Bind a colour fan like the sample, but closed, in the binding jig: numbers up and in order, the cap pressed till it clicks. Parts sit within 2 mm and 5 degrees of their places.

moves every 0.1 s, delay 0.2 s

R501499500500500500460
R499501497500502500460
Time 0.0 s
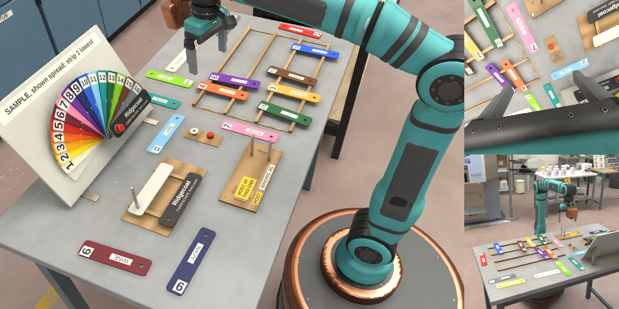C548 R483650469500600500441500419110

R497503493500504500460
R492509484500510500500
R487515474500515500500
R480522464500522500500
R475527455500527500462
R472531450500531501500
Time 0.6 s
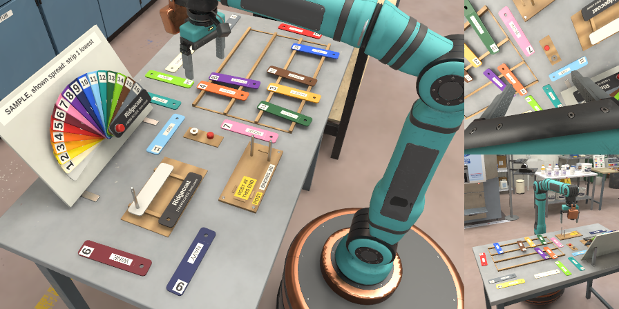C548 R480653464500600500433500426093

R471532447500533501500
R471533447500533501500
R470533447499533500500
R470533447499533500500
R470532447499533500500
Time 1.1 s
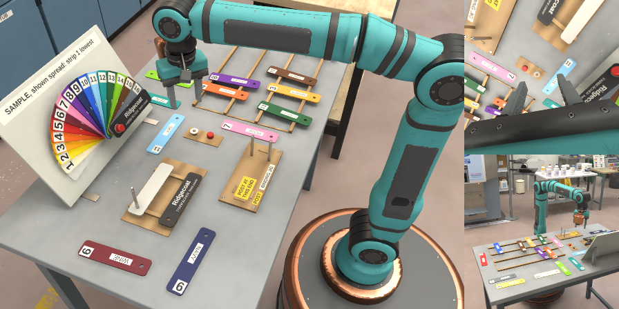C548 R468667443500600501407500463055

R470533448500533501500
R471533449500533501500
R474532453499530501500
R478529460499525501500
R485524472499518500500
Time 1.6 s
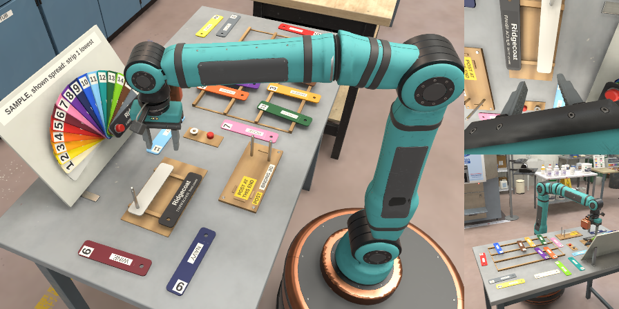C548 R454682420500600501401500513055

R492518484499510500500
R497511493
R500505499500501501500
hold
hold
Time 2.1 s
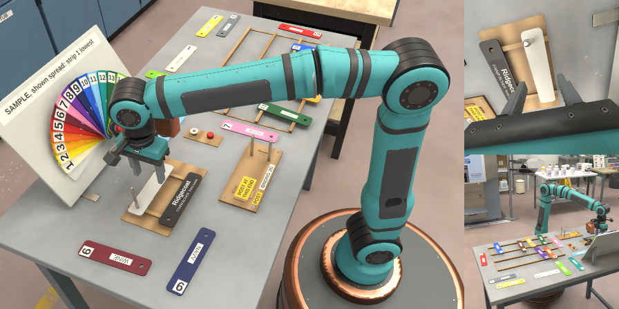C548 R447693408500600500408500538055

R501498500
hold
hold
R502497500
hold
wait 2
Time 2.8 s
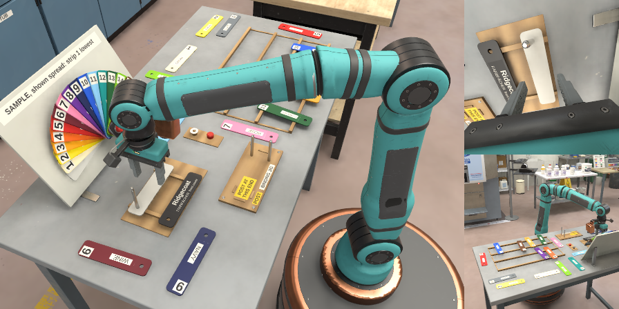C548 R447693408500600500408500538055

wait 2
R500498499 B500498500
R498498497 B500496500
R497498495 B500493500
R495499492 B499491500
R494499490 B499489500
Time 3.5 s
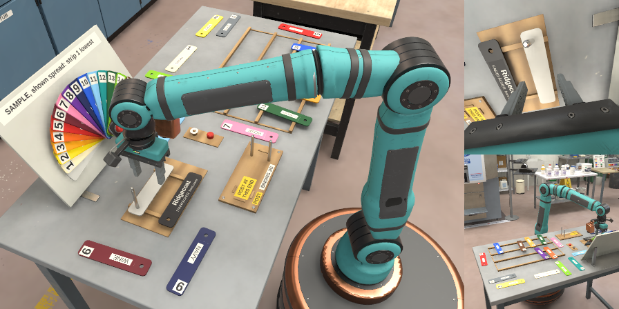C548 R447693408500600500408500538055

R493499489 B499488500
R491499488 B499487500
R490499487 B499485500
R490498486 B499484500
R490498486 B499483500
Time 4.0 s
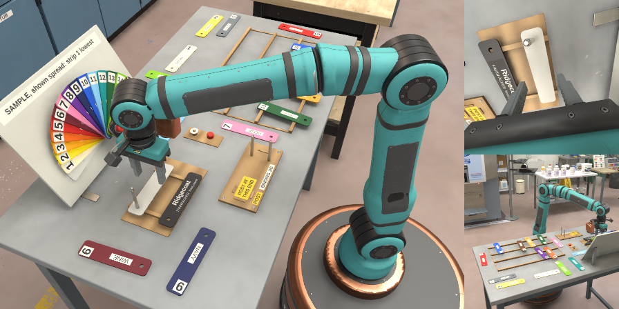C548 R447693408500600500408500538055

R489498485 B499483500
R488499485 B499483500
R488499485 B499484499
R489499485 B499484499
R490498486 B499485500
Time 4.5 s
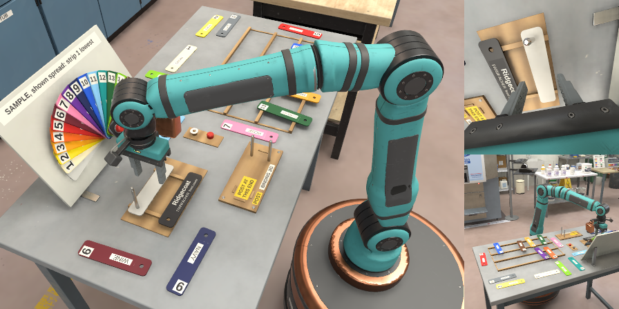C548 R447693408500600500408500538055

R491499487 B499486500
R492499489 B499488500
R493498490 B500489500
R495498492 B500491500
R496499493 B500492500
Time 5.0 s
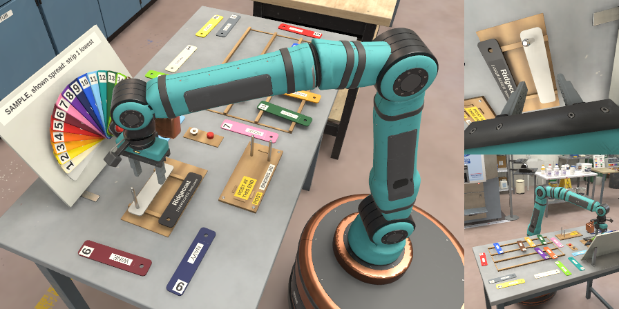C548 R447693408500600500408500538055

R497499495 B499495500
B500497500
hold
R501499500
hold
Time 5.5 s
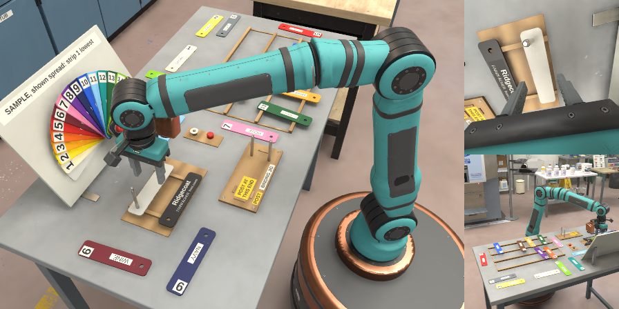C548 R447693408500600500408500538055

hold
R503502503
R504507505
R505510507
R505512507
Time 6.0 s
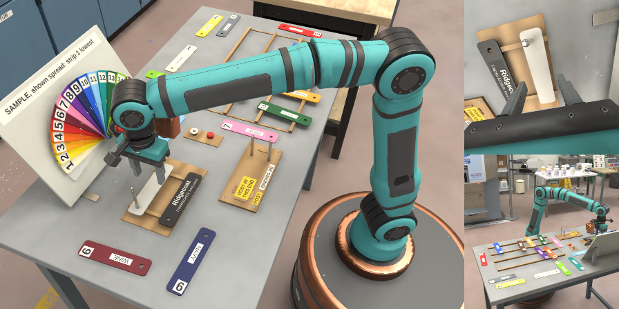C548 R447694409500600500408500538055

R504514505
R503516502
R502515500
R501511500
R501505500
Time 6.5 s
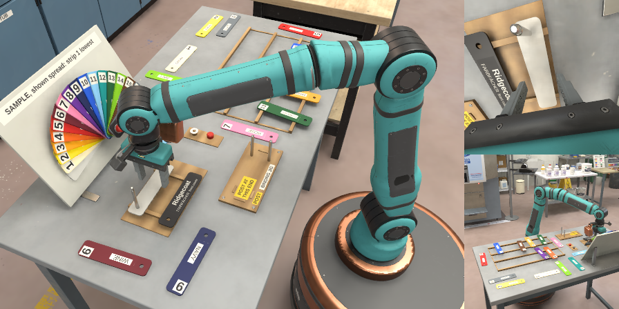C548 R448700411500600500408500538055

hold
hold
R502499501500500500477
hold
hold
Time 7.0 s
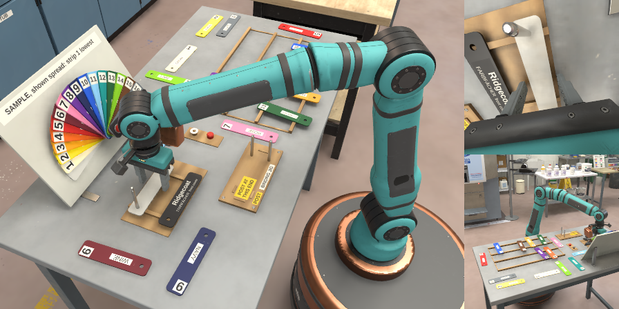C548 R448703410500600500408500538054

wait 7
R502494500
R504487501
R512477503
R523469505
R539465509
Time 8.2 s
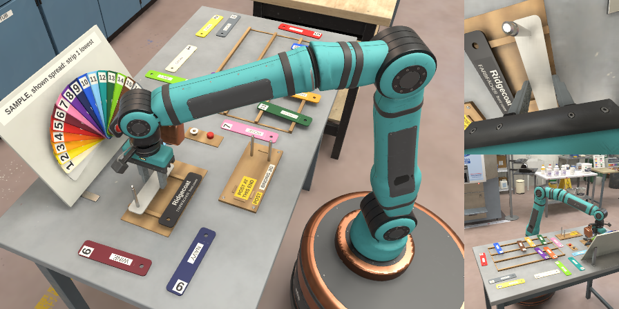C548 R449701411500600500408500538039

R552465512
R560469514
R563472515
R565476515
R566478516
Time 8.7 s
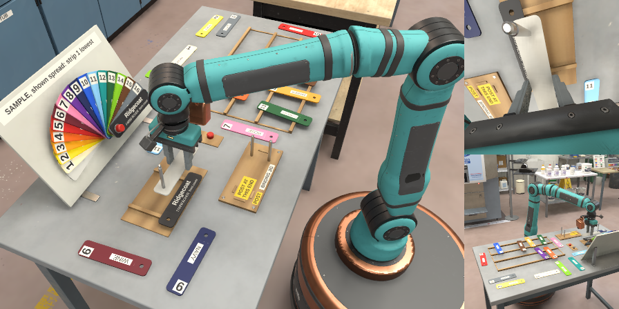C548 R468687415499600500408499538039

R567482516
R566485515
R560491514
R550497512
R533504508
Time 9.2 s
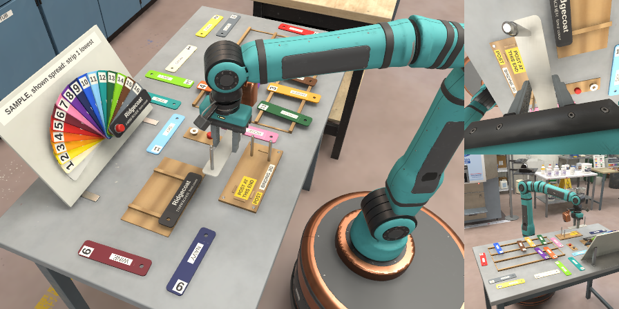C548 R497679422499600500408499538039

R518508504
R507507501
hold
hold
hold
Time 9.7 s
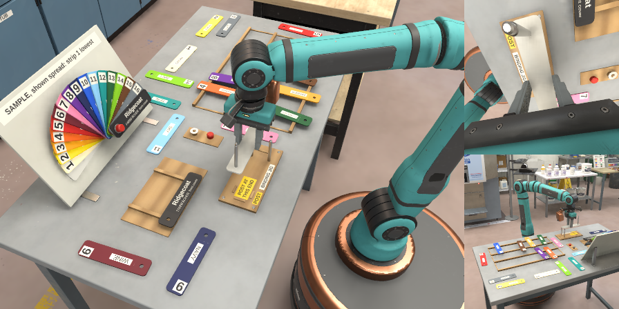C548 R508681425500600500408500538039

R506499497
R510501495499500500500
R513503494
R512505495
R508508496
R504513498
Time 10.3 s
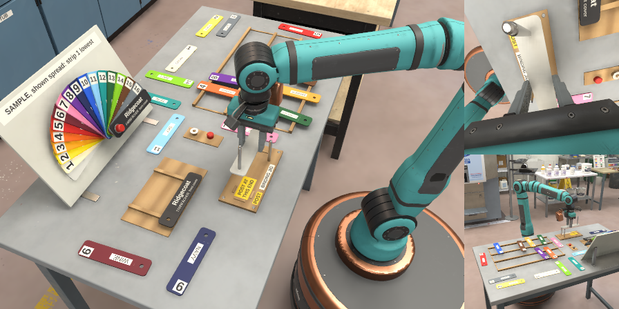C548 R510682423500600500408500538039

R501521499
R501529500
R501534500
R501534500
R501529500
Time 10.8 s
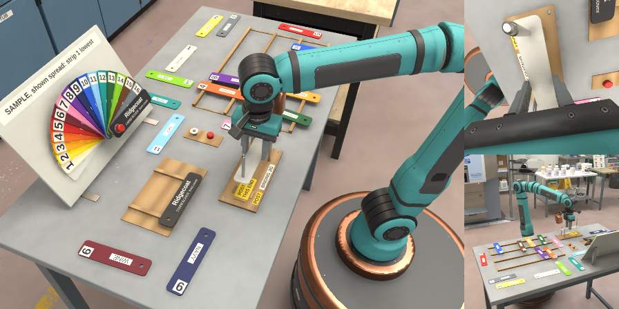C548 R512690422500600499408500538039

R501522500
R501514500
R501509500
hold
hold
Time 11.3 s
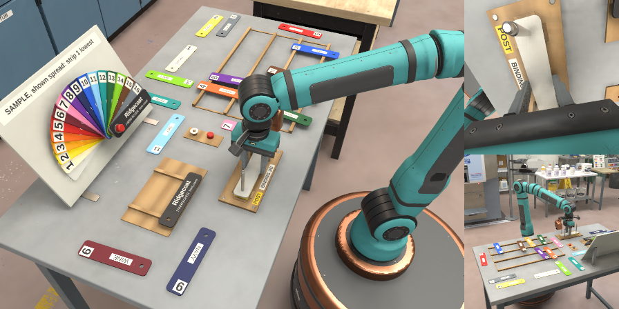C548 R512702422500600499408500538039

hold
R501499500500500500517
hold
hold
hold
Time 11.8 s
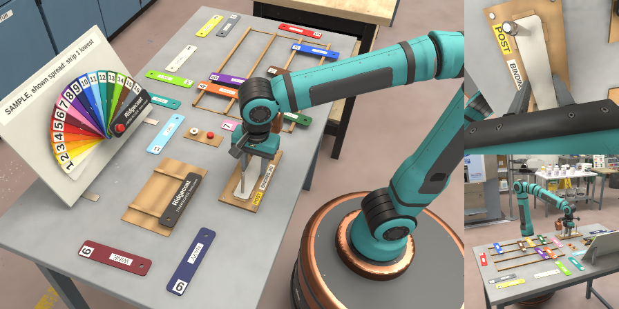C548 R512704422500600499408500538051

R501497499
R501491500
R501482501
R499466505
R496453511
R490447524
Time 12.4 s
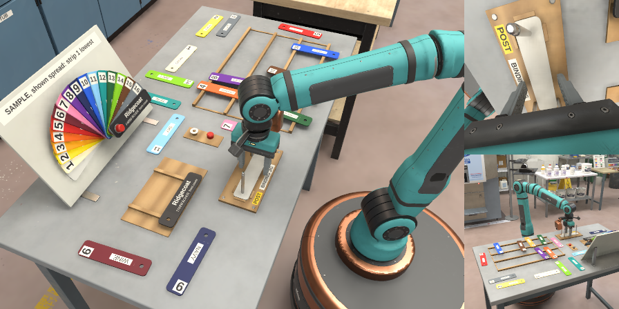C548 R512701423500600499408500538056

R485450536
R480460549
R477470556
R475481562501501500500
R474489564
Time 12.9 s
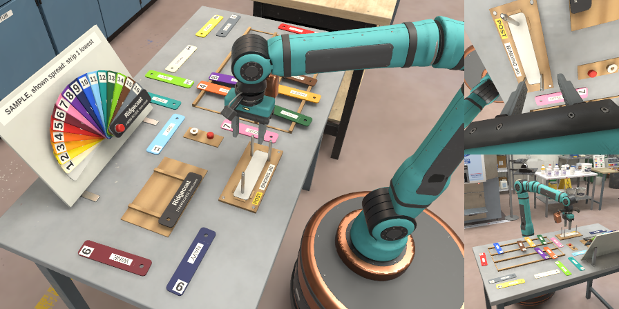C548 R507681434500600499408500538056

R474495565
R473499565
R473502565
R473503565
R474504565501501500500
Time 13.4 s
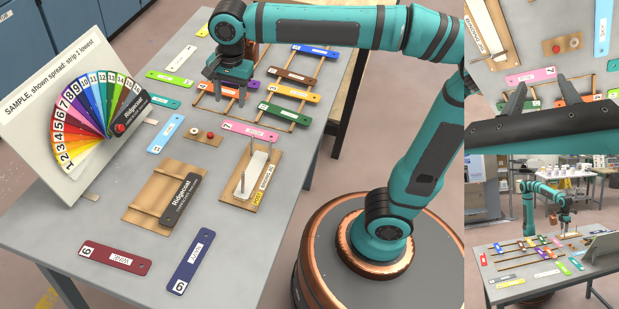C548 R495676461500600499408501539056

R474505565
R473507565
R473509565
R473510565
R474511565500501501500
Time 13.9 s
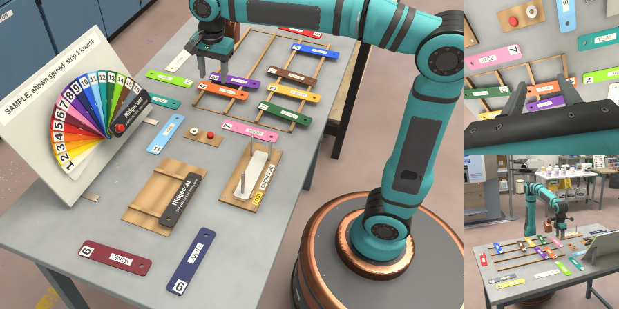C548 R483678490501600499408501540056

R474512565
R474514564
R474515564
R474515563
R474516563501501500500
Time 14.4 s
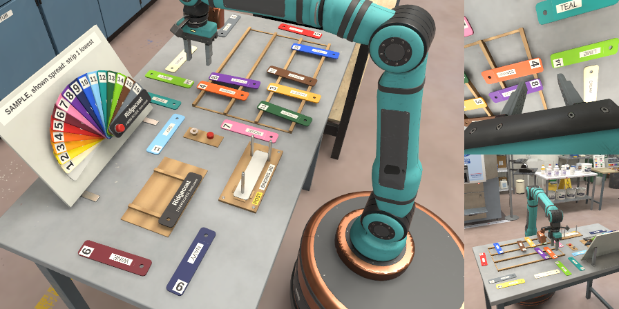C548 R472683518500600499409500541056

R474517562
R475518559
R478518553
R485516538
R491514523
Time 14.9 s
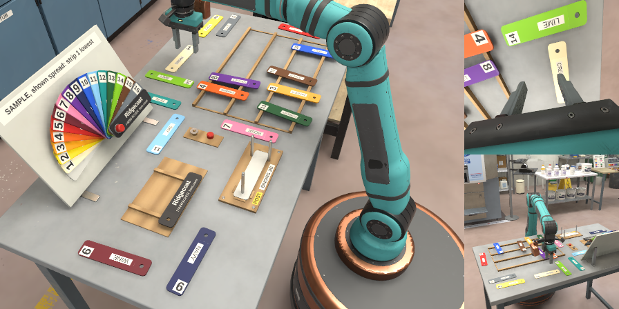C548 R460690546500600499409501541056

R497508509
R499503503
hold
hold
hold
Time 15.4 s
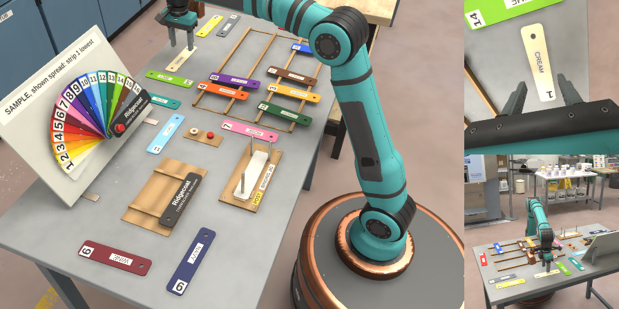C548 R455696557500600499409500541056

hold
R500499498
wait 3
R502505501
R502513503501501500500
R502520504
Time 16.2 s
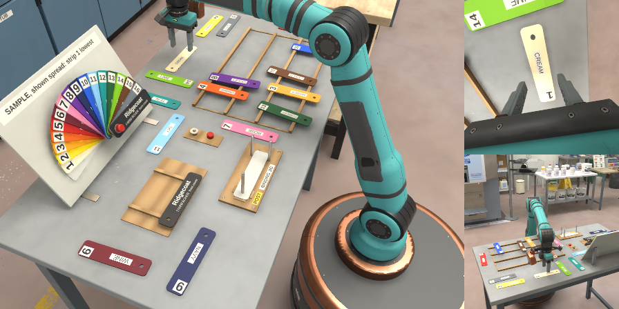C548 R455696556500600499409500541056

R501522503
R501518501
R501513500
R501506499
hold
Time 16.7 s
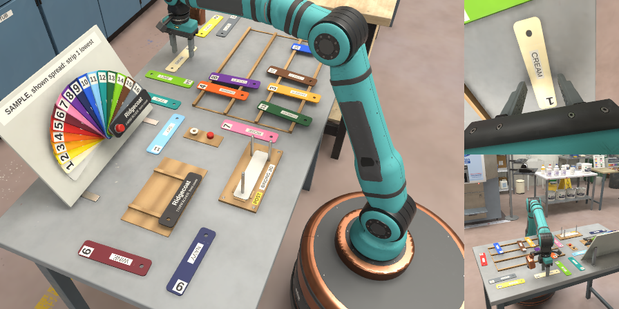C548 R455704558500600500409500542056

hold
R501499499500500500477
hold
hold
hold
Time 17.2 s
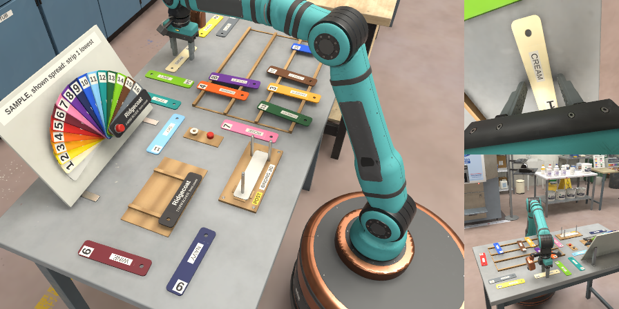C548 R456706558500600500409500542051

hold
R501499500500500500493
R501499500500500500504
hold
R500499499
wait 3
R501494499
R502488497
R505481489
R510477477
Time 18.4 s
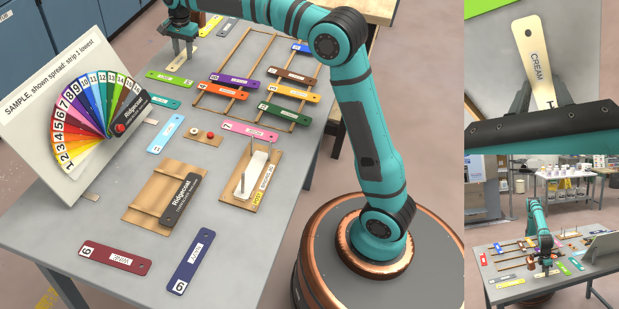C548 R456706558500600500409500542039

R516475462
R522475450
R525477442
R526480438
R527482438499499500500
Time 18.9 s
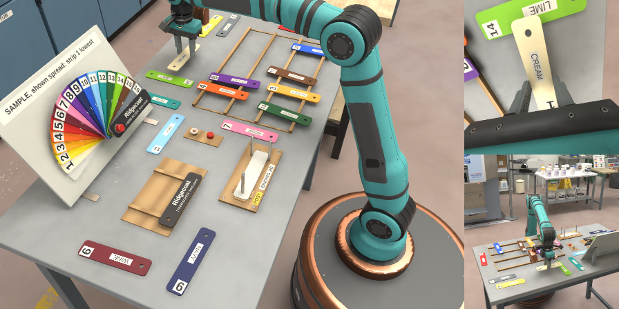C548 R460697546500600500409500542039

R527483437
R528483437
R527484436500499499500
R527485436
R527487437
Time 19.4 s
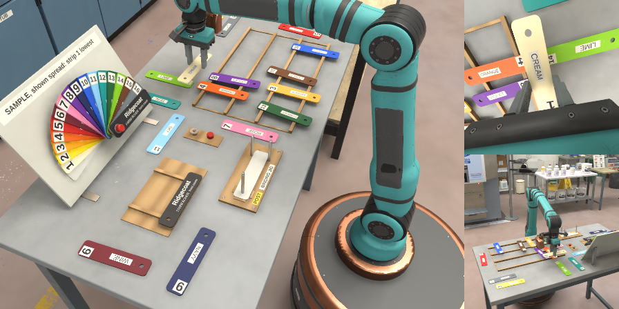C548 R472689519500600500409500542039

R528488437
R528488436
R528488436499499500500
R528489436
R528490436
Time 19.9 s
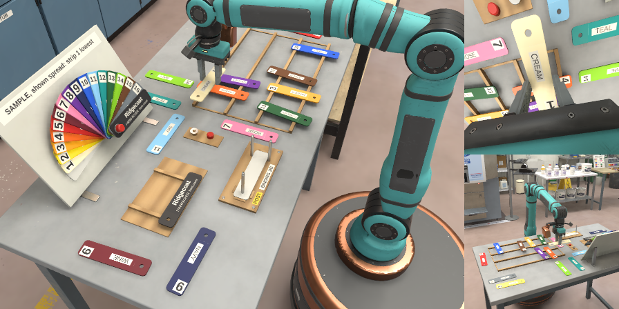C548 R483684491500600501409500541039

R528491436
R528492436
R528493436499499500500
R528494435
R528495435
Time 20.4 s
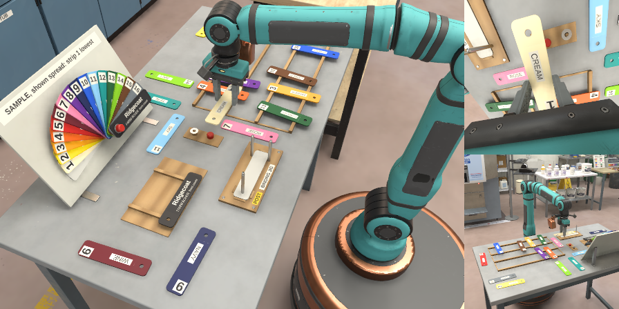C548 R495680463500600501408500540039

R527495437
R526497439499499500500
R523500447
R519503457
R512505472
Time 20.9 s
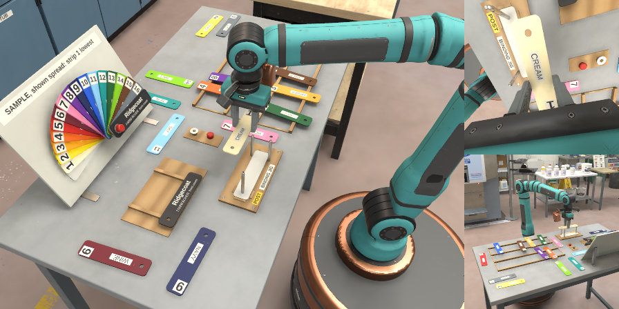C548 R507678435500600501408500539039

R507507484
R502506494
hold
hold
hold
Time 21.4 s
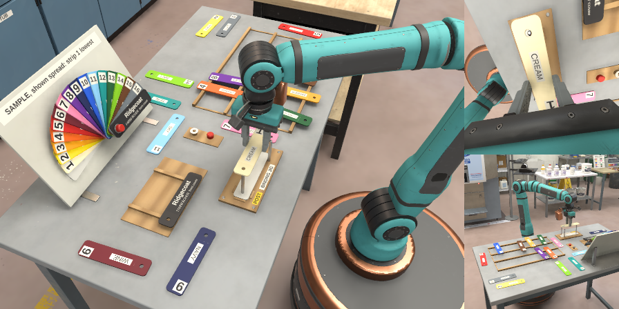C548 R512681422500600500408500539039

R501500499
R501502499
R502505499
R502507500
R501510500
R501513500
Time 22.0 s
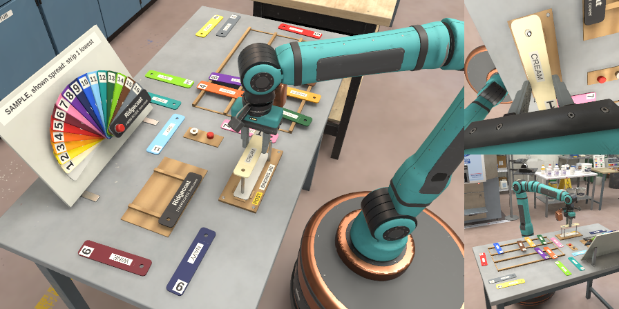C548 R512682422500600500408500539039

R501522500
R501532500
R501539500
R501539500
R501529500
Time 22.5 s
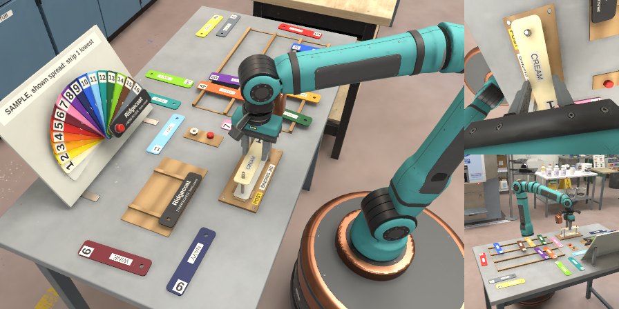C548 R512690422500600500408500539039

R501517500
R501506499
hold
hold
R501499500
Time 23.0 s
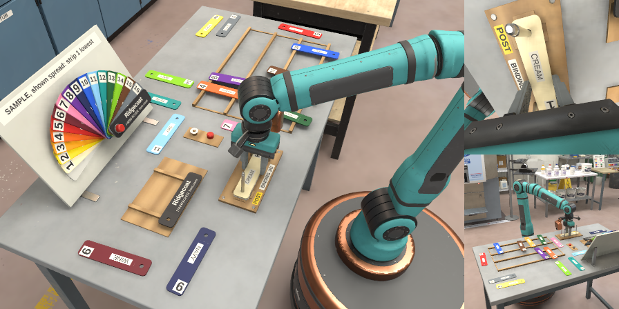C548 R512703422500600500408500539039

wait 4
R502499501
hold
hold
hold
R501499499500500500517
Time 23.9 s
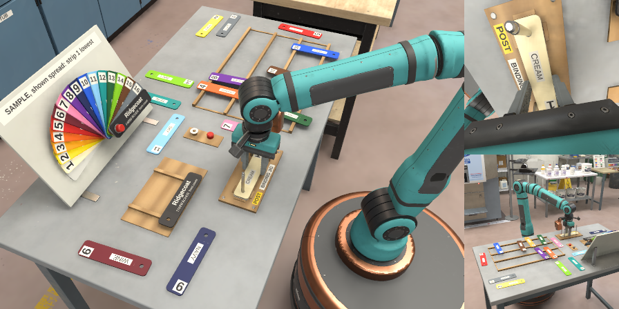C548 R512703422500600500408500539039

hold
hold
hold
R501498500
R501493500
R501486501
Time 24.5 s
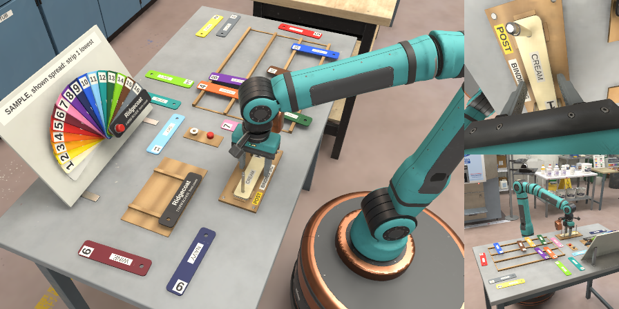C548 R512703422500600500408500539056

R500473502
R500461505
R498449513
R497444522
R494446535
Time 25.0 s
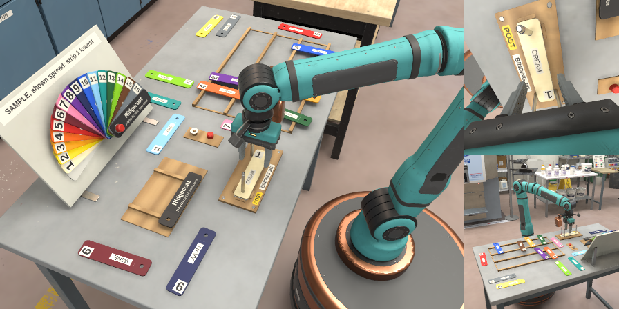C548 R512693423500600500408500539056

R492452546
R491462556501501500500
R490471562
R489480566
R489487568
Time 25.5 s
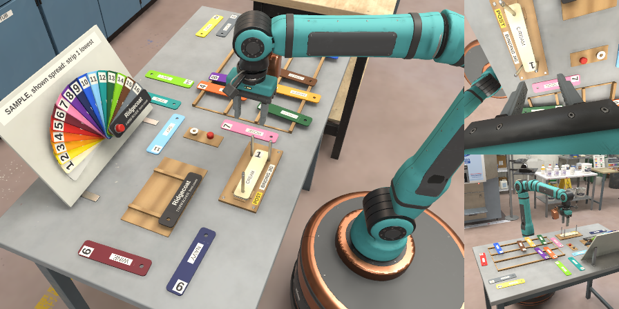C548 R509672441500600500408500539056

R488492569
R489493569
R488494569501501500500
R489495570
R489497570
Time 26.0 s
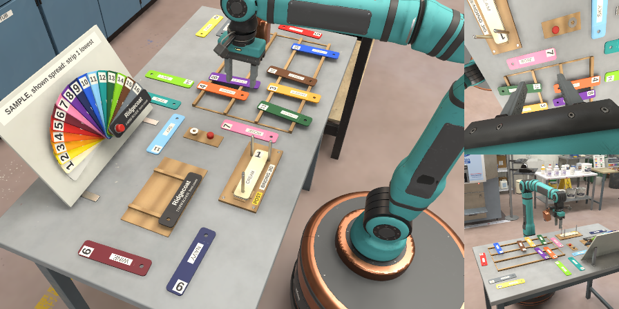C548 R503666471500600500408500539056

R489498570
R489500569501501500500
R488502569
R488505569
R488506570
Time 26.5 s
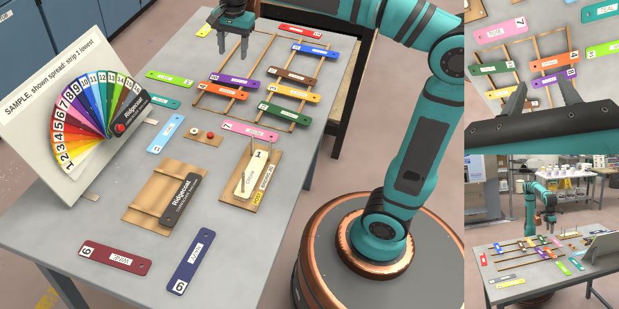C548 R498665501500600500409500541056

R489508569
R489510569
R489513568501501500500
R488515568
R488517567
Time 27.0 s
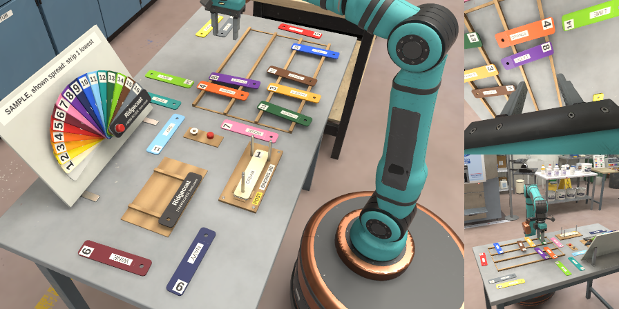C548 R493669532500600500409500541056

R488518567
R489519566
R489520566500501500500
R489520565
R489520565
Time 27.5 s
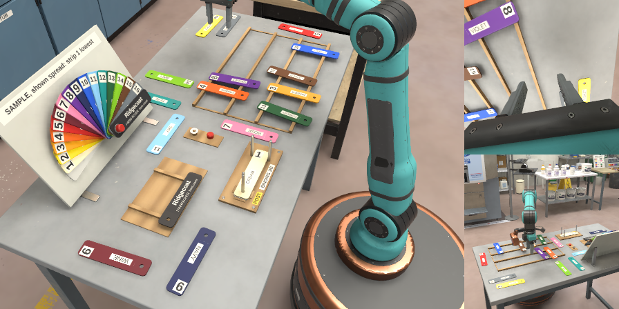C548 R488677562500600500409500542056

R489519565
R489519565
R489520564501501500500
R489521562
R490521555
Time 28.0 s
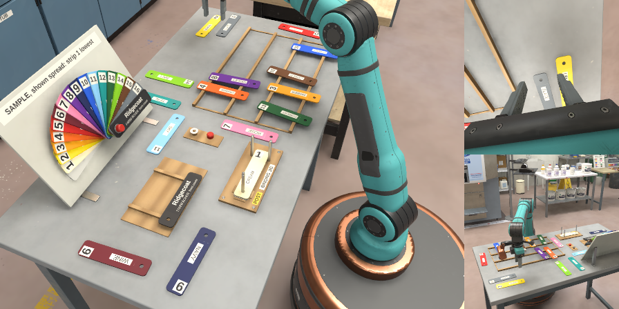C548 R483686591500600499409501542056

R492519545
R495516529
R498511515
R499506505
hold
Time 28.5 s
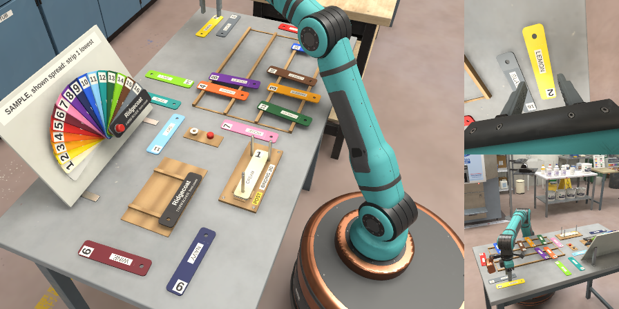C548 R479695612501600500410501543056

R500500499
hold
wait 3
R500498498
R499498497
hold
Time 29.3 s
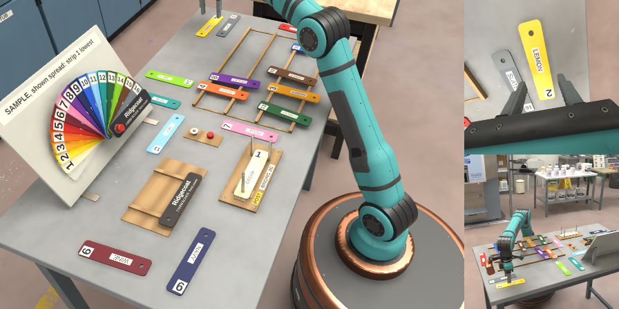C548 R479696613500600500410500543056

R500498498
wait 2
R501506499
R501513499500501501500
R501520499
R501520499
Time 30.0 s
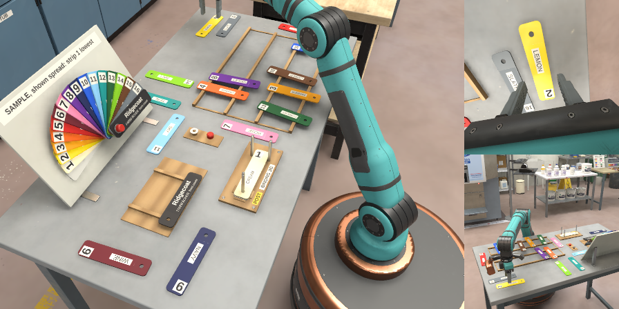C548 R479696613500600500410500543056

R501517499
R500512499
R500506499
hold
hold
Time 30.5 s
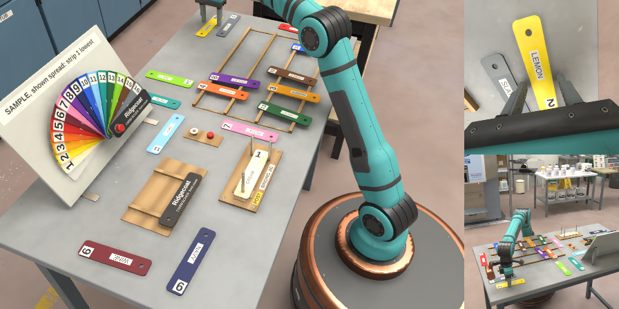C548 R479705613500600500410500544056

R500499498500500500477
hold
hold
hold
hold
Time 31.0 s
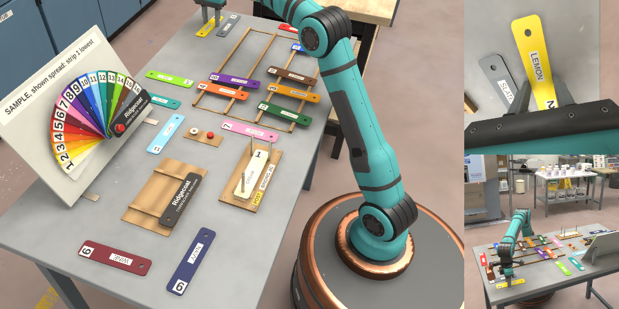C548 R479706613500600500410500544039

R500499499501500500493
R501499499501500500504
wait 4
R500499499
hold
hold
R500492498
R501485494
R504478479
R507477462500499500500
R510479446
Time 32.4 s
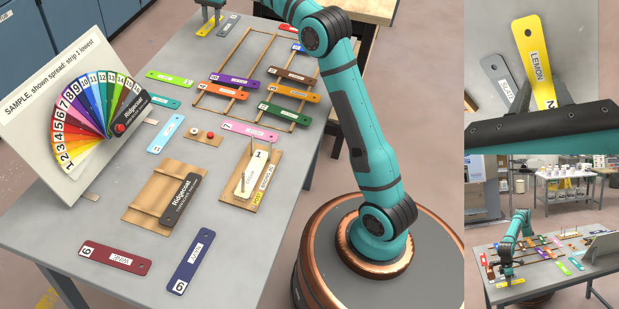C548 R479704613500600500410500544039

R512482437
R512485432
R512487431
R512489431
R513490431499499500500
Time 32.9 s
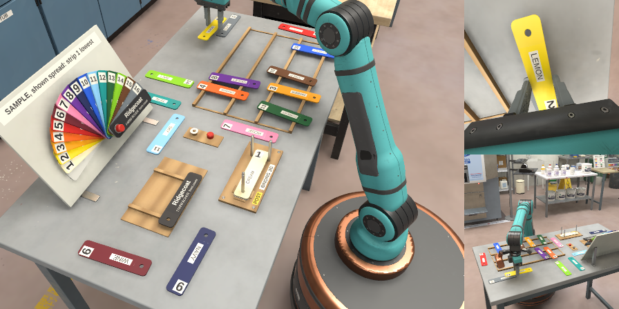C548 R483696591500600501410499543039

R513490431
R513490430
R512491430500499500500
R512491430
R512491431
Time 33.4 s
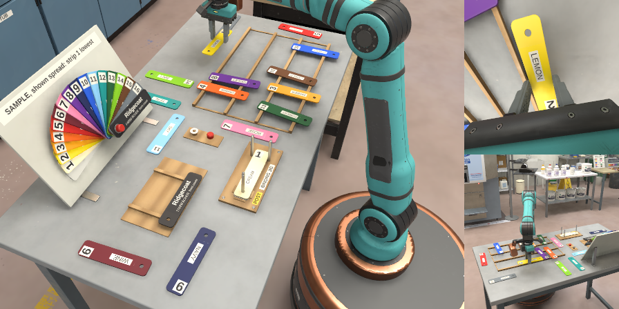C548 R488692560500600500410500543039

R513490431
R513490431
R513490431
R513491431499499500500
R513491431
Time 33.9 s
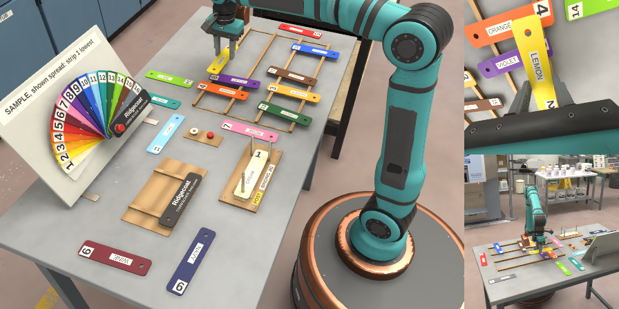C548 R493689530500600501409499542039

R513491431
R513490432
R513490432499499500500
R513491432
R513491431
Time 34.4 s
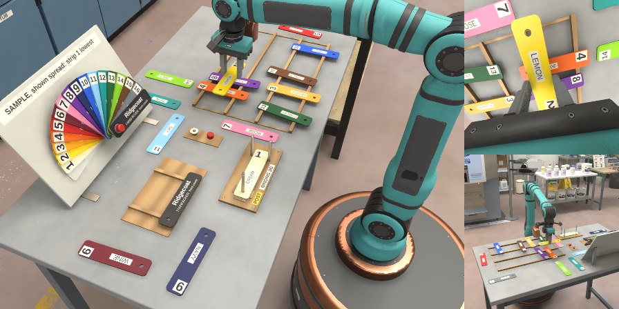C548 R498685500500600501409499541039

R512491431
R512490431500499500500
R512491431
R513491431
R513491431
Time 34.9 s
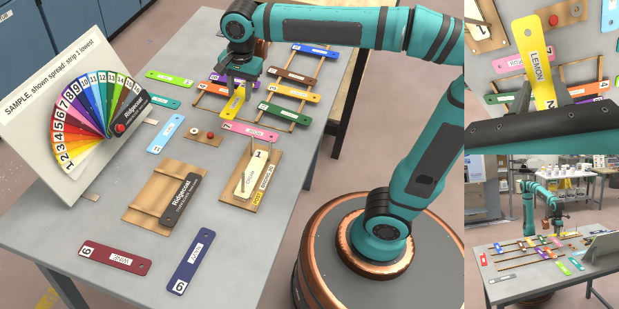C548 R504682469500600501408499540039

R513492431
R512493432498499500500
R511496436
R510499443
R508503459
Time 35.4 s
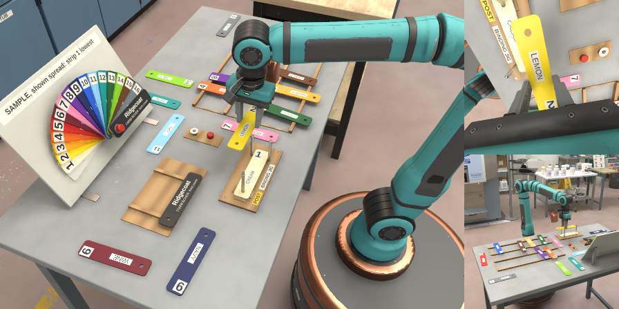C548 R509679439500600501408499540039

R505507476
R502506490
hold
hold
hold
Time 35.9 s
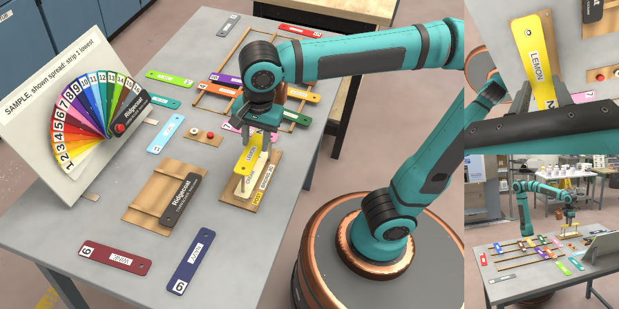C548 R512681423500600500408500539039

hold
hold
hold
R501499501
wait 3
R502501500501499500500
R502503499
R502505499
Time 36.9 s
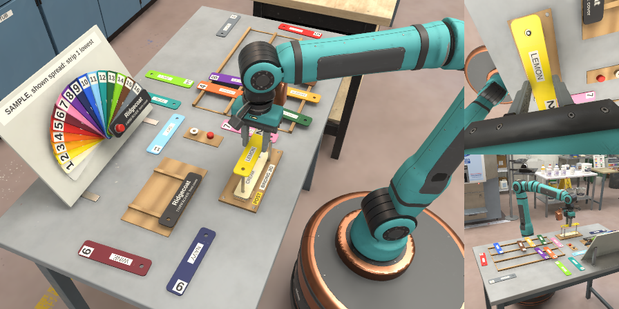C548 R512681423500600500408500539039

R501507499
R501509500
R501513500
R501521500
R501530500
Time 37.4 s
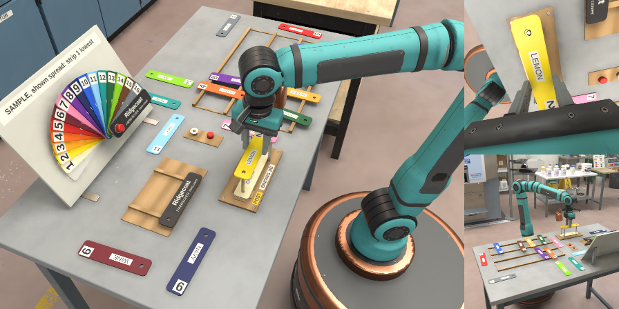C548 R512684422500600501408500538039

R501537500
R501536500
R501528500
R501517500
hold
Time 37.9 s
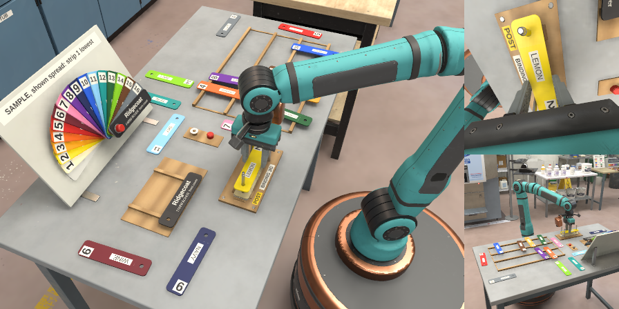C548 R512697423500600501408500538039

hold
hold
hold
R501499500500500500517
hold
hold
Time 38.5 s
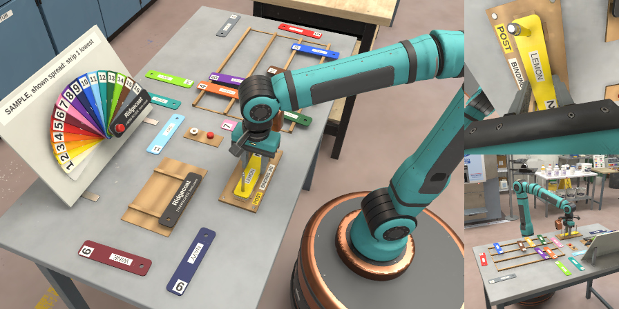C548 R512702423500600501408500538039

hold
R501496499
R501491499
R502480501
R502468503500499500500
R504455509500495500500
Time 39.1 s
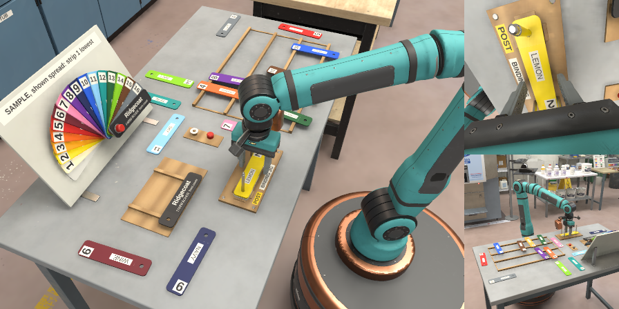C548 R512701422500600501408500538056

R508447519500489500500
R514449532500482500500
R519459546500475500500
R523474556500470500500
R525488562500466500500
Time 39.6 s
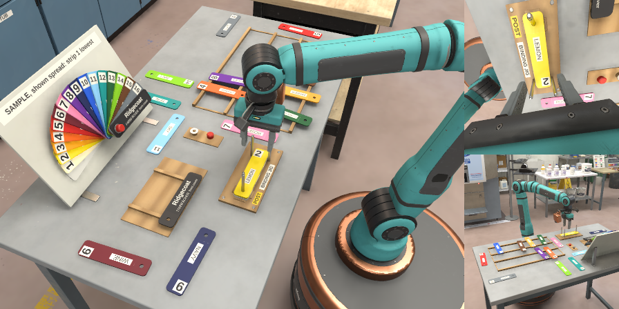C548 R514683428500600500404500528056

R526497564500465500500
R526503565501464500500
R526507565501464500500
R526510565502464500500
R526513565501465500500
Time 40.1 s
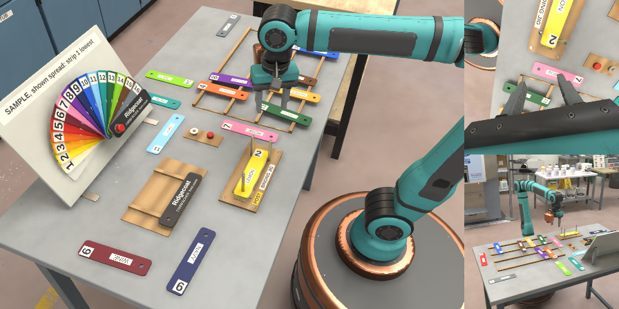C548 R525676455500600499402500478056

R526516564501465500500
R526519563501465500500
R525521562502466500500
R523521558502469500500
R520521550501473499500
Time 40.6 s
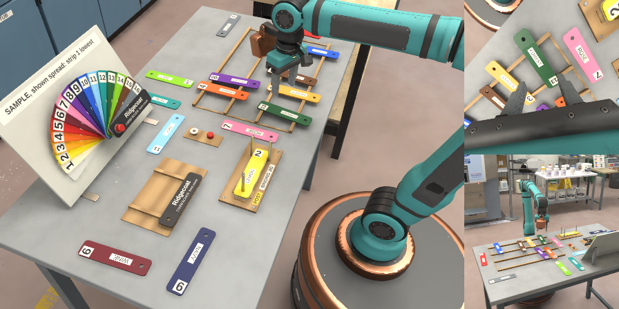C548 R536682483500600499428499431056

R516519537501480499500
R510517522501487500500
R505512510
R502506503501498500500
hold
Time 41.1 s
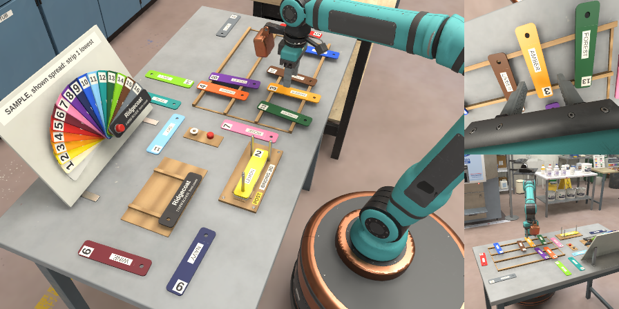C548 R543691503500600499458500409056

hold
hold
R501506499
R500514498
R500521498
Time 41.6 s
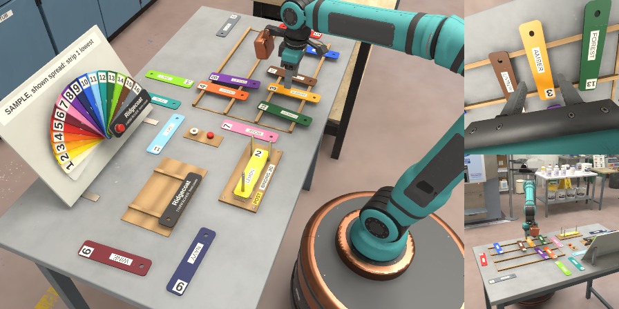C548 R544693504500600500460500409056

R500522499
R501518499
R501513499
R501506499
hold
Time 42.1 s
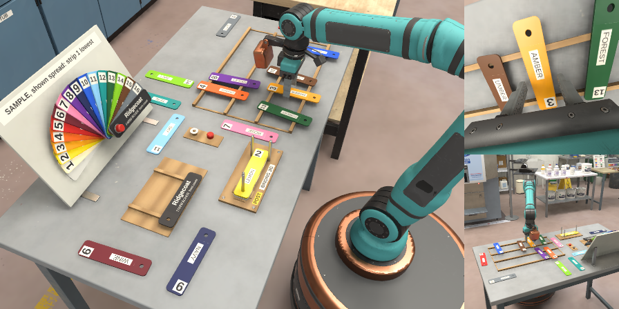C548 R544702503500600500460500409056

hold
R501499500500500500477
hold
hold
hold
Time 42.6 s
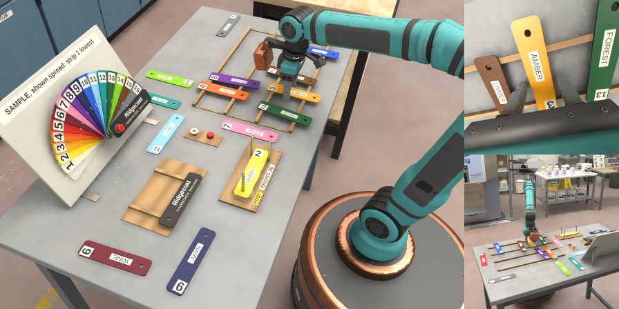C548 R544703503500600500460500409044

hold
R500499499500500500493
R500499499500500500504
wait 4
R501493499
R500486497500501500500
R496477487500506500500
R491470475500513500500
R486466460500521500500
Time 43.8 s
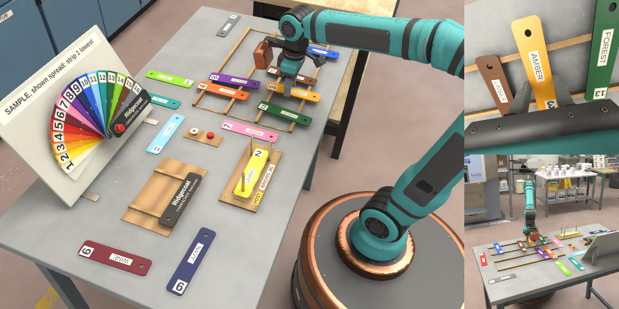C548 R544701503500600500459500409039

R482465450500527501500
R479468443499531501500
R478470440499533501500
R477474439499533500500
R477477438499534500500
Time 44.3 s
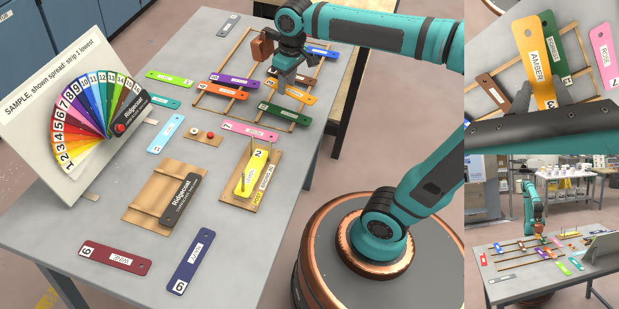C548 R537687487500600501433501426039

R476481436499535500500
R476484435499535501500
R476490434499535501500
R476494434499536501500
R475498434499536500500
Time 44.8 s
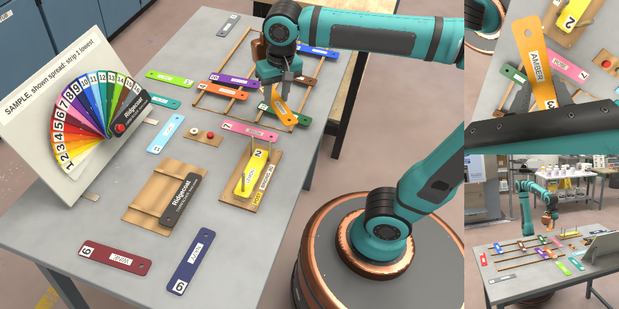C548 R526678459500600501405500469039

R476501435498535500500
R478505441498532500500
R482508450499527501500
R488511466499518500500
R493512481499510500500
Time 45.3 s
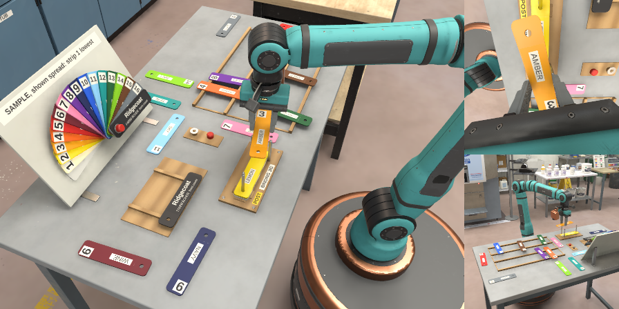C548 R516677431500600501403500522039

R498508493
hold
hold
hold
R500501500500501500500
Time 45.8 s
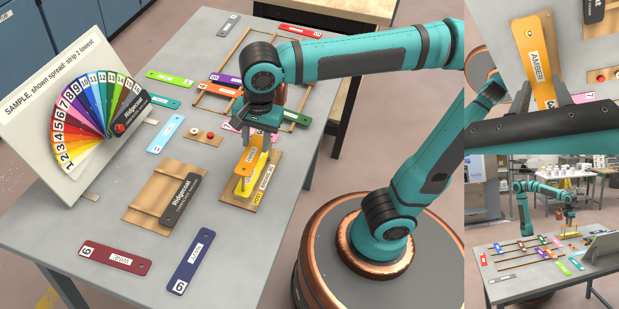C548 R512681422500600500408500539039

R500503500
R500505500
R501507500
R501509500
R501513500
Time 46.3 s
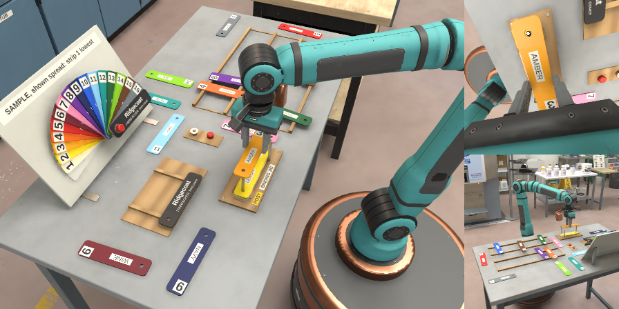C548 R512683422500600500408500539039

R501520500
R501528499
R501534499
R501534500
R501526500
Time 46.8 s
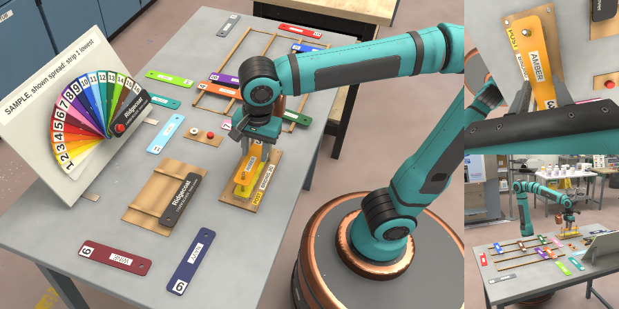C548 R512691422500600500408500539039

R501516500
hold
hold
hold
hold
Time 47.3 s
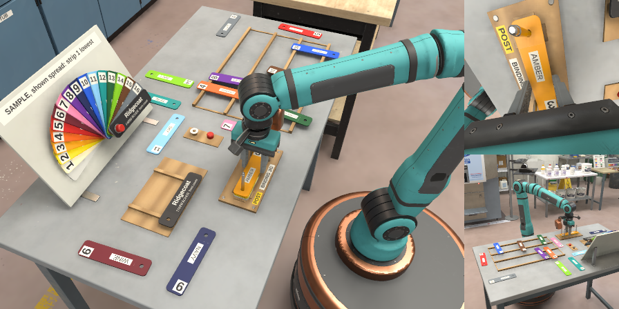C548 R512701422500600500408500539039

R501500500500500500517
hold
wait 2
R502496500
R502491500
R501481501
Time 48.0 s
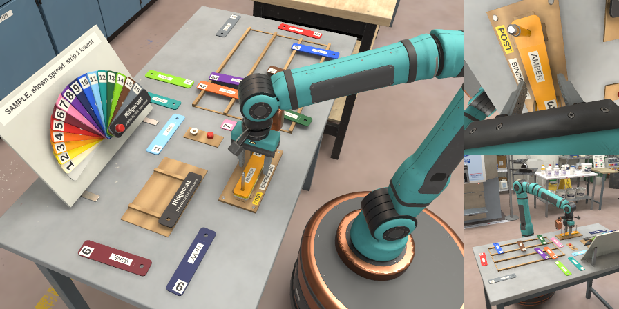C548 R512701422500600500408500539056

R500469502500499500500
R498457509500495500494
R495449520500489500500
R490450534500482500500
R486461548500474500500
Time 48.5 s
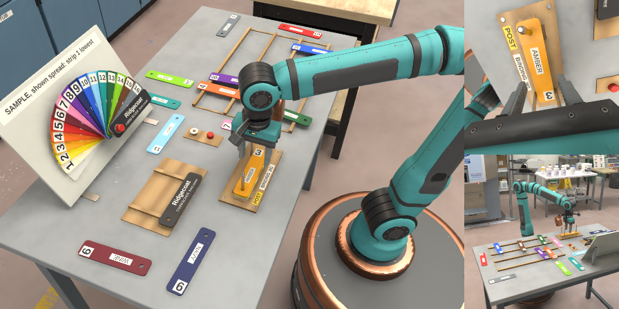C548 R512692423500600500407500538051

R483475558501469500500
R482488564501465500500
R482497566501464501500
R482503567500464501500
R482507568501464501500
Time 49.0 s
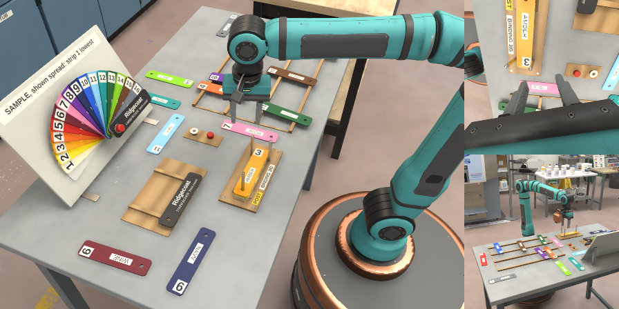C548 R506676444500600500400500500050

R481510568501464500500
R481513567501464500500
R482516566501465500500
R482518565501465501500
R483520565501466501500
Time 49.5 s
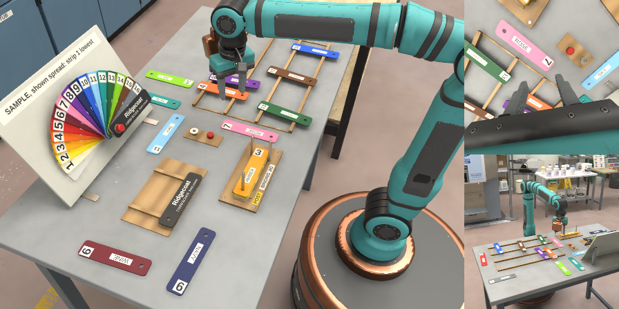C548 R497679473500600499415500448050

R484520560501468501500
R486521552501472500500
R489519539501479500500
R494517524501487500500
R498512512
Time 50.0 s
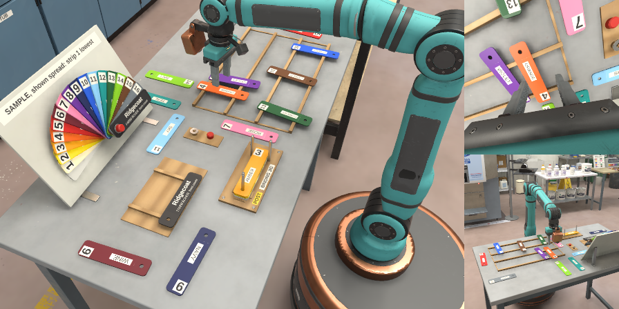C548 R489688500500600499451499413050

hold
R501501501500499500500
hold
hold
hold
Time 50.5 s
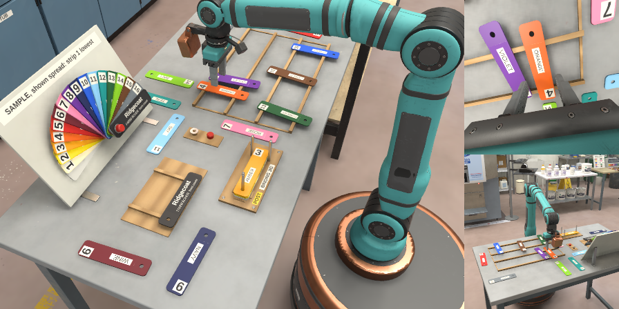C548 R488693507500600500461500408050

R500506499
R500514499
R500521499
R501521499
R501518499501500500500
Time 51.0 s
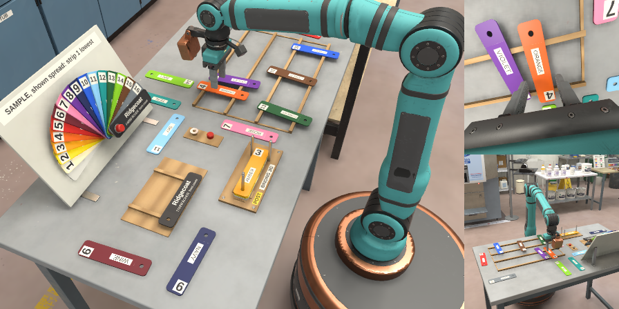C548 R487696507500600499462500408050

R501513499
hold
R501502500
hold
R501499500500500500483
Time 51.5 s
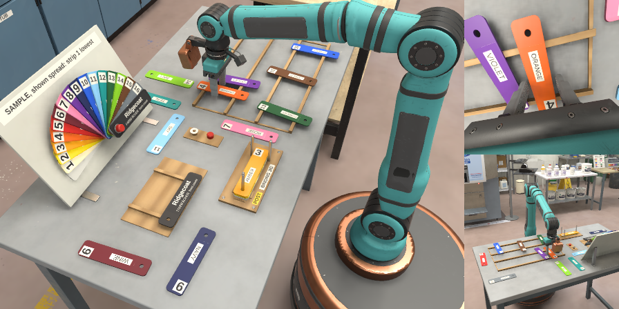C548 R487703506500600500462500408050

hold
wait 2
R501499500500500501493
R501499500500500501504
hold
hold
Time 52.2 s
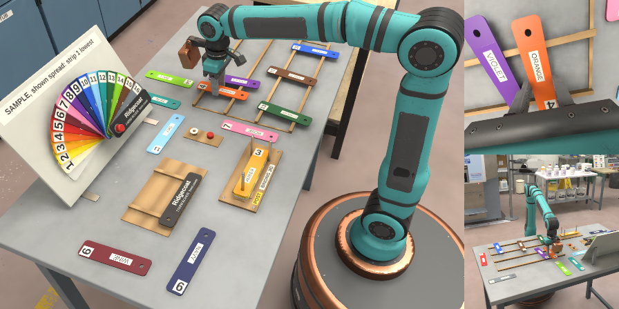C548 R487703507500600500462500408039

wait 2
R501493499500501500500
R501486497500502500500
R504475486500507500500
R508469474500513500500
R513464458500522500500
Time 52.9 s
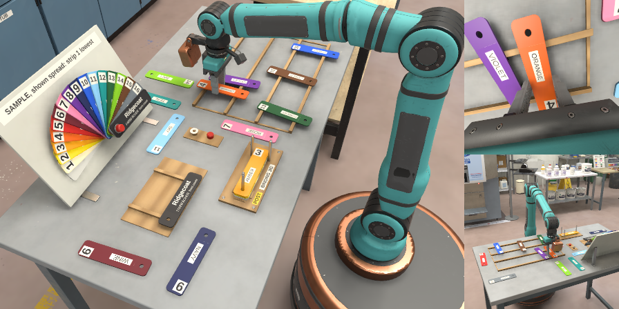C548 R487700506500600500460500408039

R516465448500527500500
R518467441500531500500
R519470439499532500500
R520474438499534500500
R520477437499534500500
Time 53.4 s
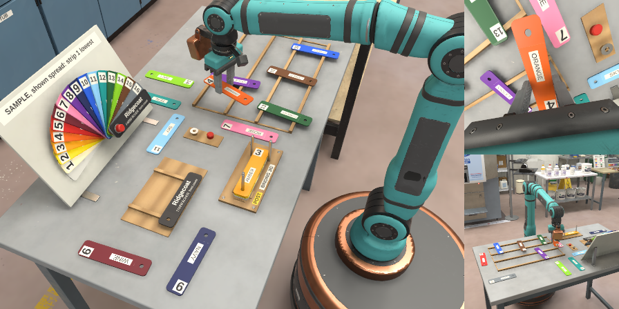C548 R493686486500600501430500429039

R521481435499535500500
R521485434499535500500
R521490433499535500500
R520494432499535500500
R520497432499536500500
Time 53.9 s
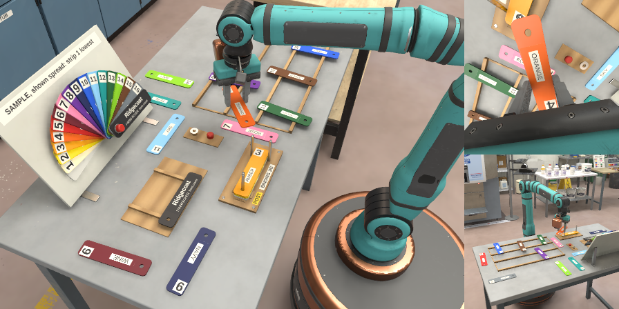C548 R502677458499600501403500474039

R520501434499536500500
R519505440499532500500
R517509448499527500500
R511511465498518499500
R506511480499510499500
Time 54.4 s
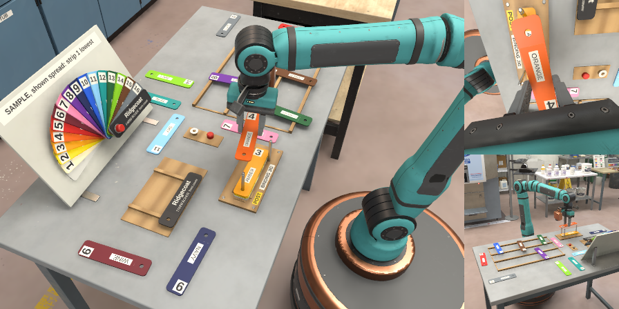C548 R510678430499600501404499527039

R502508492499504499500
R501504497
hold
hold
hold
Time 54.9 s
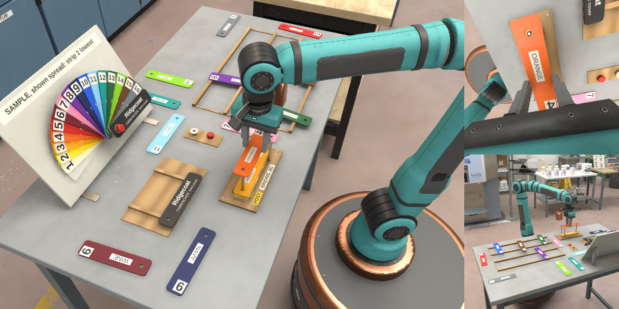C548 R512681422500600500408500539039

R502501500500500501500
R502502501
R502505501
R501507500
R501510500
R501512500
R501519500
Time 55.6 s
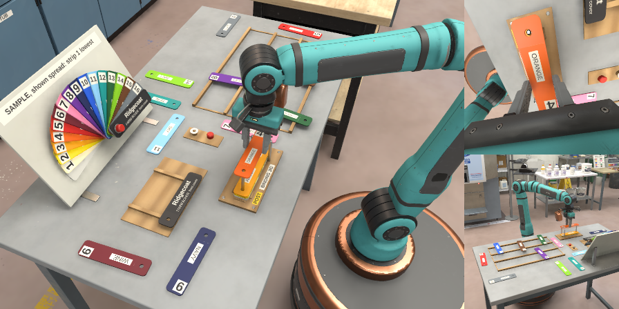C548 R512683423500600500408500539039

R501526500
R501532499
R501531500
R501524500
R501515500
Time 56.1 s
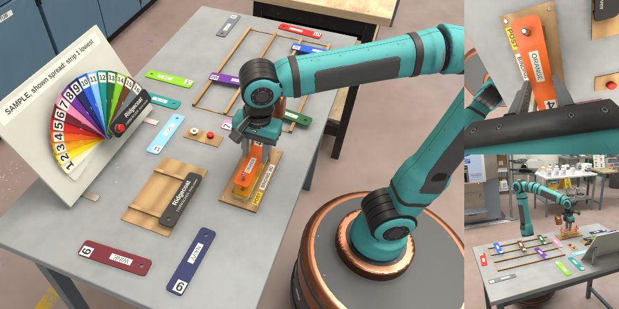C548 R512693423500600500408500539039

hold
hold
hold
R501499500500500500517
hold
hold
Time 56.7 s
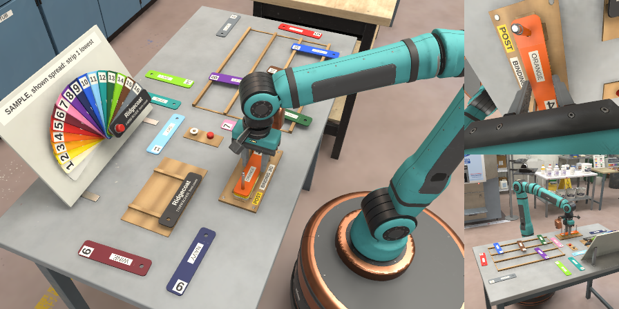C548 R512700423500600500408500539039

hold
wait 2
R501498500
R501493500
R501486500
R502473502
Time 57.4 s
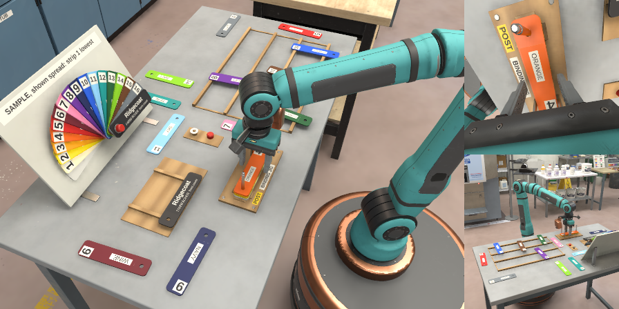C548 R512700423500600500408500539056

R503460505500501500500
R506449515500504500500
R509444525500507500500
R513448539500511500500
R516456549500513500500
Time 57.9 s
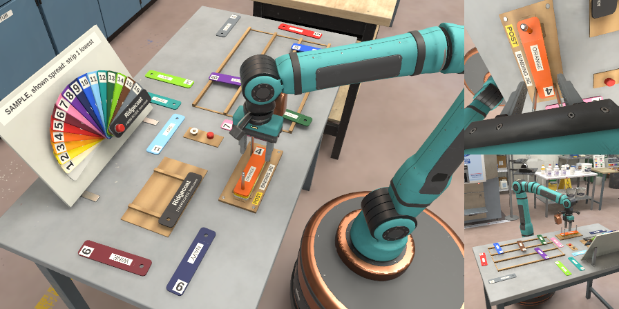C548 R513687425500600500409500540056

R518467557500516500500
R520476562501517500500
R521484565501518500500
R522489566501518499500
R522493567501518499500
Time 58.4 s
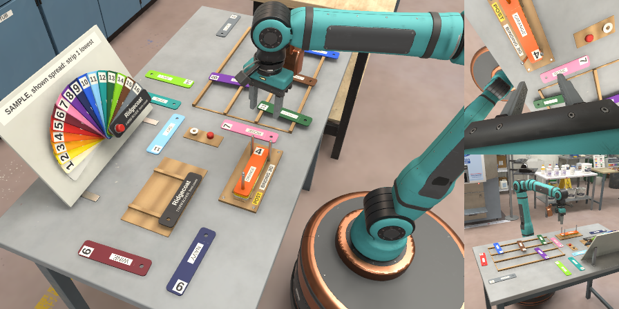C548 R519669446499600499419500558056

R522494567501519499500
R522496568501519500500
R522496567501519499500
R522498568501518499500
R522500567502518499500
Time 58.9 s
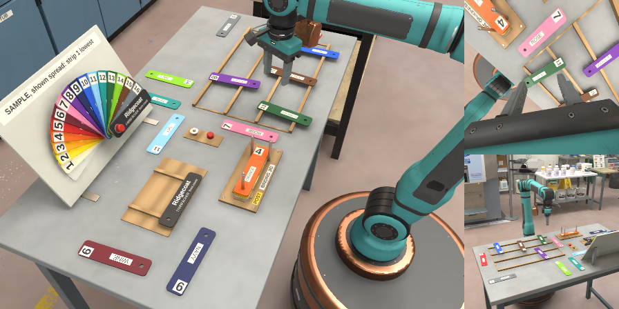C548 R528666475499600499438501578056

R522503568502518499500
R522505567501519499500
R522508567501519499500
R521509567501519500500
R522511566501518500500
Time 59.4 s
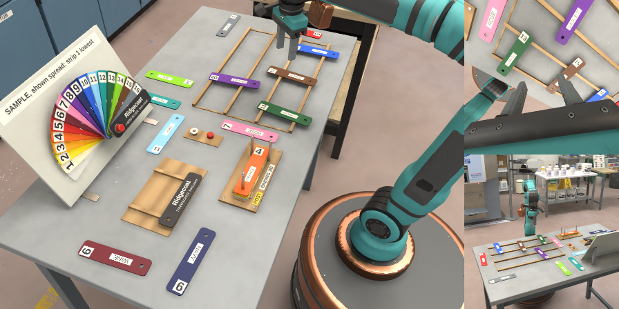C548 R538666504500600499462501592056

R522514566501518499500
R521517566501518499500
R521518565501518499500
R521519564501518499500
R521520564501518499500
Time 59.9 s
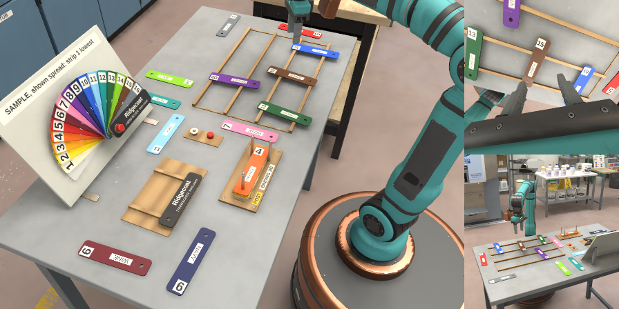C548 R547671533500600499488501599056

R520521564501518499500
R520522564501518500500
R520521564501517500500
R521522564500517500500
R520522563500517499500
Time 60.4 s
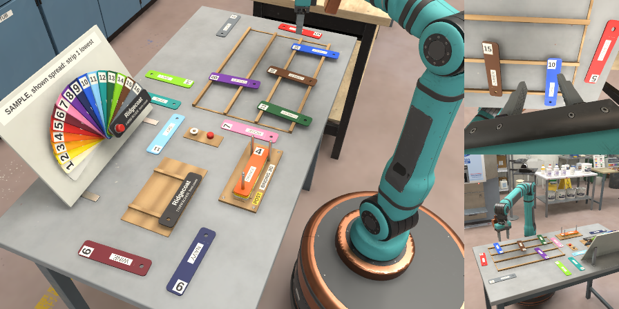C548 R556680562500600499516501599056

R520523561501517499500
R518522554501516499500
R515520545501513500500
R509517530501509500500
R505513516
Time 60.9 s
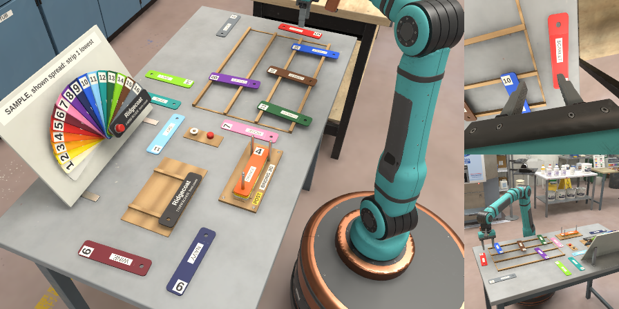C548 R565690589501600499540501592056

R502507505
hold
hold
hold
hold
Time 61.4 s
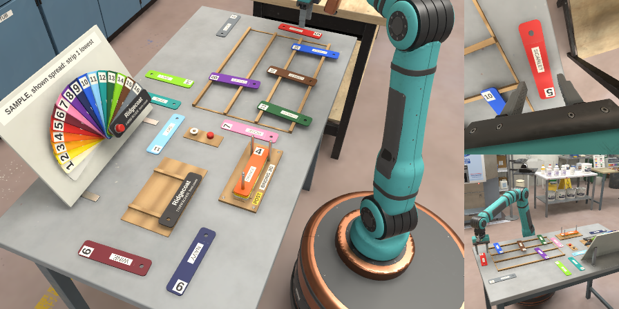C548 R567696598501600499547500588056

hold
hold
R500498498
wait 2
R500506499
R500514499
R500521499
R500522499
R500518499501500501500
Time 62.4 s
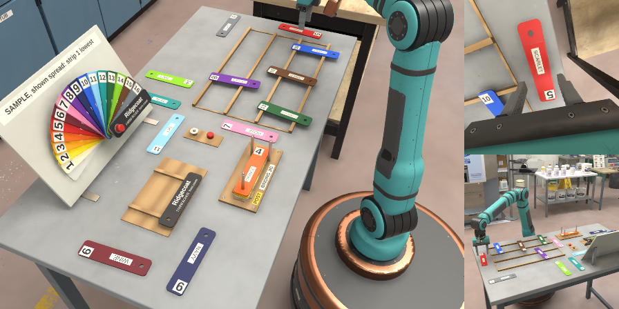C548 R567699598501600499547500588056

R500513498
hold
R500501499
R500499499
R500499499500500500477
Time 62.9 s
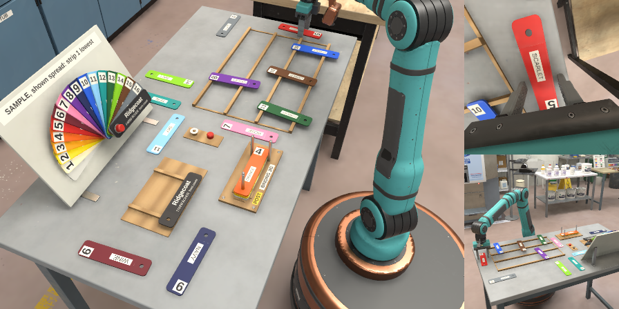C548 R567706598500600500547500588056

hold
hold
hold
hold
R500499499500500500493
R500499499500500500504
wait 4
R500493498
R500486496500499499500
R496477485500496500500
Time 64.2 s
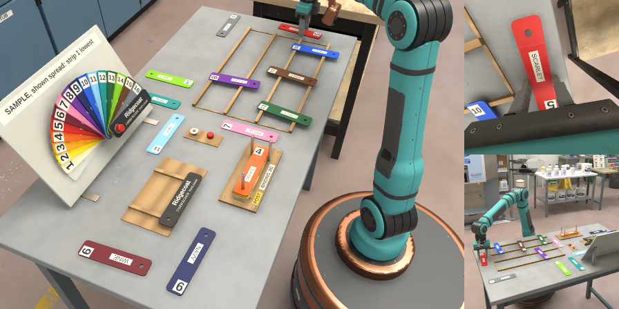C548 R567706598500600500547500588039

R492471472500492500500
R487467457500488500500
R485467446500486500500
R482469440500484500500
R482471438500483500500
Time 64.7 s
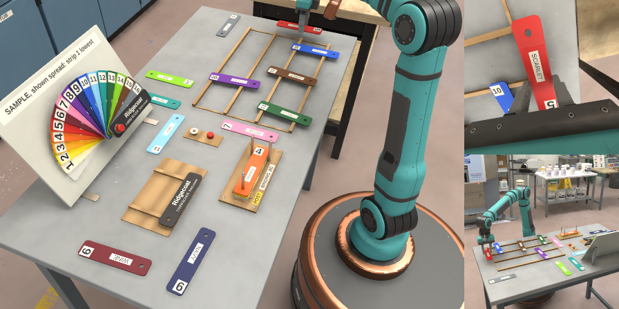C548 R564695588500600500538500592039

R481472437500483500500
R481473437500483500500
R481473436499483500500
R481474437499483501500
R481474436499483501500
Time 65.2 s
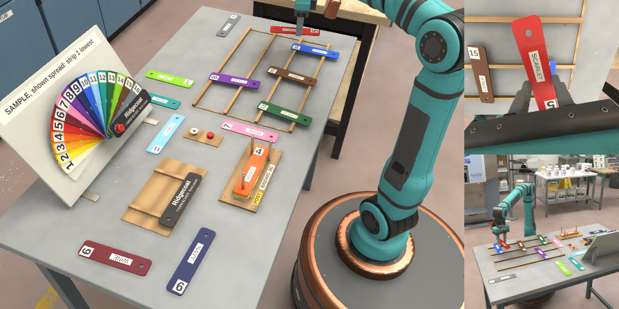C548 R555683560501600501513499599039

R481475436500483501500
R481476435500483500500
R481479435499483500500
R480482435499482500500
R480485434499482500500
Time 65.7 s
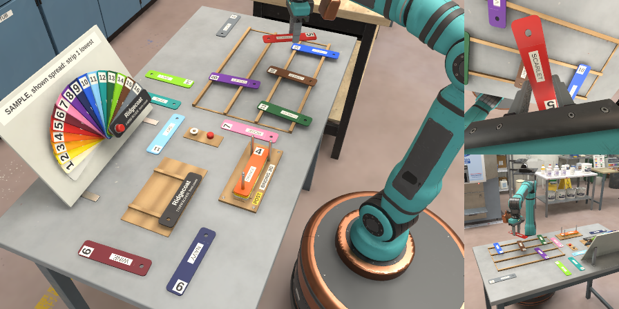C548 R547673533501600501487499599039

R480488433499482500500
R480491433499482501500
R480494433499482501500
R480497432499481501500
R480500432499481500500
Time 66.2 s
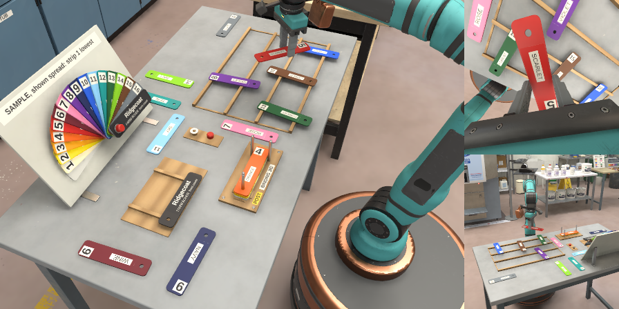C548 R537667504501600501461499592039

R479503433499482500500
R479506433499482500500
R479508433499482501500
R480509433499482501500
R480509433499482501500
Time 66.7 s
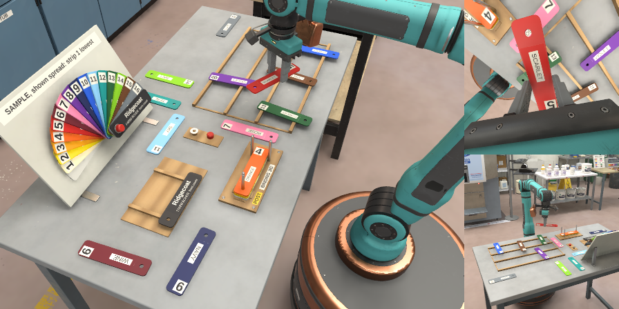C548 R528669474501600501437500578039

R480510433499482500500
R479510433499482500500
R480512433499482501500
R480512435499482501500
R483513441499484501500
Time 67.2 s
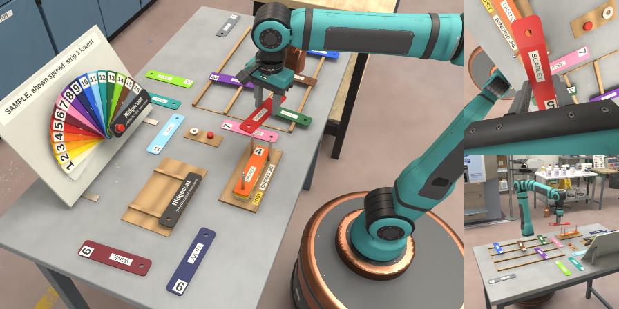C548 R519673445501600502418500557039

R485514450499486500500
R490515466499491500500
R494513481499495500500
R498508492
hold
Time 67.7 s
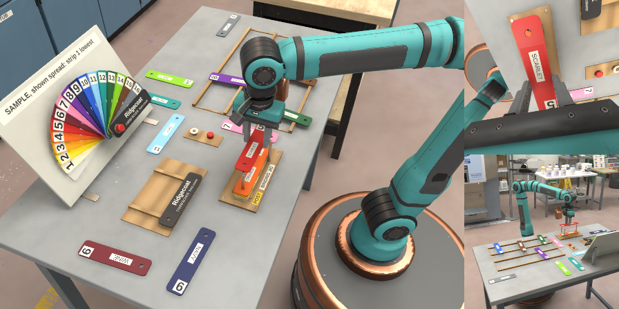C548 R512680423500600501408500539039

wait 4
R501499501
hold
hold
hold
R502501500
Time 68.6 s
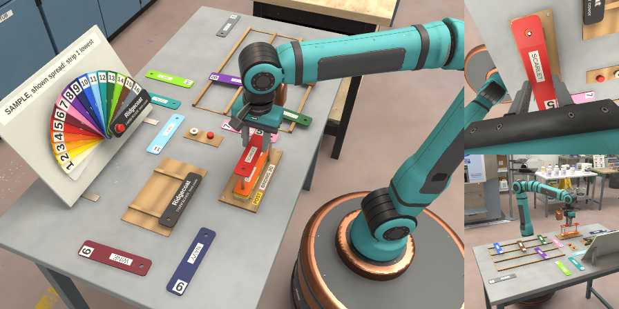C548 R512681422500600501408500538039

R502503500499500500500
R502506500
R501508500
R501510500
R501512500
R501518500
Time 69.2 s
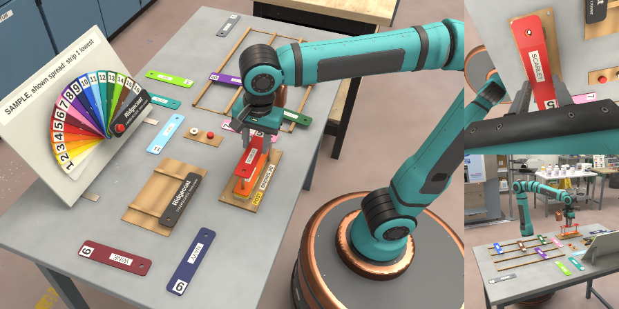C548 R512683423500600500408500538039

R501524500
R501529500
R501529500
R501523499
R501514499
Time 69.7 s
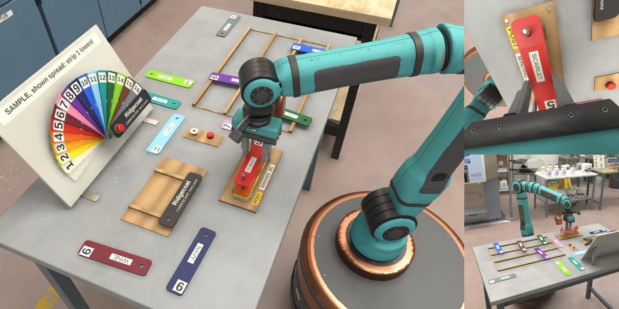C548 R512692423500600500408500538039

R501506500
hold
hold
hold
R501500500500500500517
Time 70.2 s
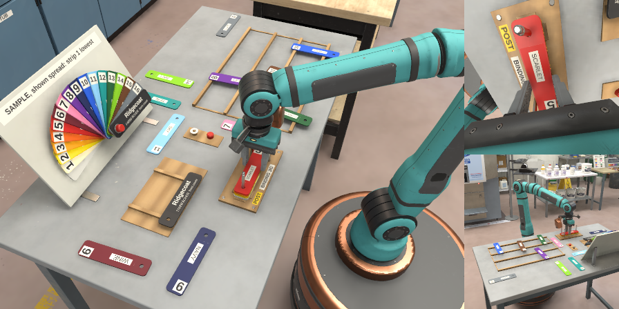C548 R512699423500600500408500538039

hold
hold
hold
R501495499
R501490499
R499480498500499500500
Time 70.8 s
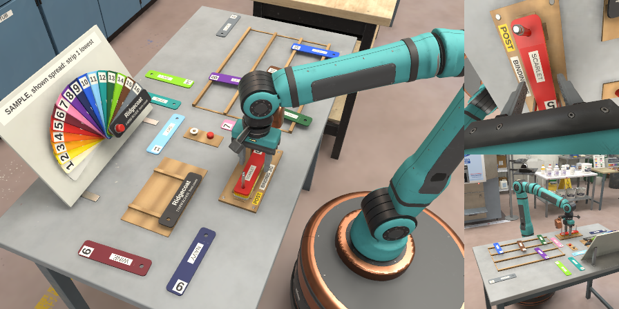C548 R512699423500600500408500538056

R496469497500498500500
R487461490500493500500
R475457481500486500500
R462462471500478500500
R453471465500473500500
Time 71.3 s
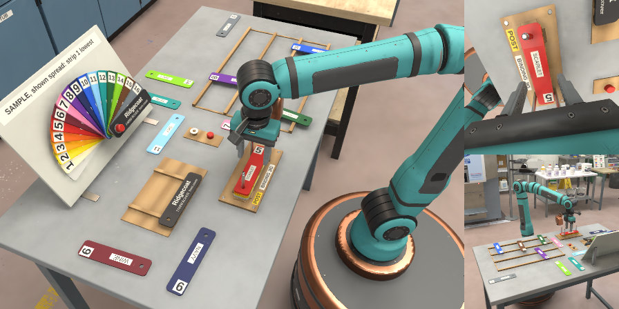C548 R510690421500600500407500536056

R448481461500470501500
R445489459500469501500
R445495458499468501500
R444500458499468500500
R445503458499468501500
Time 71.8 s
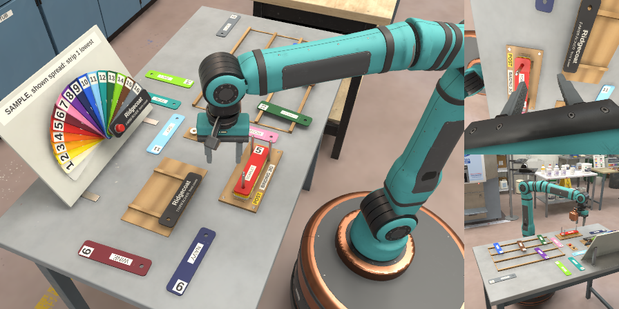C548 R490678407500600501400500497056

R445506458499468501500
R446509459499469501500
R446512459499469501500
R446515459500469501500
R446518459500469501500
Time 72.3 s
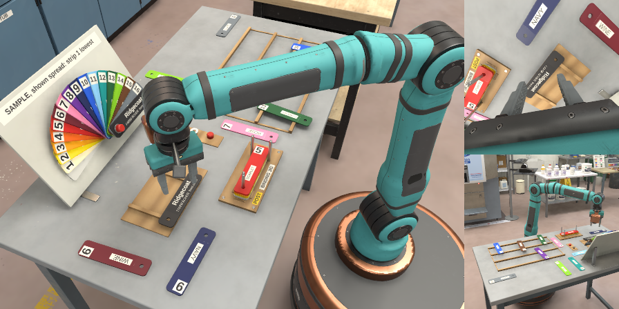C548 R465679389500600500413500451056

R447520460499469501500
R448521461499470500500
R453521465499473501500
R459521469499477501500
R471518478499483501500
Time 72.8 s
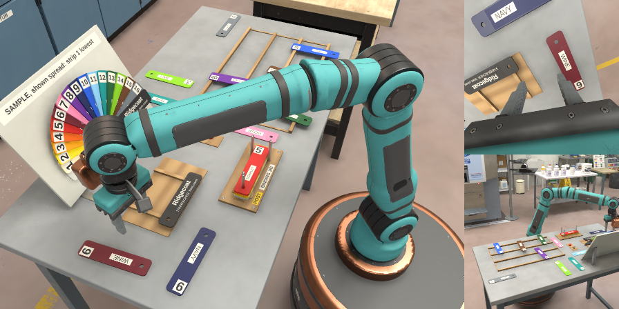C548 R441687371500600499445499416056

R483514487499490501500
R493510494500495501500
hold
hold
hold
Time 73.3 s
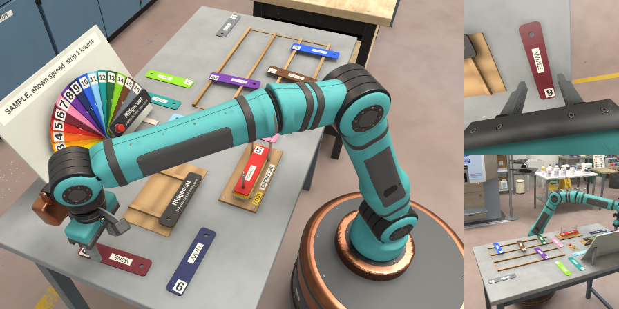C548 R428696362500600499467499406056

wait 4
R502497501
hold
hold
hold
R501499500
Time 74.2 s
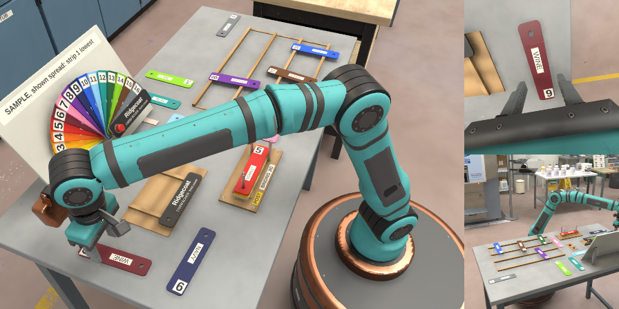C548 R428696362499600499468499405056

R501500500
R501506500500500499500
R501513500
R501519500
R501521500
R502518500
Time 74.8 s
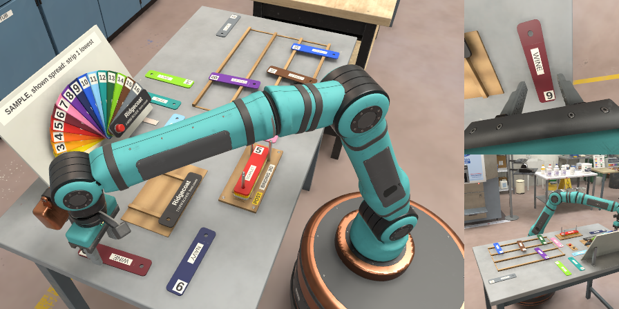C548 R428699362500600499468499405056

R501513500
hold
R501501500
hold
R501499500500500500477
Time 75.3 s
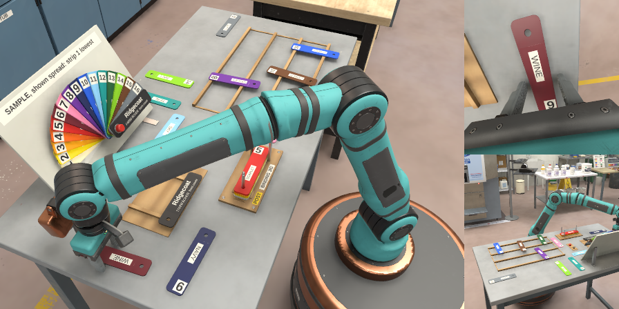C548 R428706362500600499468499405056

hold
hold
R501499500500500500500
hold
R501499500500500500493
R501499500500500500504
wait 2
R502499500
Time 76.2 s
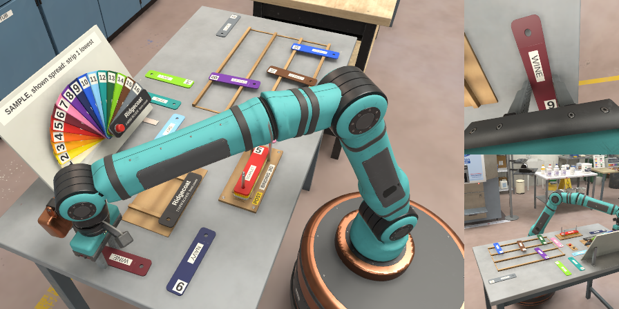C548 R428706362500600500468500405039

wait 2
R502492501
R505484503500502500500
R515473511500508500500
R528466520500515500500
R541463529500522500500
R548464534500526500500
R551467537500528500500
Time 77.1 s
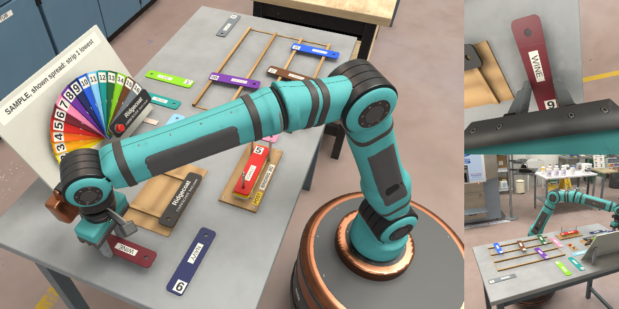C548 R434697366501600499457500410039

R552470538500528500500
R553473538501529500500
R554475539501529500500
R555478540501530500500
R556481540500530499500
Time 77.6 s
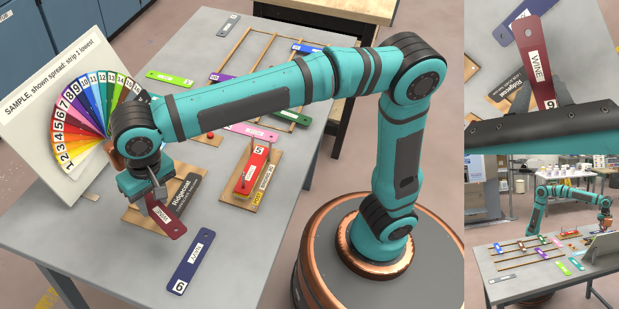C548 R456684382500600499423499436039

R557485540500531499500
R557488541500531499500
R557491541501532500500
R557494542501532500500
R558498542501532500500
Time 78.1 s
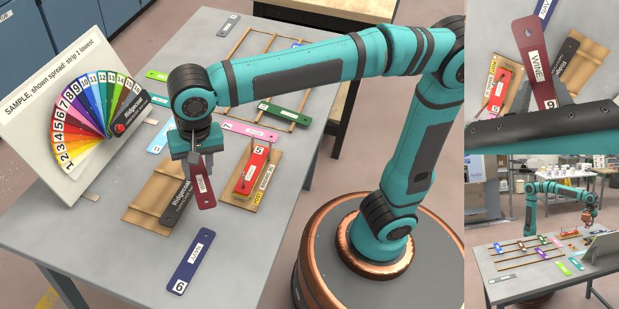C548 R481677400499600499402499478039

R557501541501531499500
R554504539501529499500
R549507535500526499500
R535510525500519500500
R521511515500511500500
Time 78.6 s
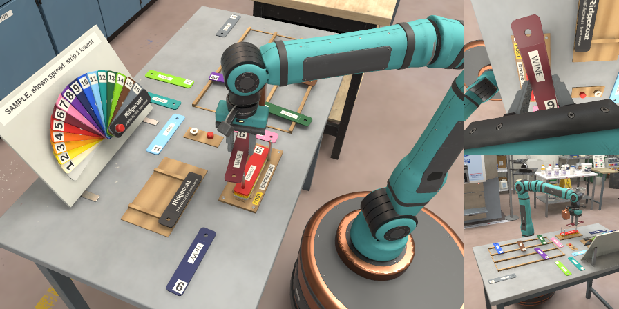C548 R505678417499600500403499526039

R508508506
R503504502501501499500
hold
hold
hold
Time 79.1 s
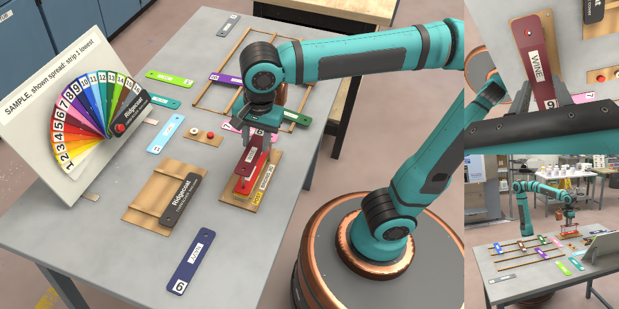C548 R512681423500600500408500538039

R501500500
R501502500500501500500
R501504500
R501506500
R501509500
R501512500
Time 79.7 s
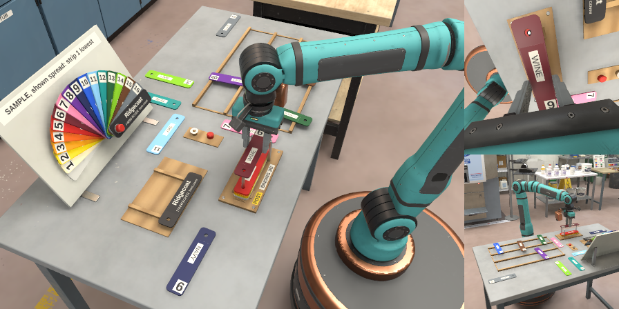C548 R512682423500600500408500539039

R500517500
R501522500
R501526500
R501526500
R501521499
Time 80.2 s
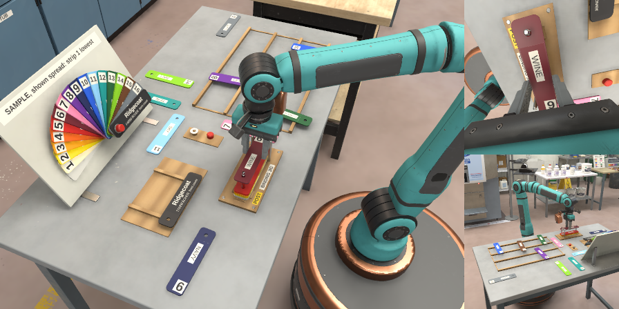C548 R512689423500600500408500539039

R501514499
hold
hold
hold
R501499500500500500517
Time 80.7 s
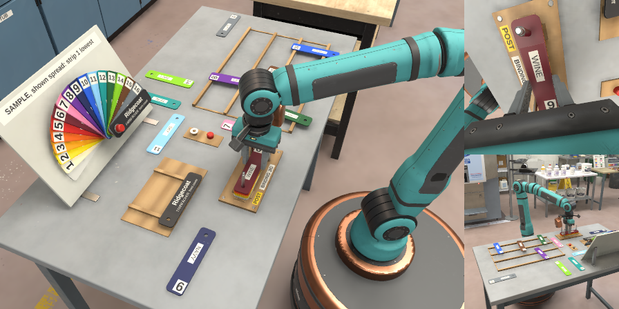C548 R512698423500600500408500539039

hold
hold
hold
R501498500
R501494500
R501487500
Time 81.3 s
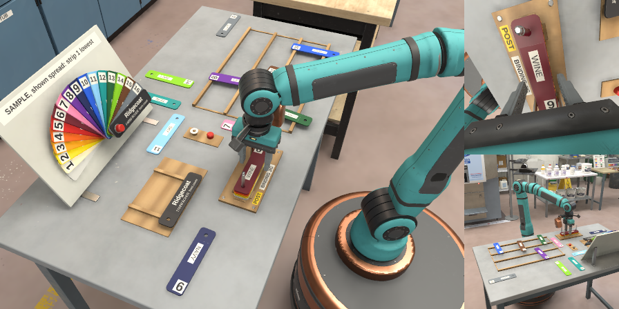C548 R512698423500600500408500539056

R501474502500498500500
R501463505500494500489
R502455514500482500500
R503455524500470500500
R504465533500460500500
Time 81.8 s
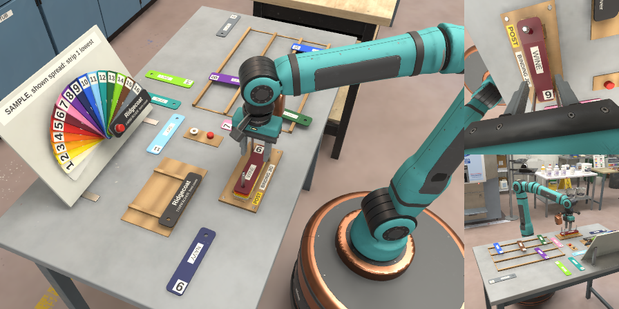C548 R512688424500600500406500535045

R504479538500455500500
R504492540500452500500
R505500540500451500500
R505506540500451500500
R505511540500452501500
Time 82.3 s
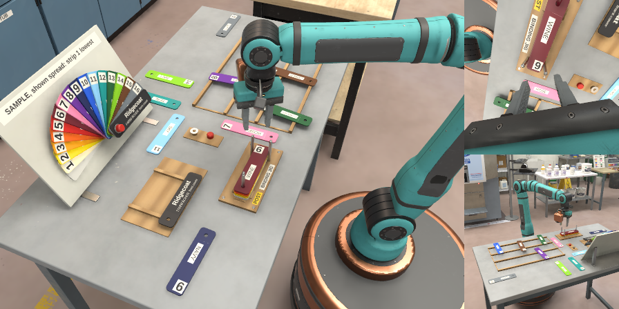C548 R513677439500600499404500473045

R504518540501452501500
R504526538501454501500
R504534530501463500500
R503537520501475500500
R502531510501487500500
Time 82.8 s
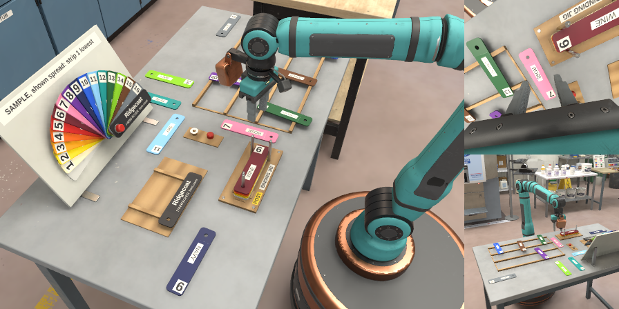C548 R515685456500600499447499415045

R501521504
R501511501
hold
hold
hold
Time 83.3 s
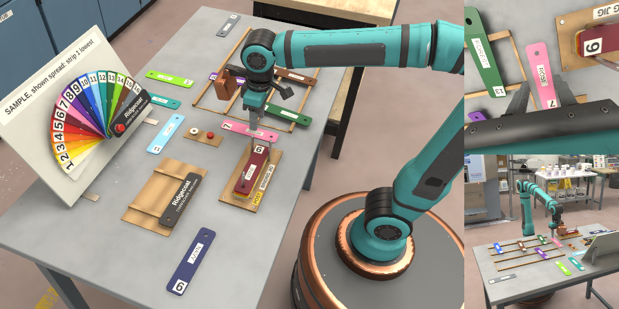C548 R515696460500600500461500408045

hold
hold
R501499499
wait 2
R501507499
R501515498
R501521498
R501522499
R501518500
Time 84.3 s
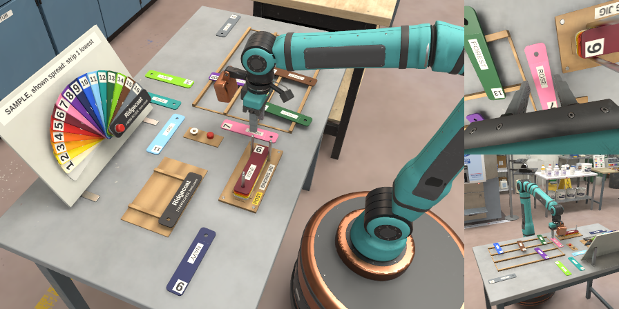C548 R515698460500600500461500408045

R501513500
R501506499
R501502499
hold
R501500500499500500488
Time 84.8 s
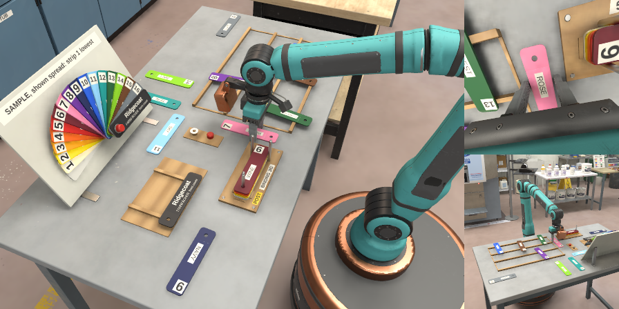C548 R515706460500600500461500408045

hold
hold
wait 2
R501500499500500500493
R501500499500500500504
hold
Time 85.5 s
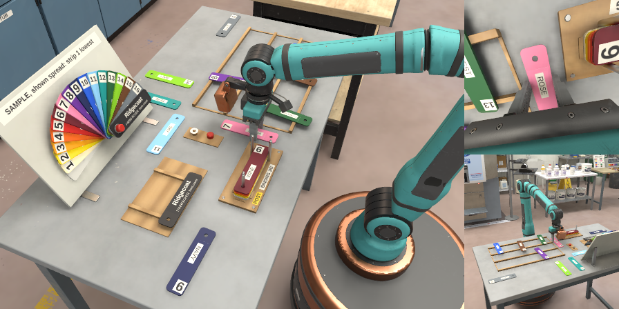C548 R515706460500600500461500408039

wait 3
R501494499
R501487499
R501473499500501500500
R500460497500503500500
R499447491500509500500
R498441482500517500500
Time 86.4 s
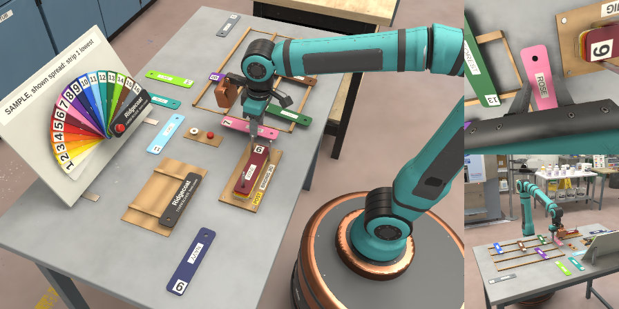C548 R515700459500600499460500408039

R497448470500529500500
R495460460500539500500
R494476453500545500500
R493486450500547500500
R493493450499548500500
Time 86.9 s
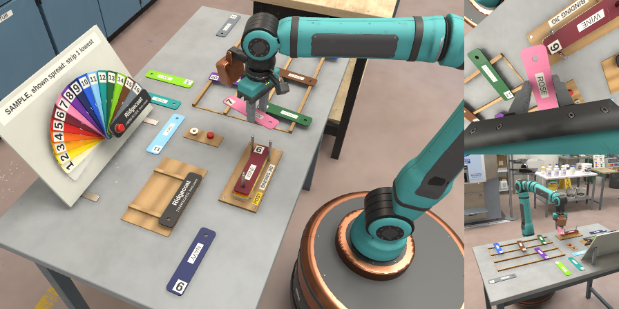C548 R514679448500600500429500430039

R493496450499549500500
R494499450499549500500
R494501451499547500500
R495505456499542500500
R495508463499536500500
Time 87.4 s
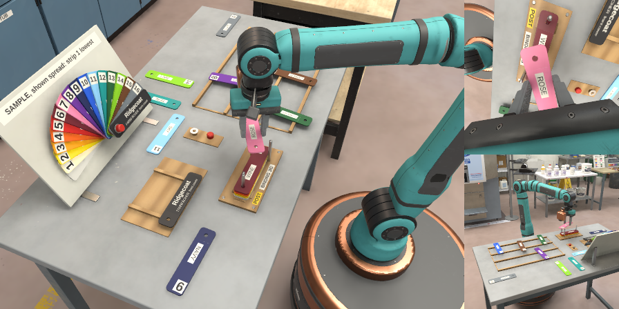C548 R510676427500600501400500497039

R497511475499524500500
R499512487499513500500
R501509495
R501504499
hold
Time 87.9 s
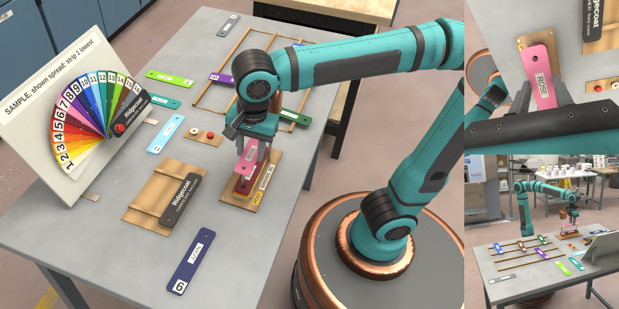C548 R509681414500600500407500538039

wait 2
R501501500501501500500
R501503501
R501505501
R501506500
R501509500
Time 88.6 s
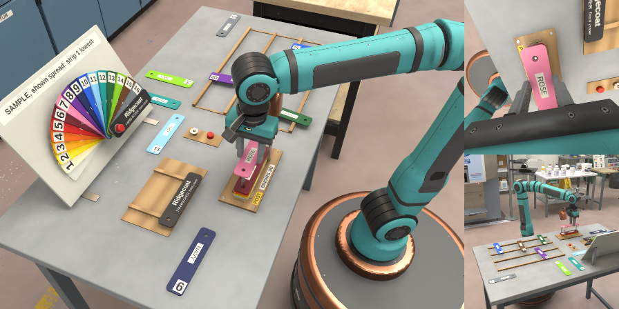C548 R508682414500600500408500539039

R502512500
R502516500
R502520500
R501523500
R501524500
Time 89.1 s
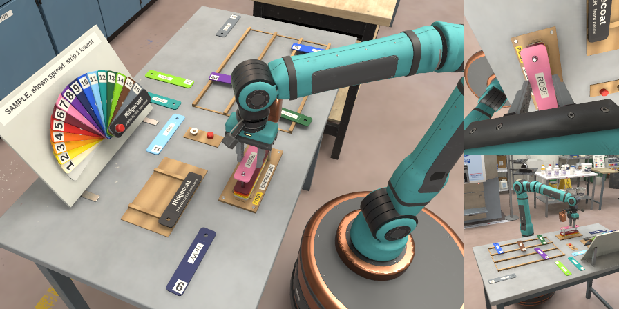C548 R509687414500600500408500539039

R501519500
R501512500
R501505500
hold
hold
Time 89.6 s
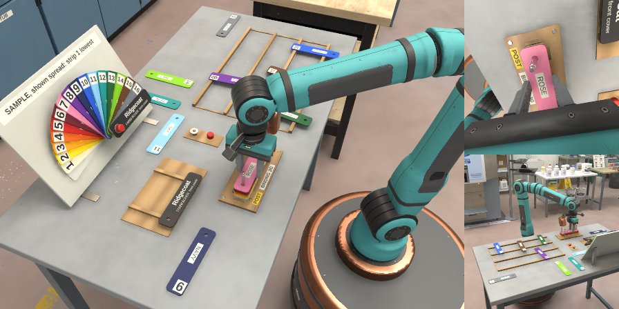C548 R509696414500600500408500539039

R501500500500500500517
hold
hold
hold
R501497500
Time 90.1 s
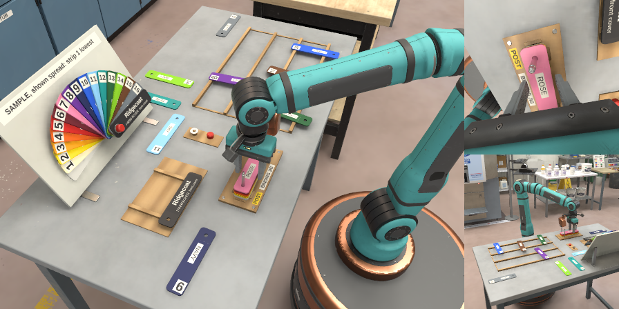C548 R509697414500600500408500539056

R501493500
R501487500
R501477503500499500500
R501468509500496500500
R500462524500489500500
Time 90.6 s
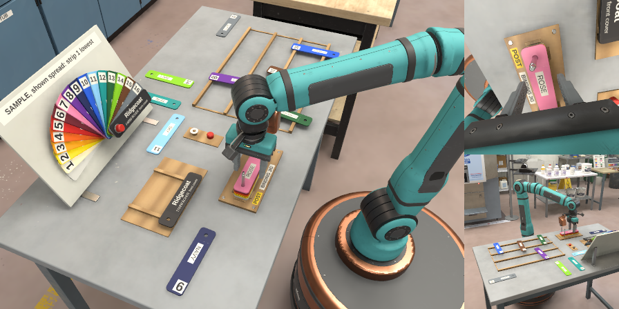C548 R509695414500600500408500539056

R500461539500482500500
R499468554500475500500
R499477562501471500500
R499487568501469500500
R499493569501468500500
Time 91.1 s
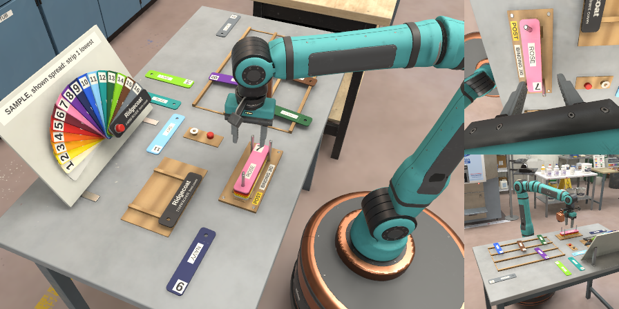C548 R508680429500600500401500516056

R499498570501468500500
R499501570501468500500
R499504570501468501500
R499505570501468501500
R499508570501468501500
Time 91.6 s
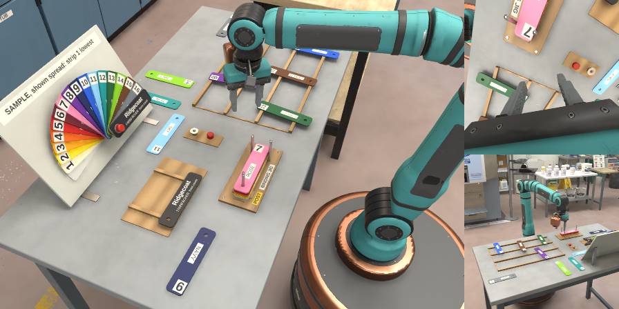C548 R507678459500600499405500468056

R498511570501468500500
R498515569501468500500
R498517568501468500500
R499518567501469500500
R500518563501471500500
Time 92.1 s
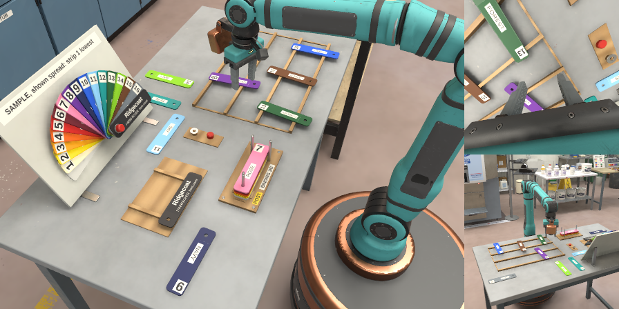C548 R506682490500600499432499427056

R499518555501475500500
R499517543501480500500
R500515528501487500500
R501512514501493500500
R501507505
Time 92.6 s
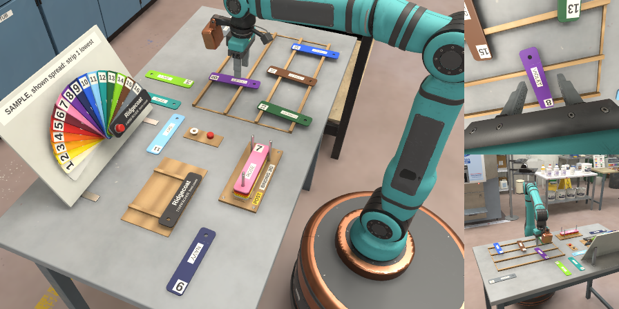C548 R506690514500600499465499406056

hold
hold
hold
R500506499
R500513498
R500520498
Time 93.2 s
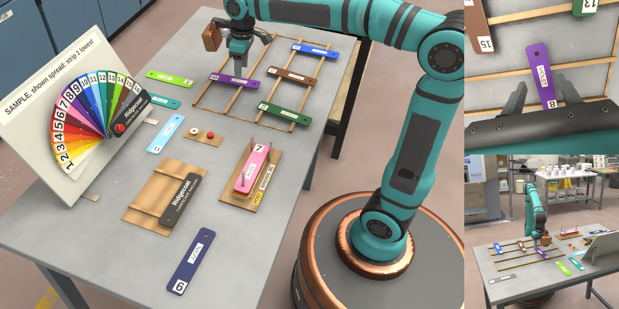C548 R506693517500600500469500405056

R501521498
R501518499
R501512500
R501506500
hold
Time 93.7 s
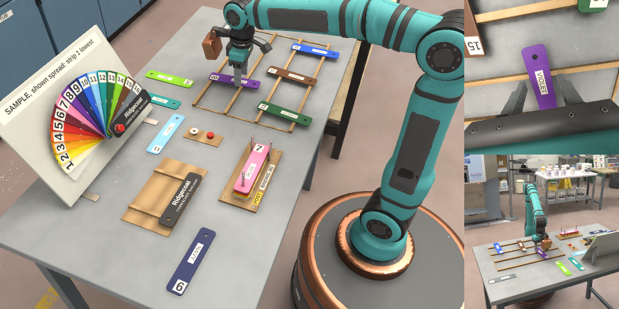C548 R505701516500600500469500405056

R500500499
R500499499500500500477
hold
hold
hold
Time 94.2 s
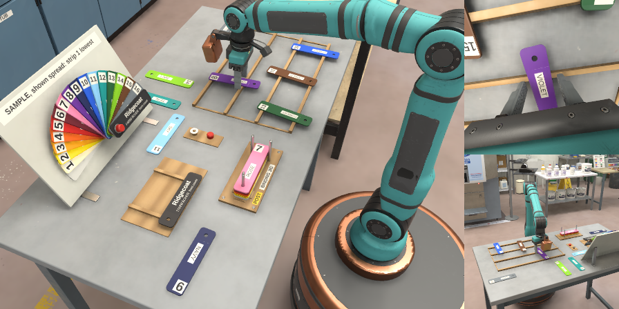C548 R505703516500600500469500405053

hold
R501499500501500500493
R501499500501500500504
hold
hold
hold
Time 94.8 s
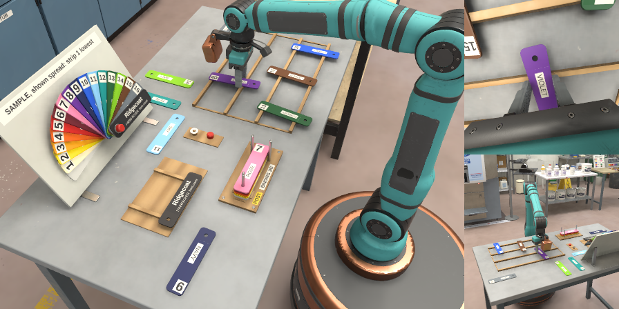C548 R505703516500600500469500405039

hold
R501493498
R501485496500501501500
R501475484500507501500
R502469469500514500500
R502467452500521500500
R503468443500526500500
R503471437499529500500
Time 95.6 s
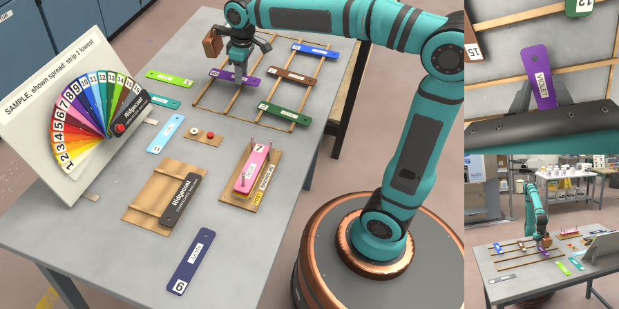C548 R506696512500600500462500408039

R503473435499530500500
R503476434499530500500
R503478433499531500500
R503481432499531501500
R503484431499531501500
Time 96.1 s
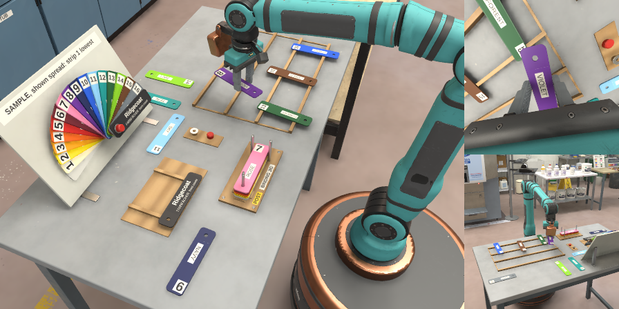C548 R506683485500600501427501432039

R504487430499532500500
R504490430499532500500
R503494430499532500500
R503496430499532500500
R503500429499532500500
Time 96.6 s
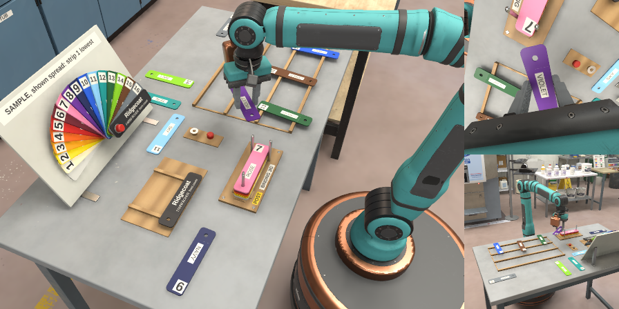C548 R507677455500600501403500474039

R503502430499532500500
R503505435499529500500
R503508444499526500500
R502510461499518500500
R502511477499510500500
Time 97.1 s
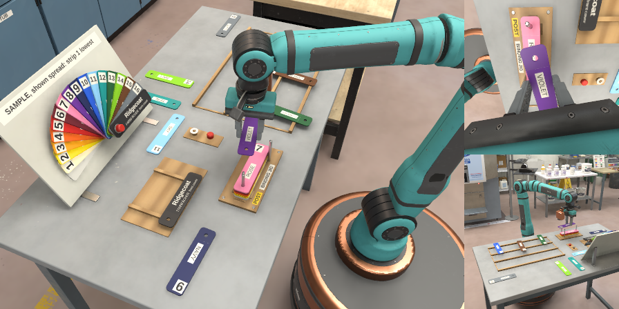C548 R508677425500600501403499522039

R501508491
hold
hold
hold
R501501500500501500500
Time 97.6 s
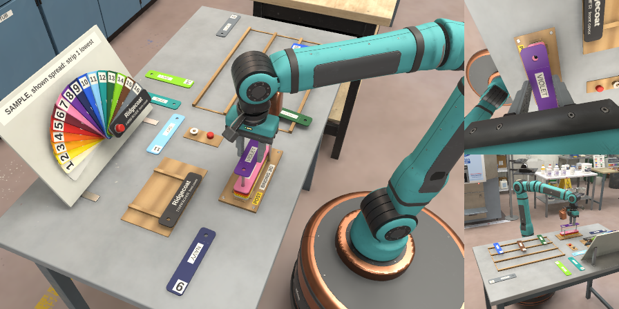C548 R509681414500600501408500538039

R501503500
R501505500
R501507500
R501509500
R501513500
R501523500
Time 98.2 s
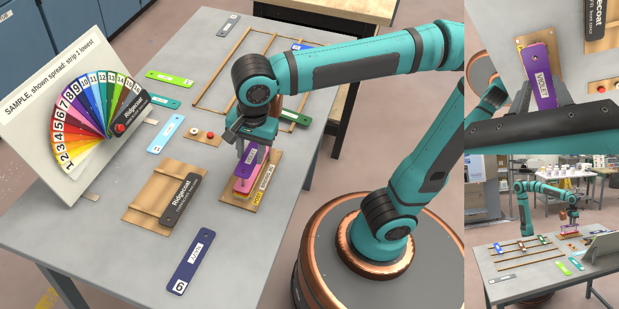C548 R509683414500600500408500539039

R501532500
R501530500
R501519500
hold
hold
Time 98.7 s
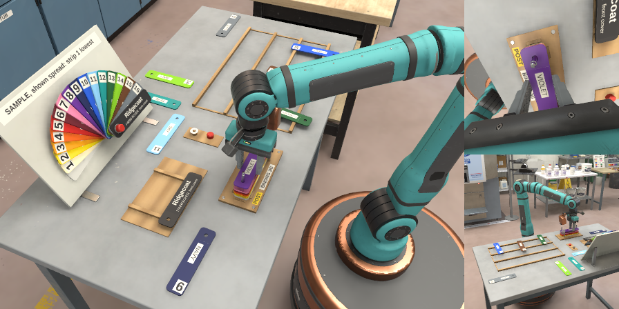C548 R508694414500600500408500539039

hold
R501500500500500500517
hold
hold
hold
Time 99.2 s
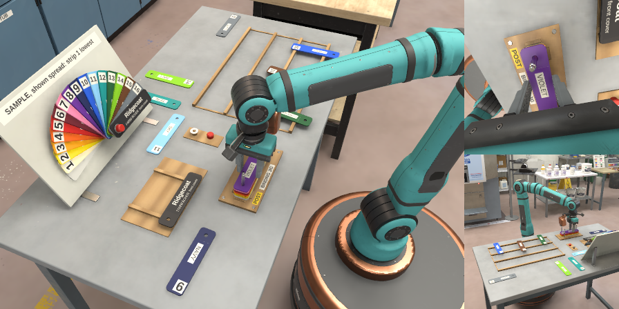C548 R509696414500600500408500539047

R502497500
R501492500
R501484499500499500500
R498471495500492500500
R495460490500483500500
R490459483500470501500
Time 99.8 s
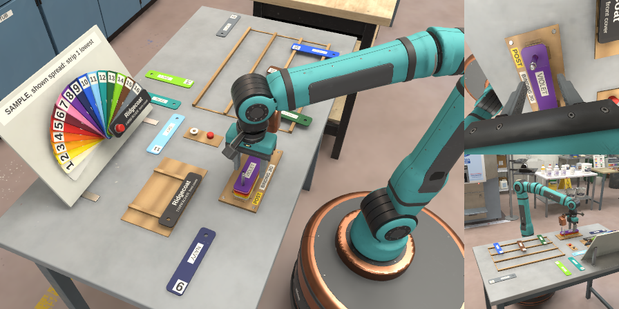C548 R509694414500600500408500539056

R487466477500460501500
R485478474500454500500
R484485472499452500500
R484492473499452500500
R484496472499451500500
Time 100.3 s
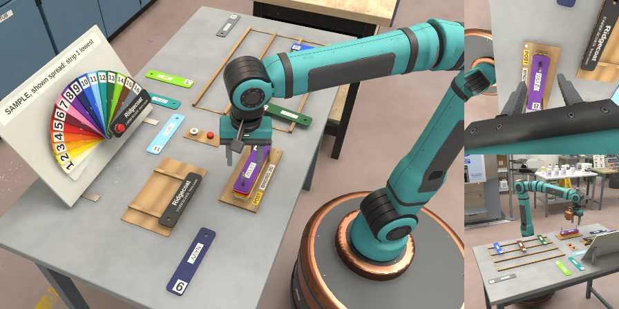C548 R504679407499600501400499494056

R485498473500451501500
R485501472500451501500
R485502473499452501500
R484504473499452500500
R484506473499452500500
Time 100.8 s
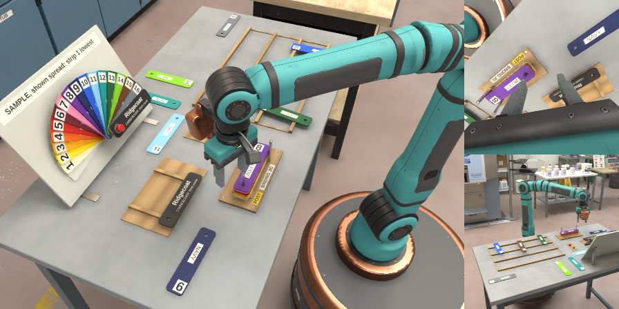C548 R496677395499600500431500427056

R484508473499452500500
R485510473499452500500
R485512473499452500500
R485514473499451500500
R485516473499451500500
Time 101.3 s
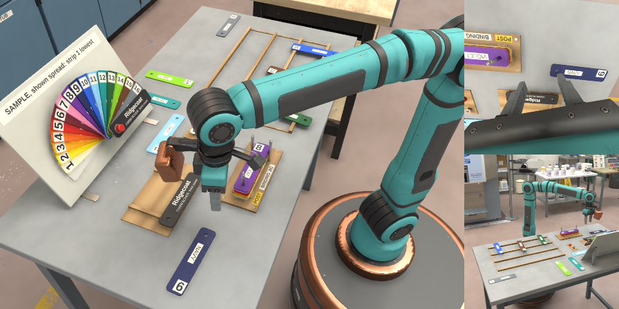C548 R489681383500600499499499400056

R485517473499451500500
R485518473499453500500
R486518476499456500500
R488518479499462500500
R492516485499473500500
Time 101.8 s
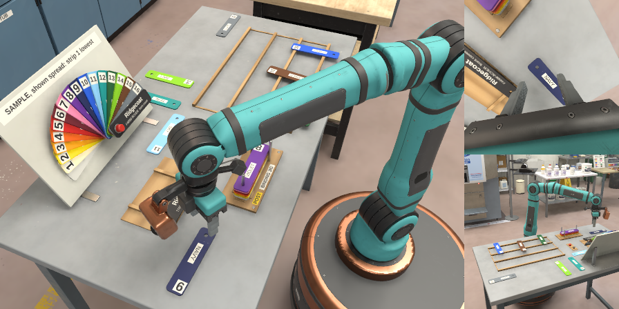C548 R481688370501600499567498426056

R496514492499484500500
R499508497
R501503499500498501500
R501499500
hold
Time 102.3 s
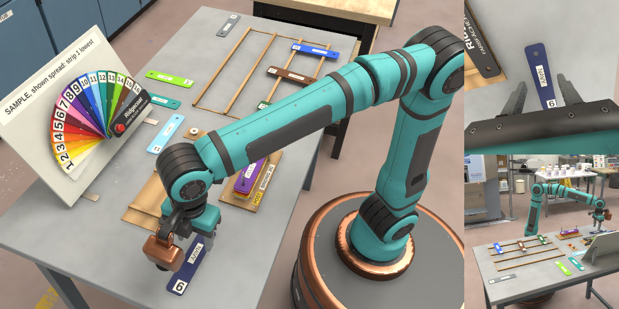C548 R477696364502600499591497458056

R501498500500500500500
R501500500
R501506500
R501513501500500501500
R501519501
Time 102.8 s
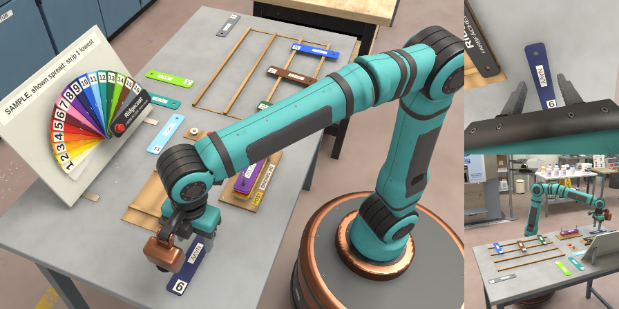C548 R477696364502600499591498458056

R502521501
R502518500500500501500
R502513500
R501507500
hold
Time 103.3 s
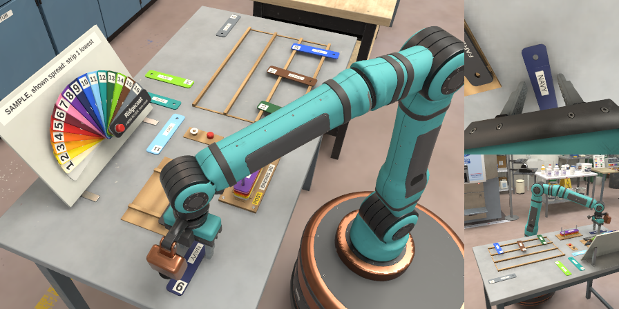C548 R477704364501600499591499458056

hold
R501499500500500500477
hold
hold
hold
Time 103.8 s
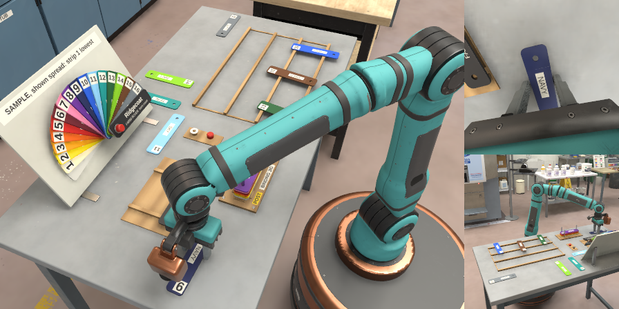C548 R477706364500600499591499458039

hold
R502499500500500500493
R502499500500500500504
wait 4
R501493500
R502487501500502500500
R505477506500511500500
R509470513500522500500
R513467520500534500500
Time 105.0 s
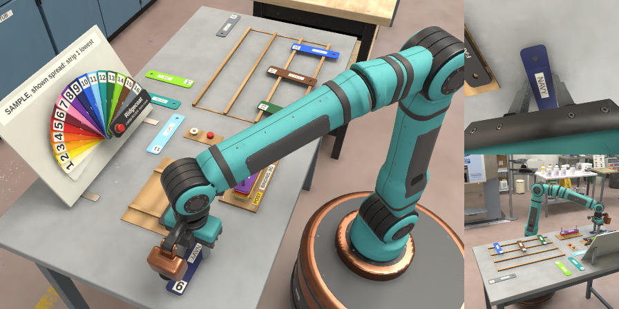C548 R477704364501600500591499458039

R516467524500541500500
R517470526501546500500
R518471527501548500500
R518474528501548500500
R518476528500548500500
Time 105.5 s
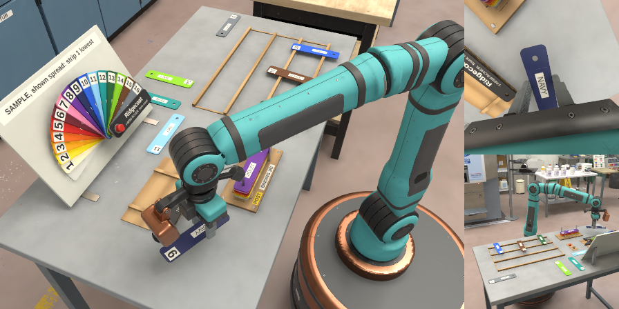C548 R482691372500600499559499419039

R518478527500548500500
R518480527501549500500
R518483527501549500500
R519486527501548500500
R518488528500548500500
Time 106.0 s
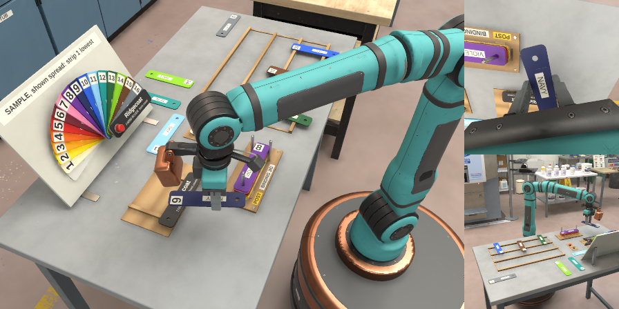C548 R490681384500600499488499401039

R519490527500548500500
R518493528501549500500
R519495527501548500500
R518498527501548500500
R518499527500548500500
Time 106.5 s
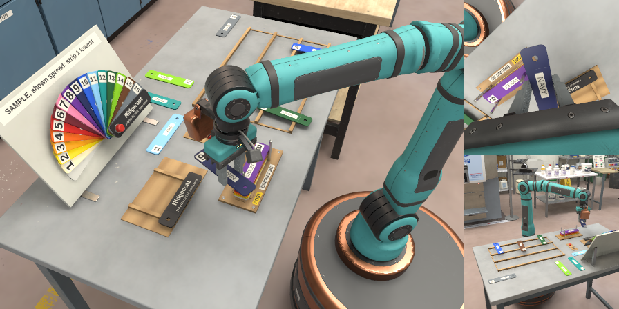C548 R498677396500600499424499435039

R518501527500548499500
R518502527500547500500
R516504524501542500500
R513507520501535500500
R509509513500524500500
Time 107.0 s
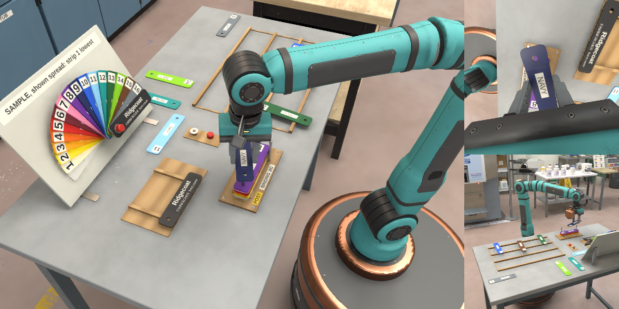C548 R505677408500600499400500504039

R506510507500513499500
R503507503500505500500
hold
hold
R501499500500500500500
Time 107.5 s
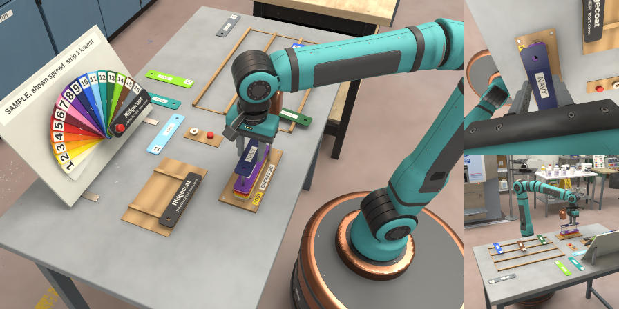C548 R509681414500600500408500538039

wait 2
R501500499
R501502499500501500500
R501505499
R501507500
R501509500
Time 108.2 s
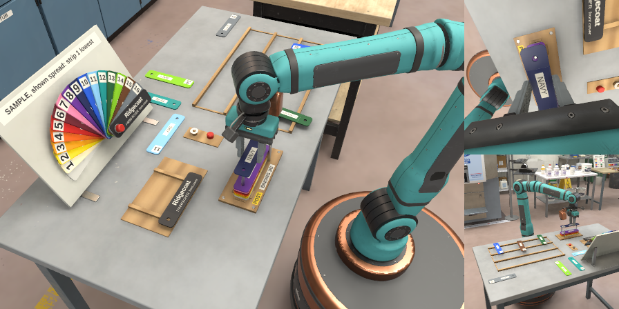C548 R509682414500600500408500539039

R502512500
R502521500
R502529500
R501526500
R501517500
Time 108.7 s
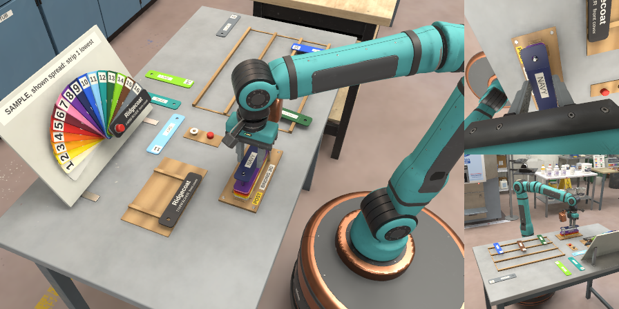C548 R509687414500600500408500539039

hold
R501502500
hold
hold
hold
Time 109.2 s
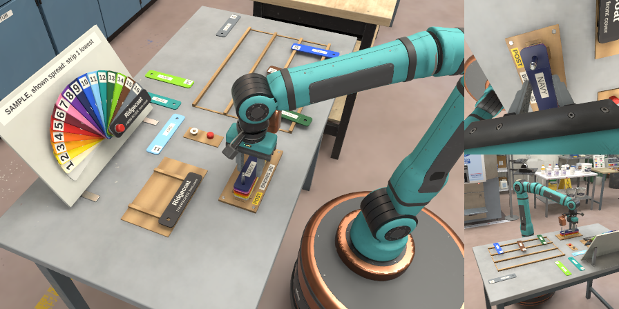C548 R509695414500600500408500539039

R501499500500500500517
hold
hold
hold
R501496500
R501490500
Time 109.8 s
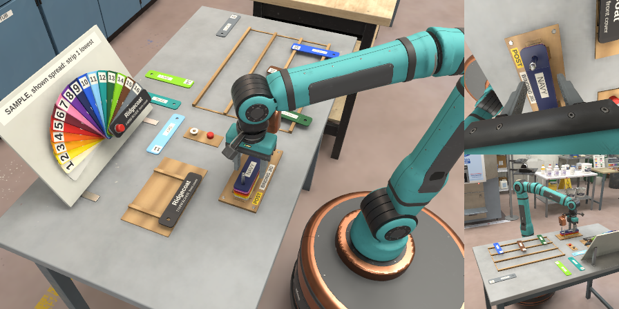C548 R509695414500600500408500539056

R503480504500498500500
R507469511500496500500
R513464525500492500500
R520466540500488500500
R526472552500484500500
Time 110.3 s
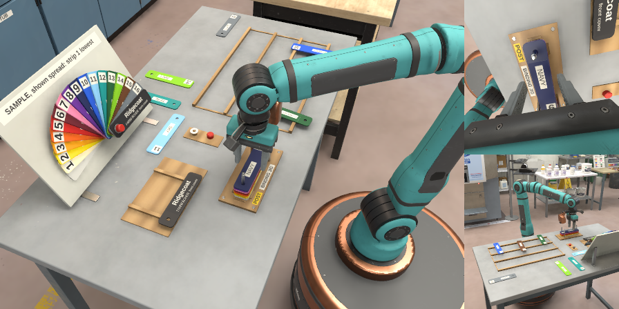C548 R510688416500600500407500537056

R529480559500482500500
R531487562501481500500
R531493563501480500500
R531495563501480500500
R531497563501480500500
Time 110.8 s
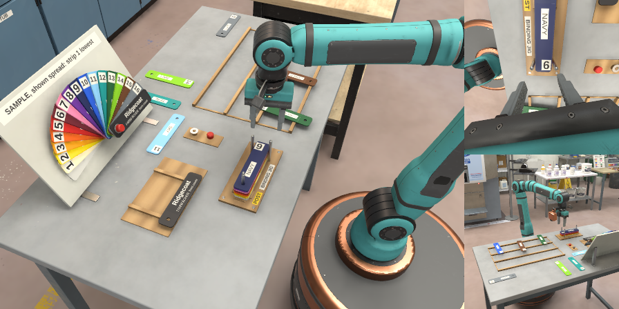C548 R521678440500600499401500512056

R531497564501480500500
R531499564502480500500
R531500564502480500500
R531502563502480499500
R531503563501480499500
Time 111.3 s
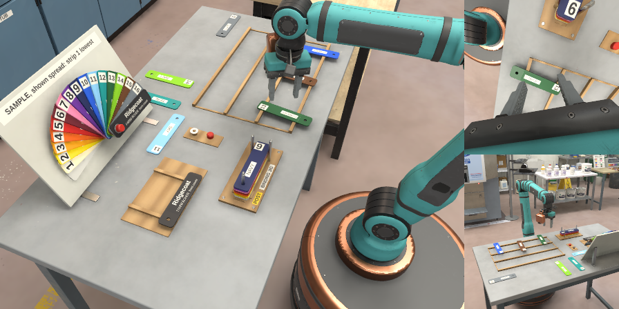C548 R534677468500600499402499481056

R531504564501480499500
R531505564501481500500
R531506564502481500500
R531507563502480500500
R531508563501480500500
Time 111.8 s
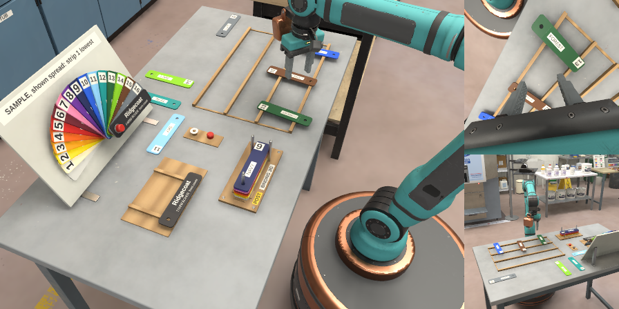C548 R547678496500600499412499453056

R531510563501480499500
R530510564501481499500
R530511563501480499500
R530512563501480500500
R531513563501480500500
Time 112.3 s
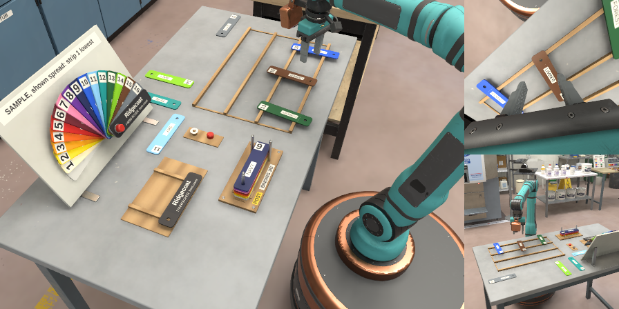C548 R561682523500600499430499429056

R531514562501481500500
R528514558501482499500
R525514552501484499500
R519513539501488499500
R512512524501492500500
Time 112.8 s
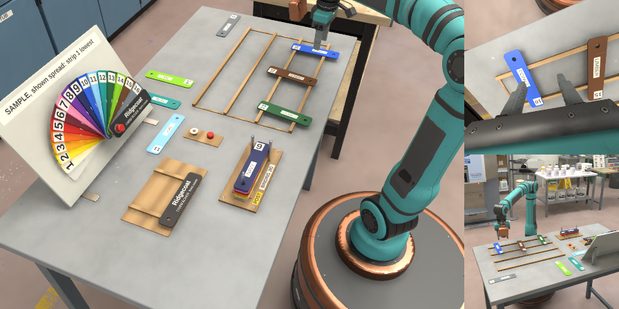C548 R573688550499600499453499412056

R506510511
hold
hold
hold
hold
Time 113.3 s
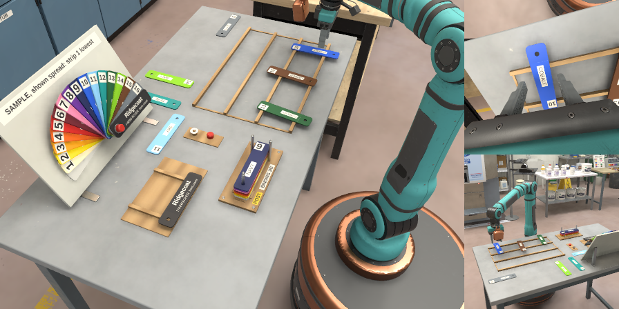C548 R578693559499600500462500408056

hold
hold
R499499498
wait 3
R500506498500500499500
R500513498
R500520498
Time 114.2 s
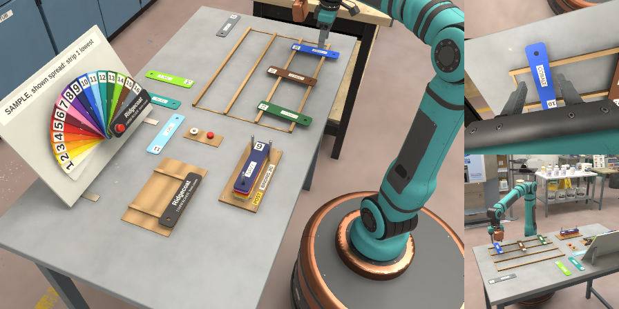C548 R577693559499600500462500408056

R501521499
R501518499
R501513499
hold
hold
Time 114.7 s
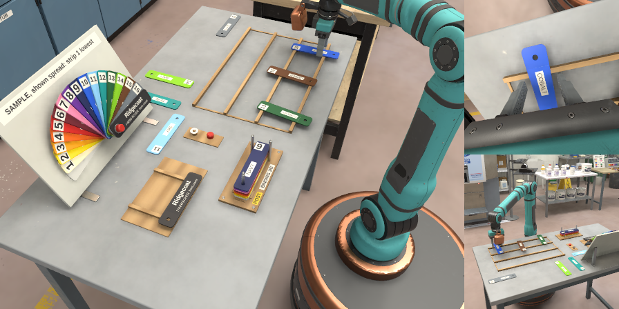C548 R577701559500600500462500408056

R500499498
R500499498500500500477
hold
R500499499
hold
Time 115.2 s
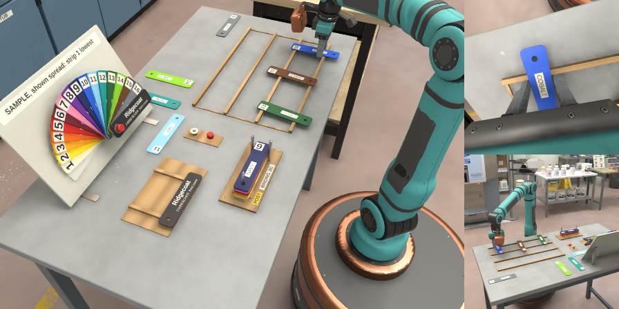C548 R577703559500600500462500408039

hold
R500499499500500500493
R500499499500500500504
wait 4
R500494499
R499488497
R495482488500503500500
R490478475500507500500
R483477460500512500500
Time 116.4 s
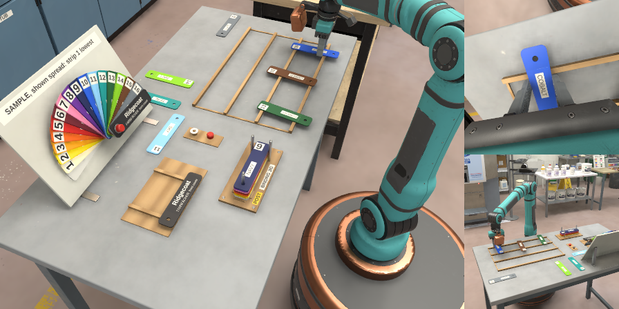C548 R577701559500600500462500408039

R477478449501515500500
R473482441500518500500
R472484438500519501500
R471486437500519501500
R471487437500519501500
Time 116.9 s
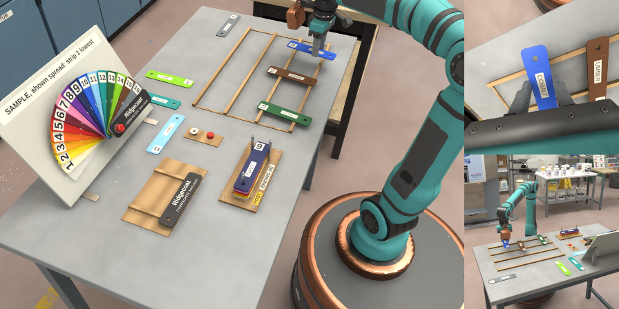C548 R570693542501600500446501416039

R471488437499519500500
R471488437499520501500
R471488436499520501500
R471488436499520501500
R471490436499519501500
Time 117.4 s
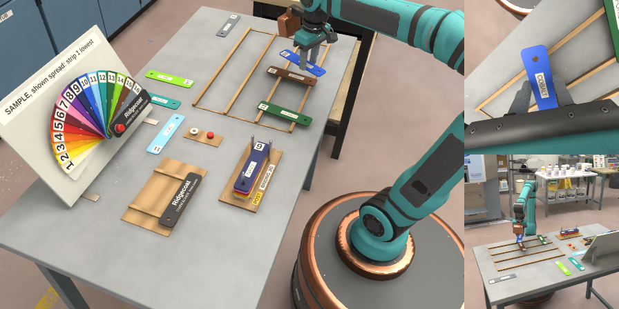C548 R556687515501600500424501435039

R470491436499519501500
R470491436499519500500
R471491436499520500500
R471492436499520500500
R470493436499520501500
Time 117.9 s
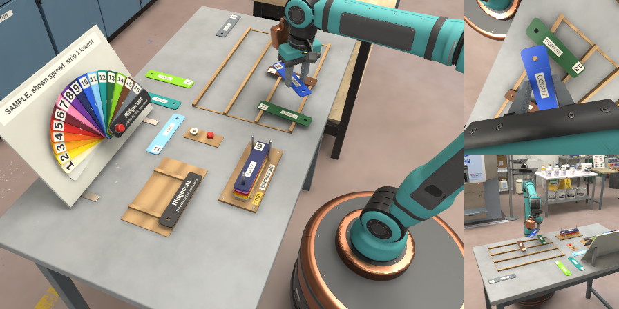C548 R543683487501600501408501461039

R470493436499519501500
R470493436499519501500
R471494436499519501500
R470494435499520500500
R470495435499520500500
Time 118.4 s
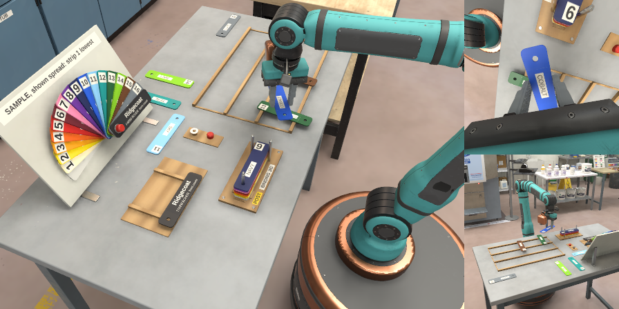C548 R530680459500600501400500490039

R470495435499520500500
R471497437499519501500
R472498439499518501500
R476501447499516500500
R480503456499513500500
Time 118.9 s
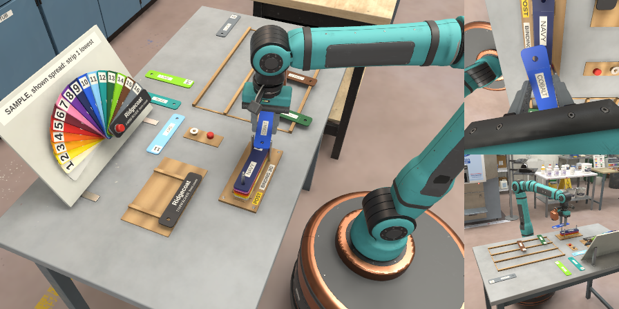C548 R517678431500600501402500521039

R487507471499508500500
R493508484499505500500
R498506494
R500502499
hold
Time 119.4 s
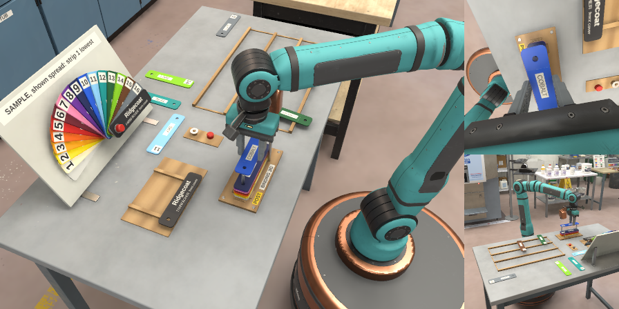C548 R509680414500600501407500538039

hold
hold
hold
R502499501
hold
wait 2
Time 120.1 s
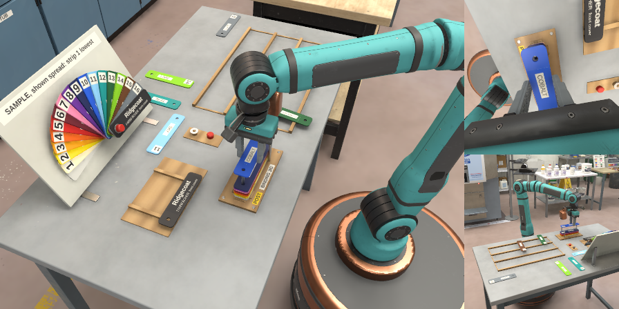C548 R508681414501600500408500538039

R501501500500500501500
R501503500
R501505500
R501507500
R501509500
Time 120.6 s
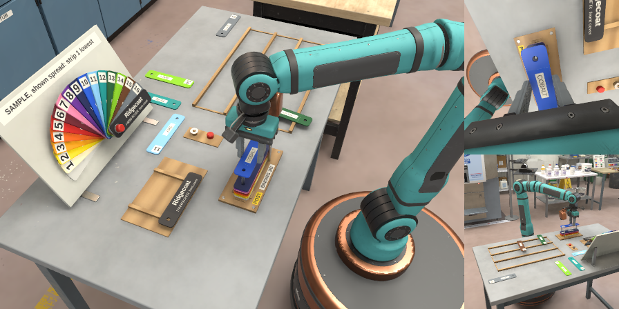C548 R509682414500600500408500538039

R501512500
R501519500
R501525500
R501523500
R501515500
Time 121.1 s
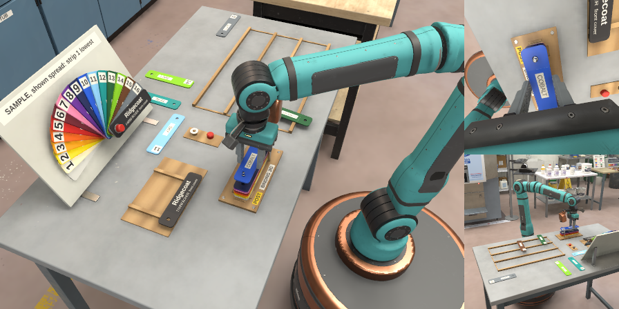C548 R509688414500600500408500538039

R501507500
hold
hold
hold
R501499500500500500517
hold
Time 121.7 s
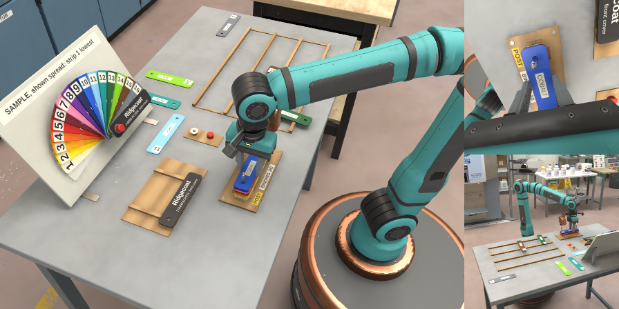C548 R509694414500600500408500538039

hold
hold
R501496500
R501491500
R495486507
R485485519
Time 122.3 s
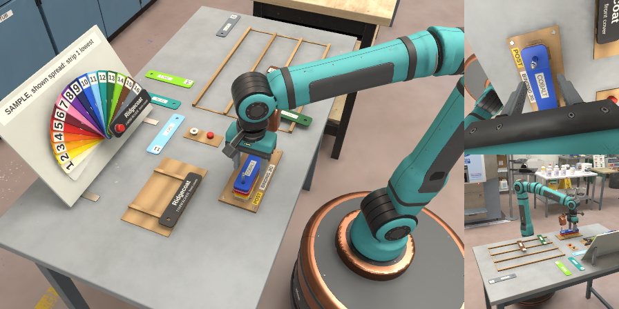C548 R508694414500600500408500538056

R472488533
R462493543
R457496549
R456498552
R456500553
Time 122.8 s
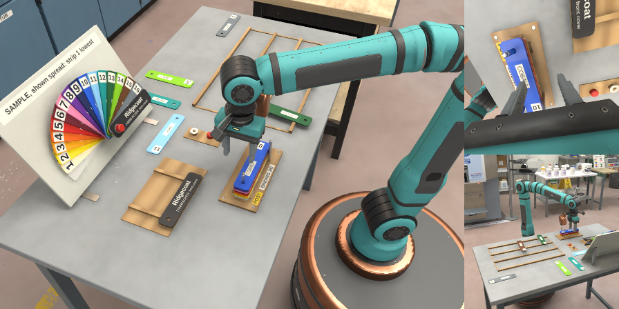C548 R500689424500600499408500538056

R456501553501500500500
R455502553
R454503553
R455504553500500500500
R455506552
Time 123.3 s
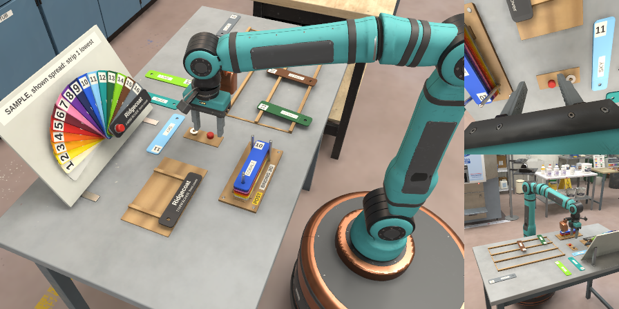C548 R480689447501600499408501538056

R459507549
R464509543
R473510533501500500500
R484511520
R493509509
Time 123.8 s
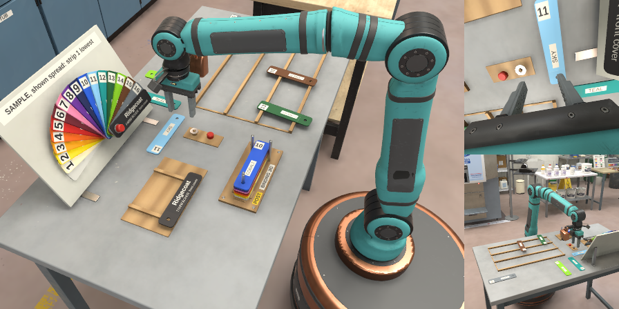C548 R461692469501600499408502538056

hold
hold
hold
R501506501500500501500
R500514501
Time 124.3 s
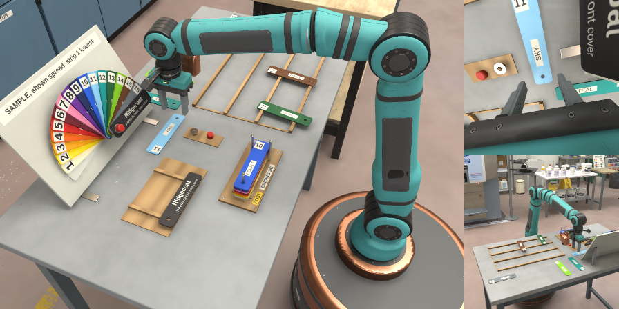C548 R456696474501600499408501538056

R501520501501501501500
R501522501501501501500
R502518500
R501513500
hold
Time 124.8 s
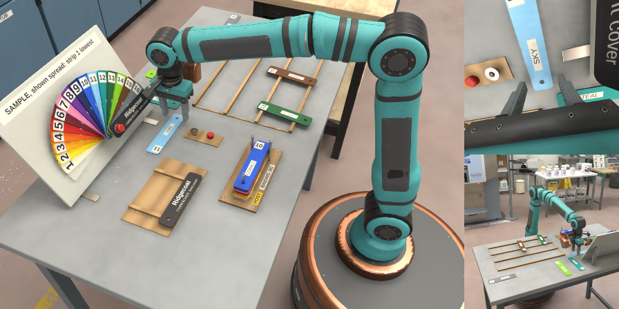C548 R456703474500600500408500539056

hold
hold
R501499500500500500477
hold
hold
hold
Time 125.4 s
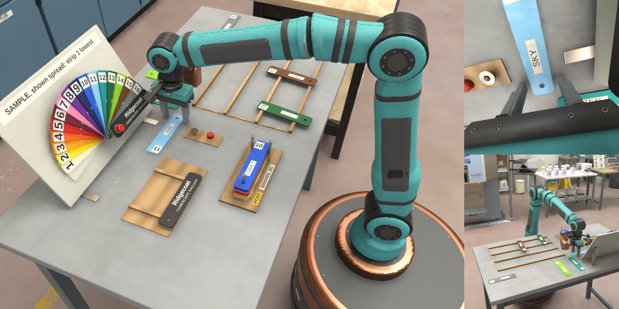C548 R456706474500600500408500539055

hold
R501499500500500500493
hold
R501499500500500500504
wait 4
R501492500
R502482499500498501500
R506466495500492501500
R511454488500484500500
R517451478500472500500
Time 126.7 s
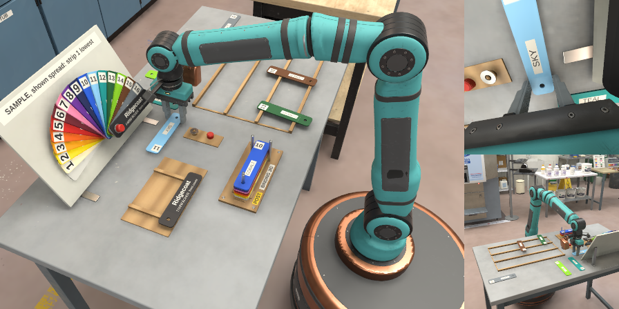C548 R456704474500600500408500539039

R522456470500461500500
R526465465499454500500
R528474463499452500500
R528481463499452500500
R528486463499452500500
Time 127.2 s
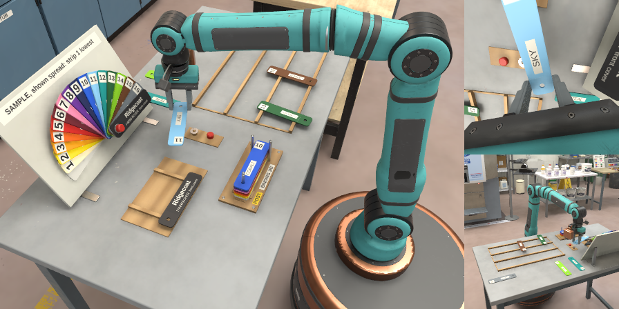C548 R463685464499600501400500495039

R528488463500451500500
R528489463500451500500
R528490463500451500500
R527491463499452500500
R528493463499452499500
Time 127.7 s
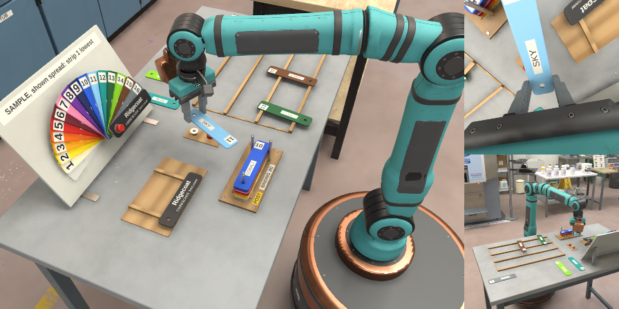C548 R475679448500600500431500428039

R528494463499452499500
R528496463499452499500
R527497463499452500500
R527498463499452500500
R528499463499452500500
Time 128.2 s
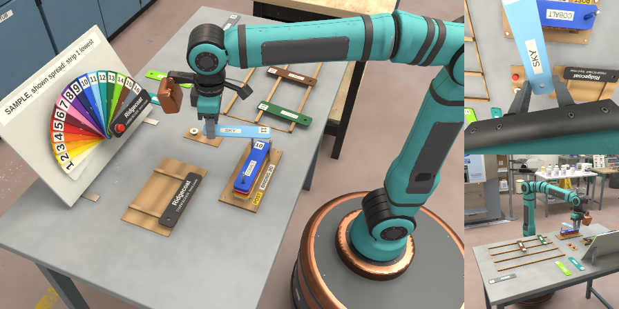C548 R487677431500600500498500400039

R528500463499452500500
R527502464499452500500
R526504465500454500500
R524506468500458500500
R518509477500470500500
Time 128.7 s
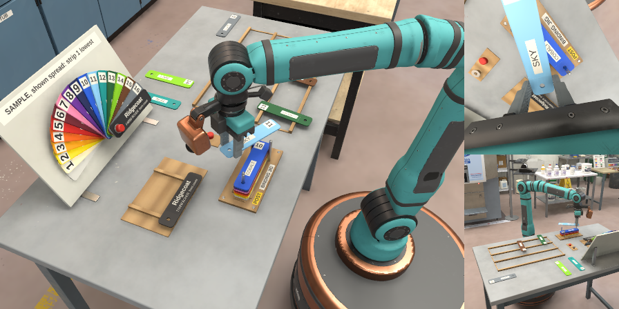C548 R498677415500600500567500425039

R511510486499482499500
R505508494499492499500
R502504498
hold
hold
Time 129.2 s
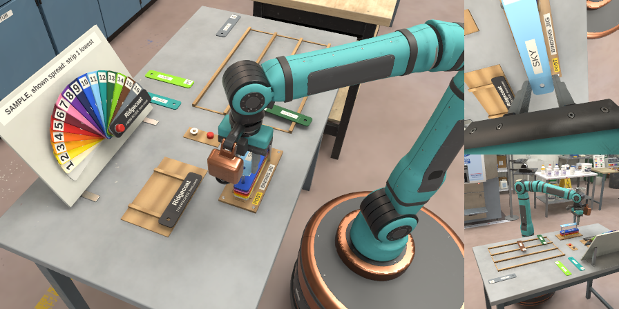C548 R505681405501600500592500460039

hold
R501500499
R501502499
R501505499
R501507500500501501500
R501509500
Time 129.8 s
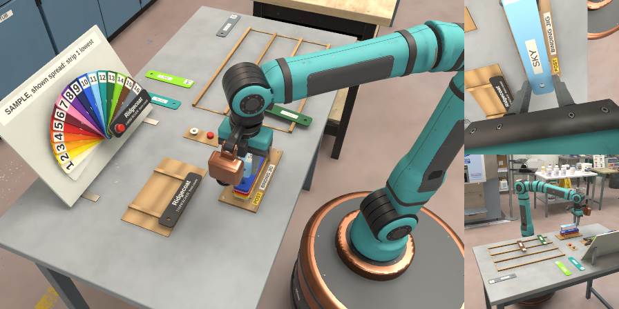C548 R505682405501600500592499461039

R501512500
R501517500
R501522500
R501520500
R502513500
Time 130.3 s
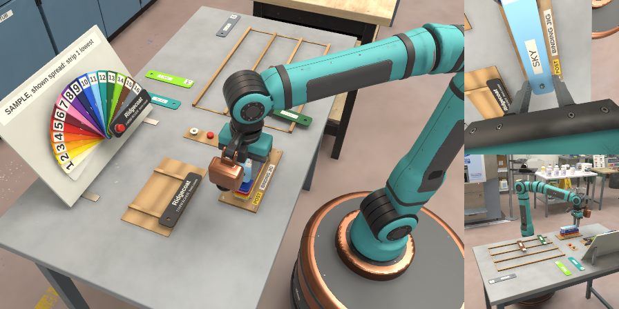C548 R505687405500600500592500460039

R502506500
hold
R501499500500500500500
hold
hold
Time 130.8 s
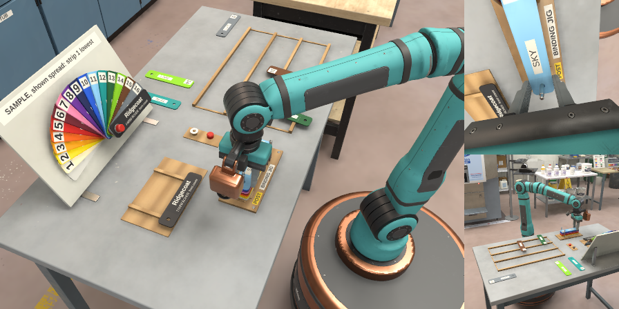C548 R505693405500600500592500460039

R501499500500500500516
hold
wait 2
R501496500
R501490500
R501478503500501500500
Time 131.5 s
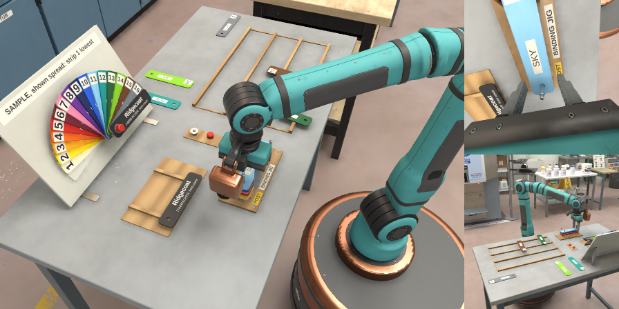C548 R505693405500600500592500460055

R501464507500503500500
R499454517500508500500
R496450530500514500500
R494455545500520500500
R492463556500525500500
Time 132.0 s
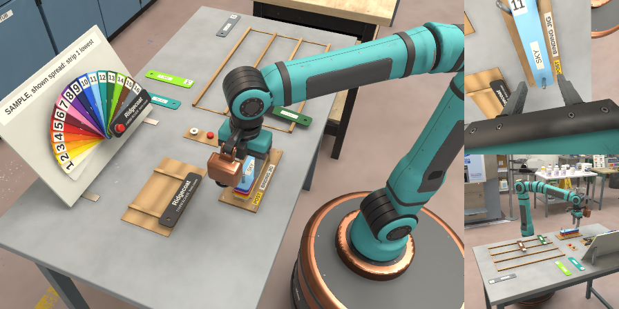C548 R505682407500600500590500457055

R492473563501529500500
R491482567501531500500
R491489569501531500500
R490493570501531500500
R490495570501532500500
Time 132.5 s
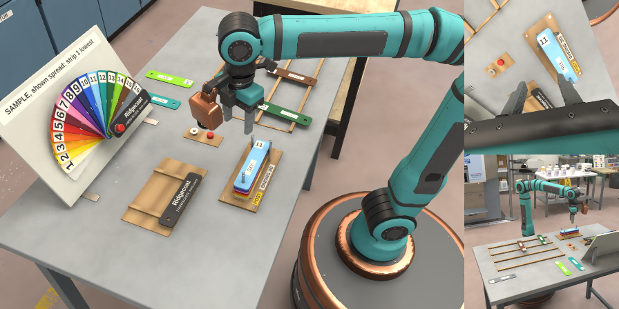C548 R501667431500600499568499427055

R489496569501532500500
R487499569501532500500
R483501568501531499500
R476506565501531499500
R469511561501530500500
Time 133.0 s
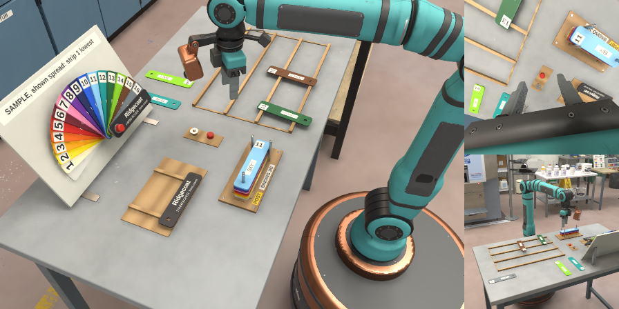C548 R496665461500600499526499404055

R462518553501527500500
R455523544501524500500
R448529533501519500500
R444533522501515500500
R443536514501511500500
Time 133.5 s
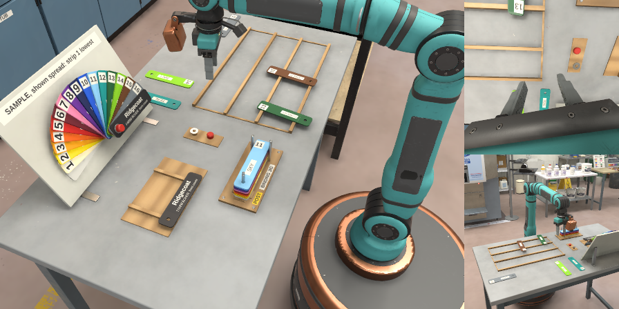C548 R482670486500600498483499401055

R442537509501510501500
R446537507501508501500
R452535506500507501500
R465530504500505500500
R479523503
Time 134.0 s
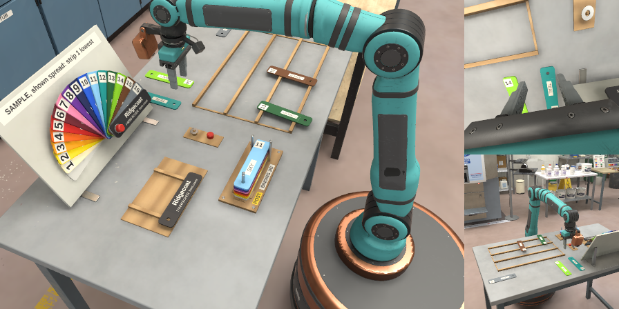C548 R456686494500600499465500406055

R491514501500502501500
hold
hold
hold
R501506500501500500500
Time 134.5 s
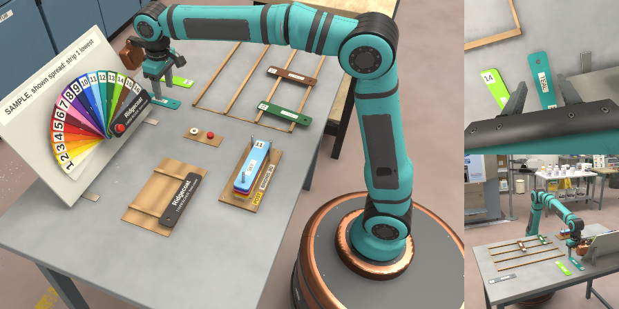C548 R446696495500600499460499408055

R501514500
R501521500501499500500
R501521500
R502518500
R501512500
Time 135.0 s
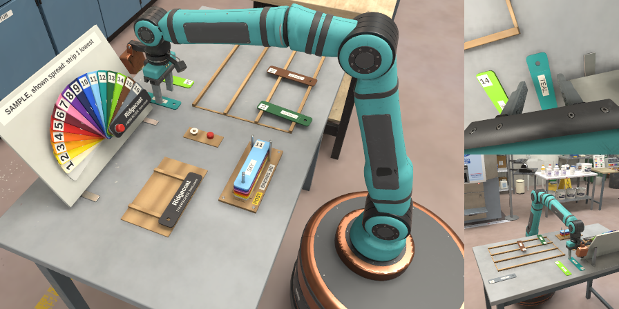C548 R446700495500600500460500408055

R501506500
R501502500
hold
R501500500500500500478
hold
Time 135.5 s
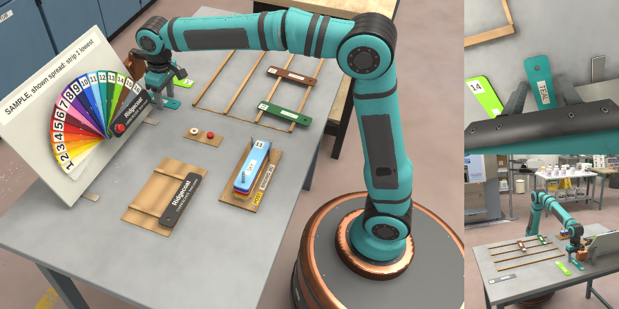C548 R446706495500600500460500408055

hold
hold
hold
R501500501500500500493
R501500501500500500504
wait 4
R502494500
R503488499500502500500
R510479494500509500500
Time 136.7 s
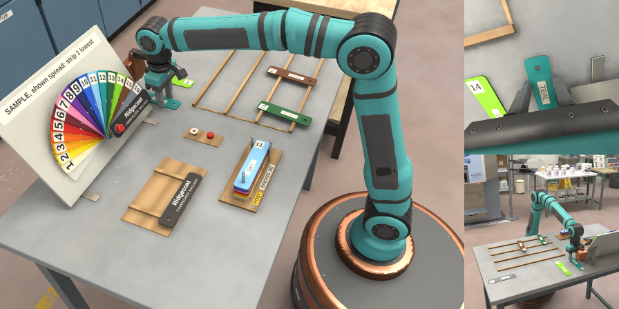C548 R446706495500600500460500408039

R520473487500519500500
R532469479500530500500
R541470472500539500500
R546472468500545500500
R549475466500548500500
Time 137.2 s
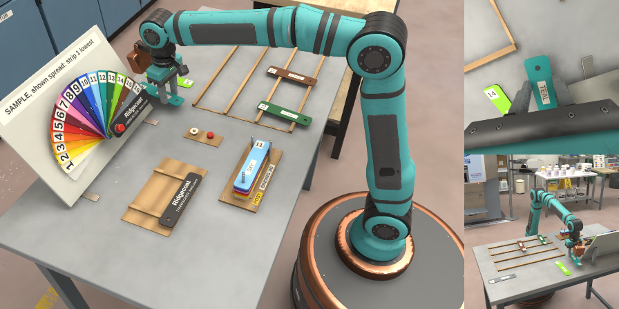C548 R452698491500600500443500418039

R549477463500547500500
R549479459500545499500
R547480453500540499500
R545482449500536499500
R542485445500530500500
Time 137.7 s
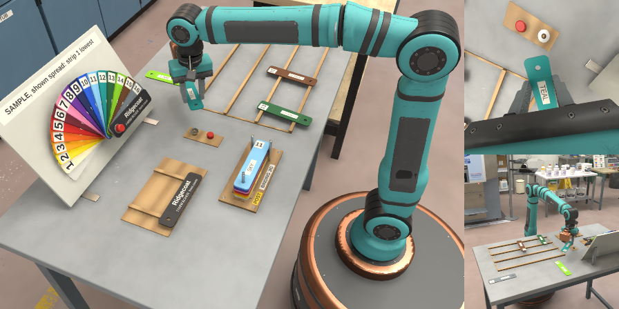C548 R472687475500600500403500474039

R539487442499524500500
R535489440499518500500
R532490438499514499500
R530492436499511499500
R528492435499509500500
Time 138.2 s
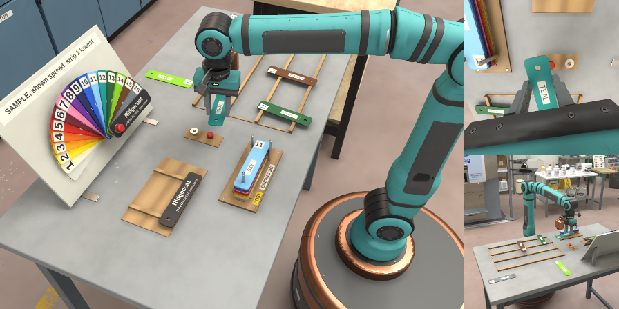C548 R490681451500600501402500519039

R527494436499507500500
R526496438499506500500
R523500445499505500500
R519502455499505500500
R513505470
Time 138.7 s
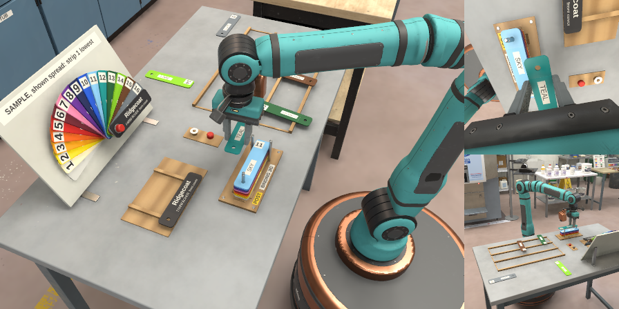C548 R502679423500600501406500534039

R507507484
R503506493
R501503498
R501500499500500500500
hold
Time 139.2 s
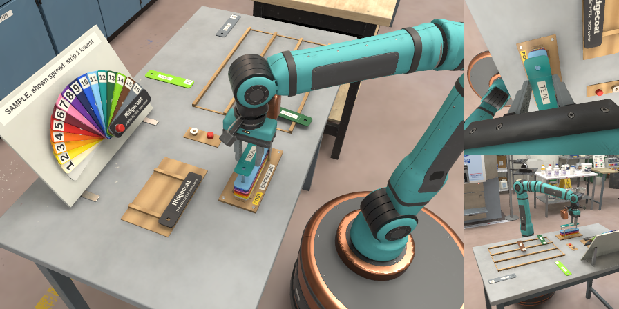C548 R507681411500600500407500538039

hold
R501500500
R500502500
R500505500
R501507500
R501509500
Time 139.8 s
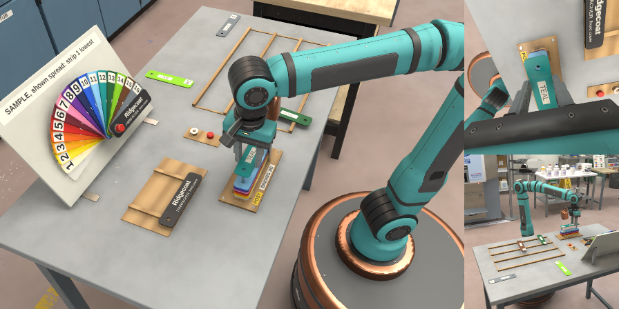C548 R507682410500600500407500538039

R502511500
R501516500
R501518500
R501517500
R502511500
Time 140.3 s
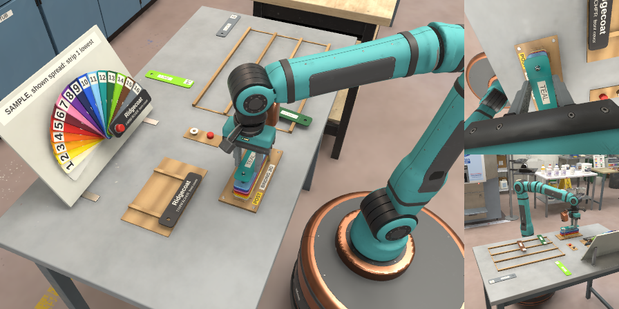C548 R507687410500600500407500538039

R501505500
hold
hold
hold
R502499500500500500517
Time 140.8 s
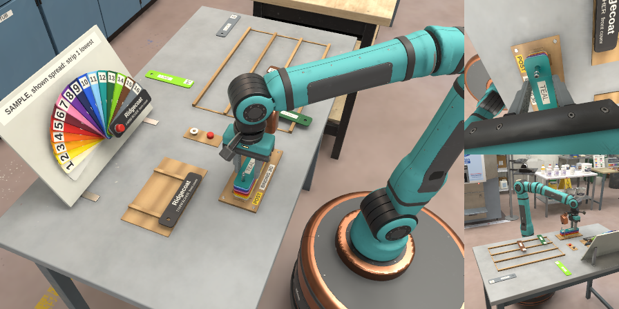C548 R507692410500600500407500538039

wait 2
R501499500
R501498500
R501493500
R502486502500499500500
R506476509500494500500
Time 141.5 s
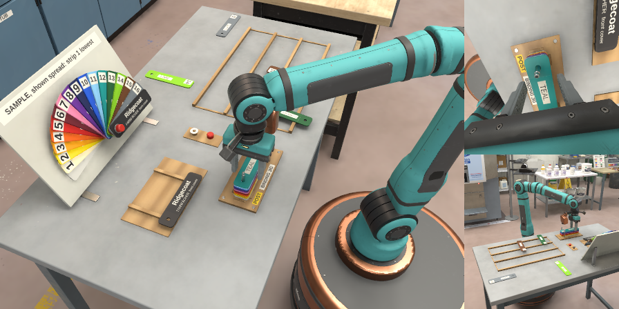C548 R507692410500600500407500538056

R511469520500487500500
R520469536500478500500
R527475548500470500500
R532482557501464501500
R534489560501462501500
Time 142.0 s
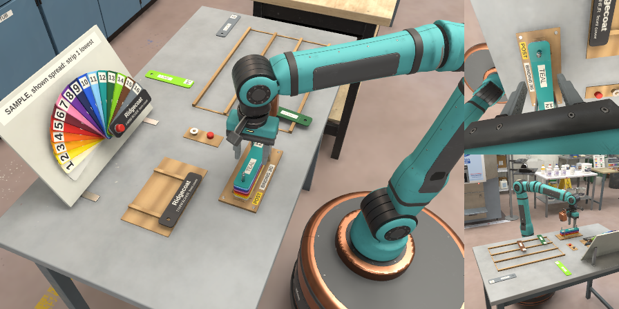C548 R510683417501600500403501525056

R534496561501461500500
R534503561501461500500
R533509561501461500500
R534514561501462500500
R533518560501462500500
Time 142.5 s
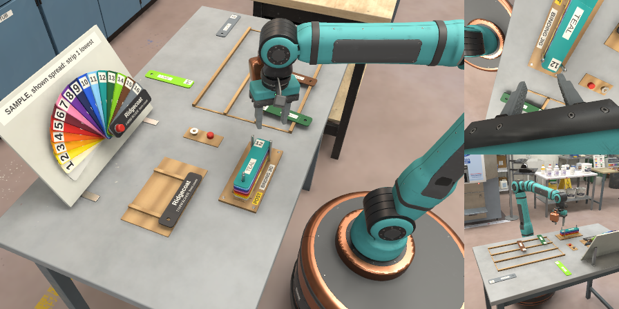C548 R524678442500600499405500469056

R532522557501464500500
R528523550502468500500
R524523542502473500500
R516520528502482500500
R509516516501490500500
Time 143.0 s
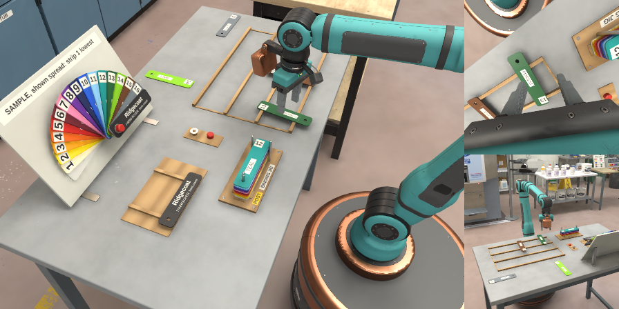C548 R538686468499600499436499423056

R504509506
hold
hold
R501500499
hold
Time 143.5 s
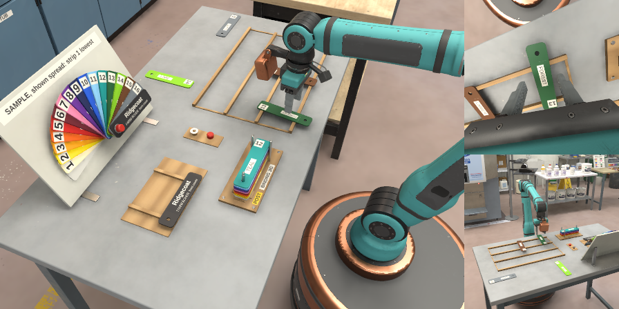C548 R542693475500600500450500413056

hold
hold
R500506499
R500513498
R500520498
R500522499
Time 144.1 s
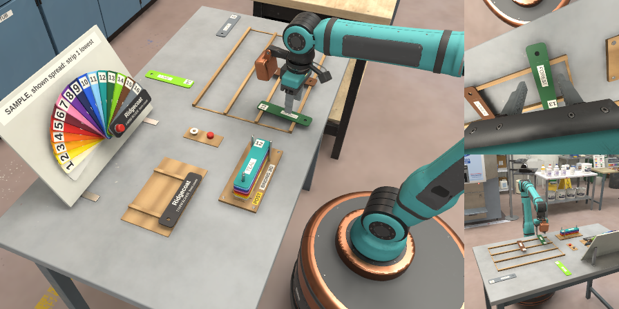C548 R542693475500600500450500413056

R500519499
R501513499
R501506499
hold
hold
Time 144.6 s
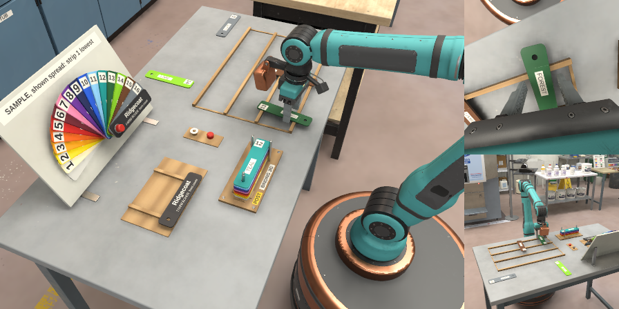C548 R542702475500600500450500413056

R501499500500500500477
hold
hold
hold
hold
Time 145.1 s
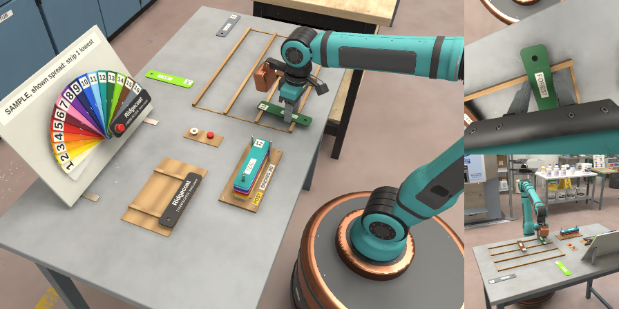C548 R542703475500600500450500413039

R501499499500500500493
R501499499500500500504
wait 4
R500494499
R500488498
R496478492500505500500
R492471483500511500500
R484465469500521500500
R479462458500528500500
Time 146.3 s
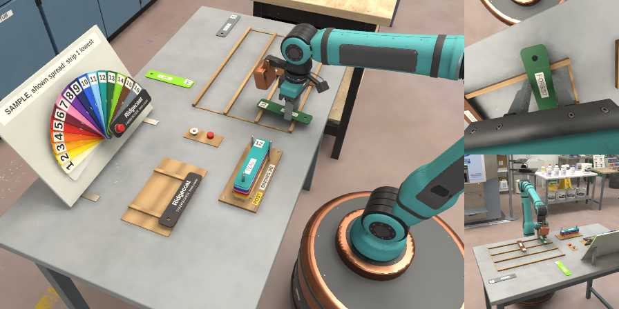C548 R541699474500600500449500414039

R474463450499533500500
R472466446499536500500
R470471444499538500500
R469476442499539500500
R468481440499540500500
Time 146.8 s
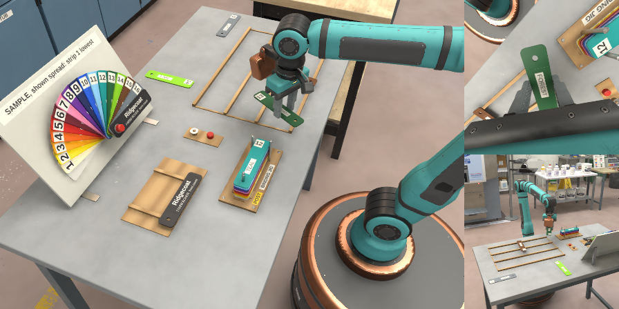C548 R532684457500600501419500442039

R468487438499541500500
R468494438499541501500
R469500440499540501500
R473505448499535501500
R478509458499528500500
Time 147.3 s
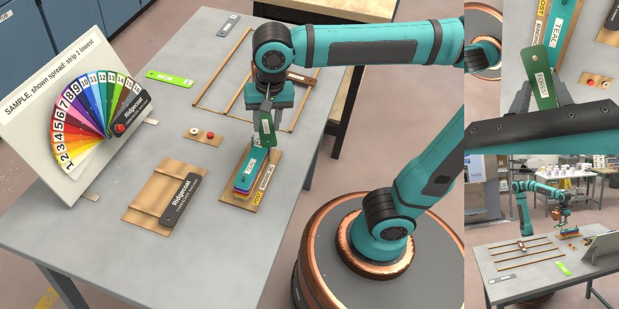C548 R518676431500600501400500500039

R487511473499518500500
R493511486499510500500
R498507495
hold
hold
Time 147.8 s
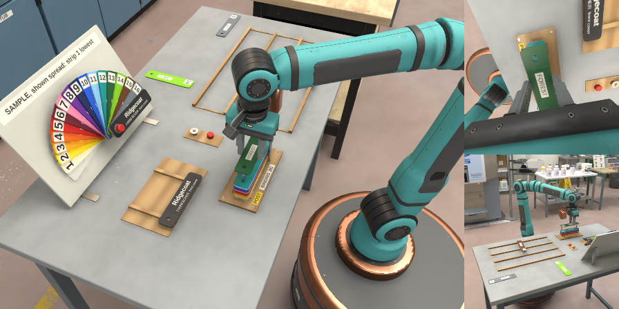C548 R509680414500600500407500538039

hold
R502501500
R502503501
R502505501
R502507501
R501509500
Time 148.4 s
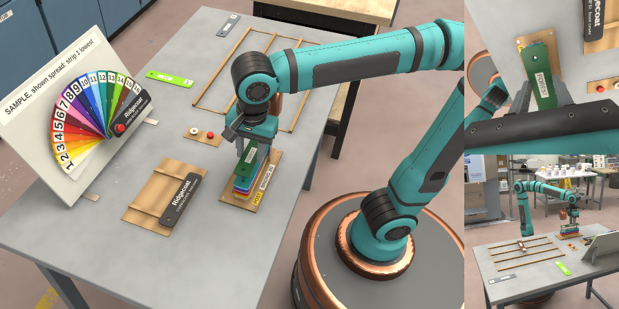C548 R509682414500600500408500539039

R501511500
R501513500
R502515500
R501513500
R501510500
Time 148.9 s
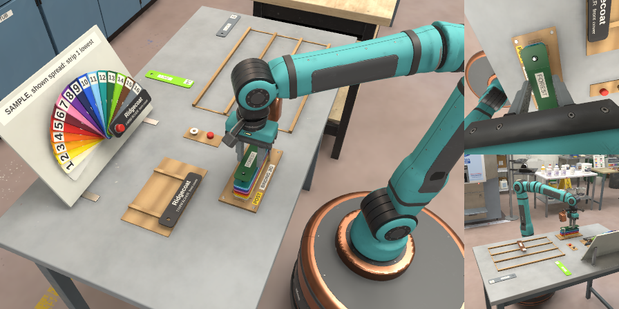C548 R509686414500600500408500539039

R501505500
hold
hold
hold
R501499500500500500517
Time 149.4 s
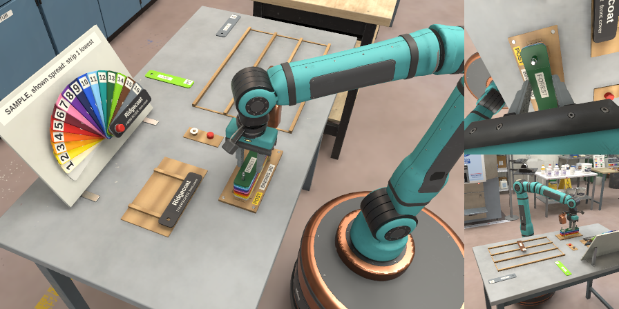C548 R509691414500600500408500539039

hold
hold
hold
R501495500
R501488501
R495480509500496501500
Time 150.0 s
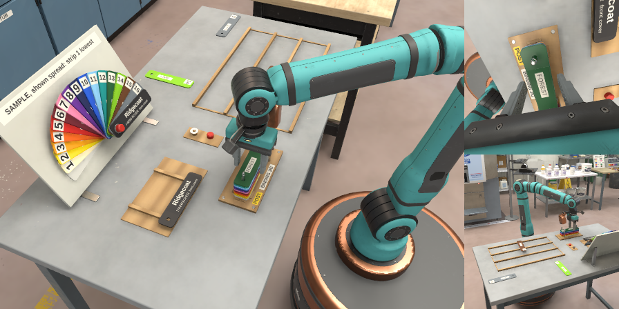C548 R509691414500600500408500539056

R487474524500490500500
R477474539500484500500
R470479550500480500500
R467484556500478501500
R465489559500477501500
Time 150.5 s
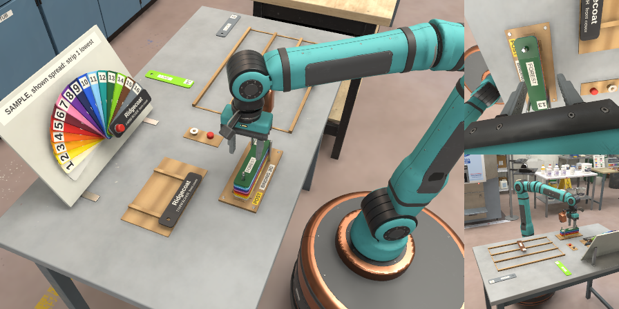C548 R505683421500600500404500529056

R465492560501476501500
R465494560501476500500
R465496560501476500500
R465498560501476500500
R465501560501476501500
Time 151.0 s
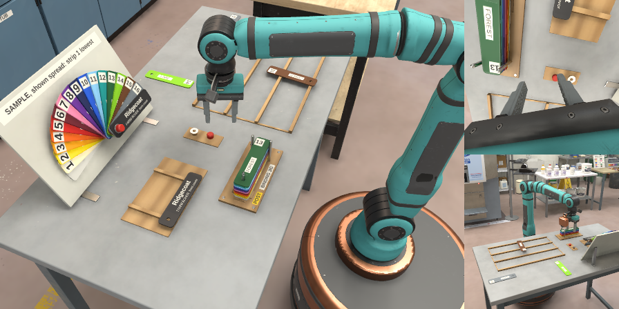C548 R489678447500600499400500494056

R465503560501476501500
R465505560500476501500
R465507560500476501500
R465509559501477501500
R466511559501477501500
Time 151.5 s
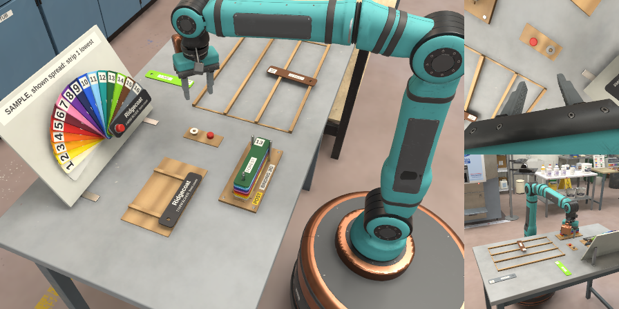C548 R473679473500600499409500459056

R466513559501477500500
R466515559500476500500
R466516558500477500500
R466517558500477501500
R467518555501478501500
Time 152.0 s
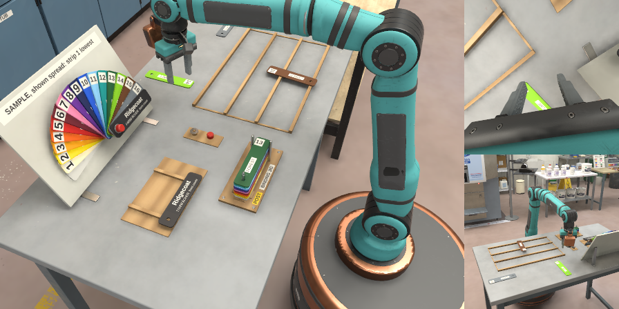C548 R458684499500600499429499429056

R469519553501479501500
R476518542501483500500
R484516528500489500500
R493511513500494501500
R498505505500498501500
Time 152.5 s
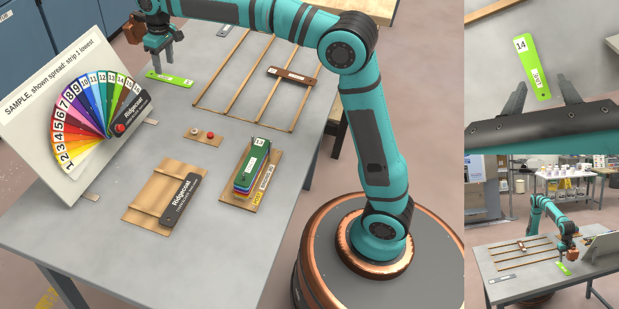C548 R443693523501600499456499410056

hold
hold
hold
hold
R501506500501500500500
R501514500
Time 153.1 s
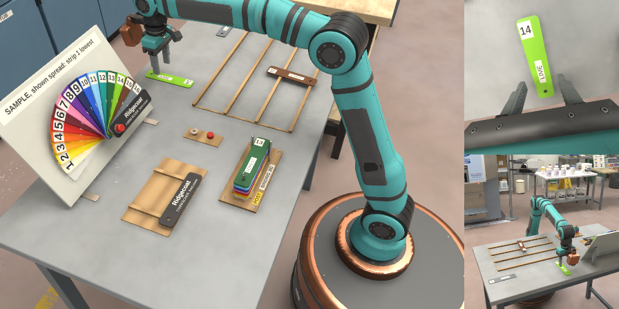C548 R441696527500600499461499408056

R501521500
R501522500501500500500
R501518500
R501513500
hold
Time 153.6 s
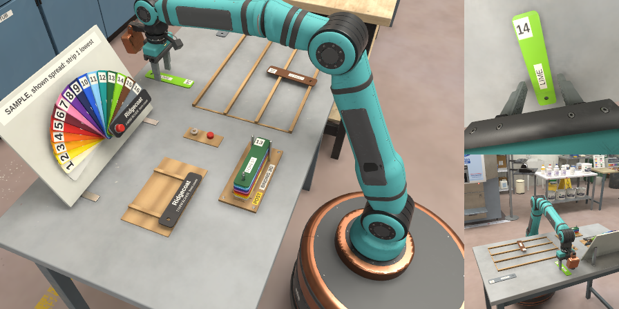C548 R441703527500600500461500408056

R501502500
hold
R501500500500500500477
hold
hold
hold
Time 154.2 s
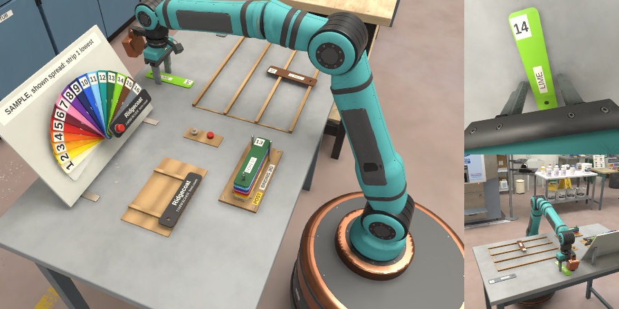C548 R441706527500600500461500408053

hold
R501500500500500500493
R501500500500500500504
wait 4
R502493500
R504486497500499500500
R514477486500495500500
R526472473501491501500
R538472461501488501500
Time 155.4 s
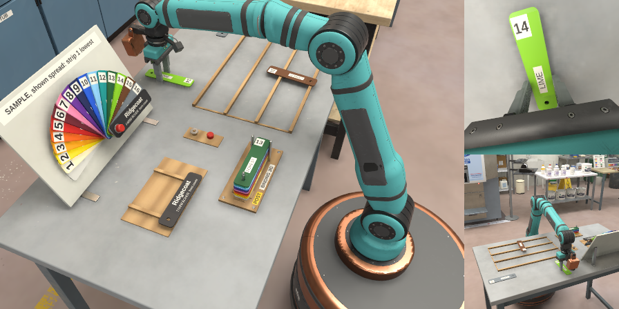C548 R442703526500600500462500408039

R544474455500486500500
R547478452499485499500
R547480451499484499500
R548482451499484500500
R548482450500484500500
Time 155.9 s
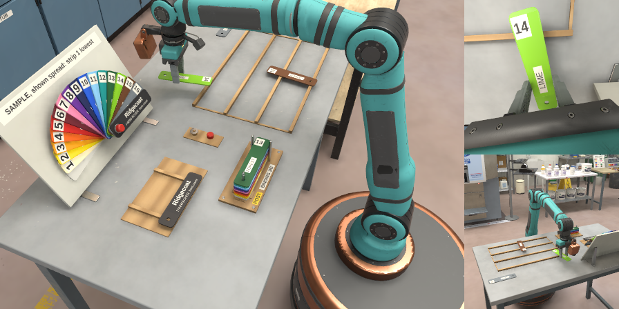C548 R458693509500600501481501402039

R548483451500484500500
R548482450500484500500
R548483450499484500500
R547483450499484500500
R545484449499482499500
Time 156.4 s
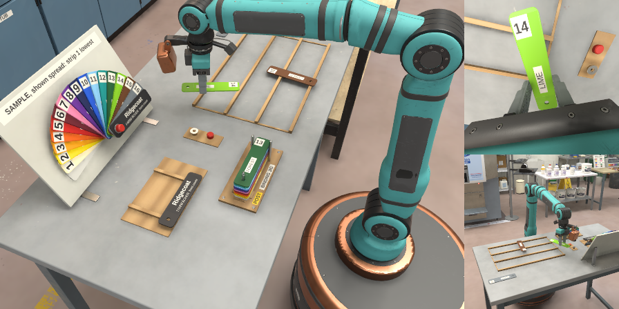C548 R479686487499600501505501400039

R543485447499481499500
R541486445499479499500
R537487443499478500500
R531488444500477500500
R526491445499477500500
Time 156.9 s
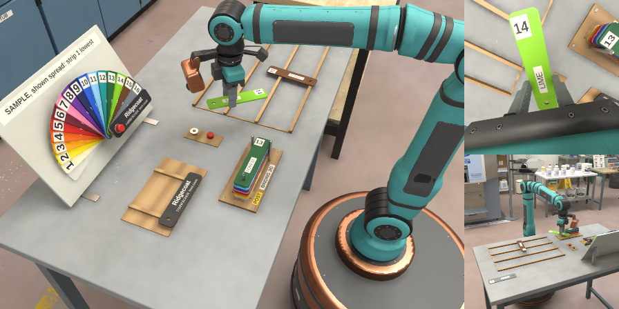C548 R498679463500600501534501406039

R519493448499476500500
R514496450499476500500
R508497452499476500500
R505499453499477500500
R503501454499477500500
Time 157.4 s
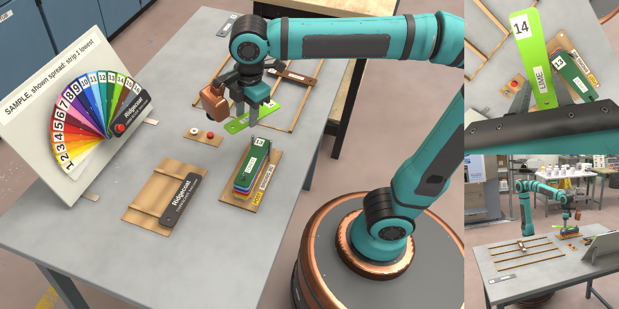C548 R507677440499600501565501424039

R502502454499477500500
R502504457499477500500
R501506461499480500500
R501509472499485500500
R501510483500491500500
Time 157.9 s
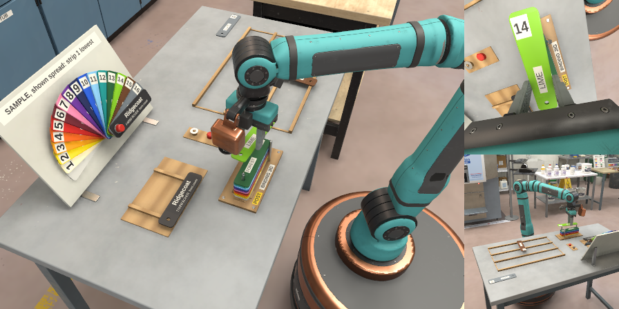C548 R509678420500600500588500452039

R501508492
hold
hold
hold
R501500500499500500500
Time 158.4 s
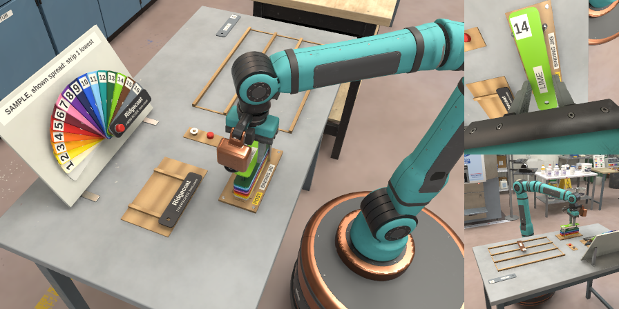C548 R509682414500600500592500461039

R501502500
R501504500
R501506500
R501508500
R501511500
R501512500
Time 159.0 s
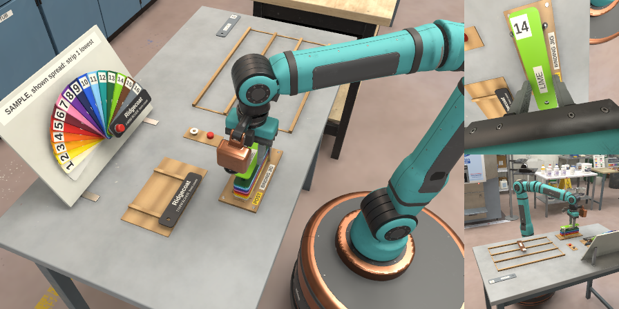C548 R509684414500600499592500461039

R501512500
R501510500
R501508500
hold
hold
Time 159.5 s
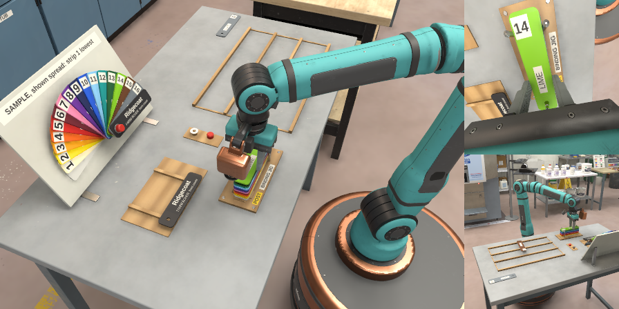C548 R509689414500600499592500461039

hold
R501499500500500500517
hold
hold
hold
R502498500
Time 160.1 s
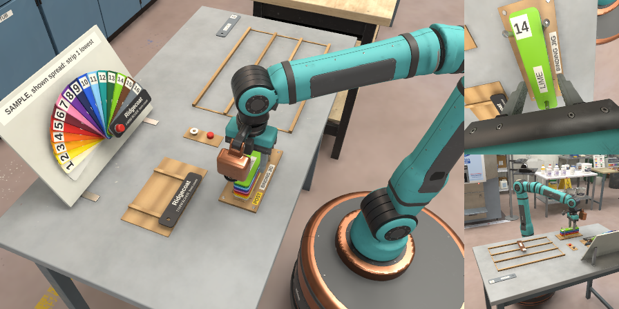C548 R509690414500600499592500461056

R502493500
R503486503500502500500
R507478515500507500500
R513474530500513500500
R519476546500520500500
R524481556500525500500
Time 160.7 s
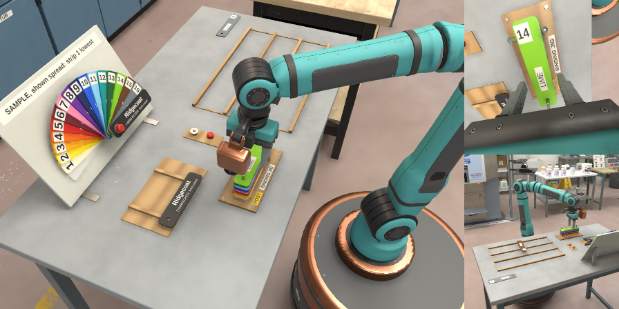C548 R510685417500600499590500457056

R526487562501528500500
R528490564501529500500
R528494565501529499500
R528496565501529499500
R527499565501529499500
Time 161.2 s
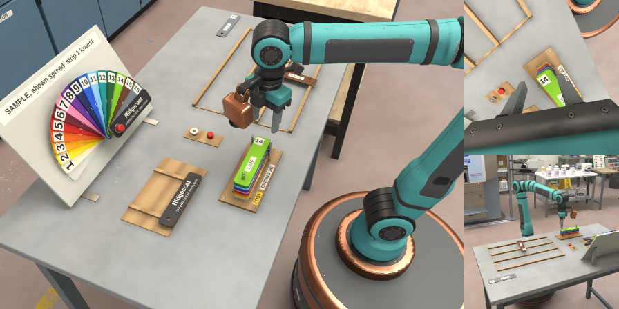C548 R520678442500600499567499426056

R527501565502529500500
R527503565502529500500
R527505565502529500500
R527508565501529499500
R527510565501529499500
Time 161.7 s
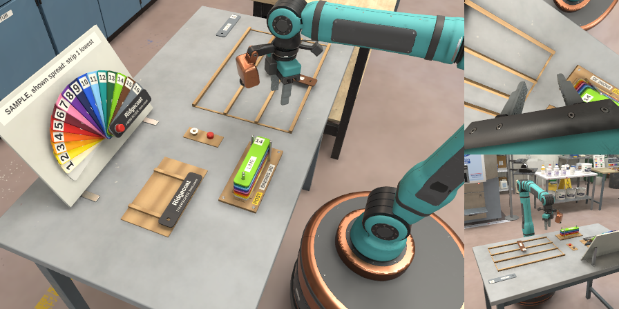C548 R532678471500600499529499404056

R528513564501529499500
R528514564501528499500
R527516563501528499500
R526517562501528499500
R524518557502526499500
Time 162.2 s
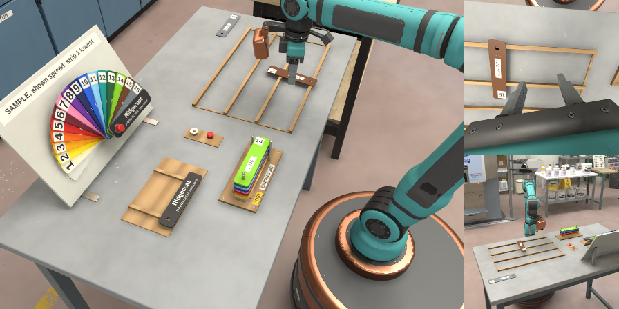C548 R543683499499600498485498401056

R521518550502522499500
R515516535501515499500
R509514520501509500500
R504509508
R502504502
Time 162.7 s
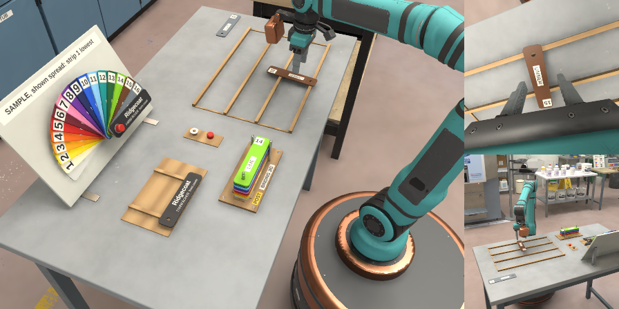C548 R552691521500600498453498412056

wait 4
R500499499
hold
hold
R500506498
R499514498501500499500
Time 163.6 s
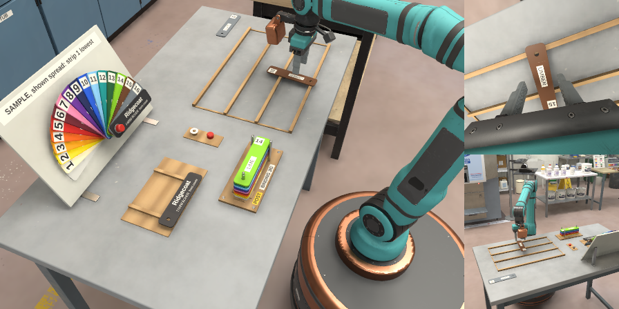C548 R553693522500600499452499412056

R499520498
R500521499
R501518499
R501513499
R500507499
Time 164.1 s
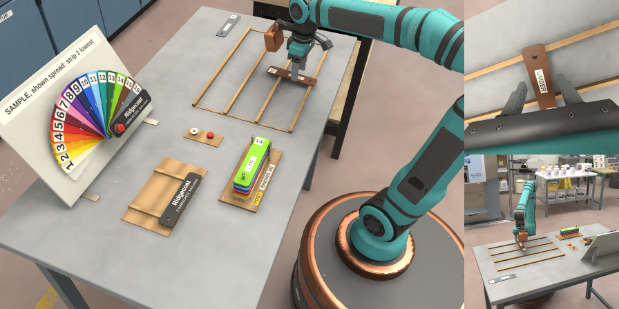C548 R552700521501600500452500412056

hold
hold
R501499500500499500477
hold
hold
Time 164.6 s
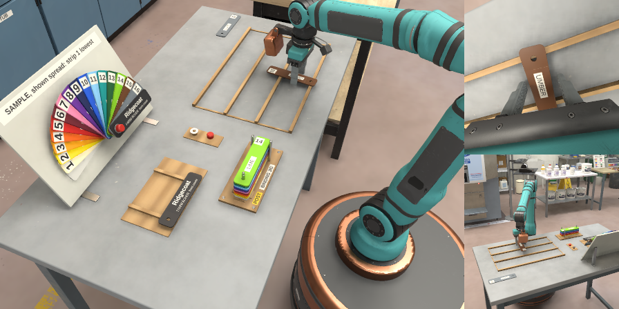C548 R552703521501600500452500412054

hold
hold
R500499499500500500493
R500499499500500500504
hold
R501499499
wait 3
R501494499
R500488498500501500500
R497480490500504500500
R492475478500509500500
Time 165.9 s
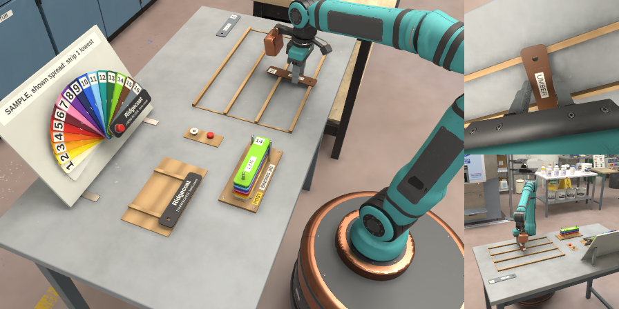C548 R552703521501600500452500412039

R486472463500514500500
R481471452500518500500
R478472444500521501500
R477474440500523501500
R477476439499524501500
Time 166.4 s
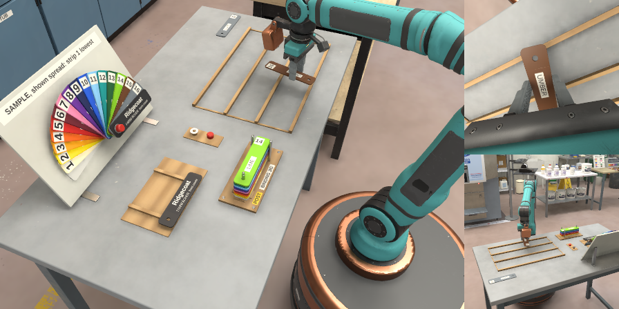C548 R548692511501600500440501420039

R476478439499524501500
R476481438499524501500
R476483438499524501500
R476485438499524500500
R476486438499524500500
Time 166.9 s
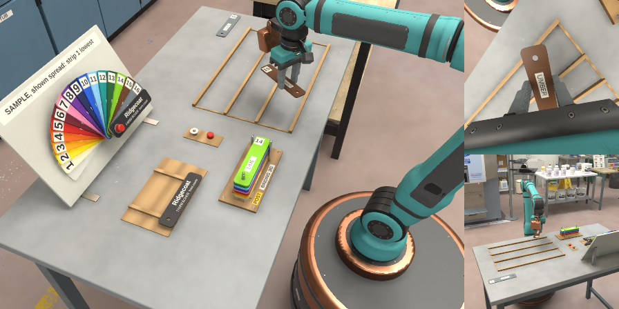C548 R537682485500600501416501446039

R476489438499524500500
R476492438499524501500
R476495438499524501500
R475496438499524501500
R476498438499523500500
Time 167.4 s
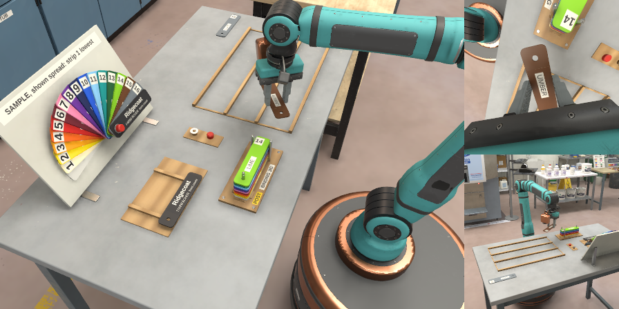C548 R526677458500600501402501481039

R476500438499523500500
R476503439499523500500
R477504442499523501500
R480506449499520501500
R484508458499516500500
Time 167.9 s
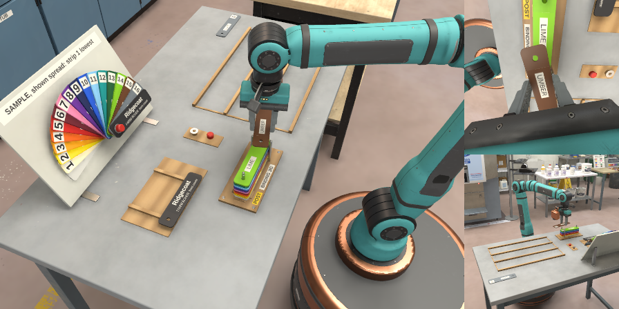C548 R516676431500600501401500517039

R490510473499510500500
R494510486499506500500
R499506495
hold
R501500499
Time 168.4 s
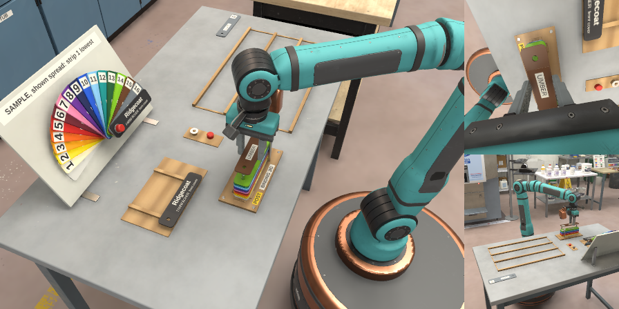C548 R509680415500600501408500538039

hold
hold
R501501500500499500500
R501503500
R501506500
R501508500
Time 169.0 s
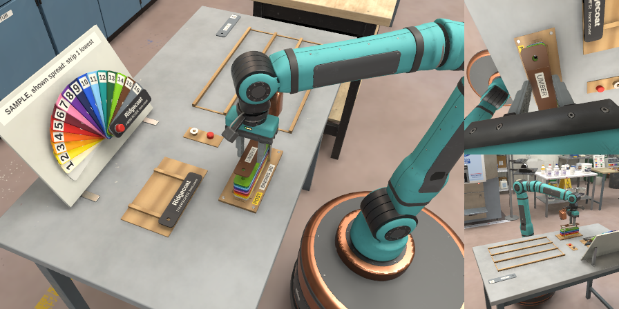C548 R509681414500600500408500538039

R501510500
R501511500
R501510500
R501508500
R501507500
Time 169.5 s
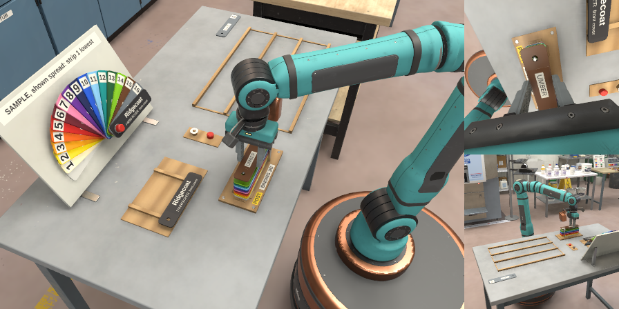C548 R509686414500600500408500538039

R501506500
R501504500
hold
hold
hold
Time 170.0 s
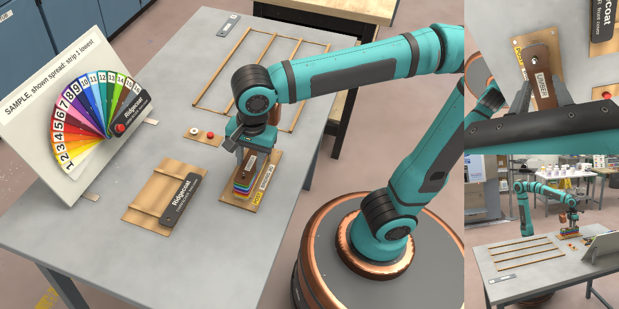C548 R508689414500600500408500538039

hold
hold
R502500501
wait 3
R501500500500500500517
hold
hold
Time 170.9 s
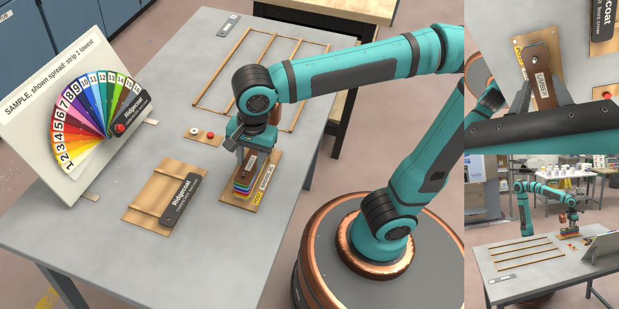C548 R509689414500600500408500538039

hold
R502497500
R502491501
R501485505
R499479519
R498477536
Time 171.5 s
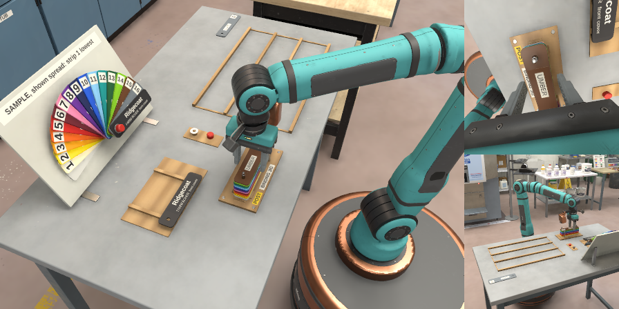C548 R509689414500600500408500538056

R497480553
R496485563
R495490568
R495493569
R496494570
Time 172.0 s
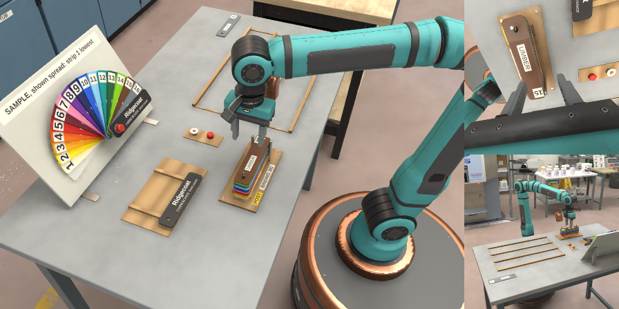C548 R507680431500600499408500538056

R496495570
R496496570
R495496570
R495497570
R495497571
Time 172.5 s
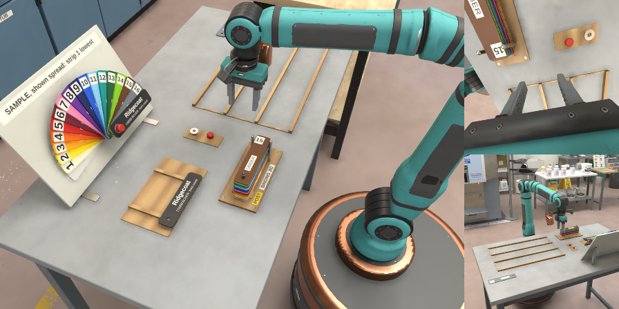C548 R505678461500600499408500538056

R495499571
R495500571
R495501570
R495502570
R495503570
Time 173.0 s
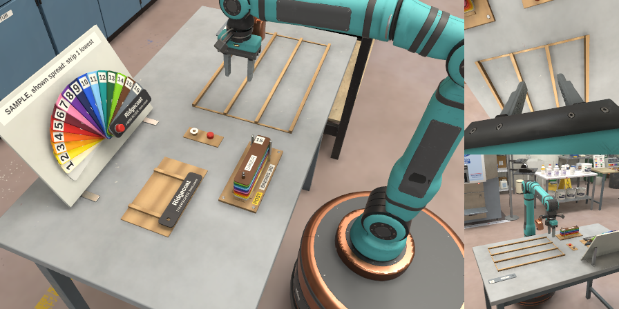C548 R503677492500600499408500538056

R495505570
R495506570
R495507570
R495508569
R495509569
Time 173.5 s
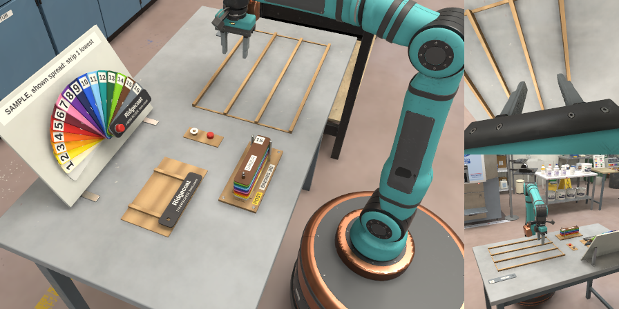C548 R500679523500600499408500538056

R495510569
R494511569
R494511568
R494511568
R495512568
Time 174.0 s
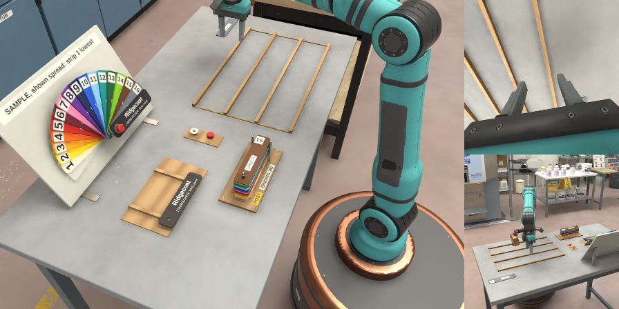C548 R498683554500600499408500538056

R495512568
R495513568
R495513566
R495514561
R496513552
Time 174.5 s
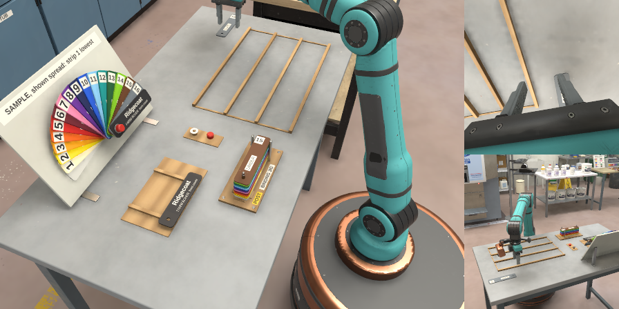C548 R496689584500600499408500538056

R497513535
R499511519
R500507506
R500501501
hold
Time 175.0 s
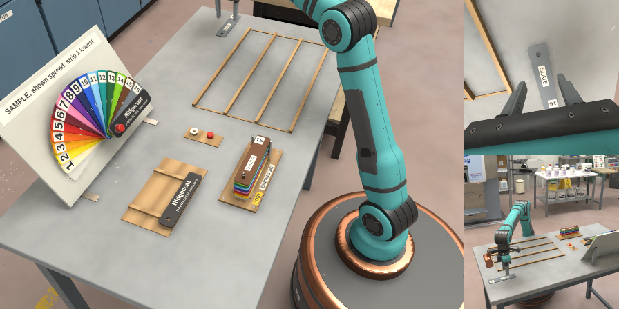C548 R494695605500600499408500538056

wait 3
R500498498
R499498497
hold
hold
R500498498
hold
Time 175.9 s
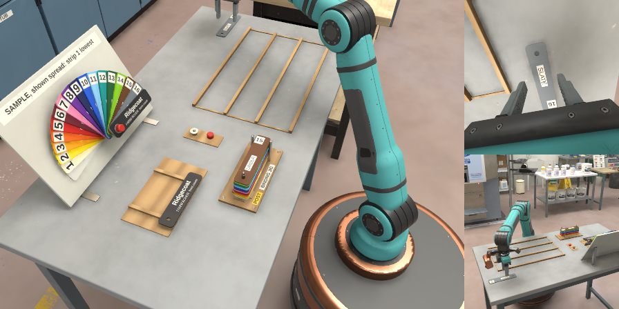C548 R494696605500600500408500538056

hold
R500502499500500497500
R500507499500501495500
R500511499500501494500
R500512500500501494500
R501515499
R500517499
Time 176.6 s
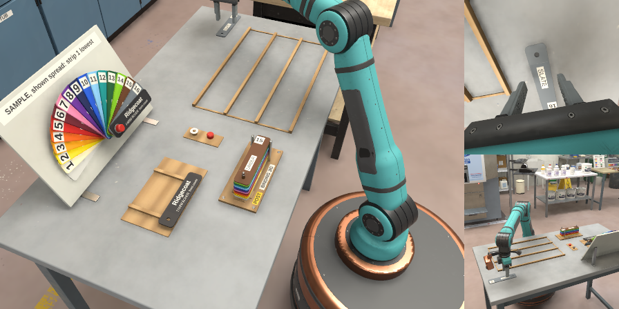C548 R494698605504600500408504539056

R501515498
R500510499
R500505499
hold
hold
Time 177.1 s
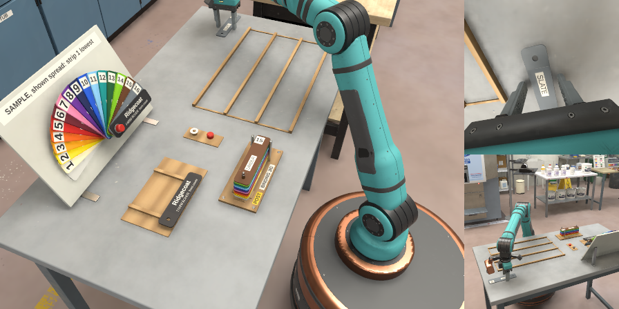C548 R494705605508600499408507539056

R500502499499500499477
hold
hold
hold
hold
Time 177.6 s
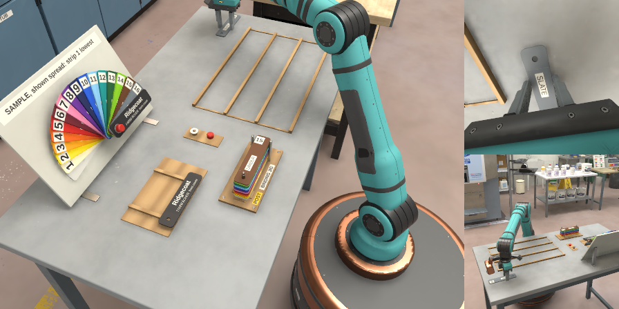C548 R493705605507600499408507539039

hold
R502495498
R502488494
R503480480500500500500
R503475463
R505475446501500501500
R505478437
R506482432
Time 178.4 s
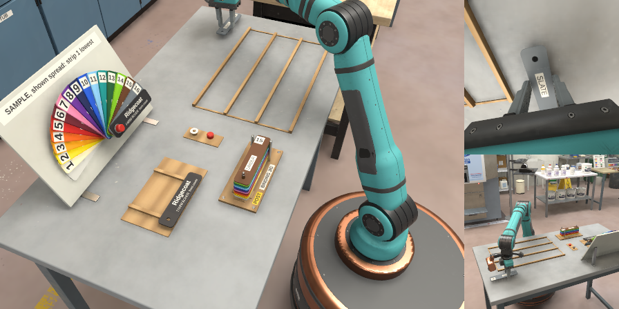C548 R494700600508600499408508539040

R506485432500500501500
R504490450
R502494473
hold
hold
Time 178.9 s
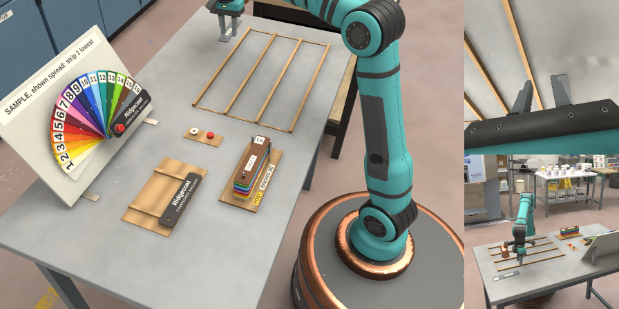C548 R496693572506600500408506539033

R501498500
R501498499500500500523
R500498503
R500499509500499501500
R499498523500498502500
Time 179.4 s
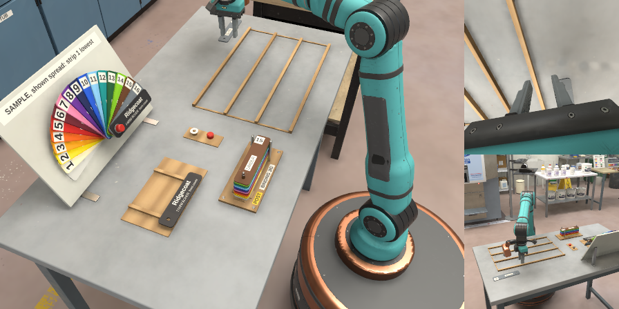C548 R496693571506600499408506539047

R499498539500498503500
R498498550500497503500
R498501554500497503500
R499504544500497503500
R500507529
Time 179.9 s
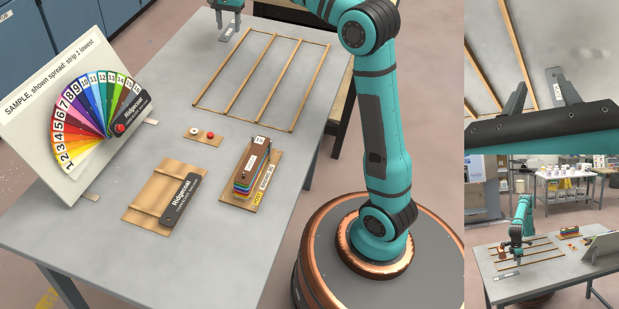C548 R496693583504600499407504537056

R500506513
hold
hold
R500499499
hold
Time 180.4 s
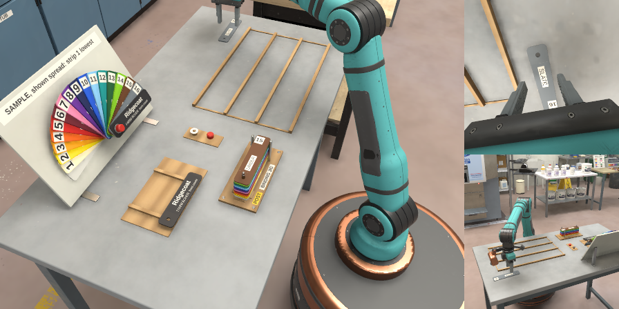C548 R495695596501600499406501534056

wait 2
R501503499501500499500
R501508500500500497500
R500512501500500495500
R500514501500500494500
R500516500
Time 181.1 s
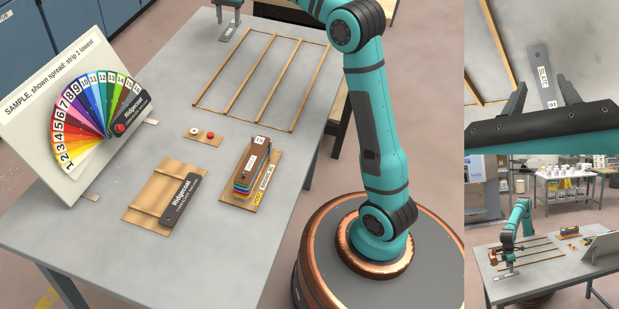C548 R496697596502600500406502534056

R501518499
R501515499
R500511499
R500505498
hold
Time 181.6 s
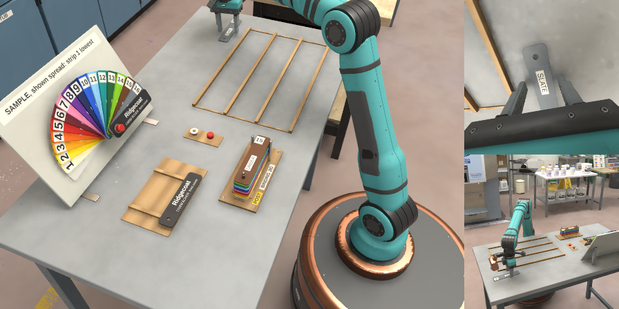C548 R496704597508600499406507534056

R500502498500500499477
hold
hold
hold
hold
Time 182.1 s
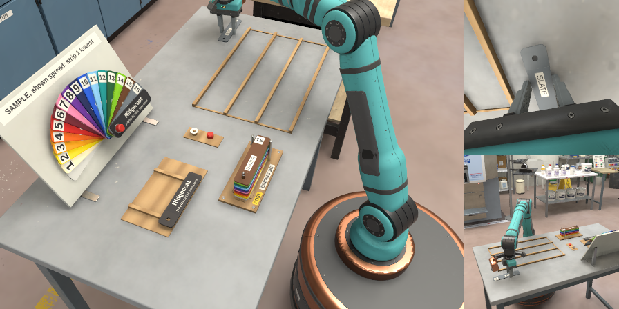C548 R495705597507600500406507535039

hold
R501495497
R502487492
R503479476500500500500
R504473458
R505475443
R505478435500500501500
R505483432
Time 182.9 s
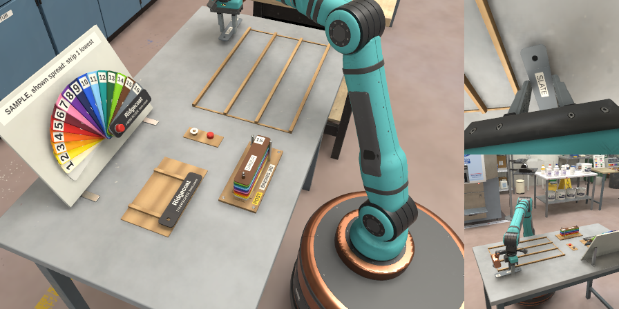C548 R496700590507600500406507535039

R505484431499501501500
R505485431
R506486430
R506487430500500501500
R506487430
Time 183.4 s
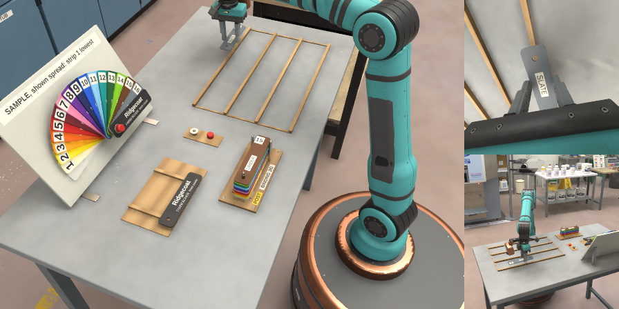C548 R498692561506600500407506535039

R506487431
R506487431499501501500
R505488431
R505489430499501501500
R505490430
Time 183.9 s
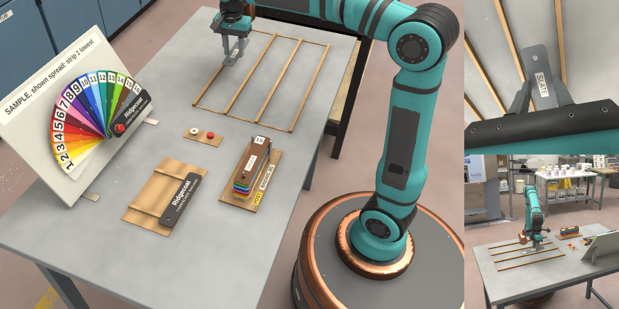C548 R500687530505600500407505536039

R506490430
R506490430499500501500
R506490430
R506492430499501501500
R506492430
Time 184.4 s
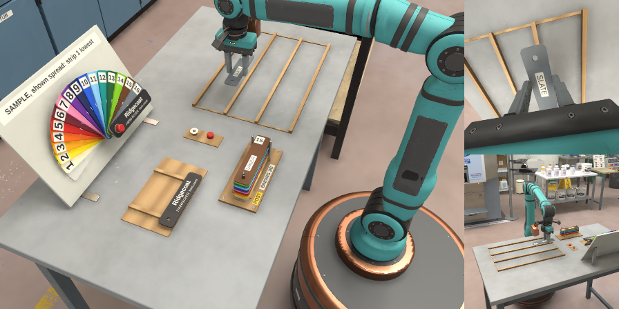C548 R502683500504600500407504537039

R506493430500501501500
R506493430
R506494430499500502500
R505494430
R505494430
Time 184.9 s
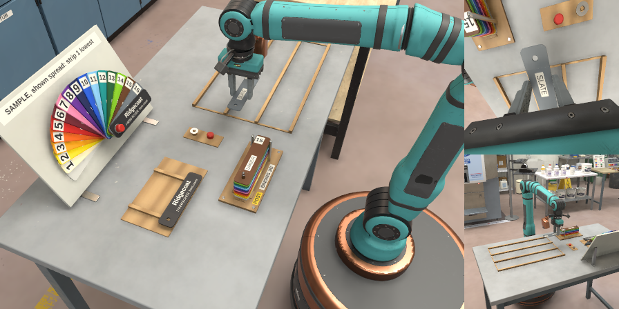C548 R505681469503600501407503538039

R505494430499501501500
R506495430
R506496430
R506499433
R505502438499500501500
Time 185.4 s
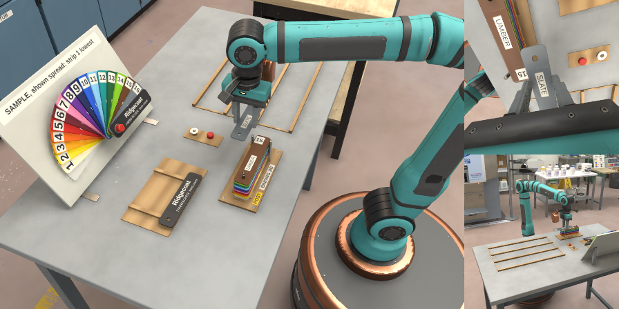C548 R507679438501600500408501538039

R504506455
R502508472
R501506488
hold
hold
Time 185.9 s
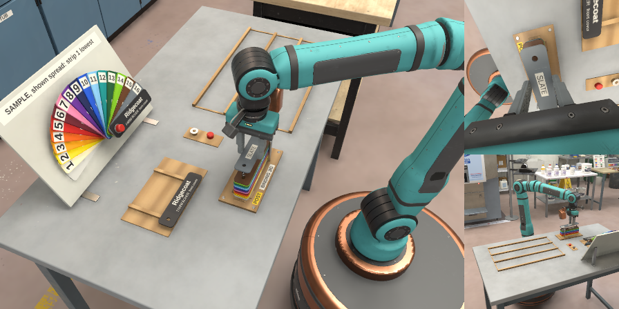C548 R509680415500600500408500539039

hold
hold
hold
R501499501
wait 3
R501496500502501499500
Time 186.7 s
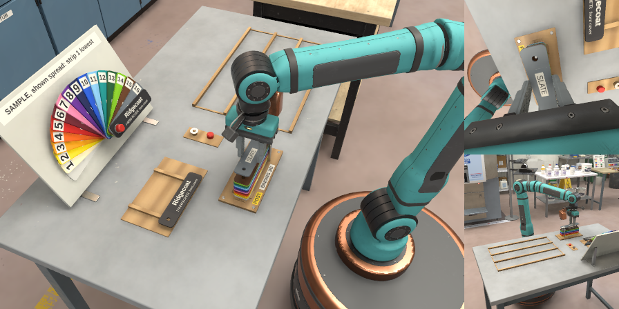C548 R509681414500600500408501539039

R501494500503501499500
R501496500504501499500
R501499500504500499500
R501501500503500499500
hold
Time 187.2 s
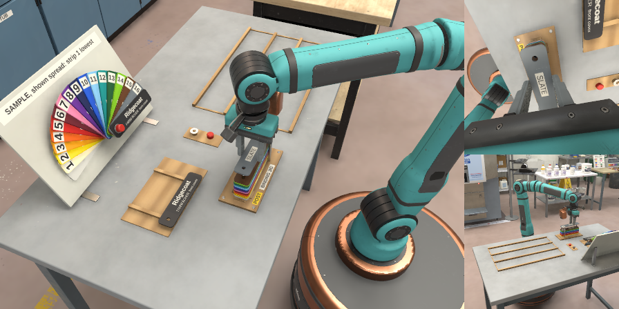C548 R509680414502600503408500540039

hold
hold
R501500500
R500502500501500500500
R500504500
R501507500
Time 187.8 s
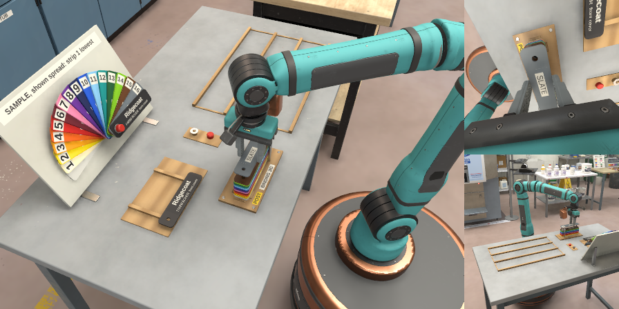C548 R509681414503600505408500539039

R502509500
R502511500
R501511500
R501509500
R501505500
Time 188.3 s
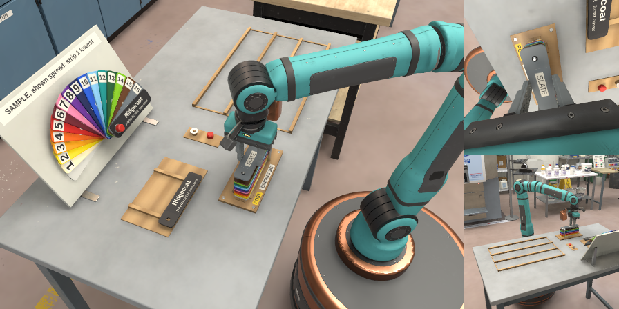C548 R509685414503600506408500539039

R501502500
hold
hold
hold
R501499500500500500517
hold
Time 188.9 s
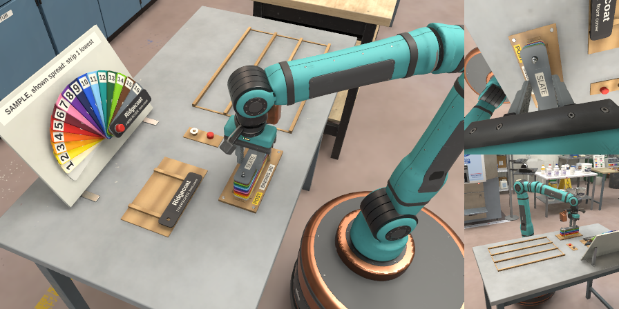C548 R509687414503600506408500539039

hold
hold
R501496500
R501490500
R495482497
R485475493499499501500
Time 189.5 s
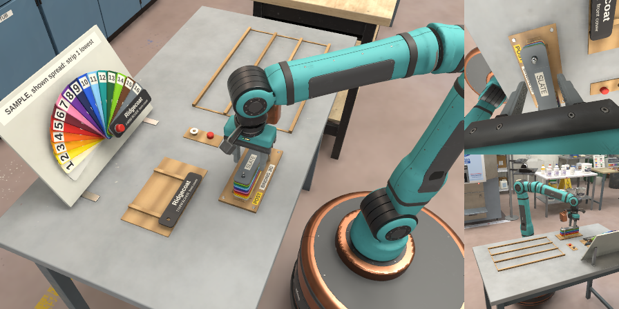C548 R508687414503600506408500539056

R470474486
R454480479498500501500
R443491473498500501500
R439502471498500501500
R440513471497499501500
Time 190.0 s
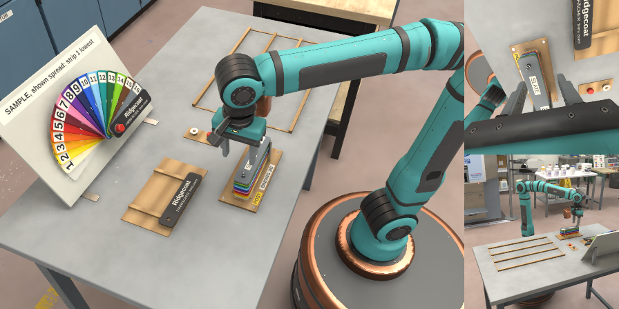C548 R499678410502600505408500539056

R442522473
R448527476497500502500
R456529480
R469525485
R482520491499500501500
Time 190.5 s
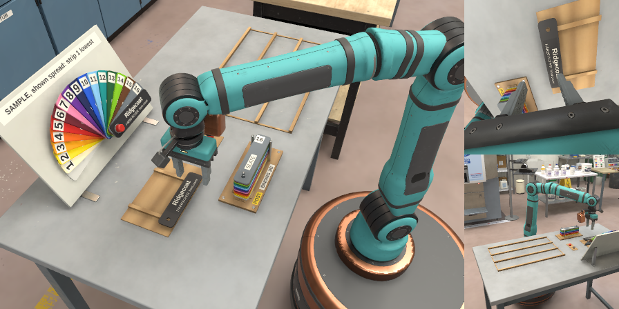C548 R473684398501600501408501538056

R493513496
hold
hold
hold
hold
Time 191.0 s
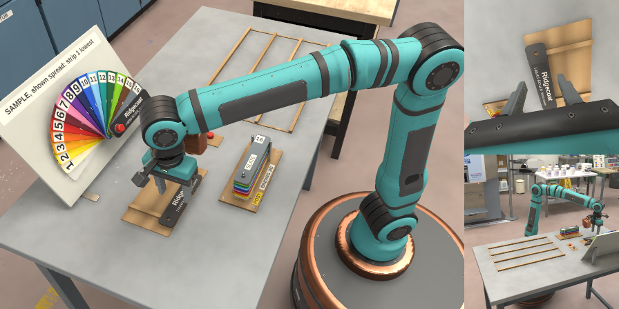C548 R464693394500600500408500538056

R502506500
R502513500
R502520500
R501521500
R501518500
R501512500
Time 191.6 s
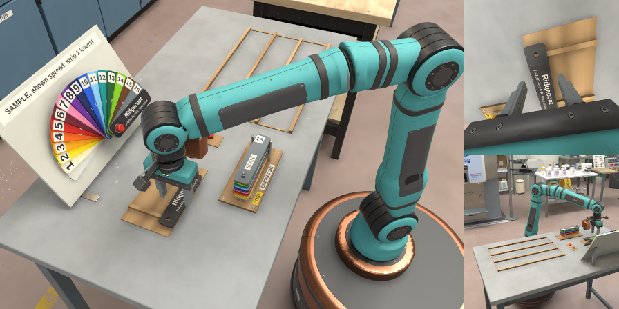C548 R464697394500600500408500538056

R502506500
hold
hold
R501498500500500500477
hold
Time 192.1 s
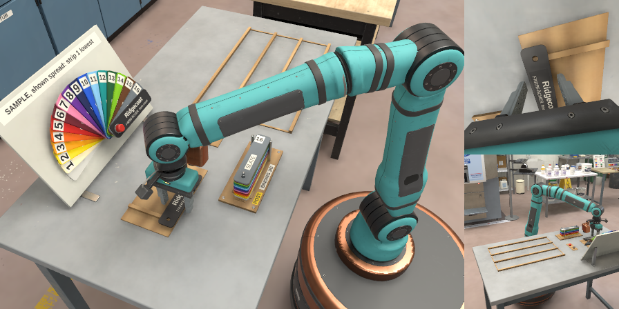C548 R464703394500600500408500538056

hold
hold
hold
R501498500500500501493
R501498500500500501504
hold
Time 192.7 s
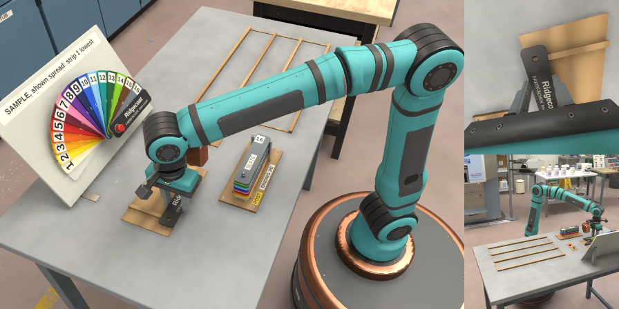C548 R464703394500600500408500538039

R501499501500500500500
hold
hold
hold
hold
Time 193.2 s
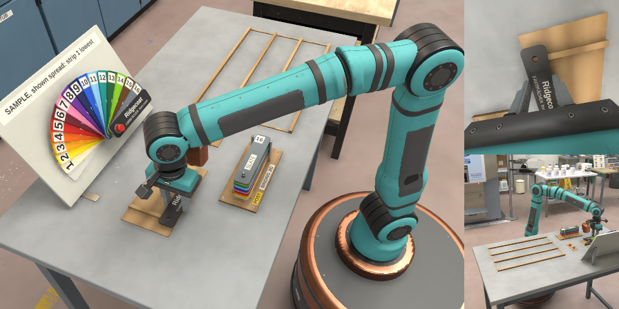C548 R464703394500600500408500538039

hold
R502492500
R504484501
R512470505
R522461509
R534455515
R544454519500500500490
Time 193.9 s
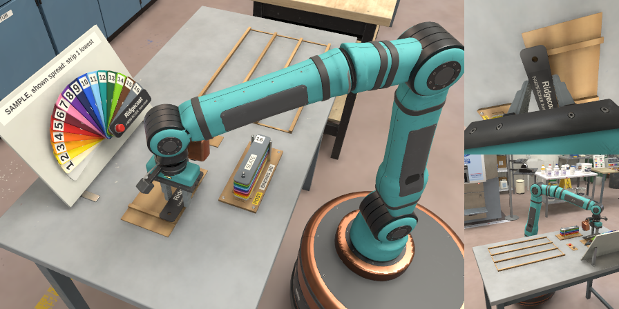C548 R466697395500600500408500538040

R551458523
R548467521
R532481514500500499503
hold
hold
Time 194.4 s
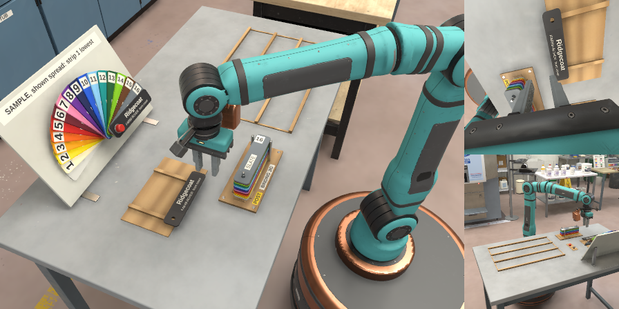C548 R485679403499600500408499538030

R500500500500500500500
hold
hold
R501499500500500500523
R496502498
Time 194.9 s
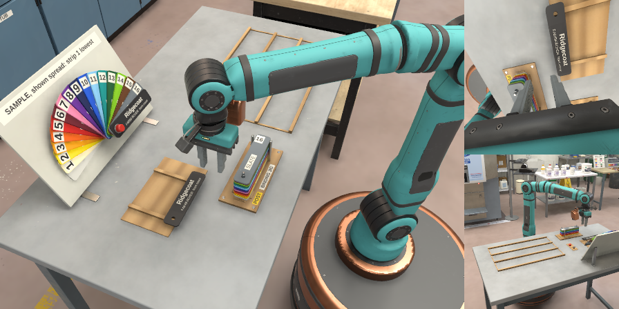C548 R486679404500600500408500539033

R489506495
R476514489500499500500
R465521484
R458526481500498500500
R460529482
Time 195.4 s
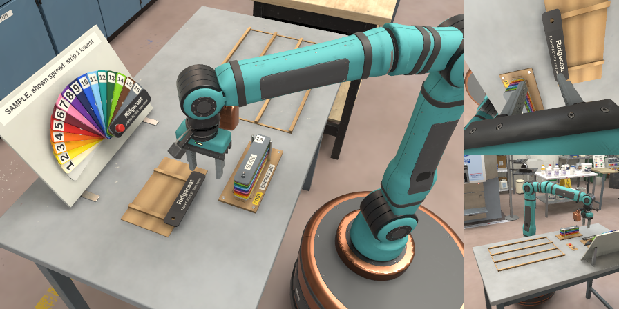C548 R481682402500600500408500538056

R471525487
R485519493
R495509497
hold
hold
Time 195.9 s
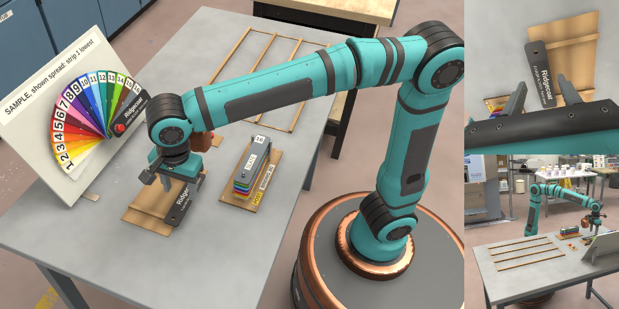C548 R467693396501600500407501537056

hold
R501506499
R502513498501499500500
R502519498
R501519498
R501516500
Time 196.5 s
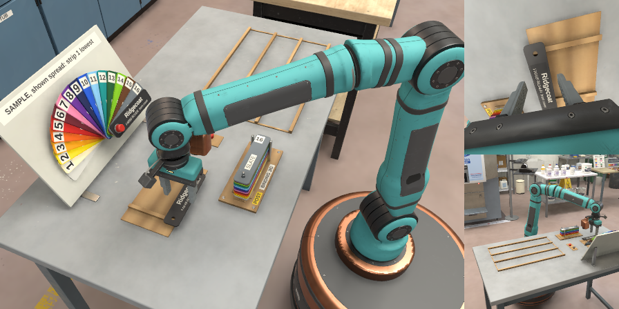C548 R467696395500600500407500537056

R501512500
hold
hold
hold
R501499500500500500477
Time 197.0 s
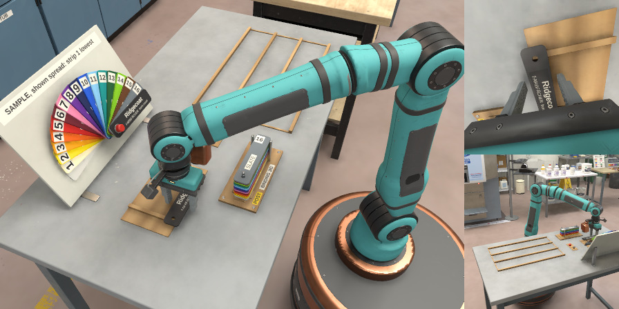C548 R467703395500600501407500536056

hold
hold
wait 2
R502499500500500501493
R502499500500500501504
hold
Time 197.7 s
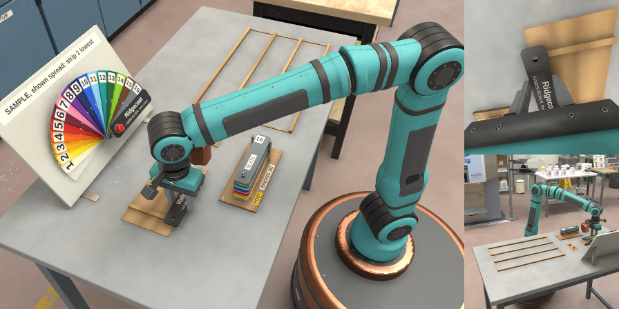C548 R467703395501600501407500536039

hold
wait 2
R501493501
R503485501
R510472505
R519463508
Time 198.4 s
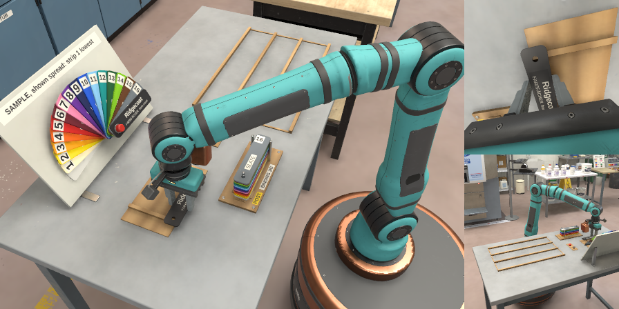C548 R467703395500600501407500536039

R531455514499501500500
R541453519
R549456523
R554462525500501500500
R558473527
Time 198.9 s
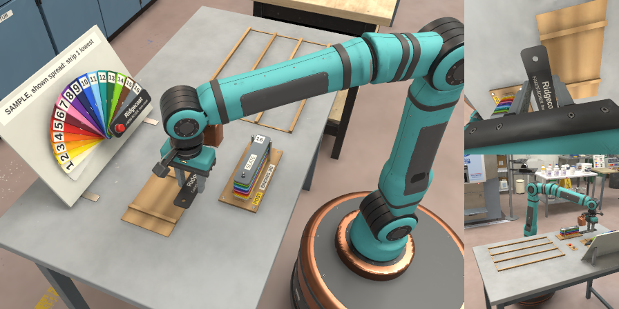C548 R476687399500600500407500537039

R560484528500501499500
R556496526500501499500
R548505522
R532511514
R518512507
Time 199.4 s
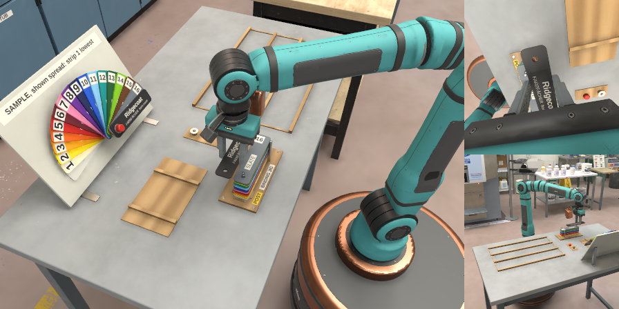C548 R500677410500600499407500538039

R506508502
R502503501
hold
hold
hold
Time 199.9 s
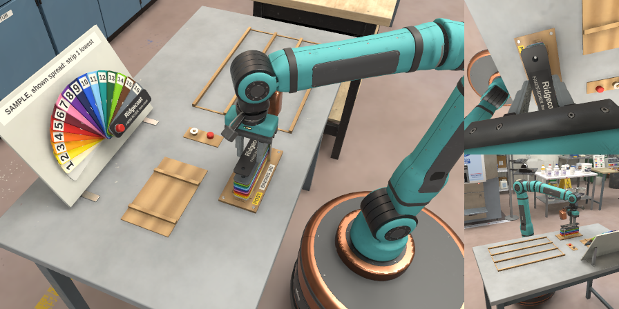C548 R508681414500600500408500538039

R501501499
R501504499500501501500
R501507499
R502509500
R502511500
R501513500
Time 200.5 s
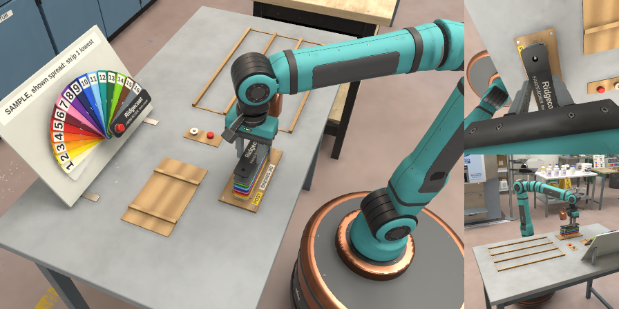C548 R508682414500600500408500539039

R501510500
hold
hold
hold
R501500500500500500517
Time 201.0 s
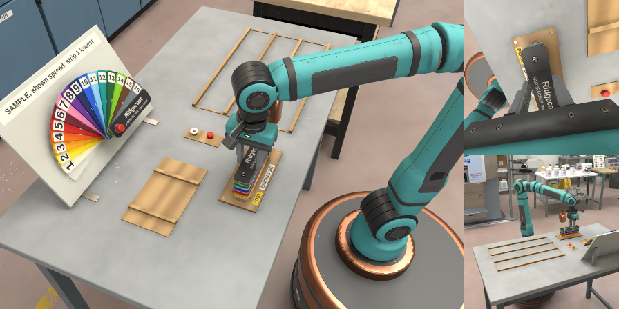C548 R509687414500600500408500539039

hold
hold
hold
R501496500
R499489502
R494483508
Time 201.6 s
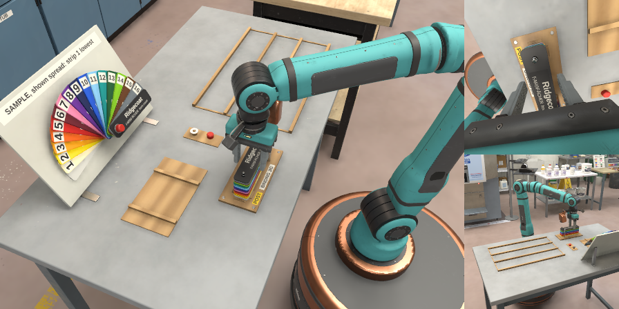C548 R509687414500600500408500539056

R482479522
R470480536500500500484
R461483546
R458489551
R457497552501500500500
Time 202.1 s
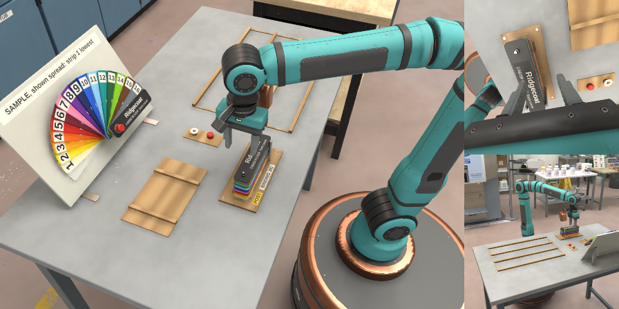C548 R501680422500600499408500539044

R457505553
R457514552
R459521550501500500500
R462526546
R468526539
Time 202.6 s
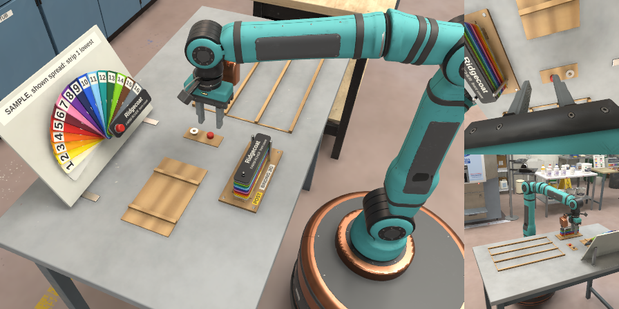C548 R482682445500600499408501539040

R479523526
R490517514
R498510505
R500503501
hold
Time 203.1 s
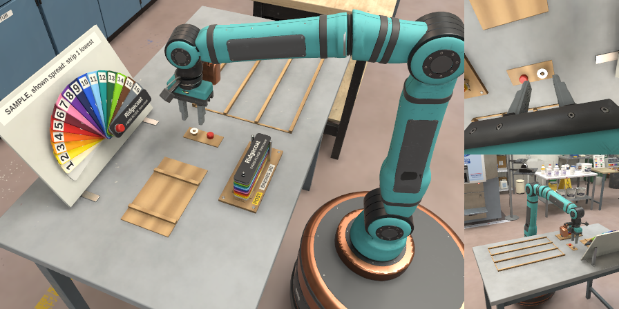C548 R471692458501600500408501539040

hold
hold
R502506501
R502514501
R502520501
R501521500
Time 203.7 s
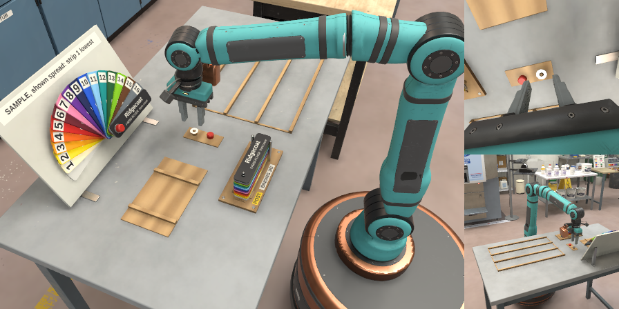C548 R471693458500600500408500539040

R501518500
R501513500
hold
hold
hold
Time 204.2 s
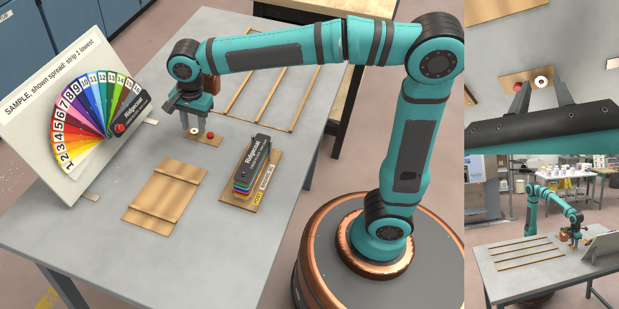C548 R471702459500600500408500539040

R501499500500499500478
hold
hold
hold
hold
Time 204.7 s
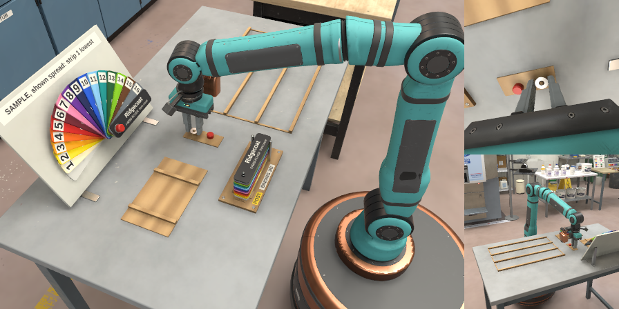C548 R471702459500600500408500538023

R501499500500500501494
hold
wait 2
R502493500
R503486498
R509476488
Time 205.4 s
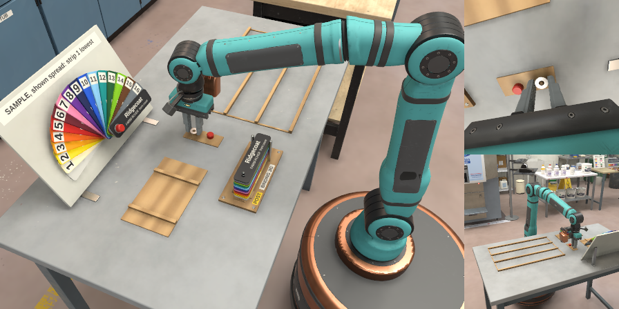C548 R471702459500600500408500538023

R516471476
R525471462
R531474452
R535477446499501499500
R536479443
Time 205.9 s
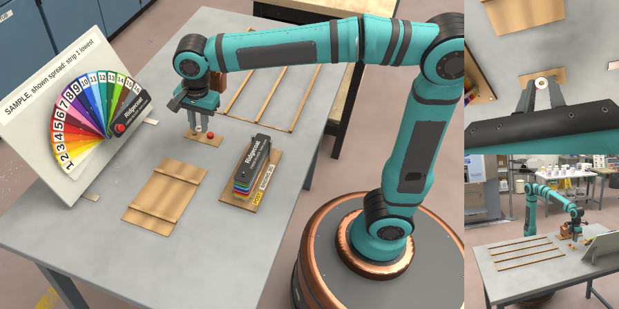C548 R476692449500600501408499538023

R536480443
R537480443499500500500
R537480443
R536481443
R533486448
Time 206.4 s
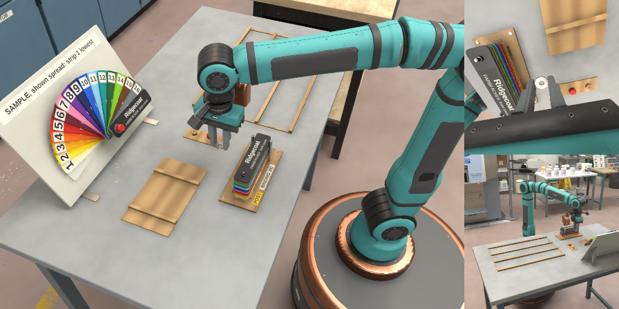C548 R492684424500600501408500539023

R529492455
R520500469
R512506482
hold
R502503498
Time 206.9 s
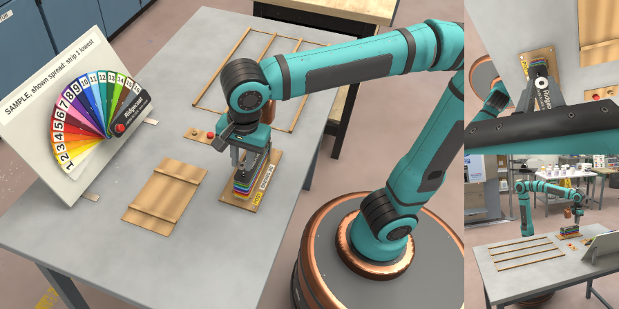C548 R504680405500600500408500539023

hold
hold
R501501500
R501503500
R501506500
R502508500
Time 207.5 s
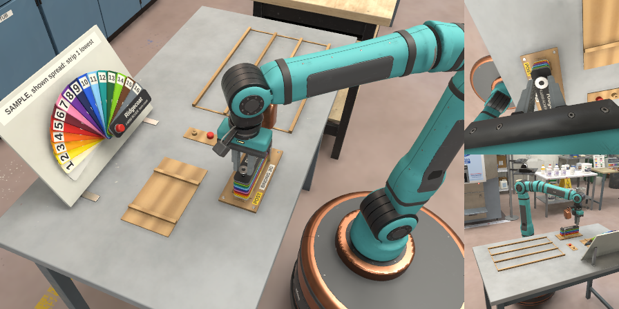C548 R504682404500600500408500539023

R502510500
R502510500
R501506500
hold
R501500500
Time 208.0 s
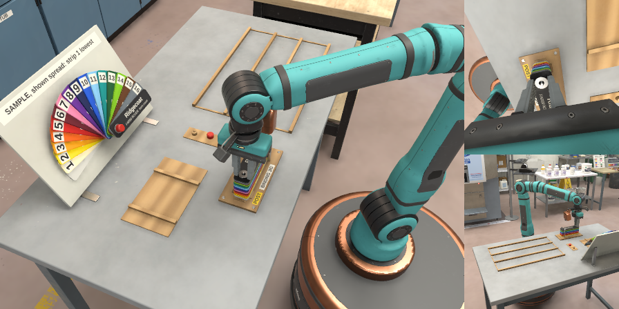C548 R504686404500600500408500539023

hold
hold
R501500500500500500517
hold
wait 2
R501496500
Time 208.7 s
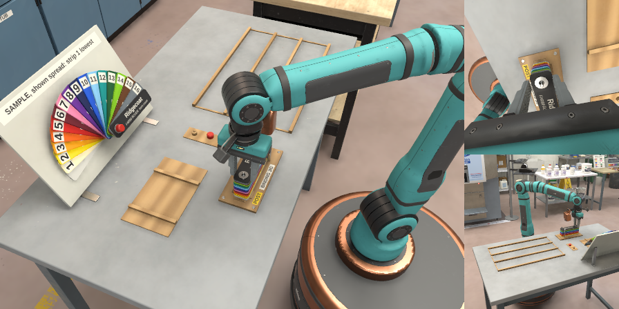C548 R504686404500600500408500539040

R501488501
R496480511
R490475527
R482478544
R477486556
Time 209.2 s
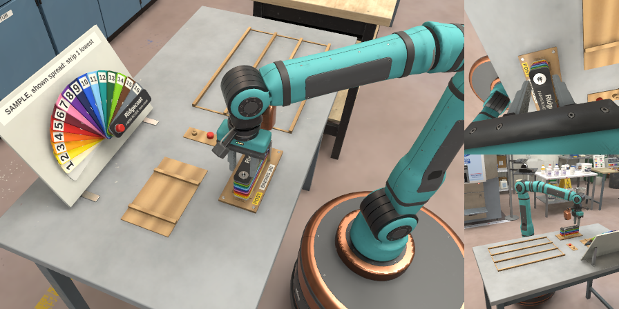C548 R503682406500600500408500539040

R475496562
R474505564
R474514563
R475521561
R477527557
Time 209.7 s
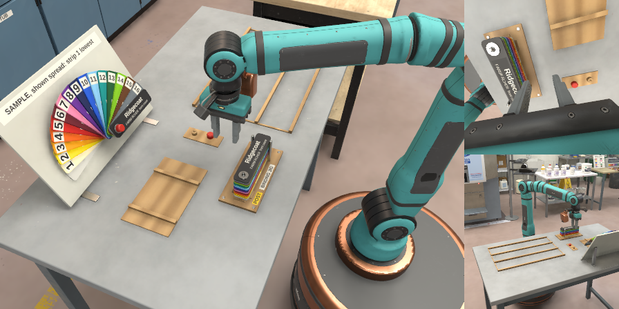C548 R493679430500600499408501539040

R479530553
R484529542
R490524528
R495516514
R499508505
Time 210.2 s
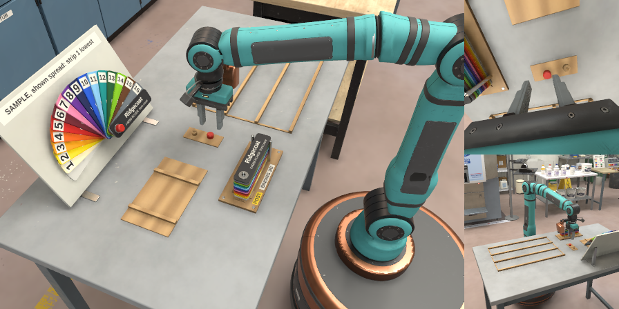C548 R483691453501600499408501539040

hold
R501500500
hold
hold
R501506500
R501513500501499500500
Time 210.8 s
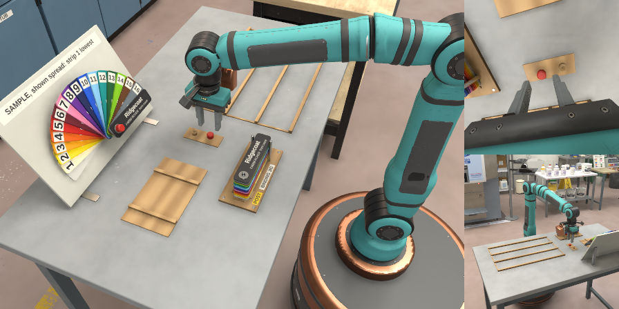C548 R482695455500600500408500539040

R501520500
R502521500
R502518500
R502512500
R501506500
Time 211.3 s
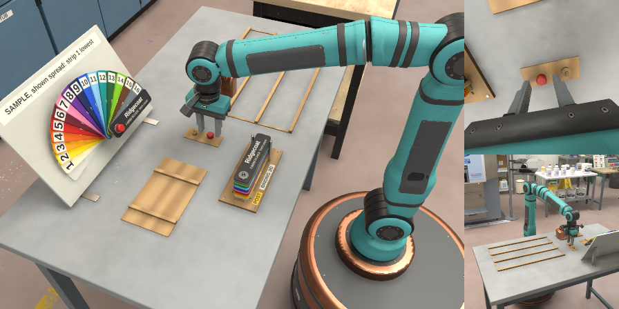C548 R482702455500600501408500538040

hold
hold
R501499500500500501470
hold
hold
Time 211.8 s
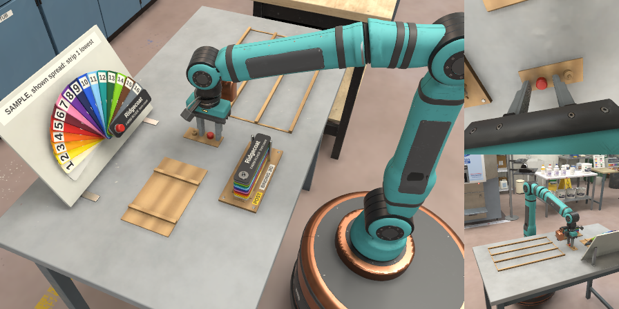C548 R482704455500600501408500538040

hold
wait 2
R502491500
R503482497
R508471484
R514466469
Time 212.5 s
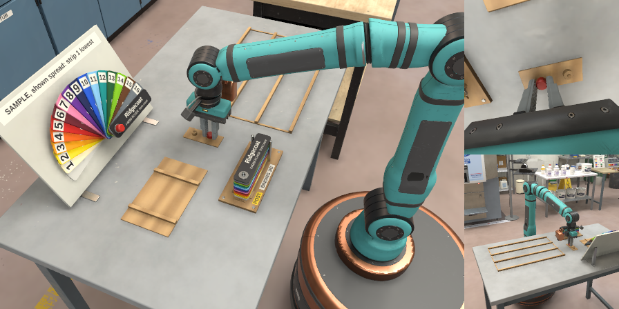C548 R482703455500600501408499538019

R521466454
R525469446
R526473441499500499500
R527475439
R527476439
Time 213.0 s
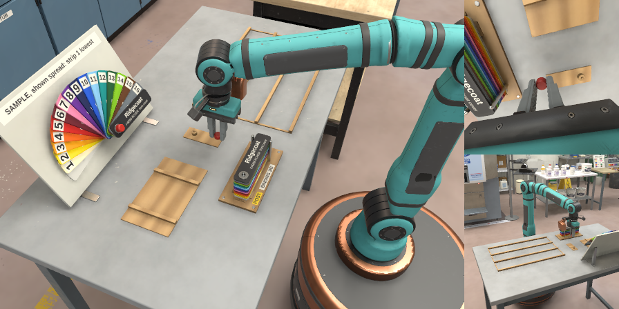C548 R489690439499600501408499538019

R528477439
R526479441
R524484446
R518494460498501500500
R512503476
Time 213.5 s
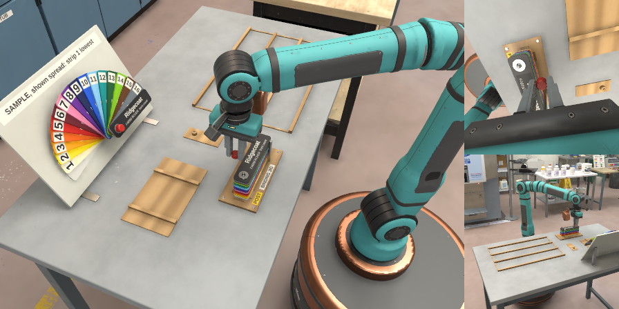C548 R501680412500600501408499538019

R506506489
R503504496
hold
hold
hold
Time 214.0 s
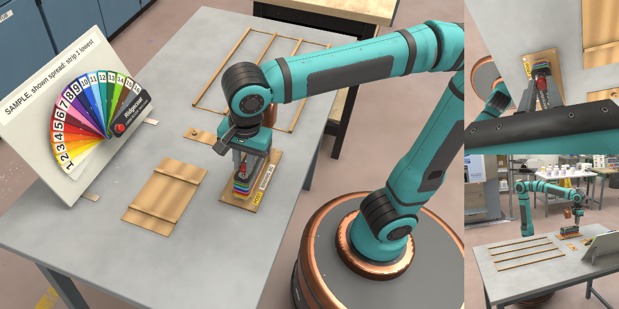C548 R504681404500600500408500539019

R501501500501499500500
R501503500
R501505499
R501506500
R501507500
R501507500
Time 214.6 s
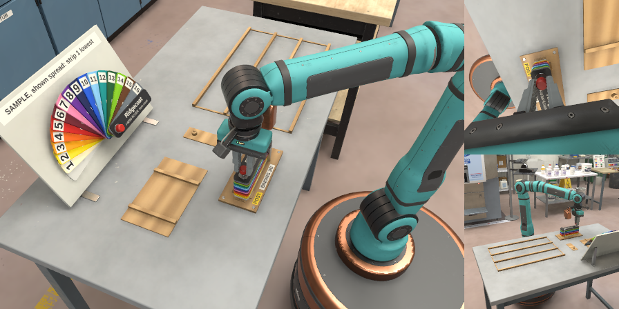C548 R504682404500600500408500538019

R501506500
R501505500
R501507500
R501508500
hold
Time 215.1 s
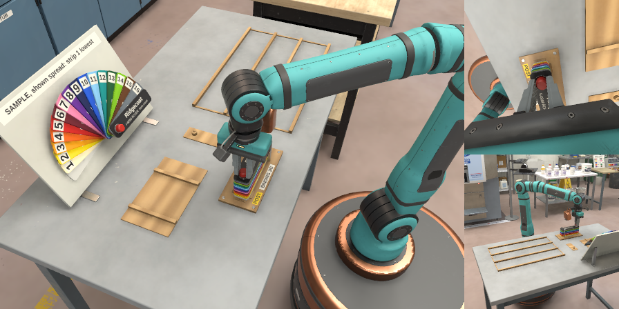C548 R504685404500600500408500538019

hold
hold
R501503500
R501500500
R501498500
R501496500
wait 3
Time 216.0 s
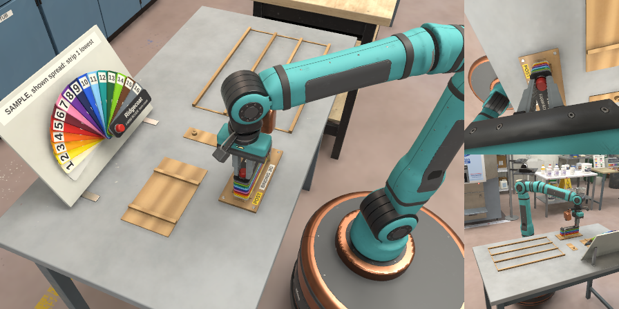C548 R504685404500600500408500539019

hold
R502499500
R502500500
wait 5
R501499500500500500526
hold
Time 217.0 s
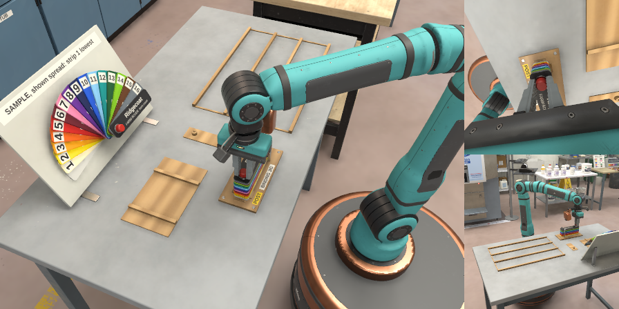C548 R504685404500600501408500538019

hold
hold
R501495500
R501488500
R501476500
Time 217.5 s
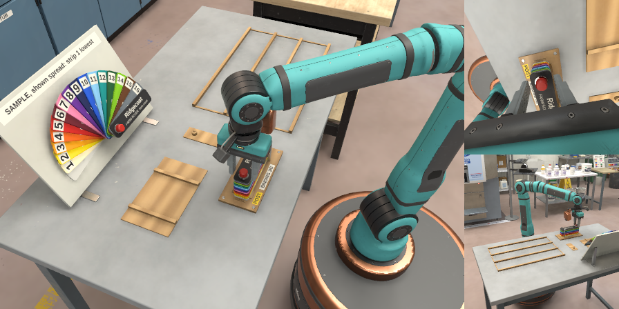C548 R504685404500600501408500538045

R502464500
R502454500
R501447500
R501449500
R501457500
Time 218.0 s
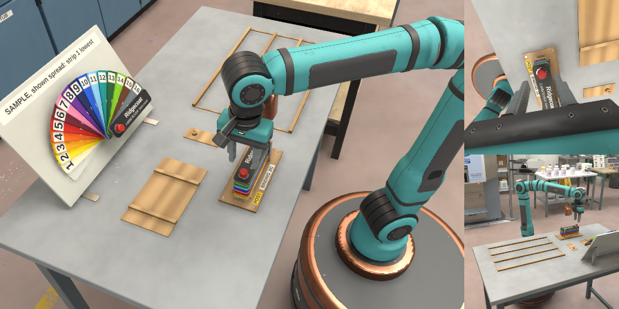C548 R504672404500600501408500538045

R502471501
hold
R501494500
hold
hold
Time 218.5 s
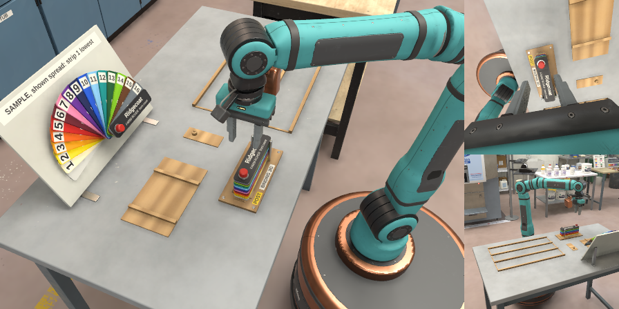C548 R504658404500600501408500538045

hold
hold
hold
hold
hold
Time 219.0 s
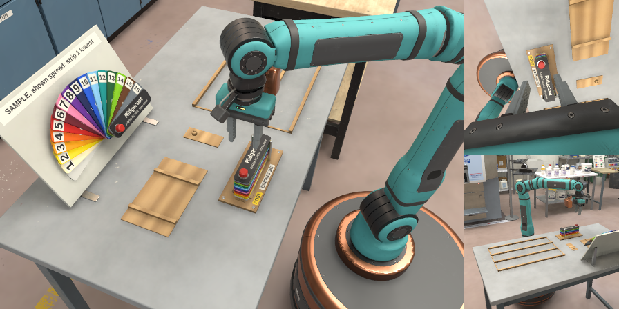C548 R504658404500600501408500538045

hold
hold
hold
hold
hold
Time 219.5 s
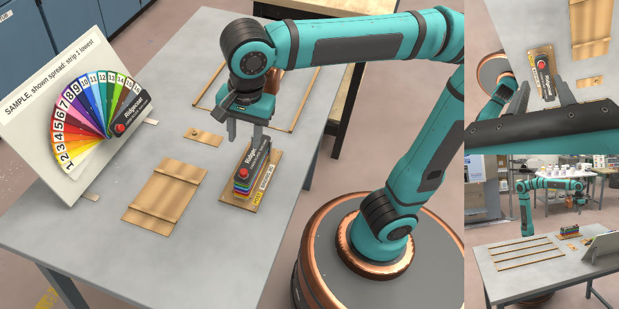C548 R504658404500600501408500538045

done
